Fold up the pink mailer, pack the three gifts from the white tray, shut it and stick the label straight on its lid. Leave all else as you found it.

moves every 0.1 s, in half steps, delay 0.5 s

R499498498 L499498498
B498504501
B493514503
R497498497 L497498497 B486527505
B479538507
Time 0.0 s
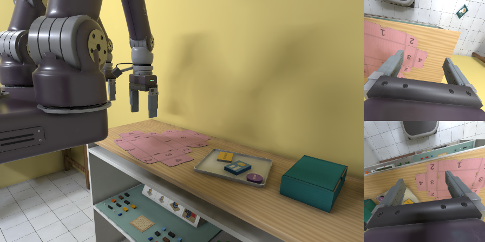C514 R467541448500600500431500572094e458428407 L414542520500600499431501572094e399432479

B475546509
B473550509
B473550509
B476545509
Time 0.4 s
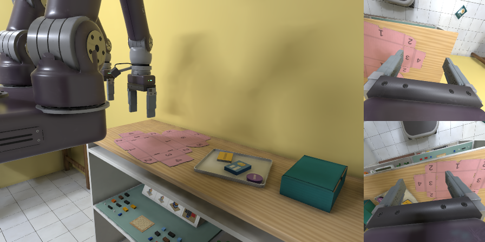C514 R464541449499600501431499572094e455428408 L411541521499600499431500572094e396432480

B481537507
B486526505
B493513503
hold
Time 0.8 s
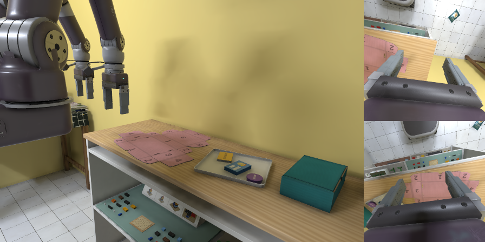C514 R435541459500600500428500570094e428428418 L380542530500600499428501570094e367432487

hold
hold
hold
hold
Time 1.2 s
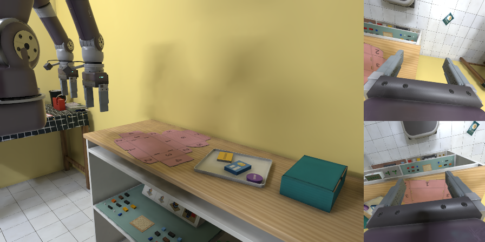C514 R421541464501600500427500569094e416428422 L365542534500600499427501569094e354431491

hold
hold
hold
hold
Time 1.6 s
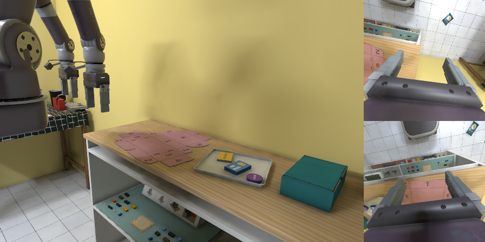C514 R423541464500600500427500569094e415428422 L367542533500600499427500569094e353432491

hold
E488495
E461485
E430473
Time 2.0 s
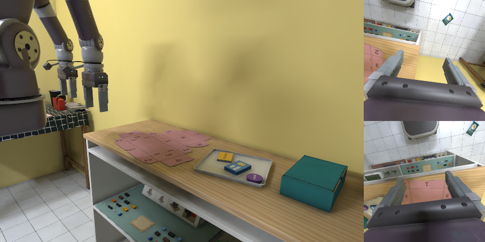C514 R422541464500600500427500569094e415428422 L365542534500600499427501569094e353432491

E411465
E413466
E436475
hold
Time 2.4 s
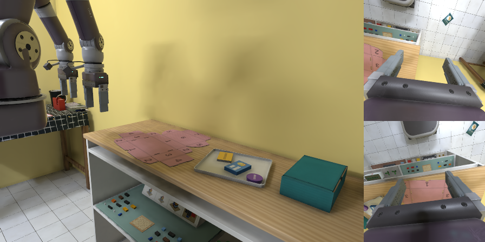C514 R422541464500600500427500569094e415428422 L366542534500600499427501569094e353432491

hold
hold
hold
hold
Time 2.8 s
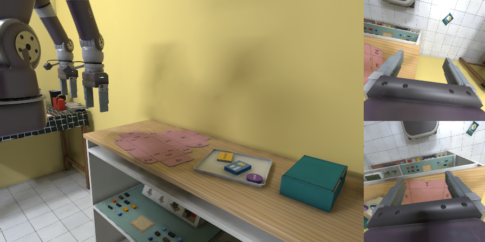C514 R422541464500600500427500569094e415428422 L366542534500600499427501569094e353432491

hold
R513500499501500499460 L517500500501500499460
R532502502503502497460 L538502505502502496460
R561506506506504497460 L573506513504504493460
R586510509509504495460 L601510519507506490460
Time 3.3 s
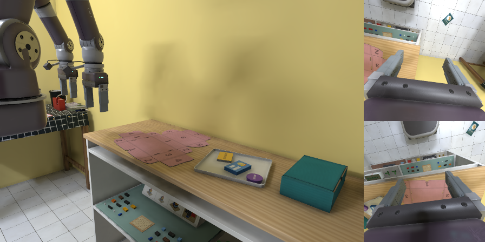C514 R422541464500600500427500569094e415428422 L366542534500600499427501569094e353432491

R604512511510506493460 L620512524507506487463
R611512513512506492481 L625512524507506485500
R613510514512506492500 L628512524509506483500
R614510516512506492500 L627510526510506485500
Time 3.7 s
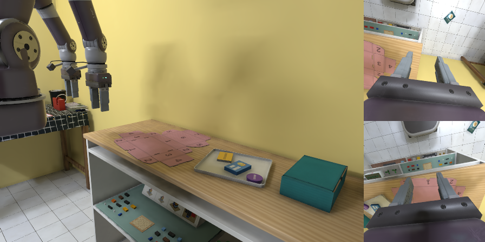C514 R427542465501600502428500569054e416429423 L371542535502600500428502569052e354432492

R616512514512506489500 L627512526509506486500
R616512514512508489500 L627512526507506485500
R616510514512508492500 L628512524509506483500
R614510513512506492500 L627512526509506483500
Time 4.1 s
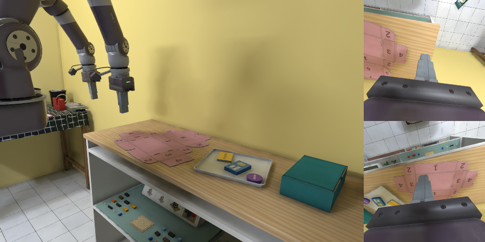C514 R449545468505599509431497572000e427432424 L397546541510599504431504573000e365439495

R616510514512506489500 L622510524507506485500
R613510514512506489500 L610508520509504486500
R606510513512506492500 L582506516506504489500
R594508512510506493500 L551504510503502492500
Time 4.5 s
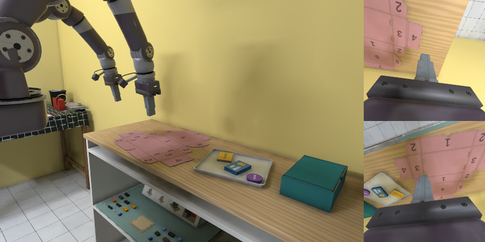C514 R474547472512598516435495575000e439438424 L424549547520598509435506576000e378449497

R568506510507504493500 L523500503503500494500
R541502505504504493500 L504498502503500497500
R518498502
R504496499501500499500
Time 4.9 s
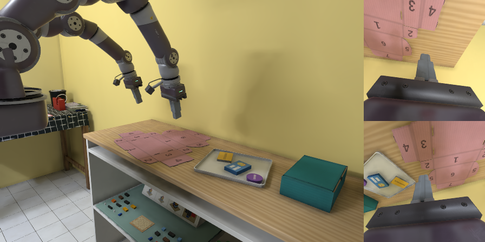C514 R499550475518596523437493578000e451447424 L450551552529595513439508579000e389464498

hold
L499498499
hold
R497498500
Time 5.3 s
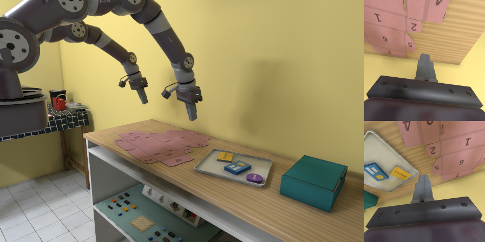C514 R513552477522594527440492579000e459455424 L454552553532594514439508579000e391470499

L497496497
L494496497
hold
hold
hold
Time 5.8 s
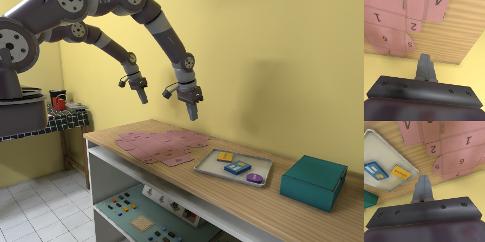C514 R513552477522594527440491579000e459455424 L454552553532594514439509579000e391470499

R499502499 L499500499
R499512499e501518501 L499512499e501520501
R499526499e501532501 L499526499e501534501
R499540499e503542503 L497540497e501546501
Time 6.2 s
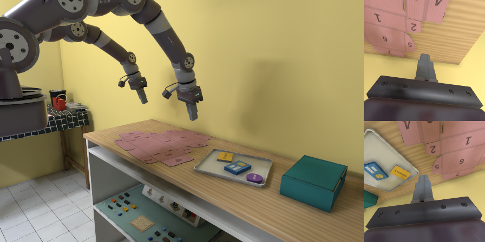C514 R513552477522594527439491579000e459455424 L454552553532594514439509579000e391470499

R499544499e503546503 L499544499e501548501
R499540499e501544501 L499540499e501546501
R499534499e501540501 L497536497e501542501
R497532497e501538501 L497532497e501540501
R499532499e501538501 L497532497e501540501
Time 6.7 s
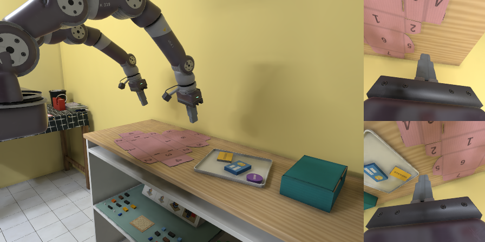C514 R513555477522594527439491579000e459458424 L454555553532594514439508579000e391473499

R499534499e501540501 L499534499e501542501
R499534499e501538501 L499534499e501542501
R499530499e501536501 L497530497e501538501
R497530500e501536501 L499528499e501538501
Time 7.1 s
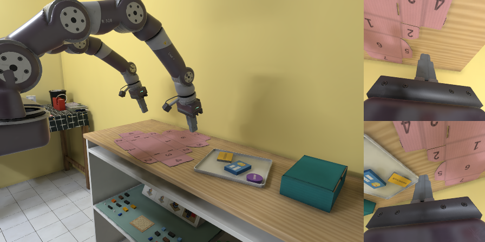C514 R513565477522594527439491579000e459467425 L454564553532594514439509579000e391482499

R497528500e500536500 L499528499e501538501
R499522499e499532499 L496524498e500534500
R499510499e499520499 Le500522500
L499500499
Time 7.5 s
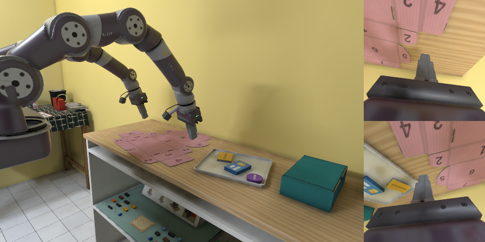C514 R513573477522594527439491579000e459477425 L454573553532594514439509579000e391491499

hold
hold
R499500499
R499500499 L499500499
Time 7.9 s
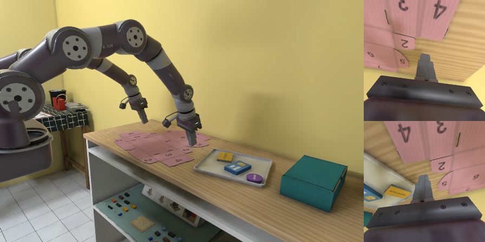C514 R513579477522594527439491579000e459482425 L454579553532594514439508579000e391496499

R499508496 L497512497
R499520496 L499526496
R499532493 L500540494499500501500
R497540491499500501500 L497548491497500503500
R483534485496496504500 L476536481496498504500
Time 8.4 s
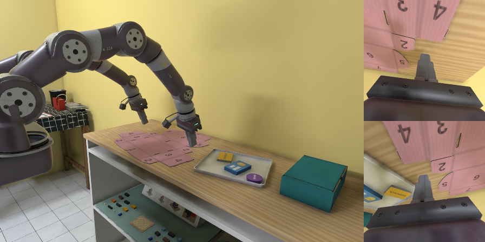C514 R513579477522594527439491579000e459483424 L454579553532594514439508579000e391497499

R465520481494492508500 L451516469494496506500
R447508473493490510500 L436502459493494507500
R436506467488486511500 L429504454491492508500
R432508466488484514500 L429504454493490510500
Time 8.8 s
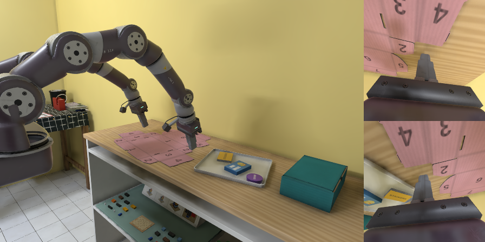C514 R513585476522594527439491579000e461487425 L454586552531594514439509579000e393503499

R434506469488486514500 L429504454491492511500
R445506475491490511500 L430504456490492510500
R459506481493492510500 L430504456491492508500
R475504488 L441504465493494510500
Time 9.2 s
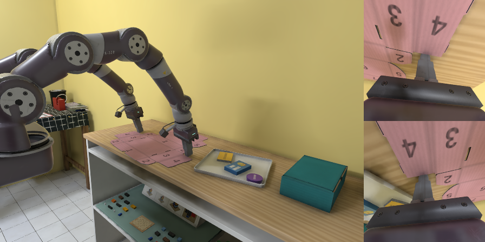C514 R505588472515596523435492576000e459484425 L444589545527596511436509576000e389493498

R489504494 L455504471494494508500
L474502484
L487502493497500503500
hold
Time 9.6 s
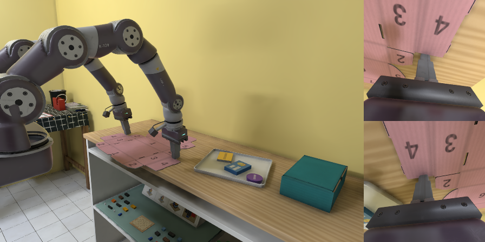C514 R495589467507598518429492570000e457481424 L432590537521597507431509572000e385485496

hold
R499488501 L500488500
R496472501 L506472500500502500500
R472456496507500502500 L523458495503518497500
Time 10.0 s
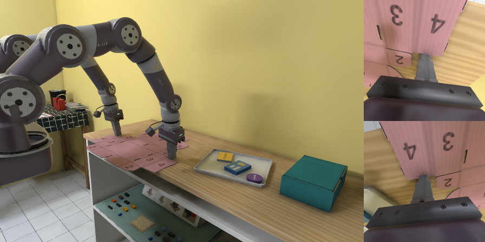C514 R492589465504599516428491569000e456480424 L422590532517598505428509569000e383481494

R442454489515502505500 L537458484504538496500
R414470479524504508500 L549472473507556493500
R393488472529504511500 L556488466507566490500
R386498465532504511500 L559498463509568489500
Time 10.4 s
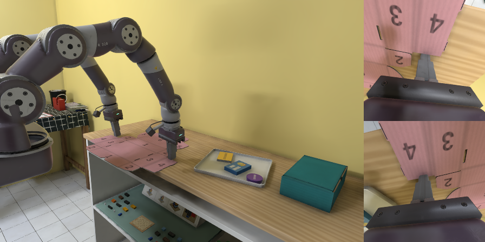C514 R492587466503599516428491569000e455479424 L422588531516599504428509569000e382479494

R385500463532506511500 L559500463509570489500
R383500465532506511500 L556498463509570489500
R382500466531504512500e431516436 L557496465509570489500e511514497
R383502467531504512500e447512453 L556498463509570489500e514514498
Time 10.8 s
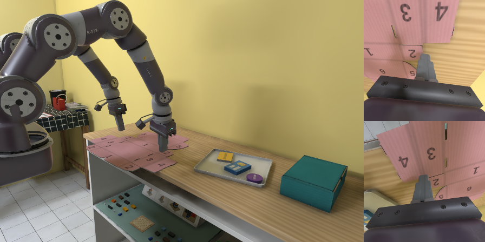C514 R480580463501596526430482569000e449470419 L429582528520598503449508585000e383477491

R390508472529504511500e468512478 L559500463507570490500
R414530488521502508500e495526515 L557500465507568490500
R439552506513500505500e514548547 L549504467507562490500e511520497
R458564520 L532520478504542493500
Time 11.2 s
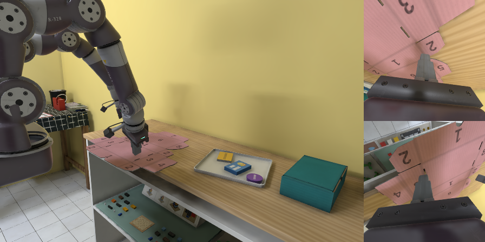C514 R456580456496587548434461565000e434469404 L442582520527596496499505600000e388480489

R474562525e517558564 L516536488502520496500
R490544524e518542554 L503538494
R505520523 L500530500
R505492514 L499516499
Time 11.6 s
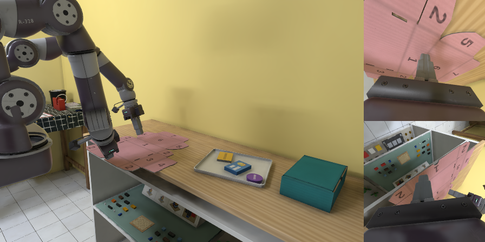C514 R434583451492576565439445557000e426473400 L455582512530594486550497587000e394486487

R504470507 L497514497500500500500
R506444506
R511420512
R518408522e488420478 Le501510501
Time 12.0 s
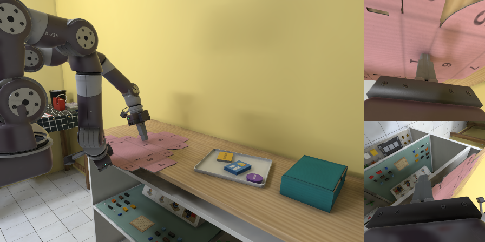C514 R428596457491574566440443556000e430485413 L460588510530594482566494575000e398493488

R526410530
R533414540
R540418548
R545424553
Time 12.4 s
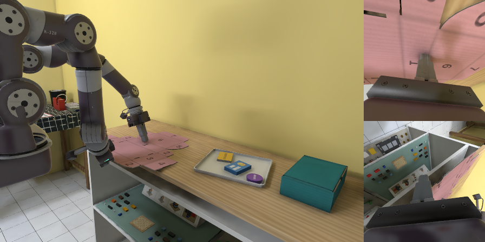C514 R429590458491574566440443556000e429479410 L460588510530594482566493575000e398493488

R551430556
R552438558
R551446556
R540462542
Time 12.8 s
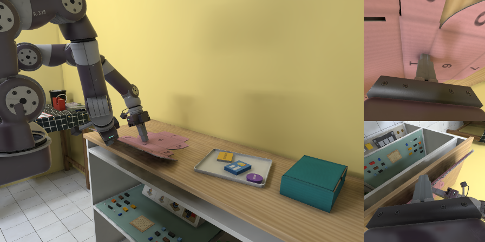C514 R433571462491574566440443556000e426463405 L460588510531594483566492575000e398493488

R525478526
R503494503
R482512481
R461536459
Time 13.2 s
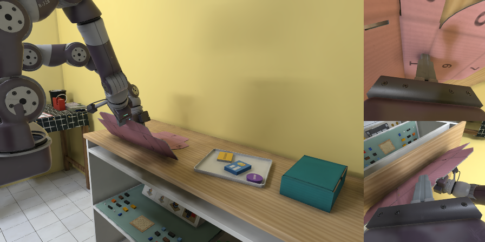C514 R444555474491574566440443556000e427455406 L460588510531594482566492575000e398493488

R446556444
R441572438e489532494
R442586436
R449592438496496504500
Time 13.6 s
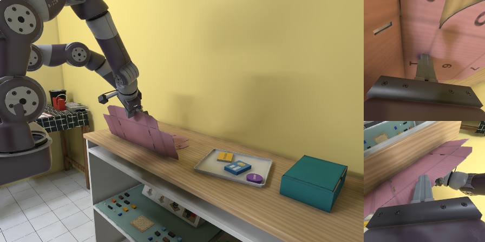C514 R449551479491574566440443556000e429453407 L460588510530594482566493575000e398493488

R461580438491492508500 L497510497
R482530434487488512500 L497498497
R506470436484486515500 L494482497
R538430453487488512500 L490454498497494503500
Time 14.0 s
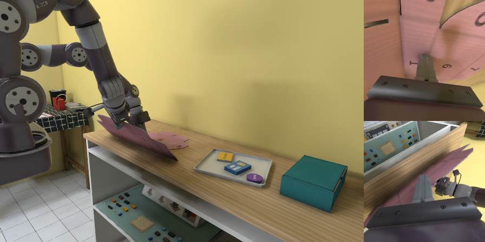C514 R439562468491574567440443555000e426458405 L460588510531594482566492575000e398494488

R567416472491494505500 L480438500493484504500
R593432502499500499500 L459452503483464508500
R614452533503504494500 L440472507474446514500
R625462547506506492500 L433484508470438515500
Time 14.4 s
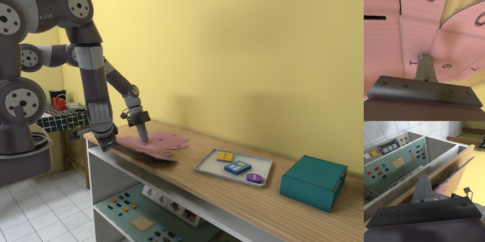C514 R431577455483577562440442555000e430465406 L460588510530594482566493575000e397493487

R626464551507508490500 L432486510470436515500
R625466553509510492500 L430486508468436516500
R623472557510510490500 L429486507468436516500
R614488568510510490500 L431486505468436516500
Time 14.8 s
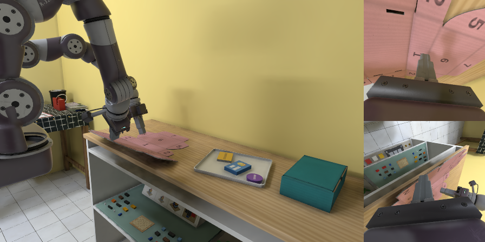C514 R444562449477579557440442555000e435454399 L455579510530593480555500583000e393485487

R604504580509510489500 L432484507468436516500
R587520591507510490500 L430484508468436516500
R571534598509510492500 L433490508471438516500
R563542601509508492500 L440510504474448514500
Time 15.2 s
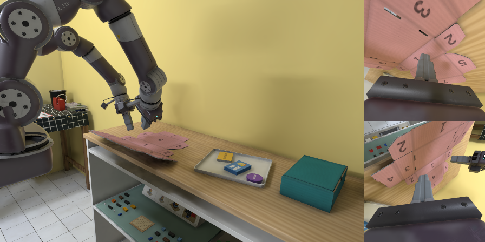C514 R471555460483577562440442556000e444456401 L441575512530592473510524596000e385478490

R557546600507508490500 L452532502480460511500
R554544598507508490500 L470552498487478507500
R549538589509508492500 L486560494
R537528567507506493500 L494554494
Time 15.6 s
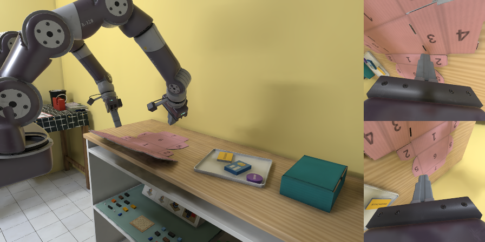C514 R493556477491574566440443556000e455467409 L427572514534589468462544582000e376473493

R523516542506504494500 L496546496
R511502520 L497536497
R504496507 L499528499
R501496501501502499500 L499522499501498501500
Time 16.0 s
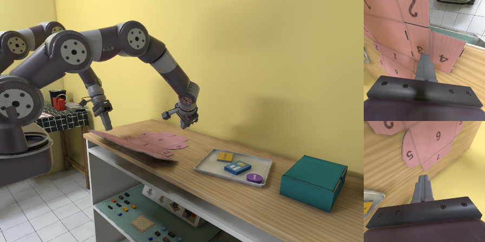C514 R505566498497571570440443556000e463485422 L417579514537586466437550559000e372475497

hold
hold
hold
hold
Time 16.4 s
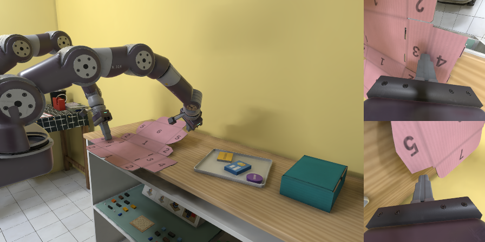C514 R510571508501569572440443556000e465496427 L416589514537586465437551559000e373482501

hold
hold
R498496504
hold
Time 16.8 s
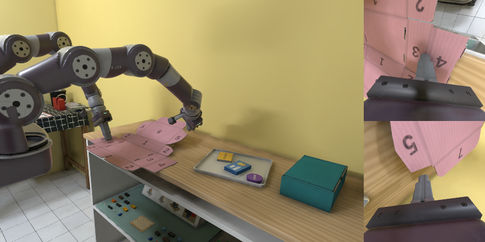C514 R511571508502569573440443556000e465497427 L416589514537586465437551559000e374483501

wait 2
R497510511
R497522523
R498538538500498500500
R497548549
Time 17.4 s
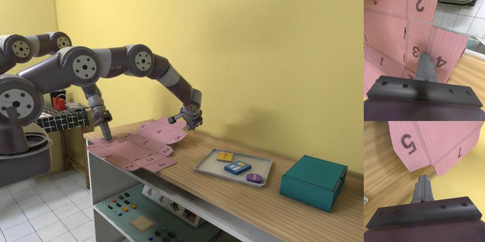C514 R511571509502569573440443556000e465497427 L416589514537586465437551558000e374483501

R494548552
R492536546
R488520534
R484504524
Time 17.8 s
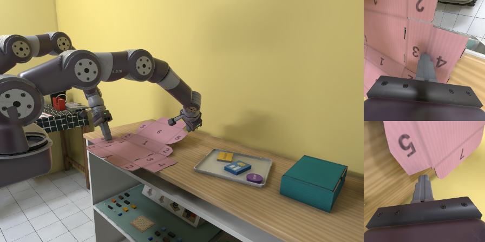C514 R511574512502569573440443556000e465500429 L416589514537586465437551558000e374483501

R487484512500500500500
R490468501499498501500
R486438494497498503500
R481414485496496504500
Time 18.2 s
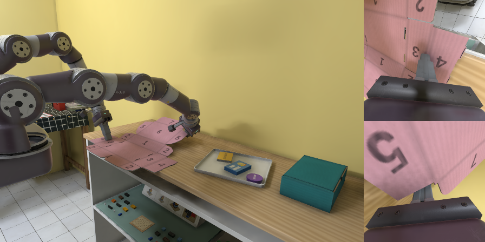C514 R509584522501569572439443555000e463519435 L416589514537586465437551558000e374483501

R470398474494494506500
R458394462493494504500
R447398451493494504500
R438406440493494507500
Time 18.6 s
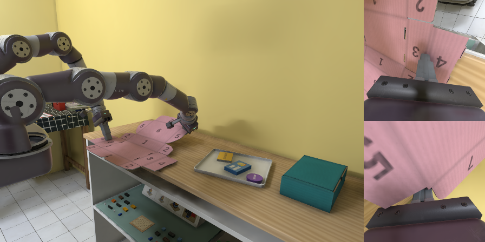C514 R507579523500569572439443555000e463516435 L416589514537586465437551558000e374483501

R430418432491492508500
R425432425491492508500
R419446417491492508500
R414460413490492507500
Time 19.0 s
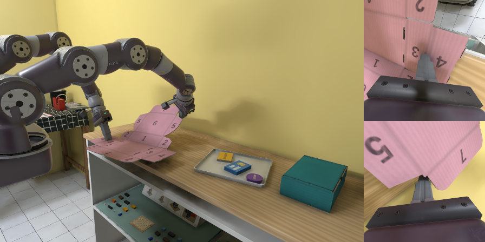C514 R499555515495572569439443555000e458486430 L416589514537586465437551558000e374483501

R413476409490492507500e448430445
R412492407491492508500e452440446
R412510407491492508500
R413526409490490510500
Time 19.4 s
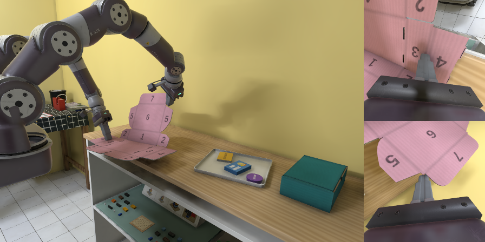C514 R485541501489574566439442555000e450469421 L416589514537586465437551558000e374483501

R415540410490490510500
R420552416490490510500
R428564425490492507500
R438568438493494504500
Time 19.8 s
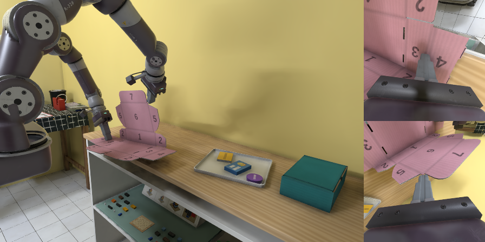C514 R467537481483577562439443555000e439453409 L416589514537586465437551558000e374483501

R456556456
R474534475
R493506498
R512480519
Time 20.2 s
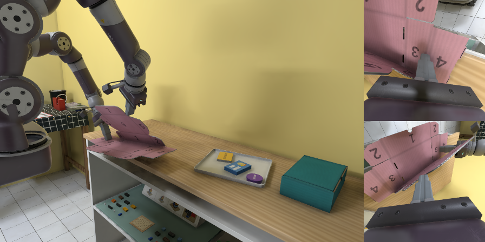C514 R450546462475579556439442555000e432448401 L416589514537586465437551559000e374483501

R533452543500502500500
R551434565503504497500
R569430581506506494500
R583438587507506493500
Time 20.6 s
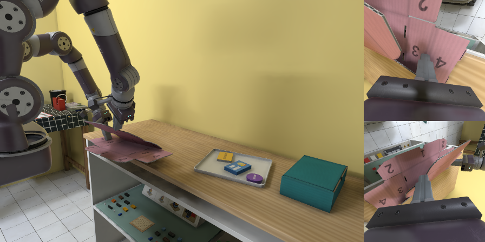C514 R443556454473580554439443555000e432451400 L416589514537586465437551559000e374483501

R596450572509506495500
R602466544507506493500
R585492496497502494500
R553522457486496497500
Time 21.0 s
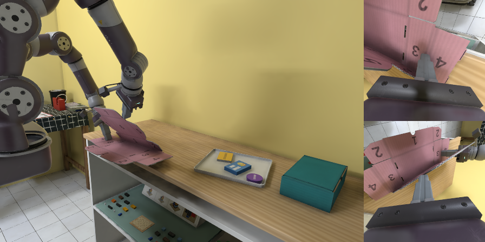C514 R453543466476580556439443555000e432448401 L416589514537586465437551559000e374483501

R496560440473490501500
R449588444466486502500
R434598474469486502500
R440598510476490501500
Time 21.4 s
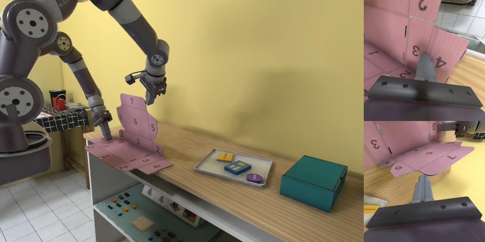C514 R471536475481579559439444555000e438451405 L416589514537586465437551559000e374483501

R449598540482494501500
R456592555489496500500
R459590561492496500500
R462586558493498501500
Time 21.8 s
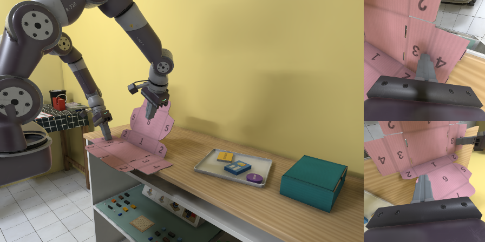C514 R469551464476588541434454560000e442454406 L416589514537586465437551559000e374483501

R475574540
R488562522500500500500
R496548510
R500534506
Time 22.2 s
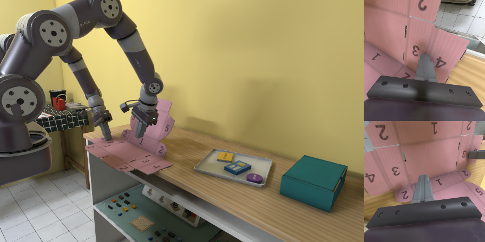C514 R458572472473592528432461562000e444464420 L416589514537586465437551559000e374483501

R500518503
hold
hold
L497504500
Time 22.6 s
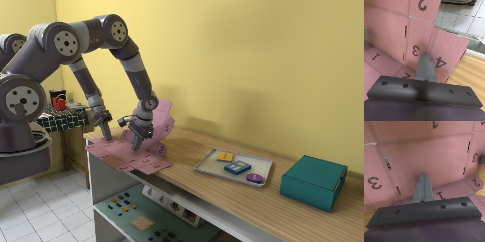C514 R453587480472593525431463562000e445477431 L416589514537586465437551559000e374483501

L497488497
L495464489503498500500
L492448474504496496500
L489462445506494489500
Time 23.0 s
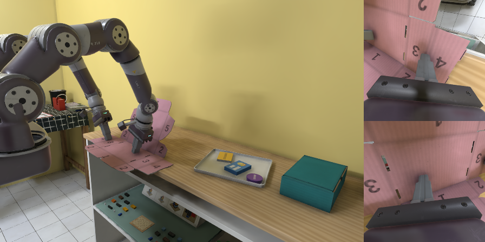C514 R453589480472593526431462562000e446480433 L416589514537586465437551559000e374483501

L485484420509492483500
L480496409509492483500
L477498406509492483500
L477496406509492483500
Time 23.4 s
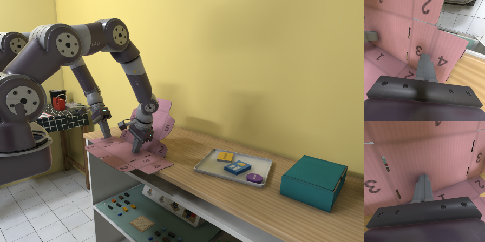C514 R453589480472593525431462562000e446480432 L416584512538586467437550559000e373480499

L478496408509492483500
L481500408509492483500
L484510413507492485500e484510443
L493536438504496490500
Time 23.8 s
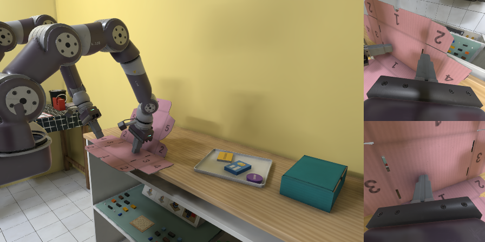C514 R453589480472593525431462562000e446480432 L412581495549583475440554559000e369470489

L508562465503498494500
L517570481
L520566489
L523544503
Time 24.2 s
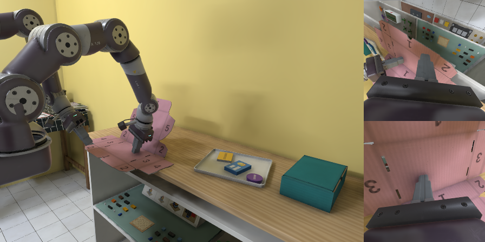C514 R453589480472593526431462562000e446480432 L407581475561578485442556559000e363468474

L522518512
L514490509
L504470504
L506452506499500501500
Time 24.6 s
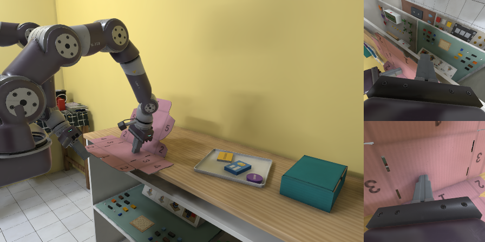C514 R453589480472593526431462562000e446480432 L409593467564576488444557559000e367479471

L512444510497502503500
L525444523494506506500
L535450531491510508500
L543460539488510508500
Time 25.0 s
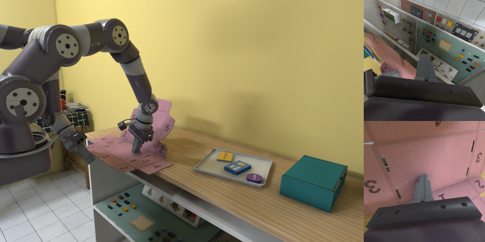C514 R453589480472593526431462562000e446480432 L412595468564576488443557559000e370484472

L548470542488510508500
L551484545488512511500
L548496545491512511500
L540506539496506507500
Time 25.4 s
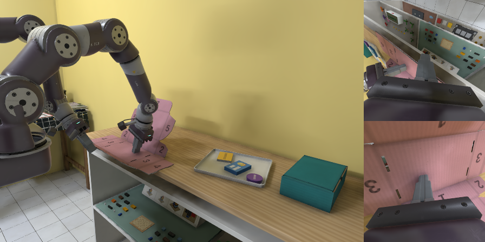C514 R453589480473593526431462562000e446480432 L414584471560578483443557559000e368473470

L528510529
L508504509
L489492491502498496500
L470492471506494492500
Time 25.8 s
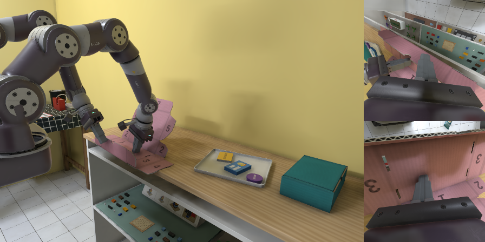C514 R454589480473593526431462562000e446480432 L423579479552581471444558559000e374468477

L453502456512488489500
Re503510506 L439520456513488490500e465502467
L436532470510492496500
L436528505508500514500
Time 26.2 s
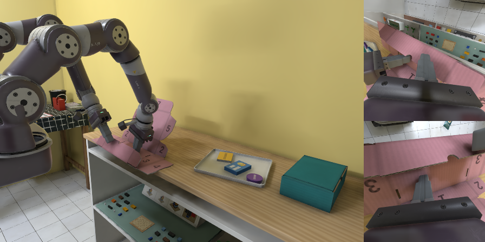C514 R454589480473593526432462562000e446480432 L427580483549581469444557559000e378471481

L437518541506510536500
L438514559506514547500
L442512564507512548500
L456508553508510537500
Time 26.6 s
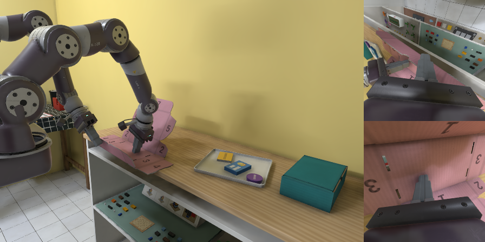C514 R454589480473593526432462562000e446480432 L416582474557579479443557560000e371469475

L471506536506508524500
L484504518502504514500
L496500507
L500500503501500501500
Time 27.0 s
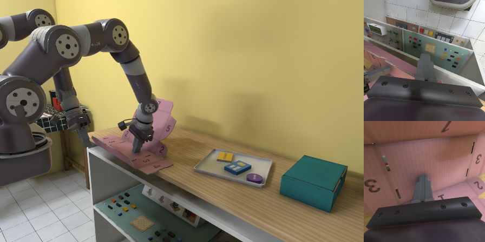C514 R454589480473593526432462562000e446480432 L401586484530593480434536567000e371466482

L500500500
hold
L501498501
L507502513500502500500
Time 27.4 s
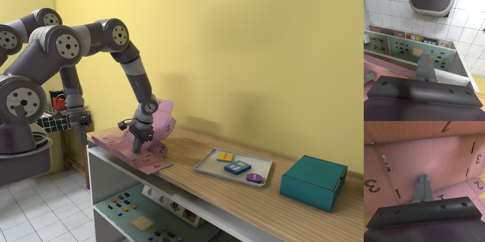C514 R454589480473593526432462562000e446480432 L397587489518596481433527570000e374465486

L515504527500504500500
L529490542
L543472548
L557466540
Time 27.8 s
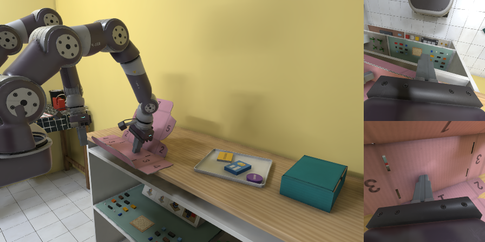C514 R454589480473593526431462562000e446480432 L397587489518597481433526570000e374465486

L570470522
L575478495
L570486472
L550492463
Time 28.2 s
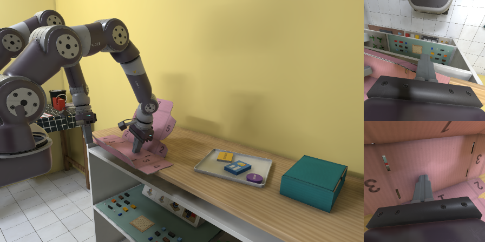C514 R454589480473593526431462562000e446480432 L403585497518597481435526571000e375465488

L529496467500500497500
L512486483
L499470501
L492448518499500496500
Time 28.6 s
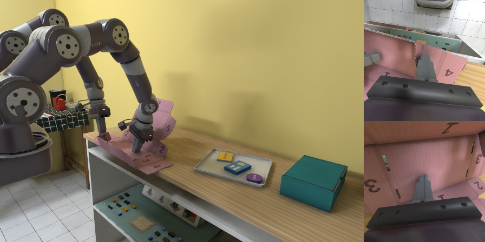C514 R454589480473593526431462562000e446480432 L416580498517597481434525571000e380466485

L491436537500498492500
L493462571502492479500
L495500599501488466500
L496522612501486458500
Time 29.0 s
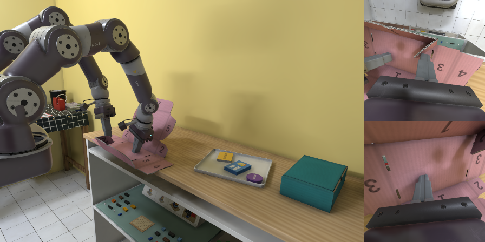C514 R454589480473593526431462562000e446480432 L422577494518597481435526571000e382463480

L499526615502486456500
L510532606504486463500
L525540593504488472500
L546550569503494483500
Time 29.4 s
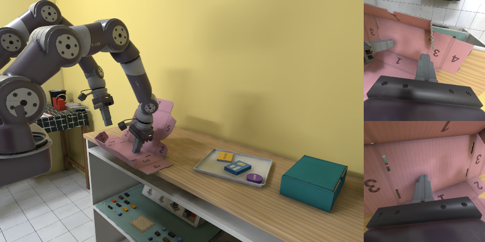C514 R454589480473593526431462562000e446480432 L420569505530594483435533569000e375460482

L560554545
L556546513
L544534488
L532522478
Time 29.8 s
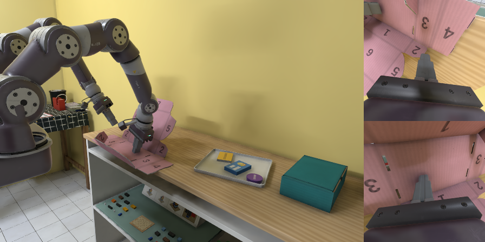C514 R454589480473593526431463562000e446480432 L423576530559580488442552563000e369475501

L519514476
L502500479
L482486478
Re501510504 L467474465e486454488
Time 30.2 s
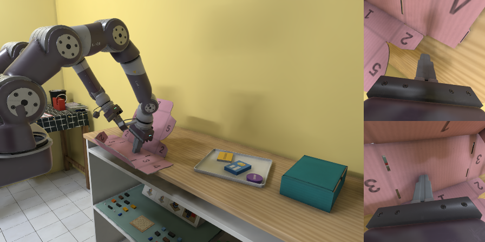C514 R454589480473593526431462562000e446480432 L434585535561579489443553563000e376487505

L462468448
L475472433
L492482422
L515488423
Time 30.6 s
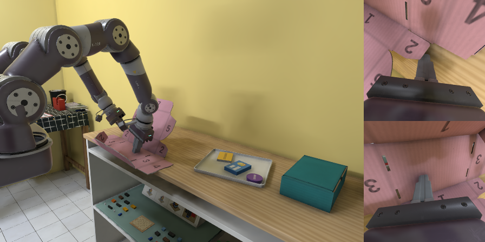C514 R454589480473593526431462562000e446480432 L435586530561578489443553563000e377485503

L533492430
L538498450
L532500472
L514488489
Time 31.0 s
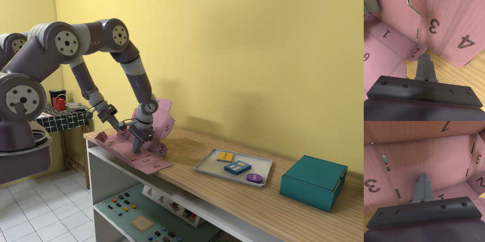C514 R454589480473593526431462562000e446480432 L430580519561578490443553563000e375476499

L499470499
L482444504
L464430509
L433444517498502504500
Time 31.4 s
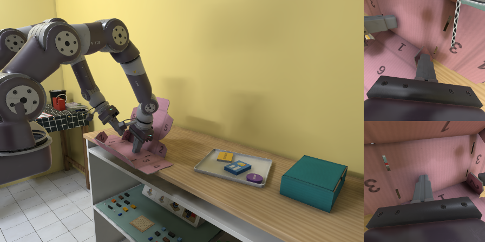C514 R454589480473593526431462562000e446480432 L436579507561579490443553563000e379472491

L402468524497504508500
L386490528497506508500
L382508530497506508500
L388530530496504510500
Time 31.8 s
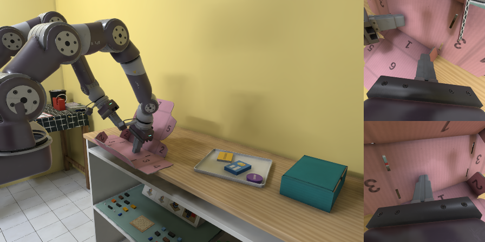C514 R454589480473593526431462562000e446480432 L434571507561578490443553563000e377467488

L396548530497504508500
L409562526496504507500
L426570521
L457578510498502504500
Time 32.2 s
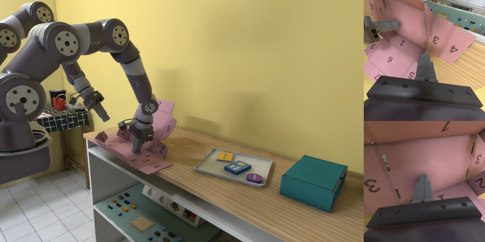C514 R454589480473593526431462562000e446480432 L413565512557581487442551564000e365459488

L487582498
L507582490
L514572486
L517546483
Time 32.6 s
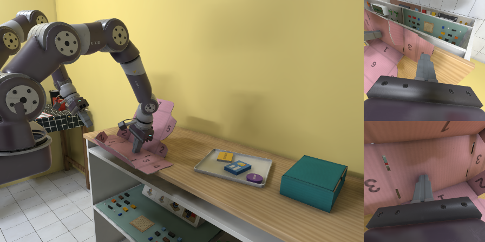C514 R454589480473593526431462562000e446480432 L391578519553583482442551563000e353467501

L519516482
L513488488
L507466493
L510438490
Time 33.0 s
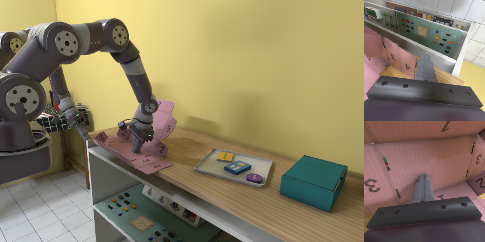C514 R454589480473593526431463562000e446480432 L391593518552583482442551564000e354478507

L519414485
L539408483
L556412486
R497512497499500501500 L571422485
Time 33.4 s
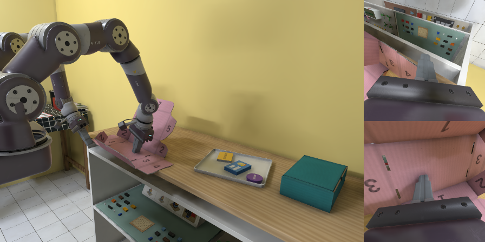C514 R454589480473593526431462562000e446480432 L394595515552584482442550564000e357481507

L582434482
L588448477
L587462472
L566478473
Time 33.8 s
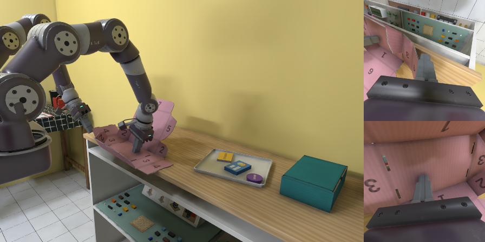C514 R454589480473593526431463562000e446480432 L399577513552584483441549564000e358468498

L539488477
L517494486
L506498494
hold
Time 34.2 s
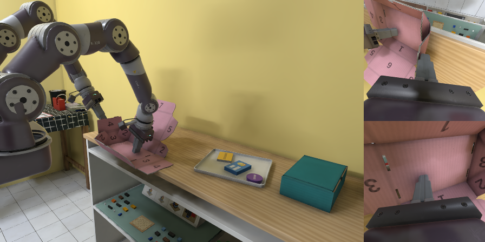C514 R454589480473593526431463562000e446480432 L417564508551584482441549564000e365459488

hold
hold
hold
hold
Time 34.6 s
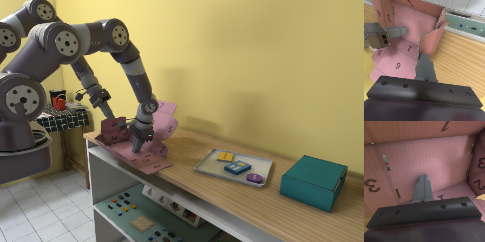C514 R454589480473593526431463562000e446480432 L424562504551584482441550564000e369458484

L503500500
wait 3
L500486500
L501472499
L517468483501502507500
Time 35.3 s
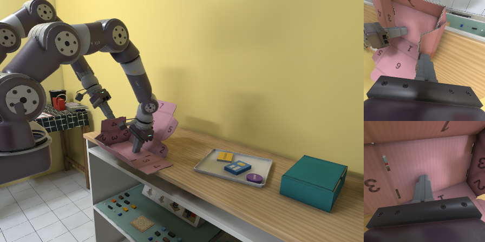C514 R454589480473593526431463562000e446480432 L424562504552584482442550564000e370458484

L538474464502504514500
L554506452502506520500
R497510497 L556544449501508524500
R497498497 L548574460499508523500
R497478497 L533592471498506521500
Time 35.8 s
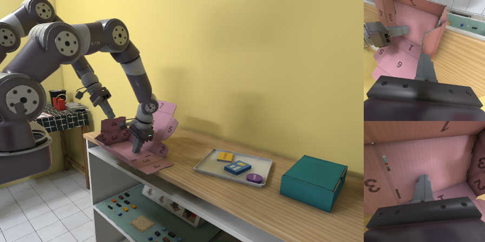C514 R454589480473593526431463562000e446480432 L424559505552584482442550564000e369456482

R496446498 L522596476498506518500
R496420496 L516590479497506514500
R493414479499500499500 L509572486497504508500
R491424456497502497500 L503556492
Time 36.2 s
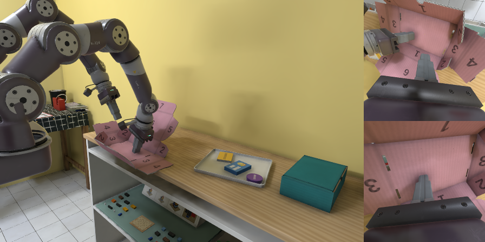C514 R454589480473593526431463562000e446480432 L434561495538591481438540567000e378457477

R485454423496504496500 L500542497
R479484393493506496500 L497530500
R476498379492508494500 L497520500
R476506379492508494500 L497520500501500501500
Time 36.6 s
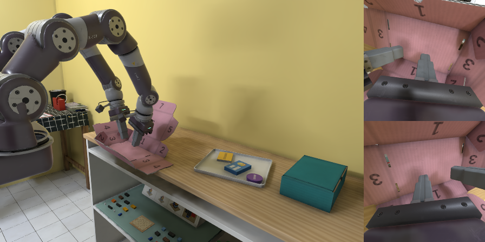C514 R453579480473593526431463562000e443473429 L441581490523595478436532570000e392472480

R480520389492506494500
R485536401492504494500
R494564439
R505582479496502498500
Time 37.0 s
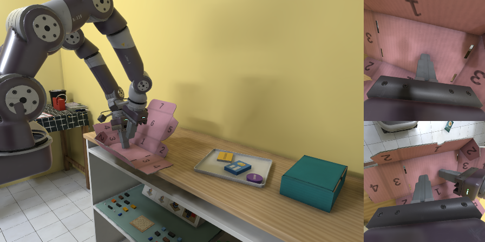C514 R450569465477594524432466565000e438460418 L441589489522595477436532570000e396478481

R509570497
R507546502
R503522500
hold
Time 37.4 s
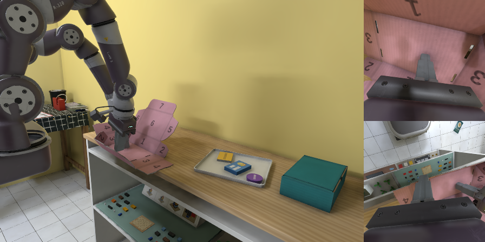C514 R446573440482596521434473570000e435456407 L441589489522595477436531570000e396478481

R501500501
hold
R503500503
R511498509
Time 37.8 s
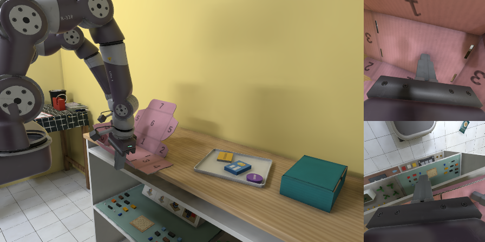C514 R447588438483597519435474571000e441467411 L441589489521595477436531570000e396478481

R524496516499500501500
R539482526
R550468538
R541464555
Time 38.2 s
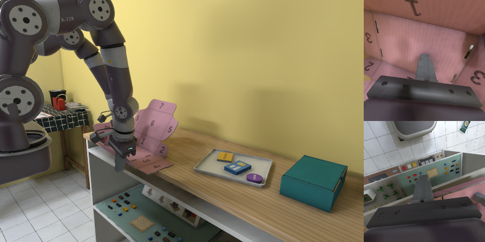C514 R447589438483597519435474571000e442467412 L441589489522595477436531570000e396478481

R522466570
R497476575
R477484572
R468494553
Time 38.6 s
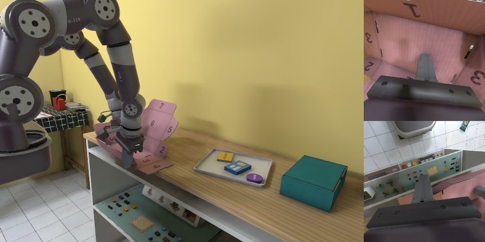C514 R454586442482597519435474571000e445467413 L441589489522595477436531570000e396478481

R471498533
R486486514
R503470500
R521448493504502502500
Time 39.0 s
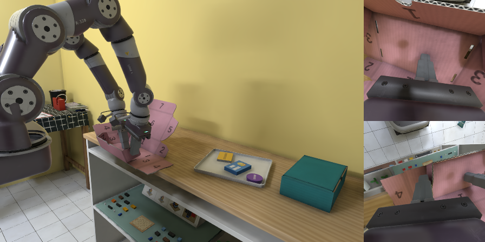C514 R456580456483597518435475571000e444465418 L441589489521595477436531570000e396478481

R540438490510504499500
R570468489523508498500
R598508493535512497500
R615528493541514494500
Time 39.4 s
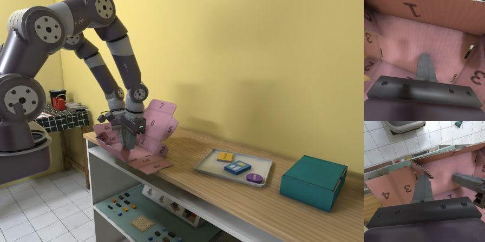C514 R452577462483597519435475571000e440464422 L441589489522595477436531570000e396478481

R616532494540514492500
R606536504536514494500e567564478
R596544519528512495500e567568495
R575552541517506495500
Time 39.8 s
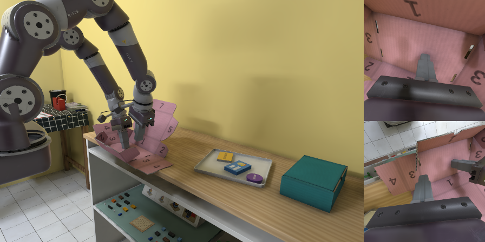C514 R463569460484594532438466570000e441459414 L441589489522595477436531570000e396478481

R554556557
R520548556
R492536546
R481522535 L497518500
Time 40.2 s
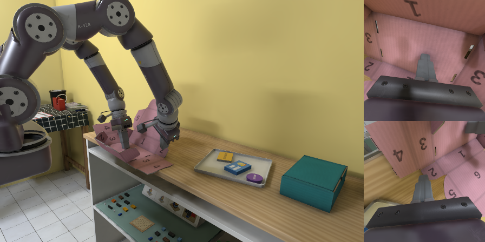C514 R487576460492582557443449564000e456471407 L441589489521595477436531570000e396478481

R480514525
R479502507
R475490491
R461474476
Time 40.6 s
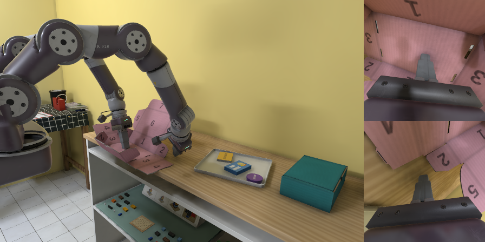C514 R496587470493579561443447562000e465485412 L441589489521595477436531570000e396478481

R446464472
R430466484
R422474502
R424484525
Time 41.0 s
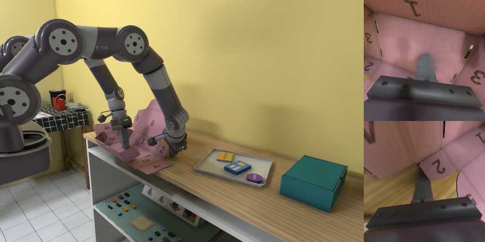C514 R492587473495579561443447563000e463487415 L441589489521595477436531570000e396478481

R435490542
R455498543
R475502535
R490488515
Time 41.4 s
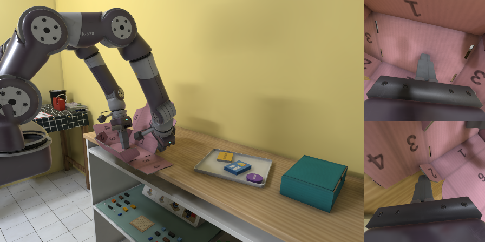C514 R480581469495579562443447563000e455477412 L441589489521595477436531570000e396478481

R499468499
R503442480
R505426459499500501500
R510444421494498503500
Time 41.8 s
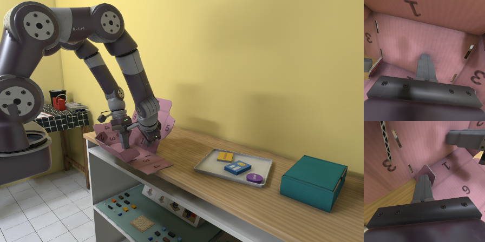C514 R468579476495579561443447563000e447474416 L441589489521595477436531570000e396478481

R515476389491496503540
R520500376491494503540
R524518378491494505540
R531540388491496505527
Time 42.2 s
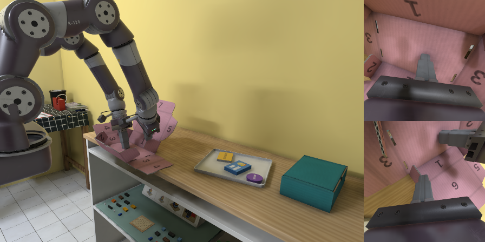C514 R468570474494579561443447563000e444469414 L441589489521595477436531570000e396478481

R536558399493496504500
R539568408494496503500
R536574419496498504500
R521582450
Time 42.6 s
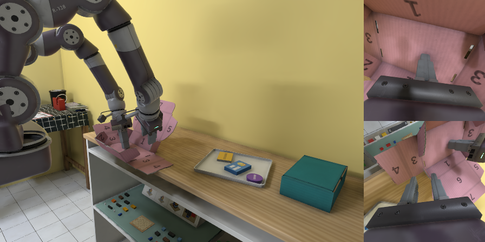C514 R471565450492581557442449563042e444460401 L441589489522595477436531570000e396479481

R508588482497500500500e547566500
R496586504e542566512
R490580515e526564519 Le506510503
R487552521
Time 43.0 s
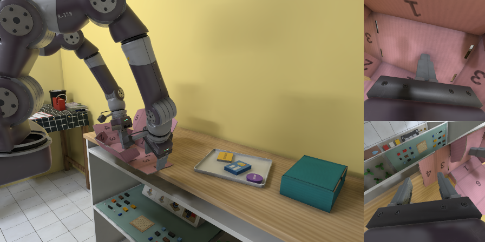C514 R480580427486583554442449563060e459470389 L441589489521595477436531570000e396478481

R482524522
R487506515
hold
hold
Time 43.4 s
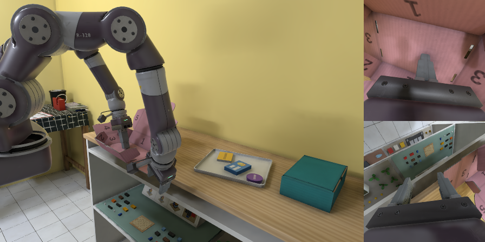C514 R481596426486583554442449564060e466481390 L441589489521595478436531570000e396478481

hold
hold
R501500501
R501502501
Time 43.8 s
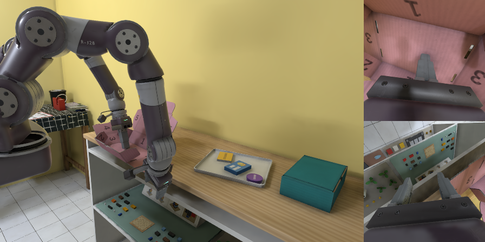C514 R478601429486584553442450564060e467487393 L441589489521595477436531570000e396478481

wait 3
R500482503
R498462504
R491436511
R485416522
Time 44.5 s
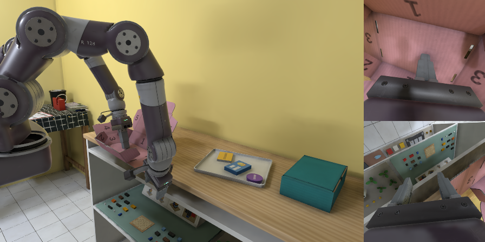C514 R478601429486583553442450564060e467487393 L441589489521595477436531570000e396478481

R485410539
R487414553
R488424569
R485436580
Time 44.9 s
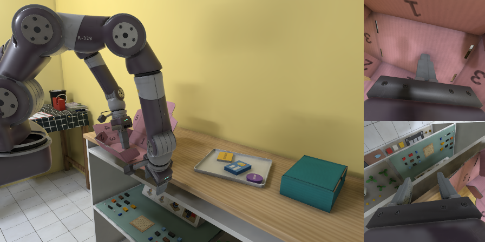C514 R478596430487584553442450564059e465484393 L441589489521595477436531570000e396478481

R479450589
R474462588
R474478569
R479490539
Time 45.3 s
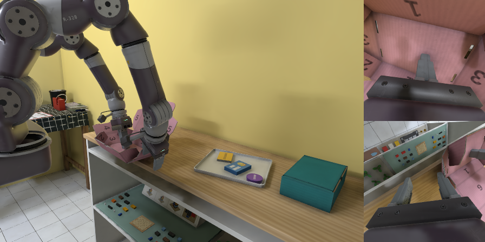C514 R475577438487584553442450564060e455468396 L441589489521595478436531570000e396478481

R498498507
R517506481
R538520453500500500500
R551536432 L497516500
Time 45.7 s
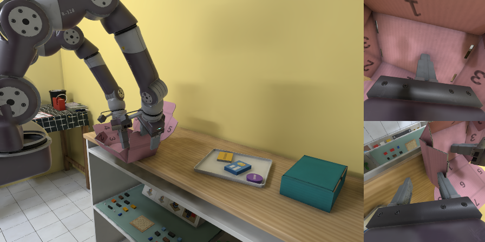C514 R470567456487584553442450564060e447462403 L441589489521595477436531570000e396478481

R551554429 L497504500
R544566439 L497484500
R528558457 L497454500
R512540472 L497424500500498500540
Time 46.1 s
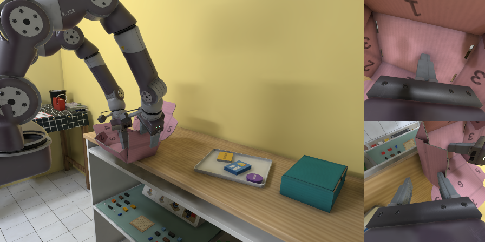C514 R471567456486583553442450564060e446462405 L441589489521595477436531570000e396478481

R503518486 L493412501499492501540
L489416505498482504540
L481442515497458508540
L474470522497436514540
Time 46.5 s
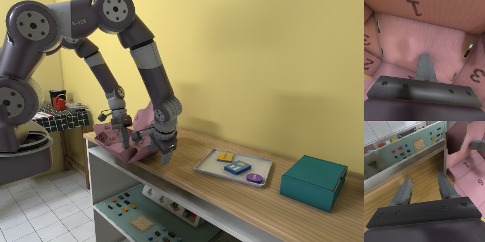C514 R482580442486583553442449564060e457470399 L441587489521595477436531570000e395477481

L468486525494428517523
L468492525494426517500
L467492523495424515500
L467492523497424517500
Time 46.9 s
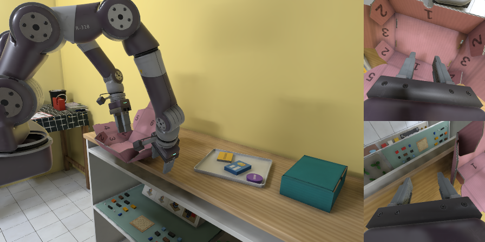C514 R483583439486584553442450564060e461474397 L440570490521595479428530563056e389466477

L467494523495426518500
L468496525495426515500
L470502529495428515500
L471508533497436514500
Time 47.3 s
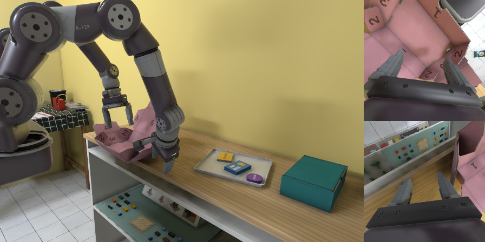C514 R483583440486584553442450564060e461474397 L434567496519597487403520514093e384461476

L480510528497452511500
L485508517498470507500
L493504507501486504500
L496500501501496501500
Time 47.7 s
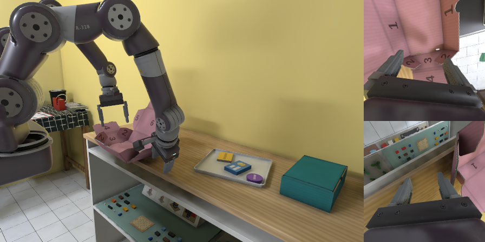C514 R483583440486584553442450564060e461474397 L427566501512599492409508460093e382459476

hold
hold
hold
hold
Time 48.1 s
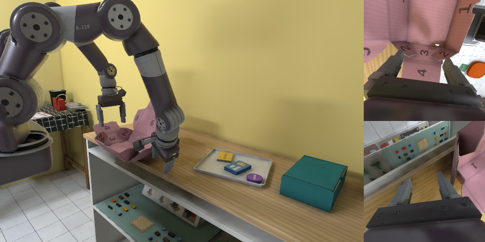C514 R483583440487584553442450564060e461474397 L423568506506600493426500433093e382461479

R497498497
L497498500
hold
R497498500
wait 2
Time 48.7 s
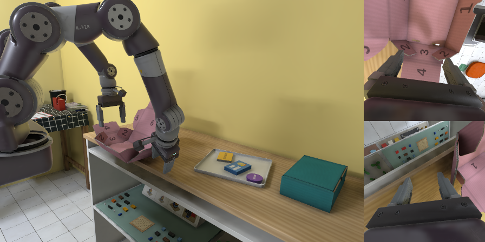C514 R483583440487584553442450564060e461474397 L423568506506600494426500433093e382461479

L496514498
R497496500 L494528500
R491482505 L496532498
R483466514 L497528497500500500480
R472450526 L499520496
R468444536 L502514490500500500464
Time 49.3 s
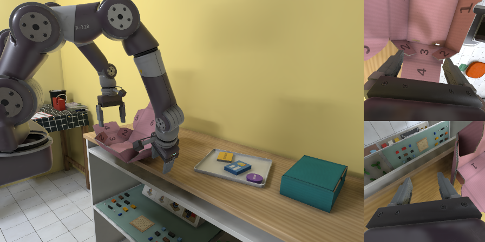C514 R483583439487584553442450564060e460474397 L423568506506600494426500433093e382461479

R468452542 L506514486
R471462542 L509514486499500499483
R472474538 L509518483
R475480535 L509518483500500500488
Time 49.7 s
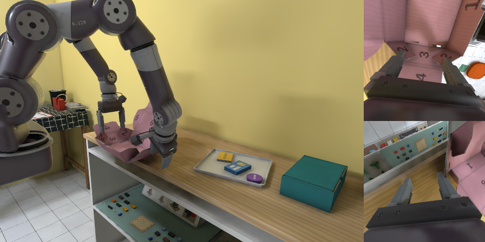C514 R481578441487584553442450564060e458471398 L423575506506600494426500433075e384465481

R478486529 L508522482
R480490525 L506518486500500500492
R483494519 L503522489
R485494517 L500518494
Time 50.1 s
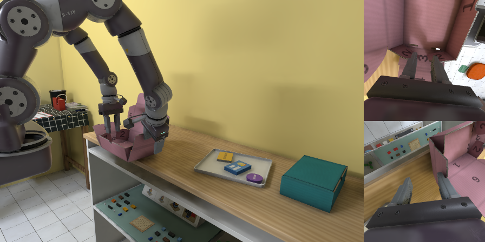C514 R474569450487584553442451564060e450463401 L424576504506600494426500433034e386466481

R481496521 L499518496
R474502528
R465518539500498503500e498508532 Le506512503
R458534546497494506504e504520548
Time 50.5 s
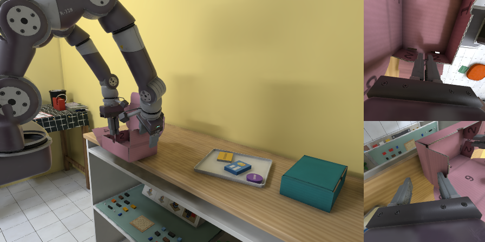C514 R469566457487584553442450564060e445461404 L426579502506600495426501432009e388467480

R465550539493494507500e512534547
R478558524491494505484e515540541
R491556508486496497500e508532537
R496550501478498485485e492520535
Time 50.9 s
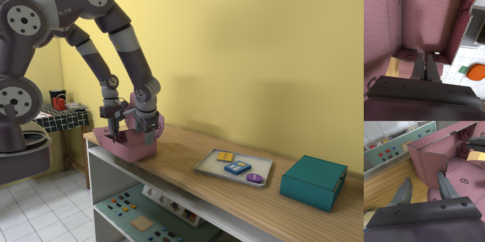C514 R464567461487584553442450564060e443461406 L426579502506600495426501432008e388468480

R497546500468500475500e480508546 Le504508502
R500532500464500468500
R503516500471500472497
R506508500479500478485
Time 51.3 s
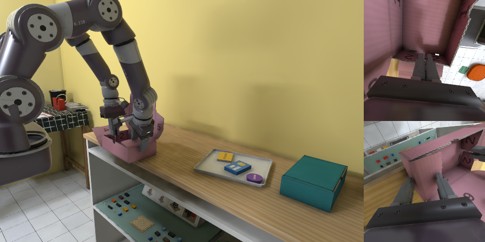C514 R459578467483587545440454566048e445468417 L427579501506600495426501432007e388468480

R506506497483500483500
R506506497485500484500
R510508493486500486490
R510506490493500493490
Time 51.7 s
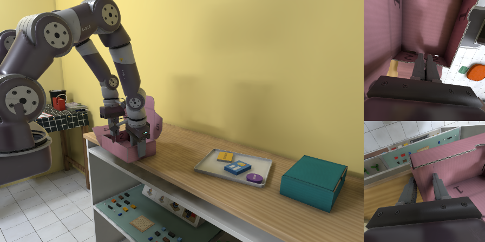C514 R459585467499597525434481572037e442468426 L426579501506600495426501432008e388468480

R510504490500500500490
R512502489501500501490
R512500489501500501490
R510500490499500501490
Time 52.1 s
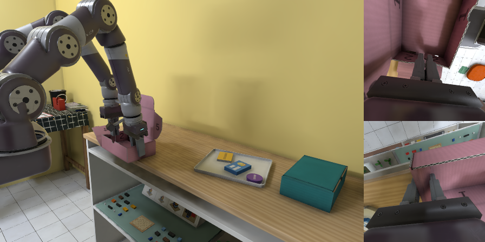C514 R460585467512599513432498574027e438467432 L426579502506600495426501432008e388468480

R509502492496500498490
R509504492489500491490
R509506492483500485490
R509508489481500483490
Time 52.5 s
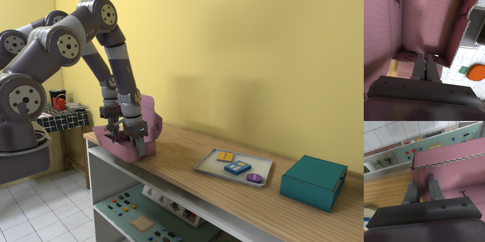C514 R460585466510598515433495574022e439467431 L426579502506600494426501432008e388468480

R510510490482500484500
R507514490492500494500
R507516493500500503500
R506516494500500503490
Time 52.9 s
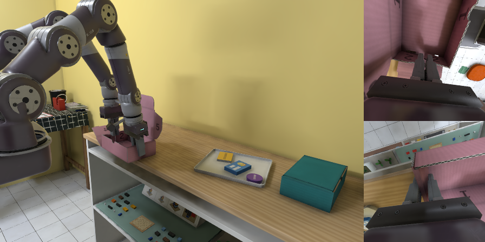C514 R460585466512598513433499574020e439467432 L426579502506600495426501432008e388468480

hold
R506512497
hold
R506510497496500498493
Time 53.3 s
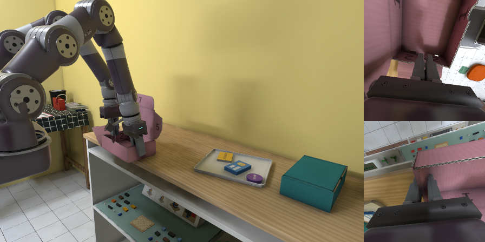C514 R461586465516598510433503574017e437467433 L426579502506600495426501432008e388468480

R503506497499500501500
R501502499503500503500
R501498499504500504500
R501494499506500506500
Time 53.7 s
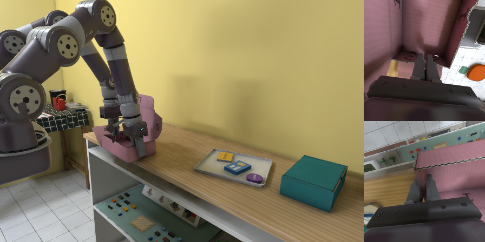C514 R461586465515598510432503574015e437468433 L426579501506600495426501432008e388468480

hold
hold
R503496497
hold
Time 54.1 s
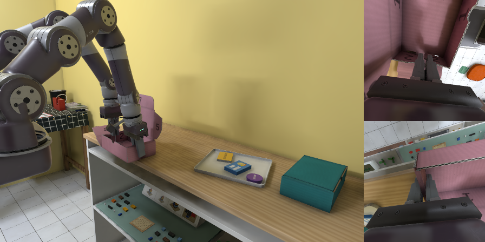C514 R461586465514598511432501574013e438467432 L426579501506600494426501432008e388468480

hold
R502500496494502497500
R503502494490502493500
R503506494488500490500
R502508496489500488500
R503512497492500491500
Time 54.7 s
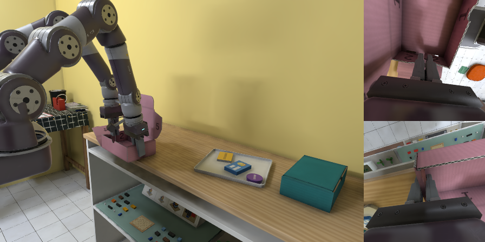C514 R461586465512598513432499573013e439467432 L426579502506600494426501432008e388468480

R501516499
R499516499499500501500
R499514499503502506500
R500512500503502506500
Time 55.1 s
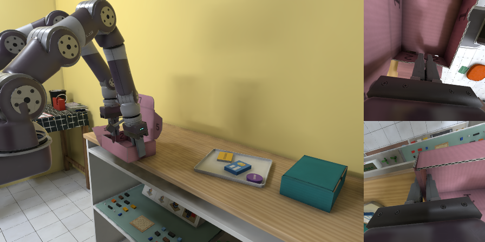C514 R461586465517598507432507573014e437468433 L426579501506600495426501432008e388468480

hold
R501512499499500499500
hold
hold
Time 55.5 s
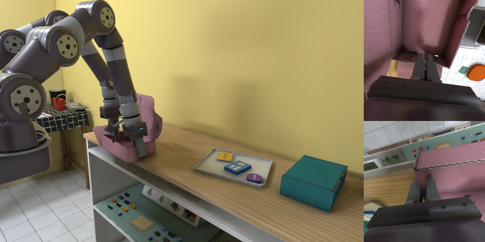C514 R461586465518598507432507573014e436468434 L426579501506600495426501432008e388468480

hold
hold
hold
R502510496490500496500
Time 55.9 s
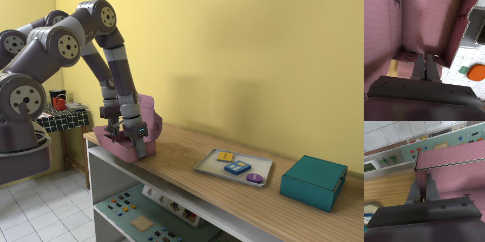C514 R461587465516598509432504573014e437468433 L426579501506600495426501432008e388468480

R504510493485500490500
R504510493485500487500
R506512492483500485500
R506512492479500484500
R507512490479500484492
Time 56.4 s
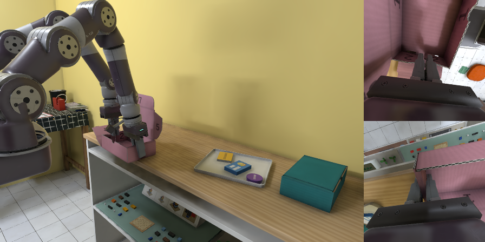C514 R461587465516598509432504573014e437468433 L426579501506600495426501432008e388468480

R507512493486500488491
R504514493493500496490
R500512497504500507490
R499512501512500513490
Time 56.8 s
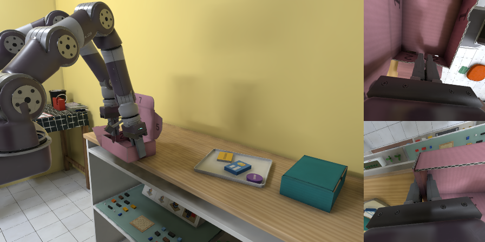C514 R461587464523597502433514573017e435469435 L426579501506600495426501432008e388468480

R499510501508500509490
R500508500501500501492
R501508499497500497492
R501508499496500496492
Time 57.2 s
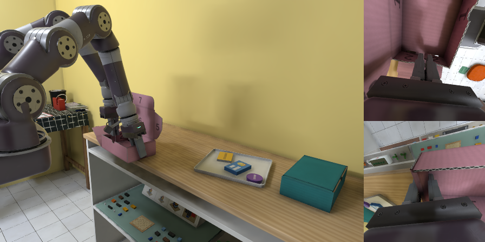C514 R462587464527596496434521572021e433471437 L426579502506600495426501432008e388468480

R501508499496500496493
hold
hold
L497498497
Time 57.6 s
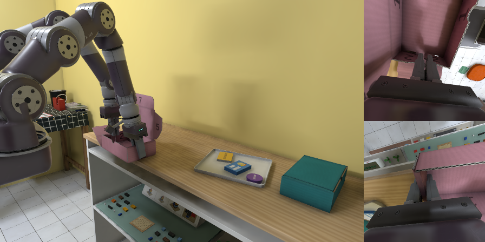C514 R461587465519598505433510573015e436469435 L427579501506600495426501432008e388468480

L496478498
L494446500499504499500
L491422505502510496503
L478434518507528487500
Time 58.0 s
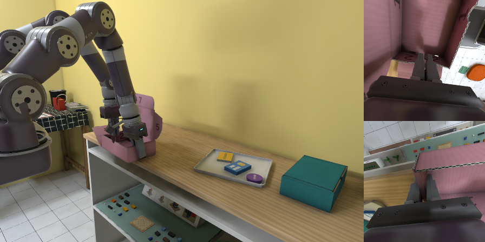C514 R461587465520598505432510573015e436469435 L427579501506600495426501432008e388468480

L465456533512548480500
L457474539515558478500
L455484540515560478500
L455488540515560478500
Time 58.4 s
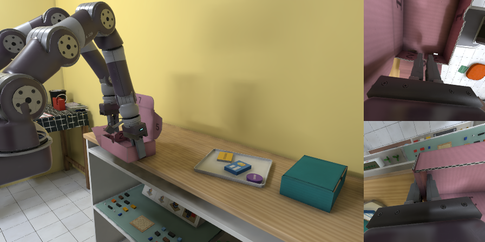C514 R461587465520598505432510573015e436469434 L426573501506600494426501433011e386464478

L454492538518562478500
L454498538518562478500
L455506540516562476500
L458516543516562476500
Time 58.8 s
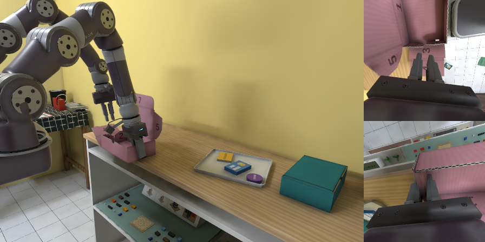C514 R461587465520598505432510573015e436469435 L418563508521598498408519465014e372455478

L458528543516562476500
L459538541515560478500
L464548537516556479500
L483566517512538486500
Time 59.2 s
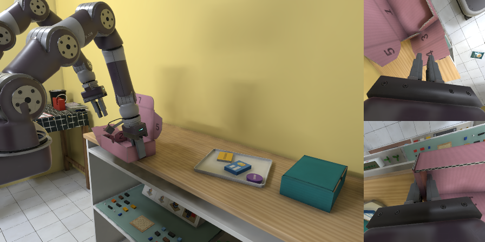C514 R461587465520598505432510573015e436469435 L410561516535594497407535505014e364455481

L503580494506518494500
L513568485
L512544486
L513512485
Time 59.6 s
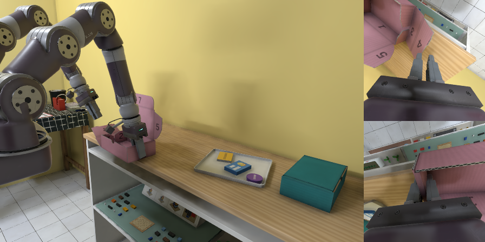C514 R461587465520598505432510573015e436469435 L401567525549586487427548548014e357463493

L516486479500500500516
L523462475
L532448472500500500532
L539440468
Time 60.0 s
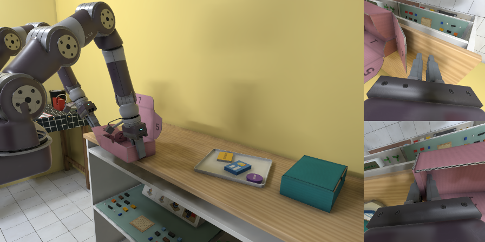C514 R461587465520598505432510573015e436469435 L401583526552583482441550563014e358477502

L548440463500500500509
L556452455
L561470448
L559490443
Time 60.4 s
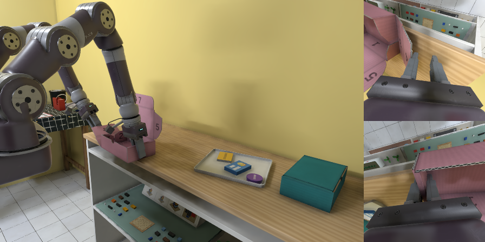C514 R461587465520598505432510573015e436469435 L404580523552584482441550563030e360473499

L555508442497502500500
L547526450496504501500
L536542460494504506497
L522552474496504507500
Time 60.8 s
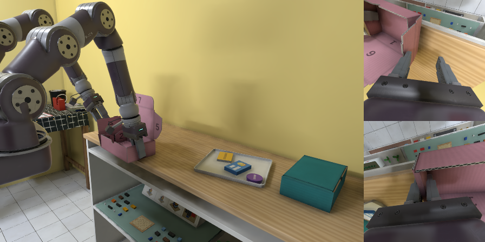C514 R461587465520598505432510573015e436469435 L414568515552584483440550563059e364464490

L510554488497506508489
L500548497510504516500
L496544498521502525489
L496532501530500529500
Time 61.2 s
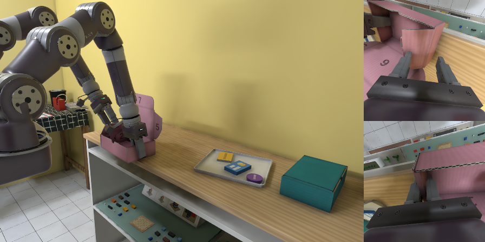C514 R461587465520598505432510573015e436469435 L427571502550584481441550563059e374466484

L497526500532500530500
L500516503529500525500
L501510504522500518486
L496506507518500516500
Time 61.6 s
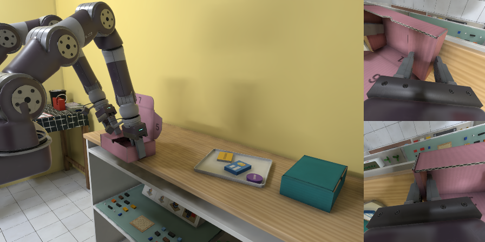C514 R461587465520598505432510573015e436469435 L429580500543588480439544565047e378471486

L494508506518500516490
L494506506511498509490
L494504508501500501490
L493502510499500499500
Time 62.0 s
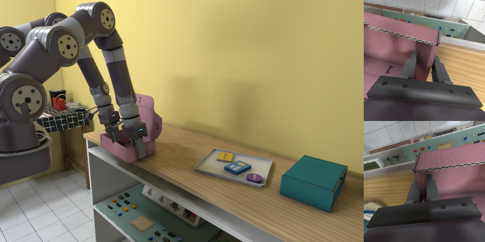C514 R461587465520598505432510573015e436469435 L427585501522598501432515572038e387469480

L493500510501500499490
L493498510503500500490
L493498510503500503490
L493498507503500503490
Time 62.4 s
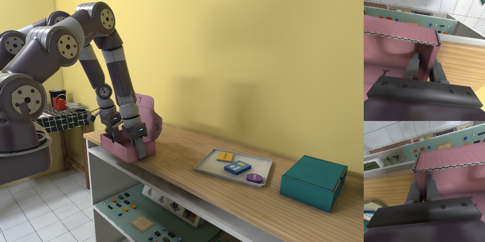C514 R461587465520598505432510573015e436469435 L427586502513598511432501573026e391469478

L494500506503500503490
L496500504503500503491
L497500503503500503492
L497500503503500503492
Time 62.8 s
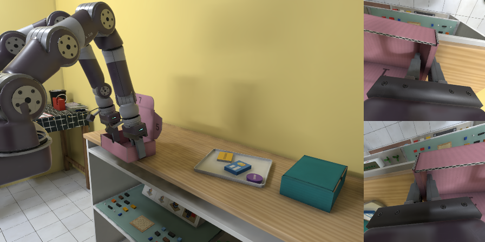C514 R461587465520598505432510573015e436469435 L426586502516598509432504573021e390468478

L497500503503500503492
hold
hold
hold
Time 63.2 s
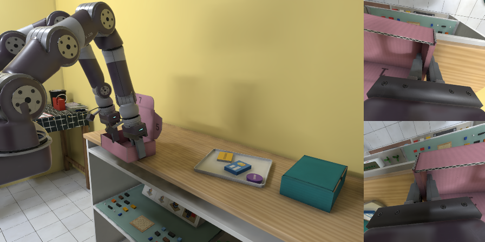C514 R461587465520598505432510573015e436469435 L426585503515598509432504573015e390468479

L497500503501500501500
L496498501499500499500
L497494503497500497500
L497494503
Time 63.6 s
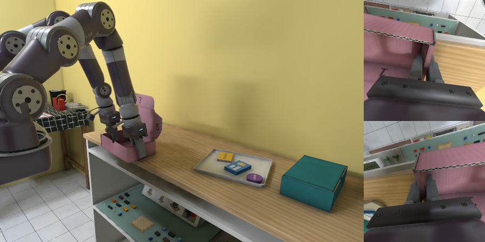C514 R461587465520598505433510573015e436469435 L426585503515598510432503573015e390468479

L497492503
L499492501500500500500
L499492501501500501500
R503506494494502497500
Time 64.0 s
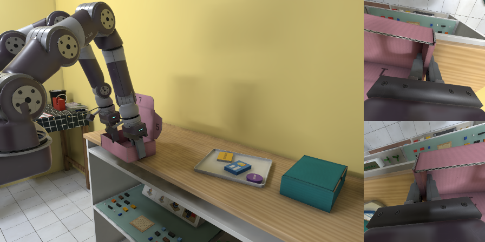C514 R461587465520598505432510573015e436469435 L426585503516598509432504573014e389468479

hold
L499494501501500499500
hold
hold
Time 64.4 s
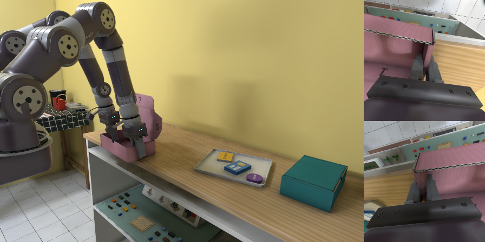C514 R461587465520598505432509573015e436469435 L425585503515598509432504573013e389468479

L499498501506500506500
L497500500511500512500
L497504500514500514500
L497508500515500513500
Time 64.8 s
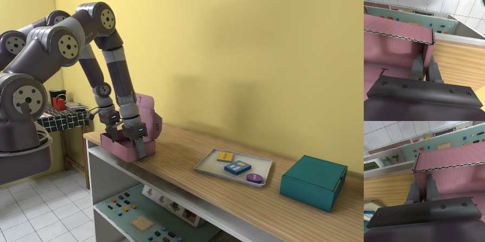C514 R461587465519598505433509573015e436469435 L425585503515598510432503573013e389468479

L496512501514500514500
L496514501515500516500
L494518503517500517500
Re497506503 L494520503515500516492e529522489
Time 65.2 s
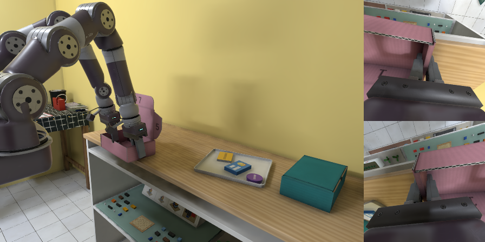C514 R461587465520598505433510573015e436469435 L425585504511598514431497573013e390468477

L494520503511502512491
L496522501504502507490
L499522496492500497490
L503520492482500487490
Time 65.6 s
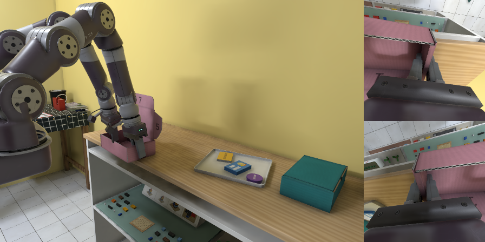C514 R461587465520598505433510573015e436469435 L424586505503597523432485572016e393470474

L504516490481500485491
L506512494488500490492
L506508497496500496492
L504506499501500499493
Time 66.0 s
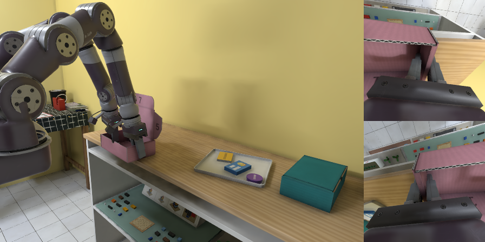C514 R461587465520598505433510573015e436469435 L424586505498596529433477571020e395471473

L504506499501500501493
L503506497501500501500
hold
hold
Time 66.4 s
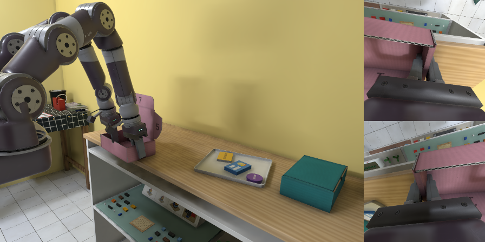C514 R461587465520598505433510573015e436469434 L425587504509598515431495573015e392469477

B501499500
B505493500
L504506499 B514481500
B523469500
B528460500
B529458500
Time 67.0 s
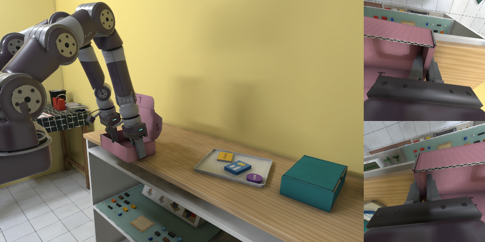C514 R461587465519598505433510573015e436469435 L425587504510598515432496573013e392469478

B527462500
B521471500
B512484500
hold
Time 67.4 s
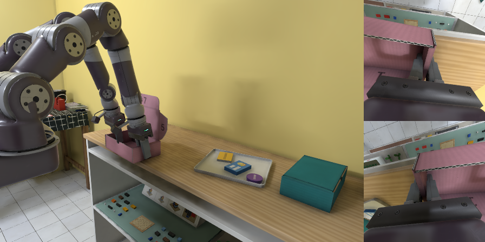C514 R469587463520598505433510573015e446470433 L433587502510598515432496573013e402470476

hold
hold
hold
hold
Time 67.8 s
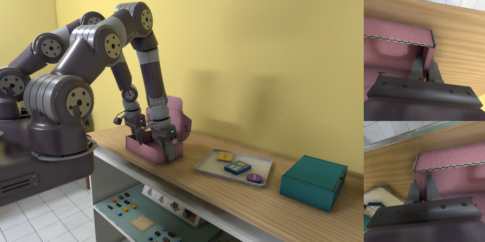C514 R491587460519598505433510573015e465469430 L455587499510598515431496573013e421469473

R514504506499498499500 L510504504
R528502515500496500500 L522504509500496500500
R549500525503494503500 L541504517499494499500
R563496531506494506500 L552502523497494497500
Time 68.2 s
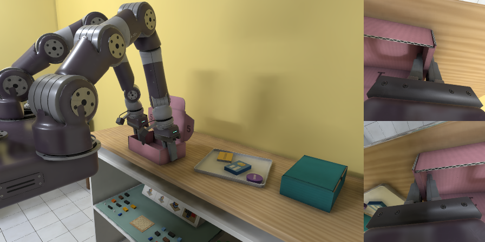C514 R492588460519598505433510573015e466469430 L456587499510598515432496573013e422469473

R559494527507494504500 L546500520497494497500
R541494517506496503500 L528500512499496499518
R520494506 L510500504
R506494500
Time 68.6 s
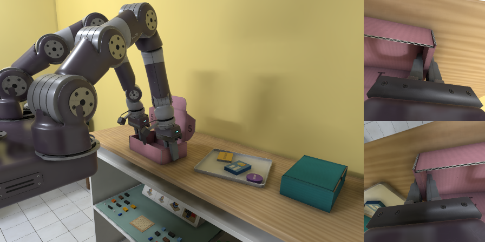C514 R494588462518598506431509572015e468470430 L457587500510598515431496572013e423470474

hold
L499496499
L501484499497500497500
L500464500493500493500
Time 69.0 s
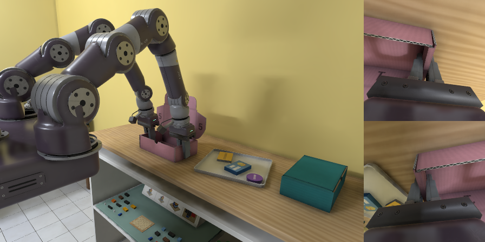C514 R505587468513599510428502569014e475473429 L467587504511599512428499569014e426474475

L496436504483498483500
L491414514477498473500
L487418548478496463500
L485434583483494456468
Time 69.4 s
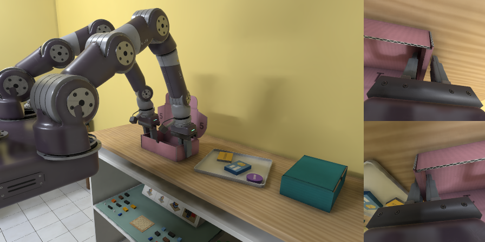C514 R506587468513599510428502569013e475473429 L467587504511599513428499569032e426474475

L486444604486492453500
L495452605488492456500
L526476588494494467500
L558498566498496483500
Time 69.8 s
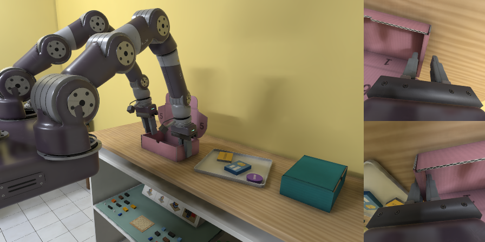C514 R506587468513599510428502569013e475473429 L467575505523597502428516568032e417466477

L567508524500498494500
L558508486
L540504470
L523502467501500499500
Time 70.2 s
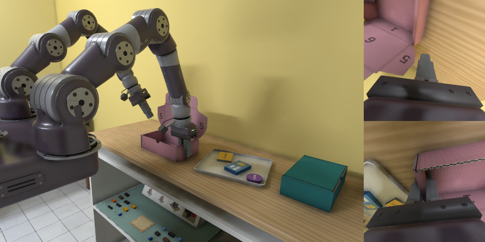C514 R506587468513599510428502569013e475473429 L466561528556582493436549560000e404468491

L499500470
L479498475
L463498469
L454500458
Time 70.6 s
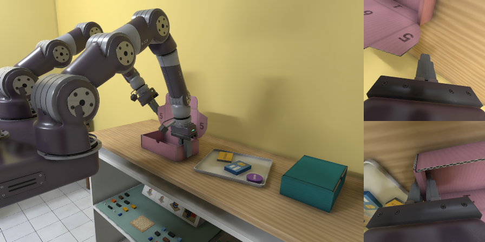C514 R506587468513599510428502569013e475473429 L478562533560580493438552559000e409474493

L459502445
L472504438
R501498499500502500500 L495504433
L514502437
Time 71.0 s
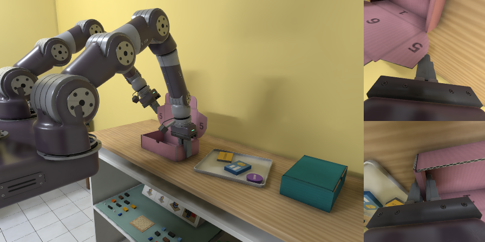C514 R506587468513599510428502569013e475473429 L479563527561579494438552559000e410472490

L524500450
L522498471
L500500494
L477500514
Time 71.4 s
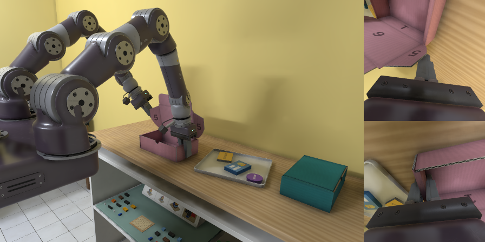C514 R506587468513598511427502569014e475473429 L470563517561579494438552559000e406465486

L451494536
L438488542
L463494502
L501504446501500501500
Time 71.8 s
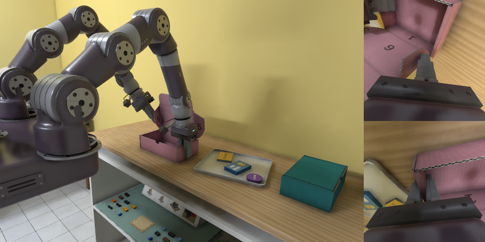C514 R506587467513598512427501569014e476473428 L474563507561579495438551559000e409463481

L538512409503500503500
L559520397503500506500
Re500502500 L570534411e565518461
R499498499500500500519 L577548433503500503500
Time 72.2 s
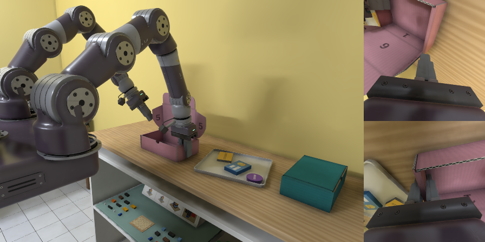C514 R506587468513599511428502569013e475473429 L465562514561579494438552559000e403462484

L577566465503500503500
R500496500 L572576495504500502500
R499484501503500503500 L551572507503500500500
R497464500507500507500 L525560506
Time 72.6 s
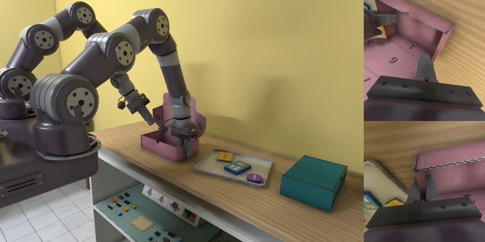C514 R506587468513599511428502569013e476473429 L471565498559581495437550560000e409461476

R500434497517500517500 L508546503501500499500
R504416496525500523500 L501534501
R504440499519500517500 L500524500
hold
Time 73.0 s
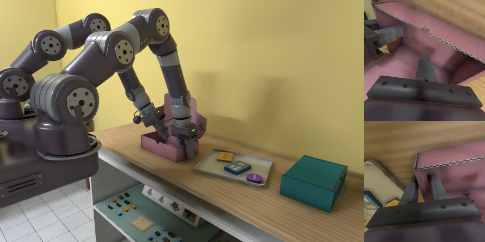C514 R506587468513599511428502569032e475473429 L488579489557582497436547561000e424473473

hold
hold
hold
hold
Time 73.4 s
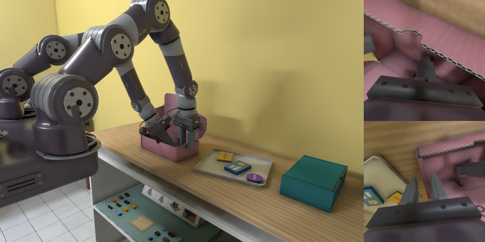C514 R506574467503597522429486569032e476465420 L492588490557582498436547561000e428481474

R503500500
R506500500
hold
hold
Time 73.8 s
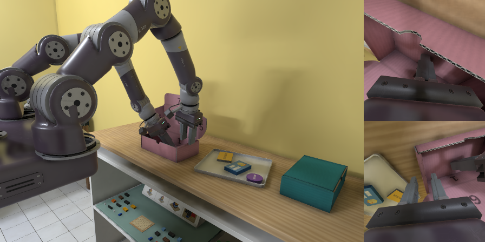C514 R506572467499597525429482568032e477464419 L492588490558582498436547561000e428481474

hold
R542476498520504506500
R586452495539508512468
R609444493545508515500
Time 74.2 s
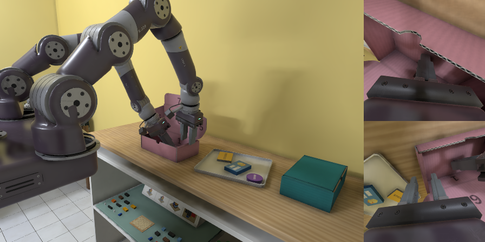C514 R507572467499597525429482568032e477464419 L492588490558582498436547561000e428482474

R608450500544508514500
R591474532532506508500
R565498562518504505500
R524510569
R487510559
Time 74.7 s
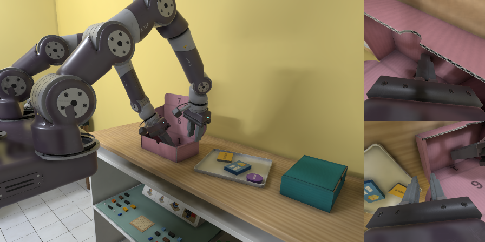C514 R516567467496592538432469567012e482464413 L492588490558582497436547561000e428482474

R471506542
R468502525
R476500501
R479500481
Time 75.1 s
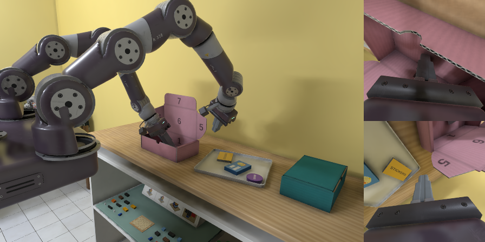C514 R535561473491580559438450560000e494473409 L492588490558582498436547561000e428481474

R473500465
R461502457
R450504462500500500500
R441506473
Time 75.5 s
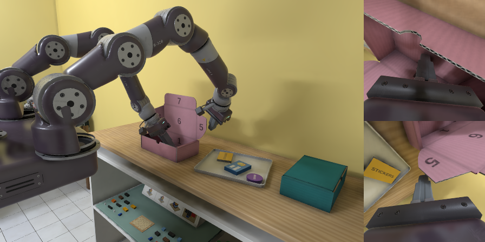C514 R531562482492580559438449560000e492475414 L492588490558582498436547561000e428481474

R436504494
R439502511
R451500521
R473502521 L500522500
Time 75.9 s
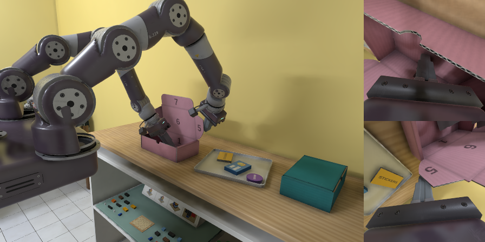C514 R523562474492580560438449560000e488467410 L492588490558582498436547561000e428481474

R497500506 L499510499
R516500485 L496494496
R536494463 L492466491
R552488445500500500540 L486438488
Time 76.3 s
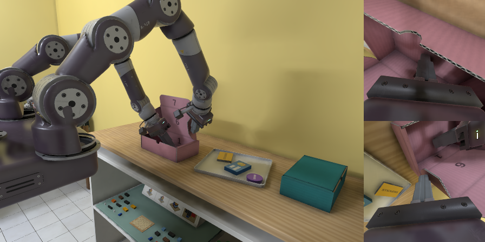C514 R512563473493580560438449560000e483464411 L492588490558582498436547561000e428481474

R563492427490500496540 L468422489499500496500
R568506418479500490540 L446424496496498490500
R580528424464502482540 L426434507493496487500
R591544433452504476500 L413444516492496486500
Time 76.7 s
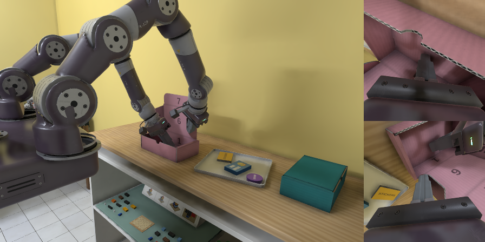C514 R512563473492580559438449560000e483463409 L491587489557582497436546561000e427478473

R595548440450504473500e515522513 L410462539495498489500e438464531
R588542447453504473500 L414478560497500494500
R567530461464504479500 L422490569
R542518474478502485500 L433494566
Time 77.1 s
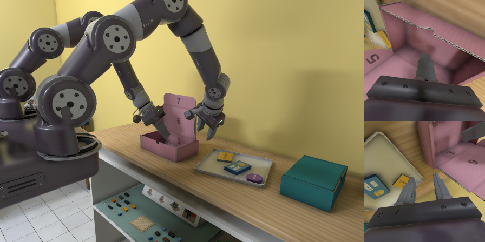C514 R526563457496586551436458565056e488464403 L483571488561579497437550560000e415465471

R519506488489502491500 L449496548
L468498530
R500500500499500499500 L484498515
hold
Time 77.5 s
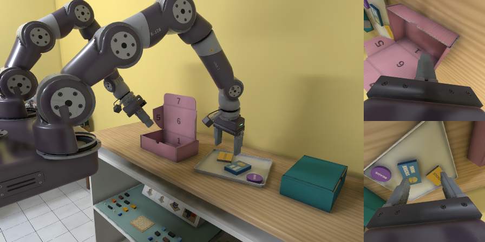C514 R545573444512597519433494574073e494471407 L465564497566575495440556557000e403459478

hold
hold
hold
hold
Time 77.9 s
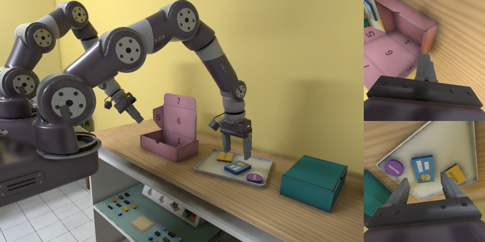C514 R549574442517598512434502575073e494473408 L456563506566575495440556557000e399459482

R496498498
R494498497
hold
L499500499499500499500
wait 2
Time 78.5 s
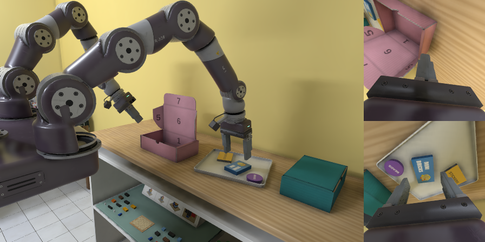C514 R549575442517598512434502575073e494473408 L455563506566575495440556557000e398459483

R503510503501500501500
R507526504501502501500
R511544506501504501500
R513554507504504502500
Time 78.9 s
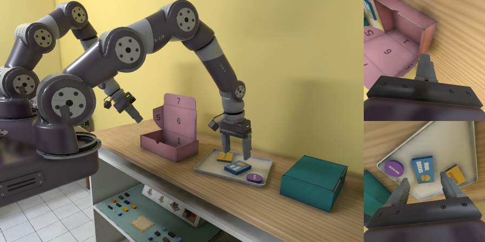C514 R549575442517598512434502575073e494473408 L456564506566575495440557557000e398459483

R507548504
R501532501
R499514499
R497502500500500500477
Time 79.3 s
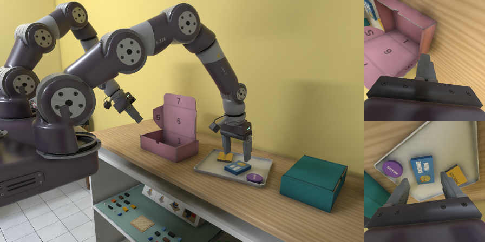C514 R550577443516598512435502576073e496475409 L455564506566575495440557557000e398459483

hold
R499498499
hold
hold
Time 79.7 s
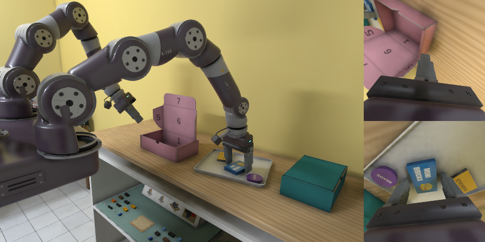C514 R552588444516598514436500577073e500483410 L456564506566575495440557557000e398459483

R497498500500500500494
R497496500
R499484499
R497468500
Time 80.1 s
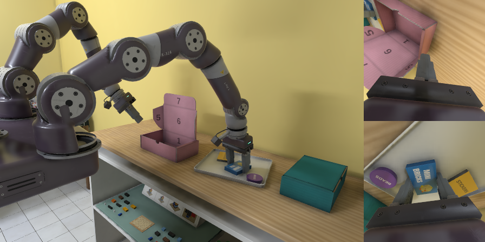C514 R552588444515598513436500577054e500484411 L456564506566575495440557557000e398459483

R486444502
R466428505500498500500
R429438512499494501500
R395462517497492503500
R379476521496494504500 L497498500
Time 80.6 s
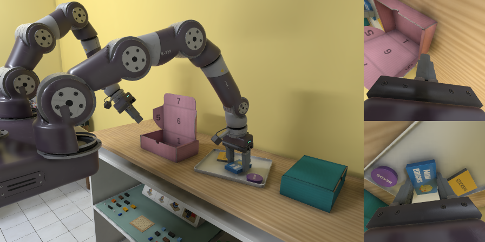C514 R552586444515598513436500577054e499483410 L456564506566575495440557557000e398459483

R376478524496494504500
R379482530497492506500
R384484538498492504500
R397490554
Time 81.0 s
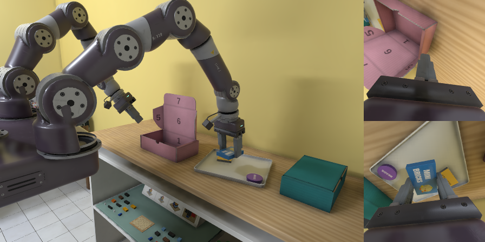C514 R541574446515598514434500575054e492471410 L456564506566575495440557557000e398459483

R411494569500496503500
R423500579501496501500
R433504586503498500500
R438504589504500499500
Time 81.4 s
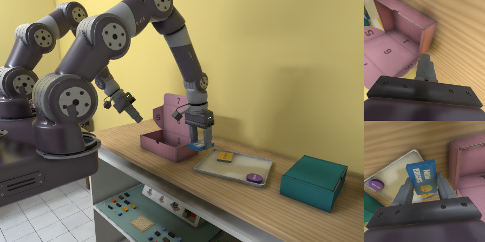C514 R515570452513598512430501572054e478461413 L455564506566575495440557557000e398459483

R438504589504498499500
R440504585504498499500
R446504579504498499500
R459502558
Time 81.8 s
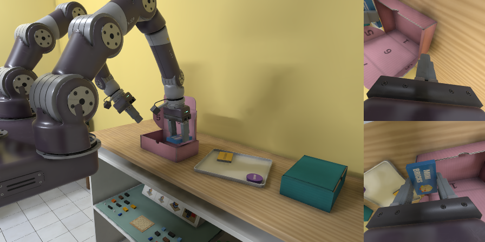C514 R497569467512599512428501570054e467460420 L455564507566575495440557557000e398459483

R474500536
R488500517501500499500
R497500503501500499500
hold
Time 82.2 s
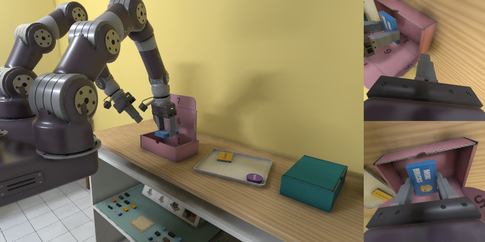C514 R484570486514598514428501569054e460465430 L455564507566575495440557557000e398459483

hold
hold
hold
hold
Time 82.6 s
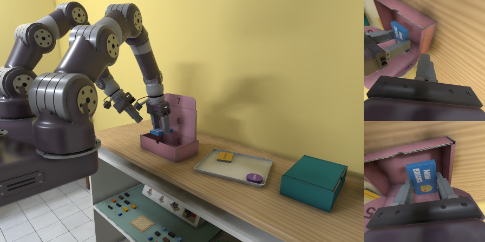C514 R480571494514598515428500569054e456469435 L455564507566575495440557557000e398459483

R503498497
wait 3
R500508500
R501522501
R504542507
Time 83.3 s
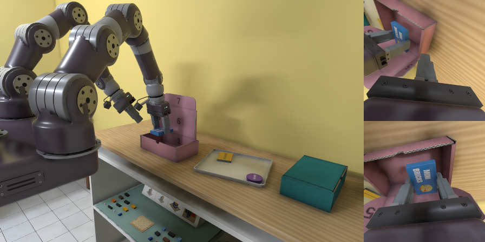C514 R480571494514598515427500569054e456469435 L455564507566575495440557557000e398459483

R507556510
R505556509
R503548503
R501534499
R500522497
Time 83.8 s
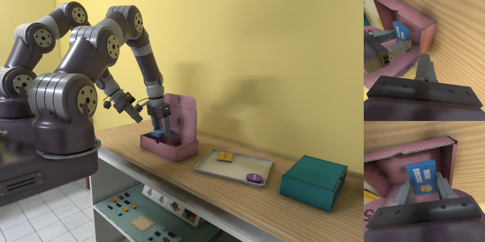C514 R480573494514598515427500569054e457471436 L455564507566575495440557557000e398459483

R499510499
R499502499500500500513
hold
hold
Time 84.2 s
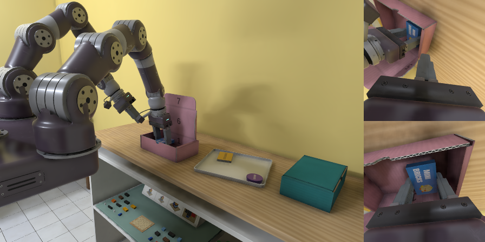C514 R482585496514598515427500569054e458480441 L455564507566575495440557557000e398459483

hold
R500496497
R499482496
R497462494
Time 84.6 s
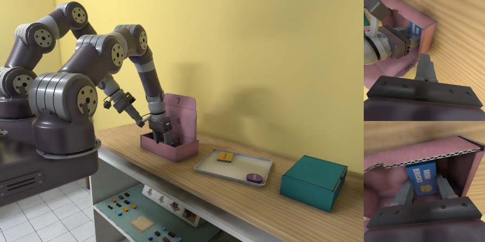C514 R481588496514598515428500569058e459482442 L455564507566575495440557557000e398459483

R496432490
R499412482
R525428448
R555460412497500503500
R571480394
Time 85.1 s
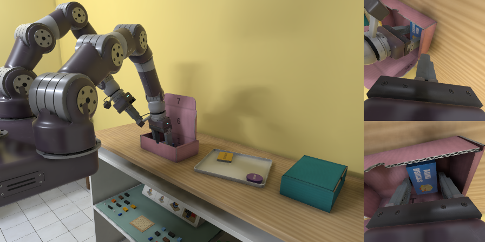C514 R481587496514598515428500569067e459481441 L455564507566575495440557557000e398459483

R575490390497500503500
R575494387497500503500
R578496390497498503506
R590500406499492501500
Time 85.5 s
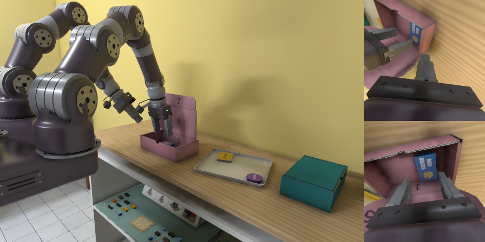C514 R485571488514598515427500569067e460466431 L455564507566575495441557557000e398459483

R603506435501484499500
R615512482507472493500
R618520526510462490500
R612522548513460490500
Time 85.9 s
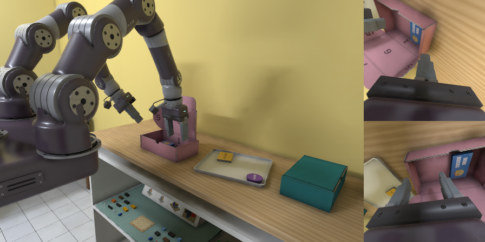C514 R499569468512598514427499568067e467461421 L455564507566575495440557557000e398459483

R598520553514462489500
R571512540512472492500
R543506525509482495500
R520500512
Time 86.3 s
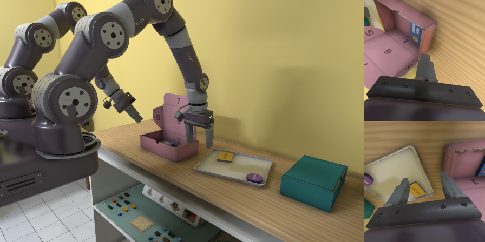C514 R521571455511598518419498559073e480463413 L455563506566575495440557557000e398459483

R506500503
hold
hold
hold
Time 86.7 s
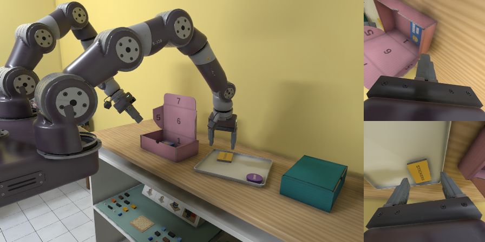C514 R541575465510595528406499535073e492477415 L456564507566575495440557557000e398459483

hold
hold
R497498500
hold
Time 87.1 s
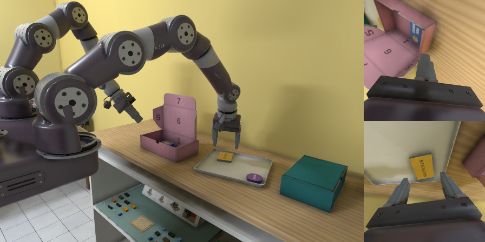C514 R544575467510595531405500532073e494479415 L455564506566575495440557557000e398459483

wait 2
R500510503
R503524506500498500500
R503540509
R504548510
R503542506
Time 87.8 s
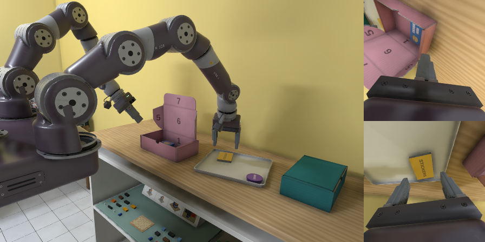C514 R544575467510595531405500532073e494479416 L455564506566575495440557557000e398459483

R501528501
R499512499
R497502497501500499477
hold
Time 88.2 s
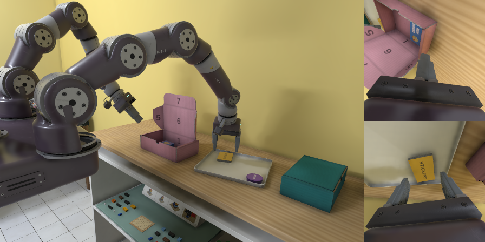C514 R545581468510595531405499531073e495484417 L455564506566575495440557557000e398459483

R499498499
hold
hold
R499498499500500500494
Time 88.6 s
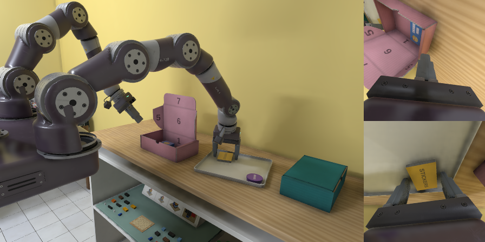C514 R545588469510595531405499531073e497489419 L455564506566575495440557557000e398459483

R499496499
R499484499
R497466500
R486442494497504500500
R469428482496508501500
R439440465493518504500
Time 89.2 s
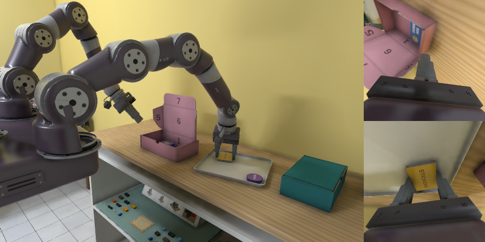C514 R545588469510594531405500531054e497489418 L455564506566575495440557557000e398459483

R406462448488528508500
R391474441486532508500
R388478446486532508500
R389482473490530507500e443448504 Le500502500
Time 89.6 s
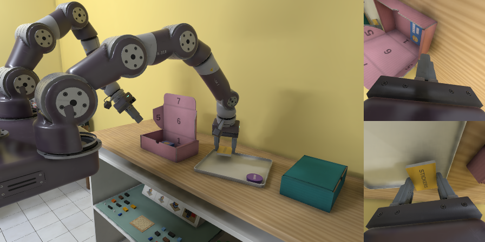C514 R543579468511595530406500533054e495484417 L456564507566575495440557557000e398459483

R394488507494528503500
R411496546503520497500
R430502575507512493500
R444504586512508492500
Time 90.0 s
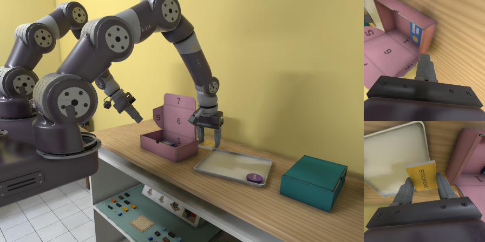C514 R524571458512597521414500552054e483467414 L455564506566575495440557557000e398459483

R453504584512506492500
R466502563509504495500
R476502539507502496500
R488500517
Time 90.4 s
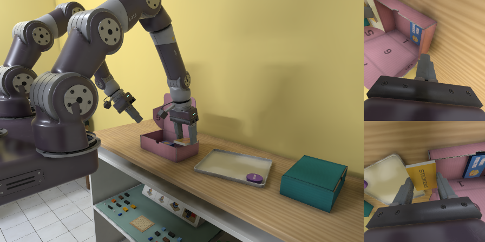C514 R504569462516597517425501566054e471458417 L455564507566575495440557557000e398460483

hold
R499498499
hold
R500500500
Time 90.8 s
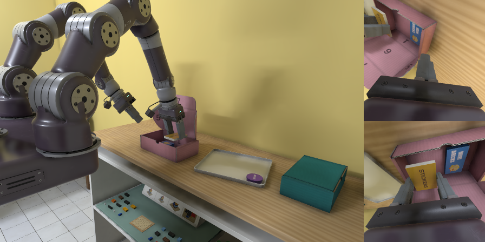C514 R495570478522595522428500569054e463462425 L455564507566575495440557557000e398460483

R503510500
R504522502
R507542504
R510556507
R508556506
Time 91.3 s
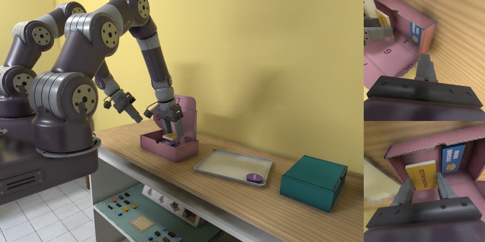C514 R494570479522595524428500569054e462462426 L455564507566575495440557557000e398460483

R506546503
R503534500
R500524497
R499512496
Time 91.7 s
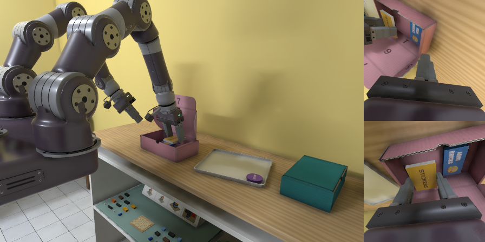C514 R496577481522595523428500569054e465469430 L455564507566575495440557557000e398460483

R499502499500500500513
hold
hold
hold
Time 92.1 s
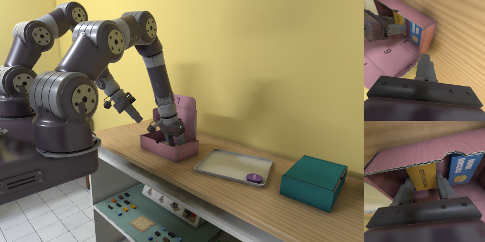C514 R497586482522595523428500569054e466475433 L455564507566575495440557557000e398459483

R500494497
R499482496
R497464494
R495434491
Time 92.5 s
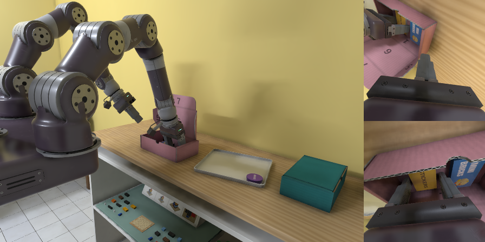C514 R497588482522595523428500569067e467476433 L455564507566575495440557557000e398460483

R496412482499500501500
R511428442493500507500
R532456403487500512509
R552482387486498514500
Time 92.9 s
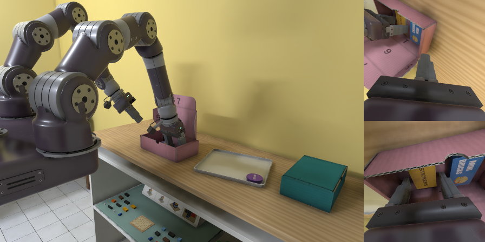C514 R497586482522595524428500569067e466475433 L455564507566575495440557557000e398460483

R566494387487494512500
R585504400491490508500
R598510415496486504500
R609514426497482500500
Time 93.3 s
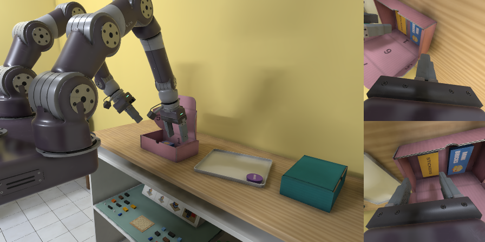C514 R498571473519596520428500569069e465463425 L455564507566575495441557557000e398460483

R613516434500482497500
R616516436503482497500
R612518438504482496500
R596530447502486496500
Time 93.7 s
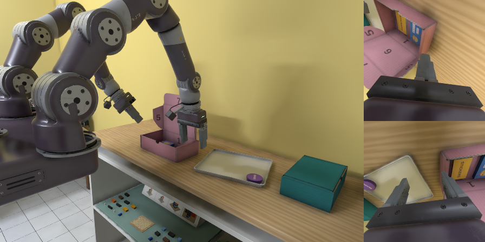C514 R514570451511598514424499565076e475459413 L455564506566575495440557557000e398460483

R575542459502490496500
R546542476
R522534488
R507520496
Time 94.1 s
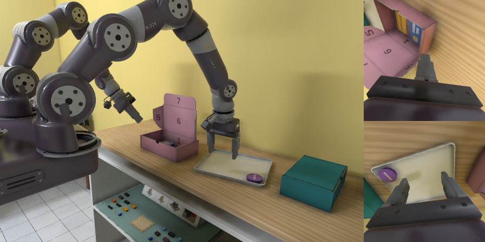C514 R539573437509598517415498553076e490466405 L455564507566575495440557557000e398460483

R501506499499500499500
hold
hold
R499498499
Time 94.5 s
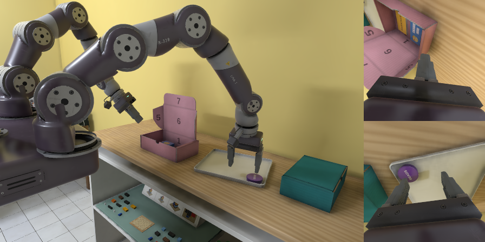C514 R553583430509598519412499548076e502478400 L456564506566575495440557557000e398460483

R497500497
R496504496
hold
R497502500
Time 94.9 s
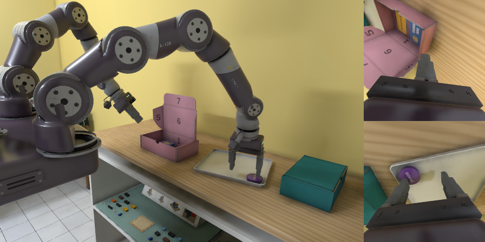C514 R554584430510598518412500548076e502479400 L455564506566575495440557557000e398459483

hold
hold
R499500499
R497500500
R493500504
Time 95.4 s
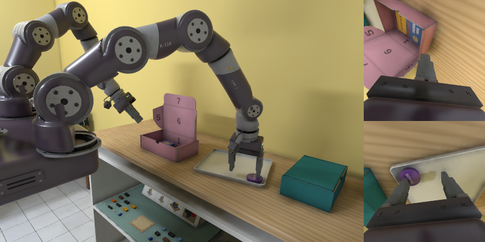C514 R553585429510598518412500548076e502479400 L455564506566575495440557557000e398460483

R488500508
R484500512
R480500514
R481502512
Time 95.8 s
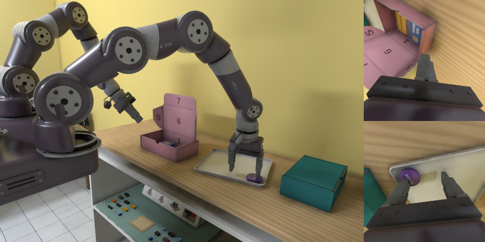C514 R553585429510598518412500548076e502480400 L455564506566575495440557557000e398460483

R484502510
hold
hold
R497502500
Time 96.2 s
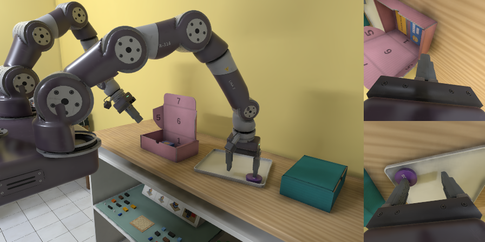C514 R551585432510598518412500548076e501479402 L455564506566575495440557557000e398460483

hold
R499496499500500500487
R502488496
R507480493501498501500
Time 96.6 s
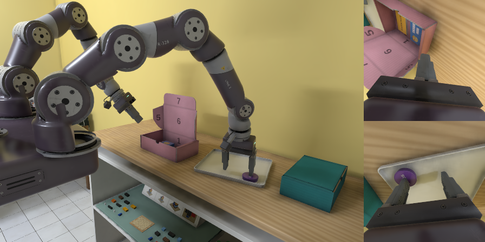C514 R549585433510598518412500548076e500478403 L455564506566575495440557557000e398460483

R524482482
R538494470501498501500
R536508471
R526518481500498500500
R512522492
R502522496
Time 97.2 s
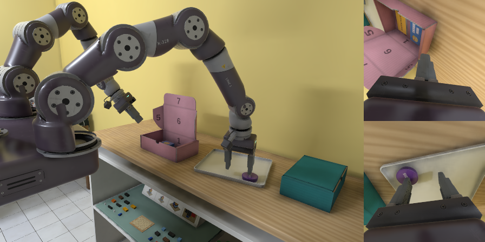C514 R550584433510598518412500548063e500477402 L456564507566575495440557557000e398460483

R497514497
R497502500501500499484
R497498500
hold
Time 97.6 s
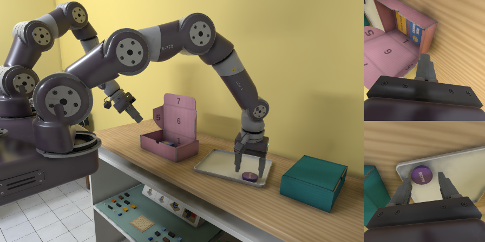C514 R557585428508598519411499546063e504482399 L456564506566575495440557557000e398460483

hold
hold
R497498500500500500495
R497496500
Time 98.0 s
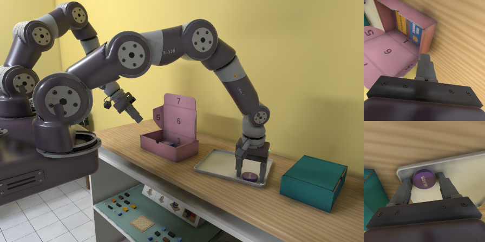C514 R557588427509598519411499546056e505484399 L455564506566575495440557557000e398459483

R499484499
R497466500
R484442507500502500500
R466428516497504500500
R431442532497510500500
R401466550497514503500
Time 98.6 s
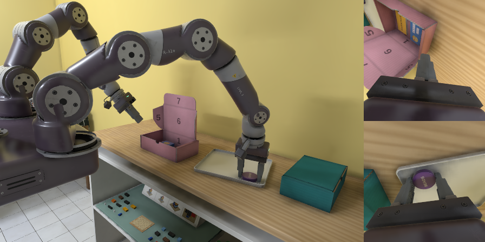C514 R557587427509598519411499546050e505483398 L456564506566575495440557557000e398460483

R387478555497514503500
R385482557497514503500
R385482557498514504500
R387482558498516504500
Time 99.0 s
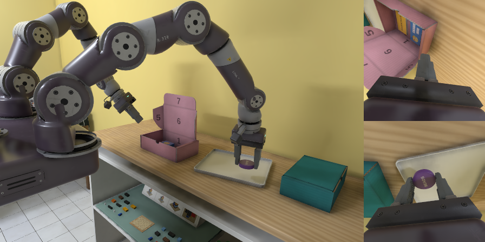C514 R553576430510598518412500548050e500475399 L456564506566575495440557557000e398459483

R394486562498514504500
R402490571500512503500
R419496583501508501500
R434502590503506497500
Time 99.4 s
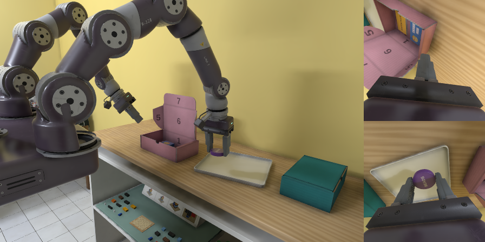C514 R529572442511598515418500558050e487464406 L455564507566575495440557557000e398460483

R445504591503504497500
R455506587506504497500
R467504567
R479502542
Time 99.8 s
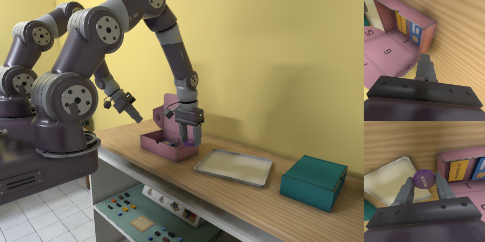C514 R507569456511599513425500566050e473459414 L455564506566575495440557557000e398460483

R491500520503500500500
hold
hold
hold
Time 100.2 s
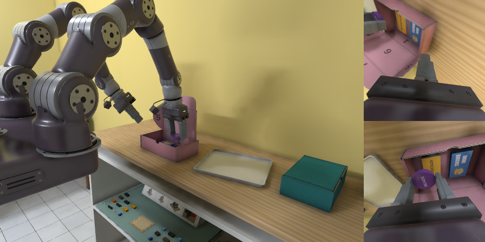C514 R496570475514598514427500569050e466463424 L455564507566575495440557557000e398460483

R501514501
R506534506
R508552509
R507562507
R504552504
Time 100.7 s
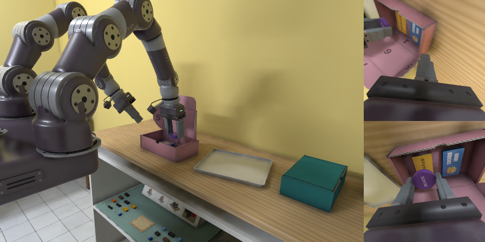C514 R495570479514598515427499569050e465465427 L455564507566575495440557557000e398460483

R501536499
R500518497
R499504499501500499514
R499498499
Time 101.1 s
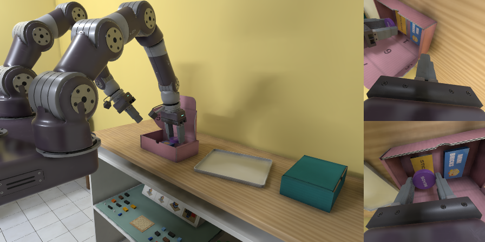C514 R496577481514598515427500569050e466470430 L455564507566575495440557557000e398460483

R499498499500500500500
hold
R500496497
R499482496
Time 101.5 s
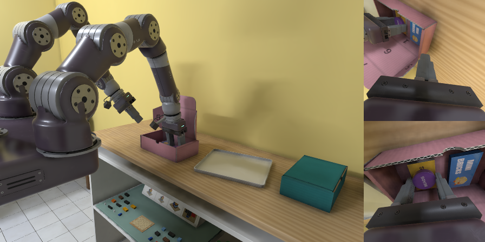C514 R497586481514598515427500569050e468476434 L455564507566575495440557557000e398459483

R496464496 L500498497
R492434494 L507504490
R485408495503500500500 L517512483
R470392509514502500500 L532522475
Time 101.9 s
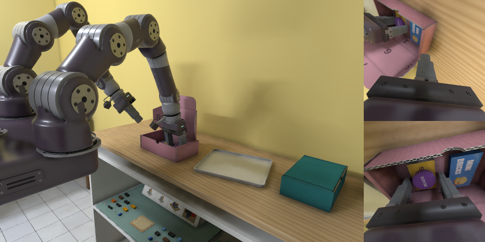C514 R496586481514598515427500569064e468476434 L455564507566575495440557557000e398460483

R456386526524502499500 L540530470501498499500
R451384536527502499500 L530538474
R454384538525502501460 L512540486
R475382538520502500460 L502534496499500499500
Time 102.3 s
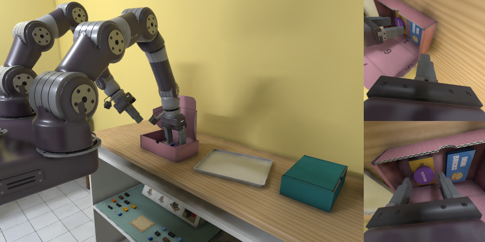C514 R496579481514598516427500569064e466470431 L456564506566575495440557557000e399460483

R499386537513500502460 L500524497
R524404543507500502476 L500524497
R541434546501500501500
R540468542
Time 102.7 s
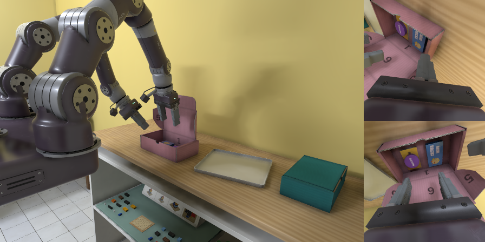C514 R488555485515594530428490569064e457455420 L463571501566575495440557557000e405465482

R530494532
R517502517
hold
hold
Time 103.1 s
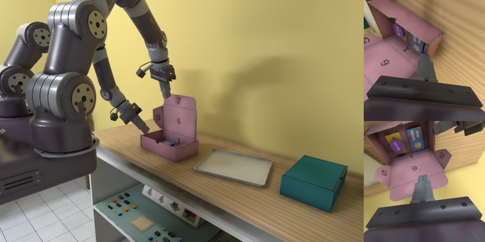C514 R486531494515590540428482568000e454449414 L464574500568573495442559556000e407469484

hold
hold
R503500503
R504502504
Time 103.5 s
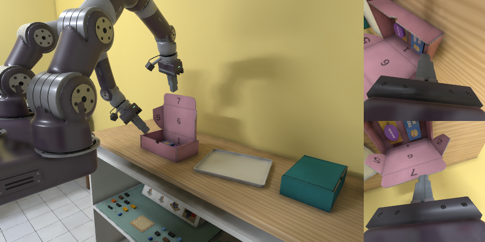C514 R492527500515591540428482568000e457452418 L464574501569573495442559556000e406468484

R506502503
hold
hold
R504510507
R505520511
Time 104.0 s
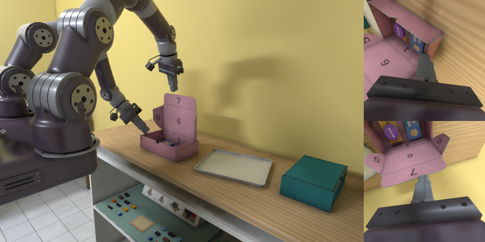C514 R492527500515590540428482568000e457453418 L464574501569573495442559556000e406469484

R500524506
R492522494
R482516484
R475518477
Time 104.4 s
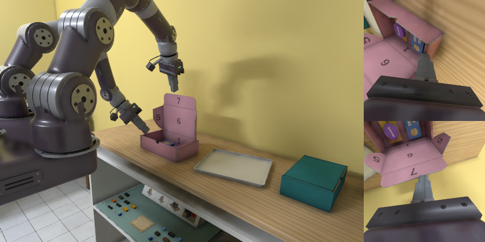C514 R493527500515590540428482568000e457453418 L464574501569573495442559556000e406469484

R475524477497500503500
R476528478496500504500
R476534478494498506500
R476540478493498507500
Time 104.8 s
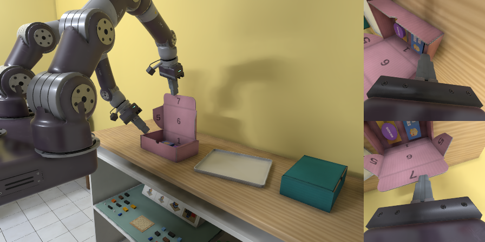C514 R492531501515590540428482567000e458454420 L464574501569573495442559556000e407469484

R476548478491498508500
R478556480491498508500
R482560484491498508500
R485558487491498508500
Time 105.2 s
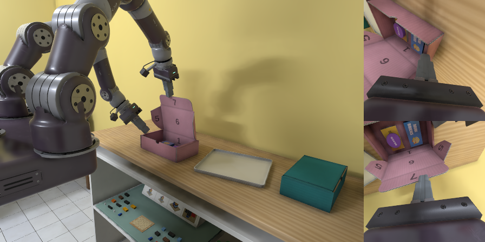C514 R487532496515590540429482568000e455451416 L464574500569572495442559556000e407469484

R488558490494498506500
R490556493496500504500
R492550494497500503500
R492538494
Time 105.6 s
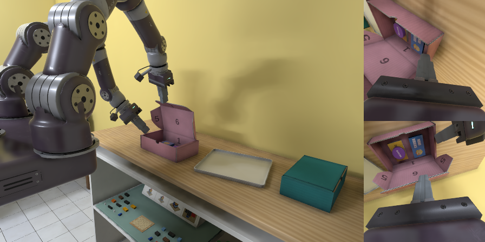C514 R482539490511592537428482567000e454450415 L464574500569572495442559556000e407469484

R496510496
R504480496
R519460479504500504500
R538454456511500509500 L500520497
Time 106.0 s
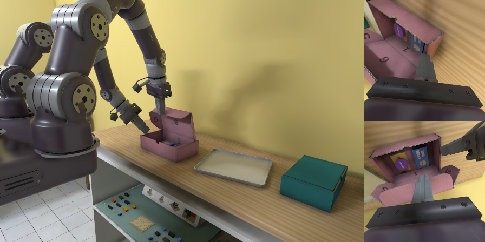C514 R479550487508594533429482568000e455454419 L464574501569573495442559556000e407469484

R558466434517502512500 L500510497
R574484421519502515500 L499494501501500507500
R591502427522502515500e553502457 L497468523503500509500
R603514440522502512500e573516475 L495442547504502510500e490476496
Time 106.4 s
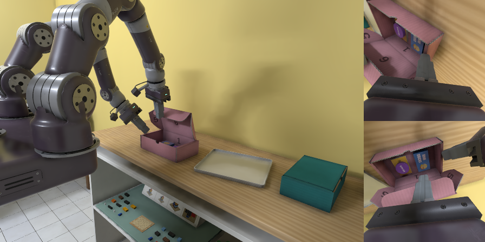C514 R479552486507594532428482568000e455454418 L464574501569573495442559556000e407469484

R607522453521504510500e545514493 L496436562505504511500e482464501
R605524469518504510500e585546491 L504438571505504511500e490480501
R592526507513502507500 L524446566503502509500
R571526540507500504500 L540454553501500504500
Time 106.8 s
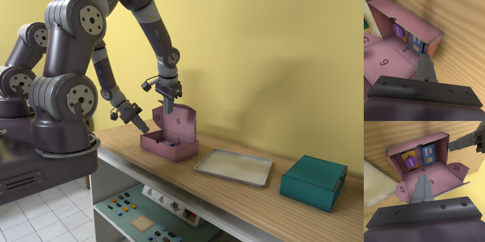C514 R490545473500590543431469565000e460449405 L463574501567574494441558556000e406468483

R545518548503500500500 L534468536
R523510536 L522480520
R507504519 L510486507
hold
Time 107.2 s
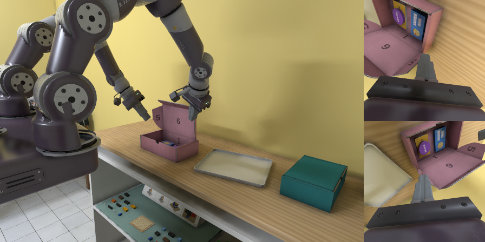C514 R516550463492581558437451560000e480458402 L464559515560580495438551559000e402461483

L499498499
hold
hold
hold
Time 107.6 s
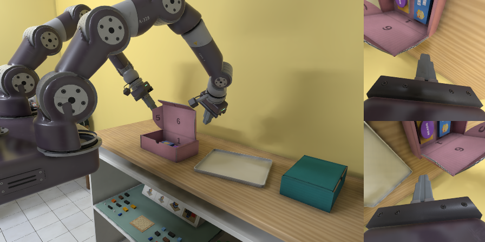C514 R525553472491580559437449559000e485464407 L471554522559581495437550559000e404461484

R497498497
R494496497
hold
hold
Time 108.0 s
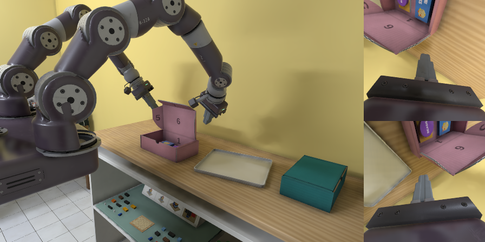C514 R525553472492580559437450559000e485464407 L471553522559581495437550559000e404461484

R499500499
hold
R493498501 L503498494
R484498510 L510498485
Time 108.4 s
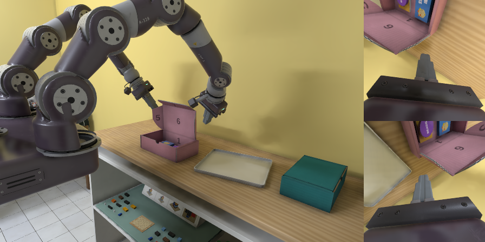C514 R525553472492580559437450559000e485464407 L471553522559580495437550559000e404461484

R474498519 L516500474
R464498526 L525500465
R463498527 L528498465
R470500523 L525498471500498500500
R474502514 L513502476
R473506495498498504500 L496506476497502500500
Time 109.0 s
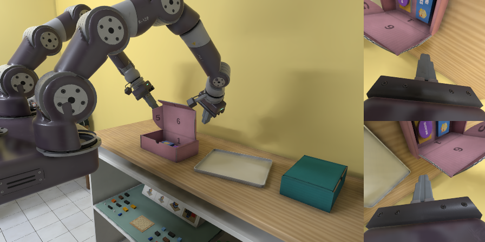C514 R523553474492580559437450559000e483463408 L473553520559581495437550559000e405461483

R465514481496494507500 L478512468494506503500
R454522472493492510500 L467522460491508505500
R448532469491490511500 L461532457488508508500
R450542473490490512500 L464540460487510510500
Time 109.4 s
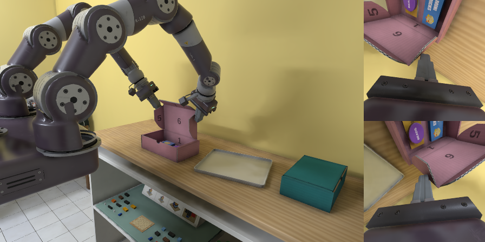C514 R516553479492580559437450559000e480462410 L478553514559581496436549559000e408460480

R454548480490490512500 L471548464486510511500
R457556483488490514500 L474556467486510511500
R464556488491490511500 L479556473488510508500
R472546494494492508500 L488546478491506505500
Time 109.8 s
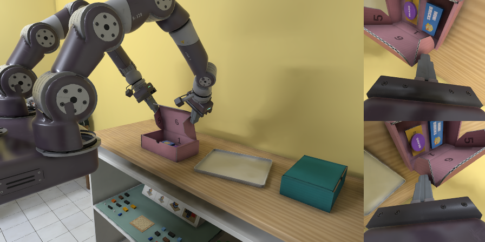C514 R512555474489582557437450560000e479461409 L474555510557582493436549560000e406459479

R480530497 L492530486
R490516496 L490516493
R499506493 L489504500
R506502489 L489500505497502500500
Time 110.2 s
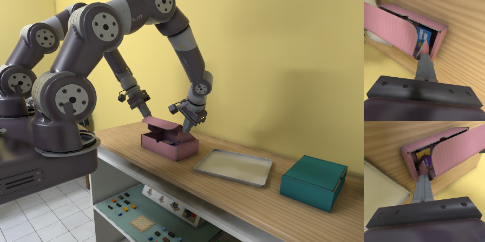C514 R504564468481585549437451560000e480463410 L466564503550585484436549559000e407462481

R507494487 L490498507499500496500
R506478489 L491494503503494489500
R503456489500496497500 L494488497509488480500
R503432486500486492500e492484491 L496484493513482471500e485486493
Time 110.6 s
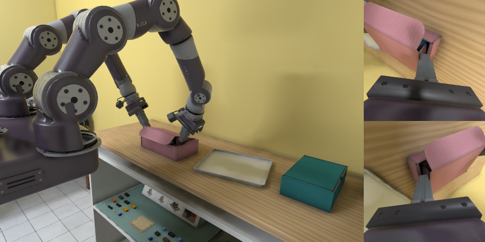C514 R502571467477586546437451559000e482467412 L464571502548586481436549559000e408465483

R506424489502470482500e474460481 L496496493513482471500e492498497
R503436494504454472500e473466487 L499524496510488485500e504522504
R501448501501442466500e473474495 L501540499e514534512
R506452503501438463500e475478497 L501536499e512528513
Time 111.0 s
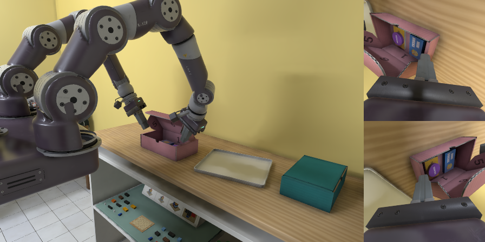C514 R503569465476585546437450559000e483466410 L462571503551584481437551558000e406465484

R500454506501438463540e472478496 L499524499e508520512
R491458511502438465540e468480498
R475468529502440465540e462482503 L497524497
R449480551502442465521e453484514
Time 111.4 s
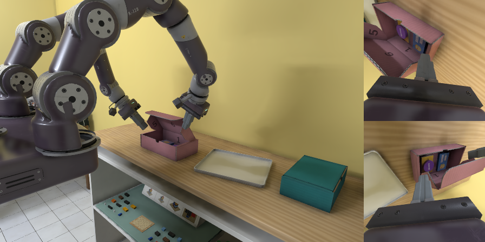C514 R504555463478588543420459543000e477458406 L462571502566575495440557556000e405465483

R426488567502446468500e450490523
R416492574501448469500e448494527
R418496573502450470500e453500529
R423496570502454473500e457502527
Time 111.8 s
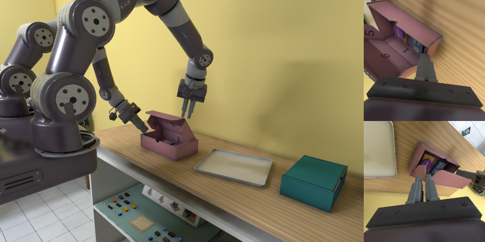C514 R504545464485592535401484500027e471453405 L462574502568573496441558556000e406468485

R435498559502462479500e465504525
R455498543502474484500e476504518
R475500523502484493500e487502510
R493500510501494499500e494500503
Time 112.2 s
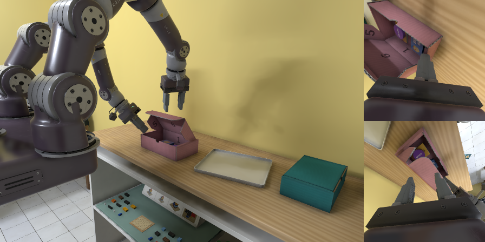C514 R489542477495595532409509459048e461451410 L462574502568573496441559556000e406468485

R500500503e497500500
Re499500499
hold
hold
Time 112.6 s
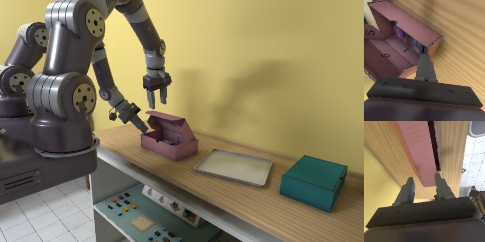C514 R475541489503595532428524435048e453451415 L462574502569573496441559556000e406468485

hold
R503500503
hold
R504502502
hold
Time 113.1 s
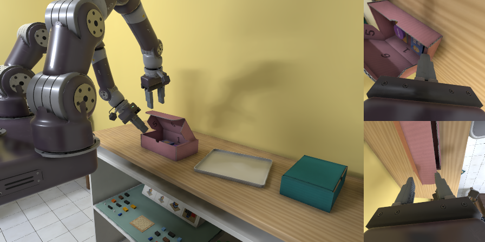C514 R474541490503594533430525433048e452451416 L462574502569573496441559556000e406468485

R501500501
R500500503
R504510507
R511524512500502500500
R512538513
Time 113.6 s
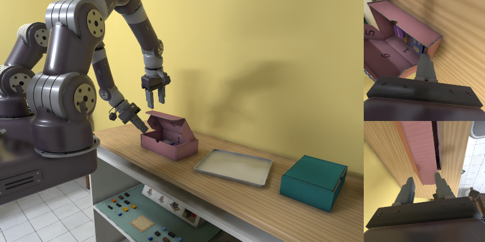C514 R474541490503594533430525433048e453452416 L462574502569573496441559556000e406468485

R511546512500502500500
R506552506
R501554501
R500556500
R500558500
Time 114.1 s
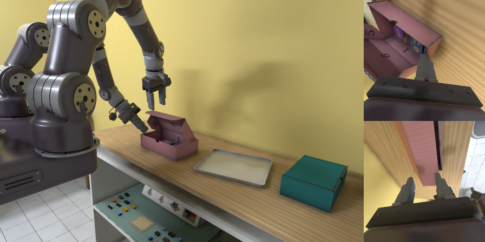C514 R475544491503594533430525434048e453453418 L462574502569573496441559556000e406468485

R500558500
R500556500
R499546499
R496538496500500500520
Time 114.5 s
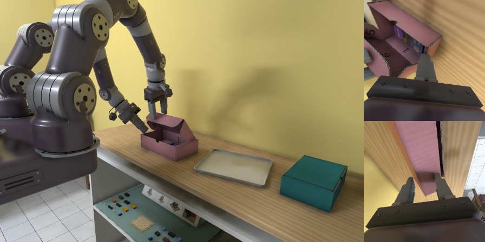C514 R476556492503594533429525434048e456460424 L462574502569573496441559556000e406468485

R490526493
R487516493
R483512488
R479514484
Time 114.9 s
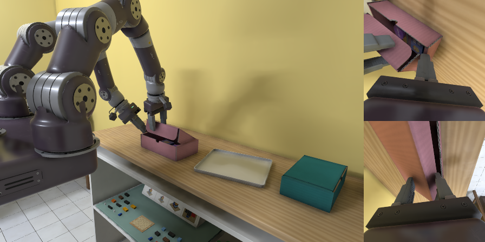C514 R476566492503594533429525434050e457464427 L462574502569573496441559556000e406468485

R482520487
R489526491
R494526494
R497518497
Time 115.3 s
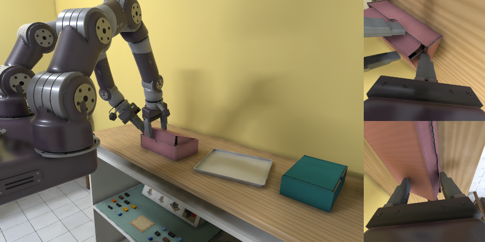C514 R474571491504594534429526435071e457466428 L462574502568573496441559556000e406468485

R499498499499500499500
R500476500497500497500
R510444499496498493500
R527424491497498489500
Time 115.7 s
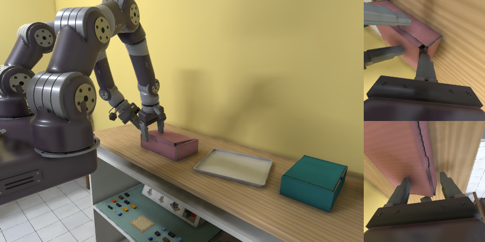C514 R471575488504594534429526434070e456467429 L462574502568573496441559556000e406468485

R564436478498500486500
R603460463499502487500
R624472456499502487500
R621478456499502487500
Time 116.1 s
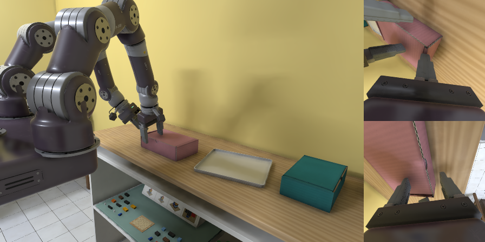C514 R471575488505594533429527434070e455466428 L462574502568573496441559556000e406468485

R580486471500502492500e530492485 Le508512500
R531494489
R509500497500500497460
R540500484499502493460 L497514497
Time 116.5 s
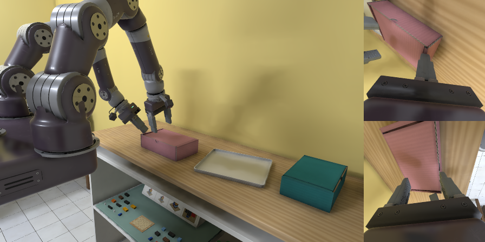C514 R484562483513594532432532434070e457458421 L462574502569573496441559556000e406468485

R590496464502502487463 L500500497
R619496451503502483500 L510474496501502507500
R624496445503504480500 L524446499504502510500
R625496439503504477500 L544442500507504516500
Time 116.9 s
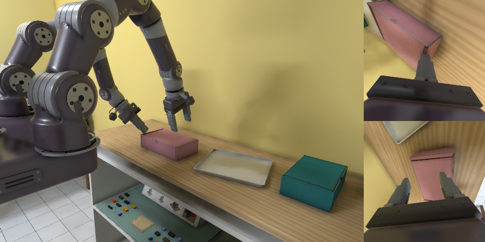C514 R500559477519593532434536434070e464457417 L462574502568573496441558556000e405468485

R625498437502504476500 L566460500509506521500
R625500437501504475500 L578472503509508524500
R623502432501506475500 L580474506511506523500
R599498442501506477500 L556480504508504517500
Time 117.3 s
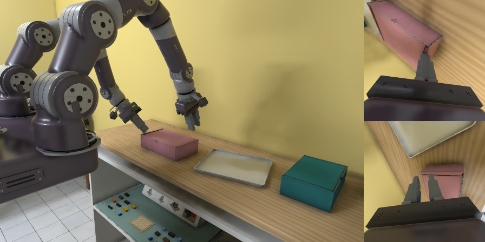C514 R517559471526591533436542435022e470458414 L463572502566575495440557556000e405466483

R562496458502502484500 L527488502
R538496470503500489500 L507494502503500503500
R533498474503500492500 L503496500
R535498475504500493500 L506498500501500501500
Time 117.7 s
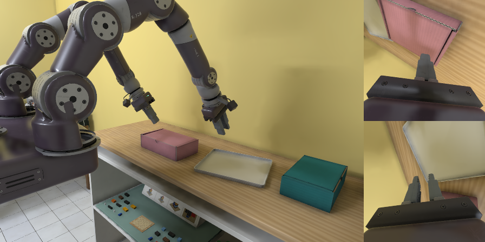C514 R543559458541585533442553438022e480461408 L476563502554584497435544562000e412460477

R537500475506500494500 L508498500500502503500
R539500474507500493500 L507496499500502503500
R550500463516500488500
R562498452527500482500
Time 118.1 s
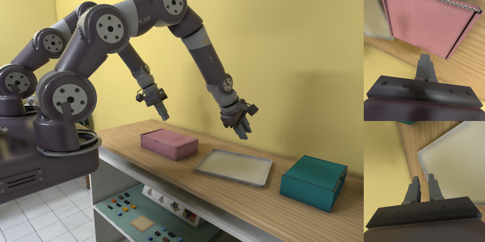C514 R559559450552579533448560439022e487464405 L484560503547589499433536565000e416461474

R564502448532500481500
R561502448532498481500
R561502448532498481500
R558502451530500482500
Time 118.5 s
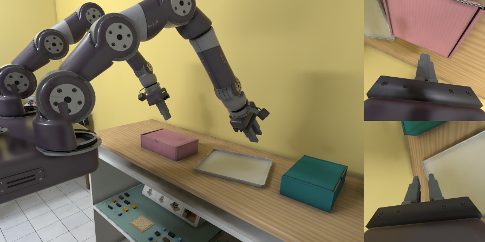C514 R567559445556575535450564442022e492465402 L486559503545589499433534566000e418462474

R542500460524500488500
R528498471517500489500
R512496486
R503498497503500497500
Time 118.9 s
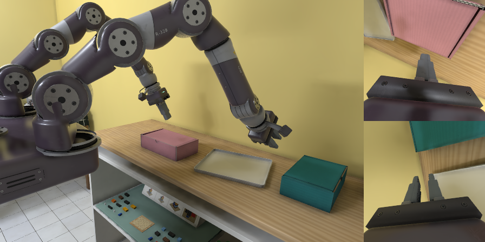C514 R582560433565556552461583460022e504475390 L486559503545589499433534566000e418462474

hold
R497498500
hold
hold
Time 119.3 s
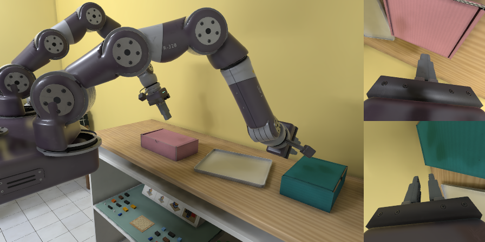C514 R591561425569541560469591473022e509482384 L486559503545589499433534566000e418462474

R496496498
R493494498
hold
hold
hold
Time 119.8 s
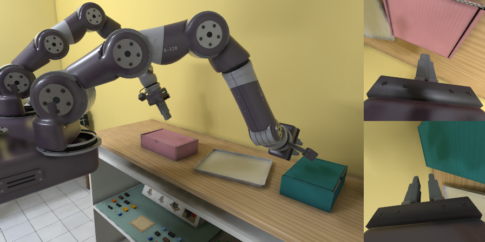C514 R591561425569541560469591474022e509483384 L486559503545589499433534566000e418462474

B500496500
B500485500
B500472500
B500461500
B500451499
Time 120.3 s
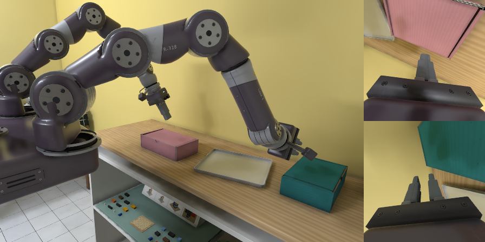C514 R590560425569541560469591474022e509482384 L486559503545589499433534566000e418462474

B500443499
B500440499
B499440499
B499443499
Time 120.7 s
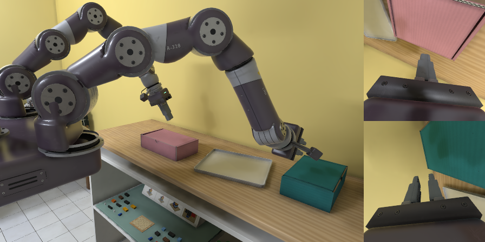C514 R594560422569541560469591473022e513482379 L490560500545589499433535565000e422462470

B500449500
B500457500
B500467500
B500479500
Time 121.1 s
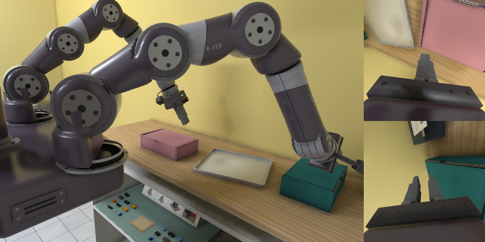C514 R612560404569541560469591474022e530482363 L508559482545589499433534566000e439462453

hold
hold
R494496503501500499500 B500500500
R500506497507498493500
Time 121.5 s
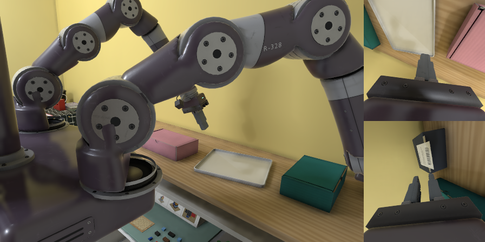C514 R630561386569541560469591474022e549482345 L526560465544590499433534566000e458462435

R507520490513494485500
R510528490519492479500
R507530496523492475500
R506528500523494472500
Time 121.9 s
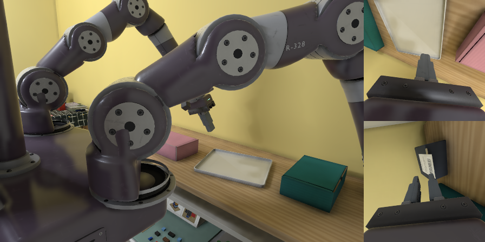C514 R632560384569541560469591474022e550482343 L528559463545589499433534566000e459462434

R510526504523494472500
R518522513519496479500
R524514525514500486500
R522504529
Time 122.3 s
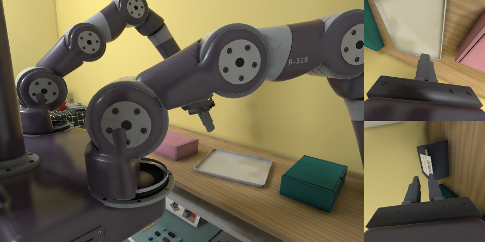C514 R634565383570525567481597483022e555496340 L529559462545590499433534566000e460462434

R518498524503500497500
R510496513
R501498504500500500478
hold
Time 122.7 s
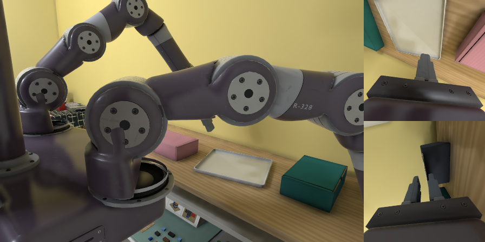C514 R637570385569505572497600496022e557511339 L528559463545589499433534566000e460462434

R497496500
hold
hold
hold
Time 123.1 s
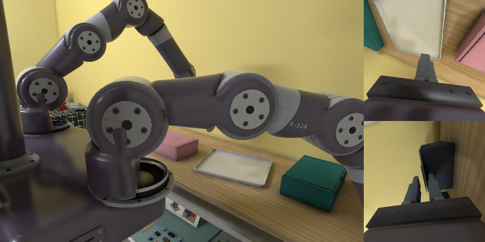C514 R641571389569500572500600500022e558518342 L528560463545589499433534566000e460462434

R496496498
R492488494
R486474488
R481454483
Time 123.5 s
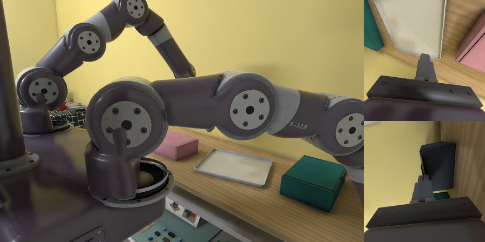C514 R641571389569500572500600500000e557518342 L528560463545589499433534566000e460462434

R475442488
R454446513
R434458544499500501500
R418474570
R408486586499498501500
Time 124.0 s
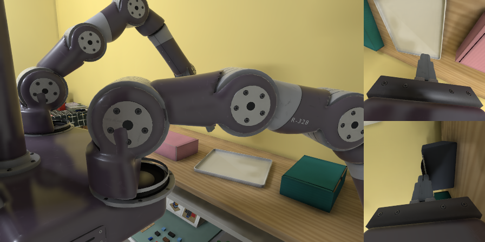C514 R640569388570500572500600500000e558515342 L529560463545590499433534566000e460462434

R405494589499498501500
R405494589497498500500
R403494587497498500500
R402496583499498501500
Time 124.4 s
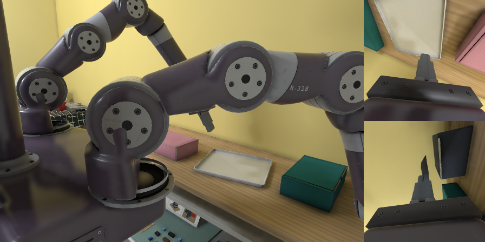C514 R631559391570501571499600499000e555500344 L528560463545590499433534566000e460462434

R398498573497500503500
R393500564
R390502556499498501500
R389506546e445498570 Le500502503
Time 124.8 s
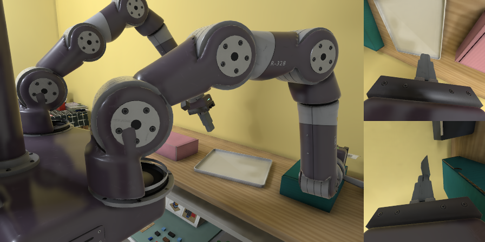C514 R609557411570503572498600497000e546490363 L528560463545590499433534566000e460462434

R386508537499498501500
R385510530
R385510527499500501500
R385510527
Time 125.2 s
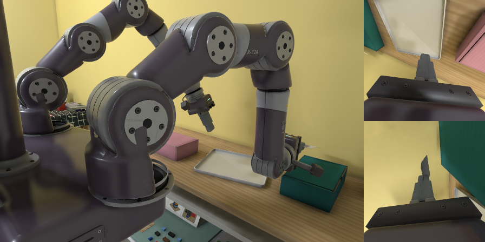C514 R590558425570506571496600496000e537488375 L528560463545589499433534566000e460462434

R385510527
R386510526499498501500
R388510525
R396510522
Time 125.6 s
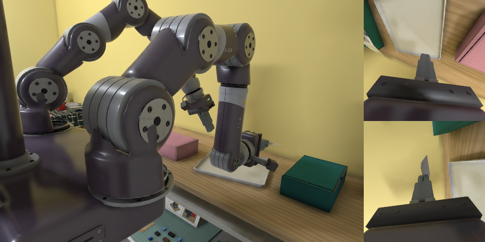C514 R565560434569507572495600494000e523487389 L528560463545590499433534566000e460462434

R422508517500500500500
R452504510499500501500
R479500504
R494500500
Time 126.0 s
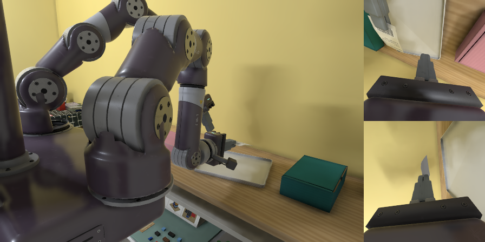C514 R540562439569509572494600493000e501489401 L528560463545589499433534566000e460462434

hold
hold
hold
hold
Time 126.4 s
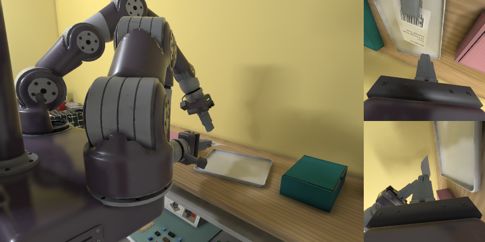C514 R522564443569510572493599492000e482490405 L528559463545589499433534566000e460462434

hold
R503498497
hold
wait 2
B500503500
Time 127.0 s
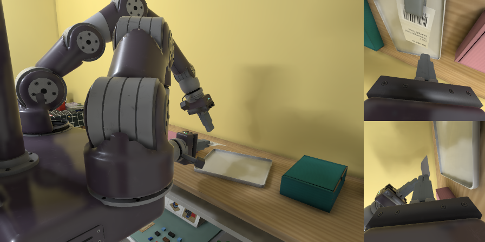C514 R522565444569510572493599492000e482490405 L528560463545589499433534566000e460462434

B500513500
B500526500
B500539499
B500550499
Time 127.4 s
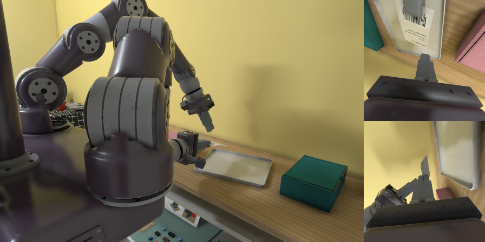C514 R522565443569510572493599492000e482490405 L528560463545589499433534566000e460462434

B500557500
B500561500
B500561499
B500558499
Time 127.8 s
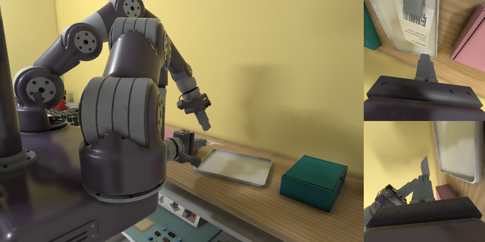C514 R518565448569510572493599493000e478490408 L523560467544590500433534566000e456462438

B500552500
B500544500
B500533500
B500520500
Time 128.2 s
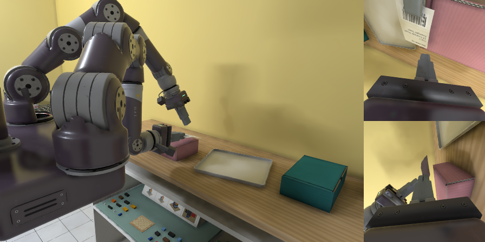C514 R499564466569510572493599492000e461490425 L504560486545589499433534566000e438462454

hold
hold
hold
hold
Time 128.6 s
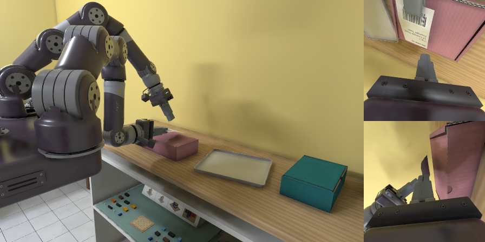C514 R483564481569510572493599492000e444490441 L489560501545589499433535566000e422462470

hold
hold
hold
hold
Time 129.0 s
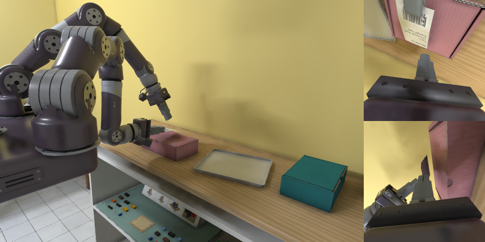C514 R481565483569510572493599492000e441490444 L487560502545589499433534566000e418462473

R499506501 L509504492499500499500e500516497
R496516504 L517512489497498497500
R497524506 L529522481496498496500
R497526506 L539530477494498494500
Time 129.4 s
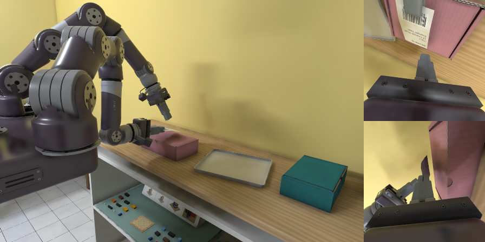C514 R481565483569510572493599492000e441490444 L487560503545589499433534566000e418462474

R499526501 L536536477497498494500
R499520499501498501500 L527534482497498494500
R500510497 L514532489
R500502497500500500500 L501530496
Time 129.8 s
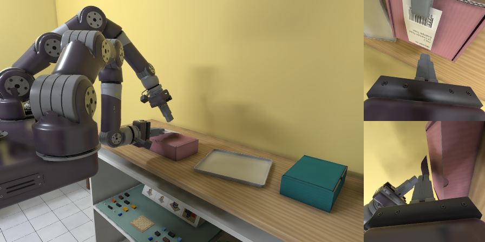C514 R481567484569510572493599492000e440492444 L490561501546589498433536565000e419465473

R500498500 L499524499500500500500
L499520499
L499512499
R500500500
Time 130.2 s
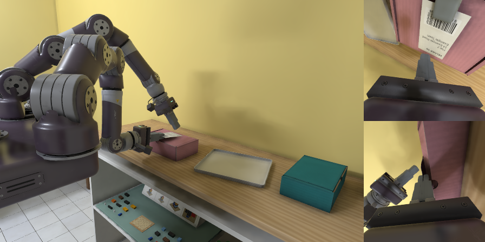C514 R480572485568510572492599493000e440498446 L497569497549587496433540563000e425471473

hold
hold
R500494500500500500513
R499492499
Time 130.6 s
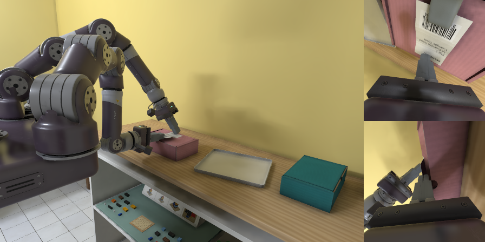C514 R481572485569510572493599493000e441498446 L497574497549587496434541563000e427474474

R487498487
R476500473
R465502453496500501500
R467504446496500504500
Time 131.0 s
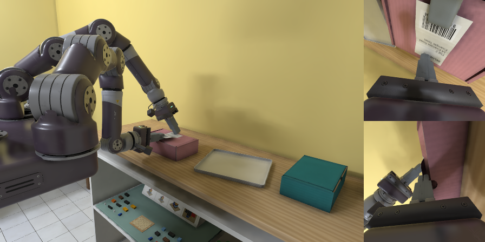C514 R481572485569510572493599493003e441498446 L497574497550587496434541563000e427475474

R495520443488500511500
R526536447481500518500
R536536468484500515500
R527526493491500508500
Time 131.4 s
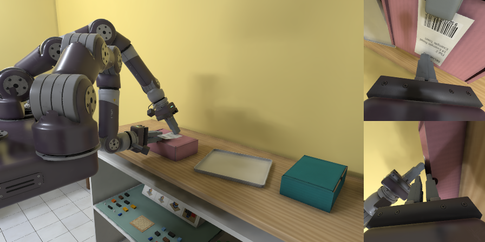C514 R476571480568511572492599492013e436497445 L497574497549587496434541563000e427475474

R513514502
hold
hold
hold
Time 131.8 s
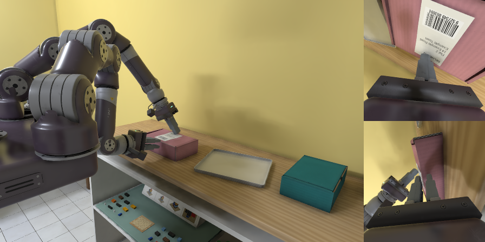C514 R478577470567524571483597483013e438496444 L497574497550587496434541563000e427475474

L494506494
L488506487
L476508476
L467508465
R500498503500500500500 L458510454
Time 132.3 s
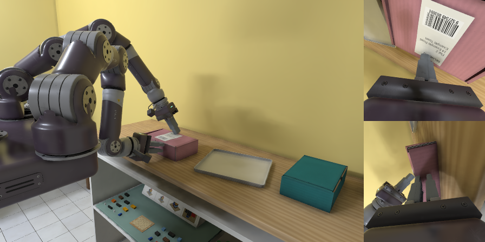C514 R481579470566527570481596481013e444497444 L497574497549587496434541563000e427475474

L456510451
R501498501 L454510450
L454510450
L457510455
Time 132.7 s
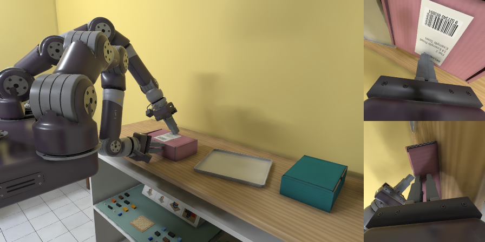C514 R481580470566527570481596481013e443497444 L495573495550586497434541563000e426473473

L465510464
L478508477
L488508487
hold
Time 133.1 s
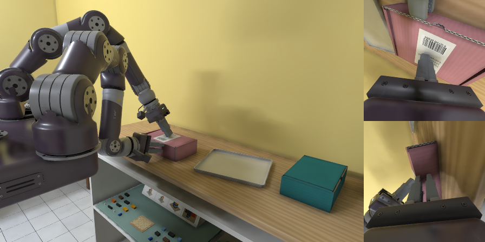C514 R481579470566527570481596480013e443497444 L488574487551586497434541563000e422468469

hold
L494488494
R500498500 L490468498499502504540
R500492489 L471448519500502508540
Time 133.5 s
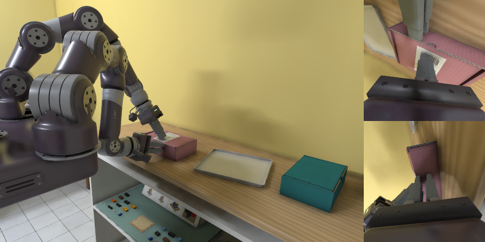C514 R481579470566527570481596481013e443497444 L482574481551586497434541563000e419467465

R502482476 L447438543501502513540
R515458469 L425442561501504518540
R533436465500500500540 L410450573501504524540
R550424466500500500540 L407456576502504526523
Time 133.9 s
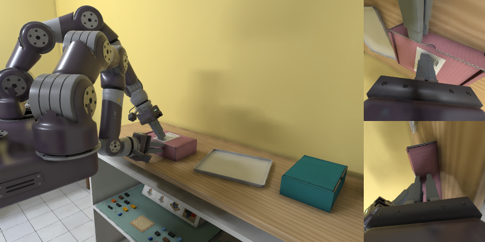C514 R481579470566527570481596481013e443497444 L481573480550587496434541563000e419466465

R563420464500500500540 L414460569504504524500
R571436464500500500540 L435468551504502518500
R573458466 L458480532501502513500
R557474473 L479490515
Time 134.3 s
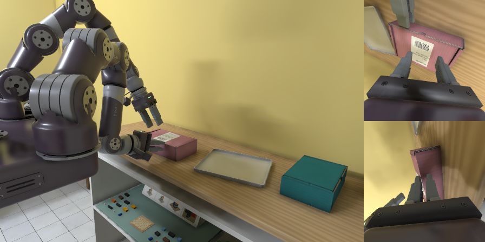C514 R482575466566527570481596480013e446493442 L471561489542591496432535565070e411455467

R534486484 L493496504
R514494492
R503496497 L497498500
hold
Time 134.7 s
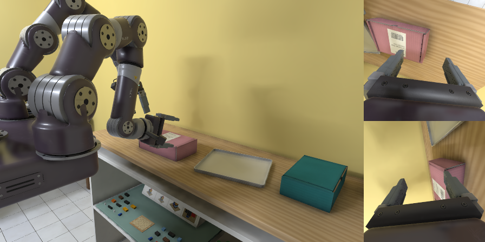C514 R495559459566528570481596480094e462476429 L454553503527596496429523567093e401451470

hold
hold
hold
R499500499
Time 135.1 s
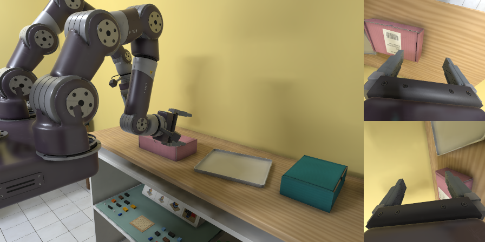C514 R504556455566528570481596480093e471472422 L451552505525597496429521568093e400450471

L500498497
hold
hold
hold
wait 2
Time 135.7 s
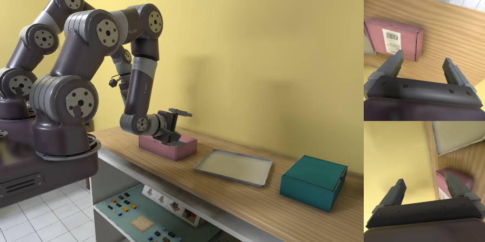C514 R504556455566528570481596480093e471472422 L451552505524597496429521568093e400451471

hold
hold
hold
hold
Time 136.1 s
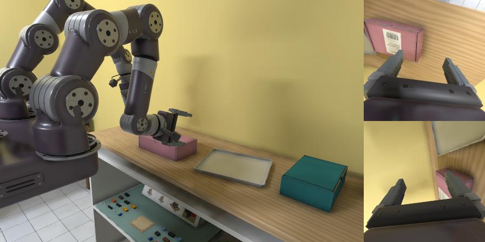C514 R504556455566528570481596480093e471472422 L451552505524597496429521567093e401451471

hold
hold
hold
hold
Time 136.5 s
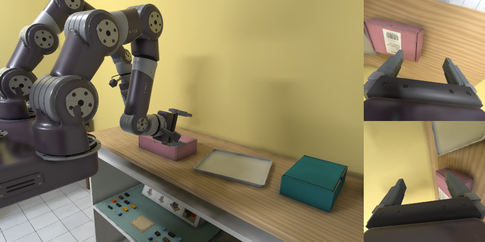C514 R504556455566528570481596480093e471472422 L451552505524597496429521567093e401451471

done
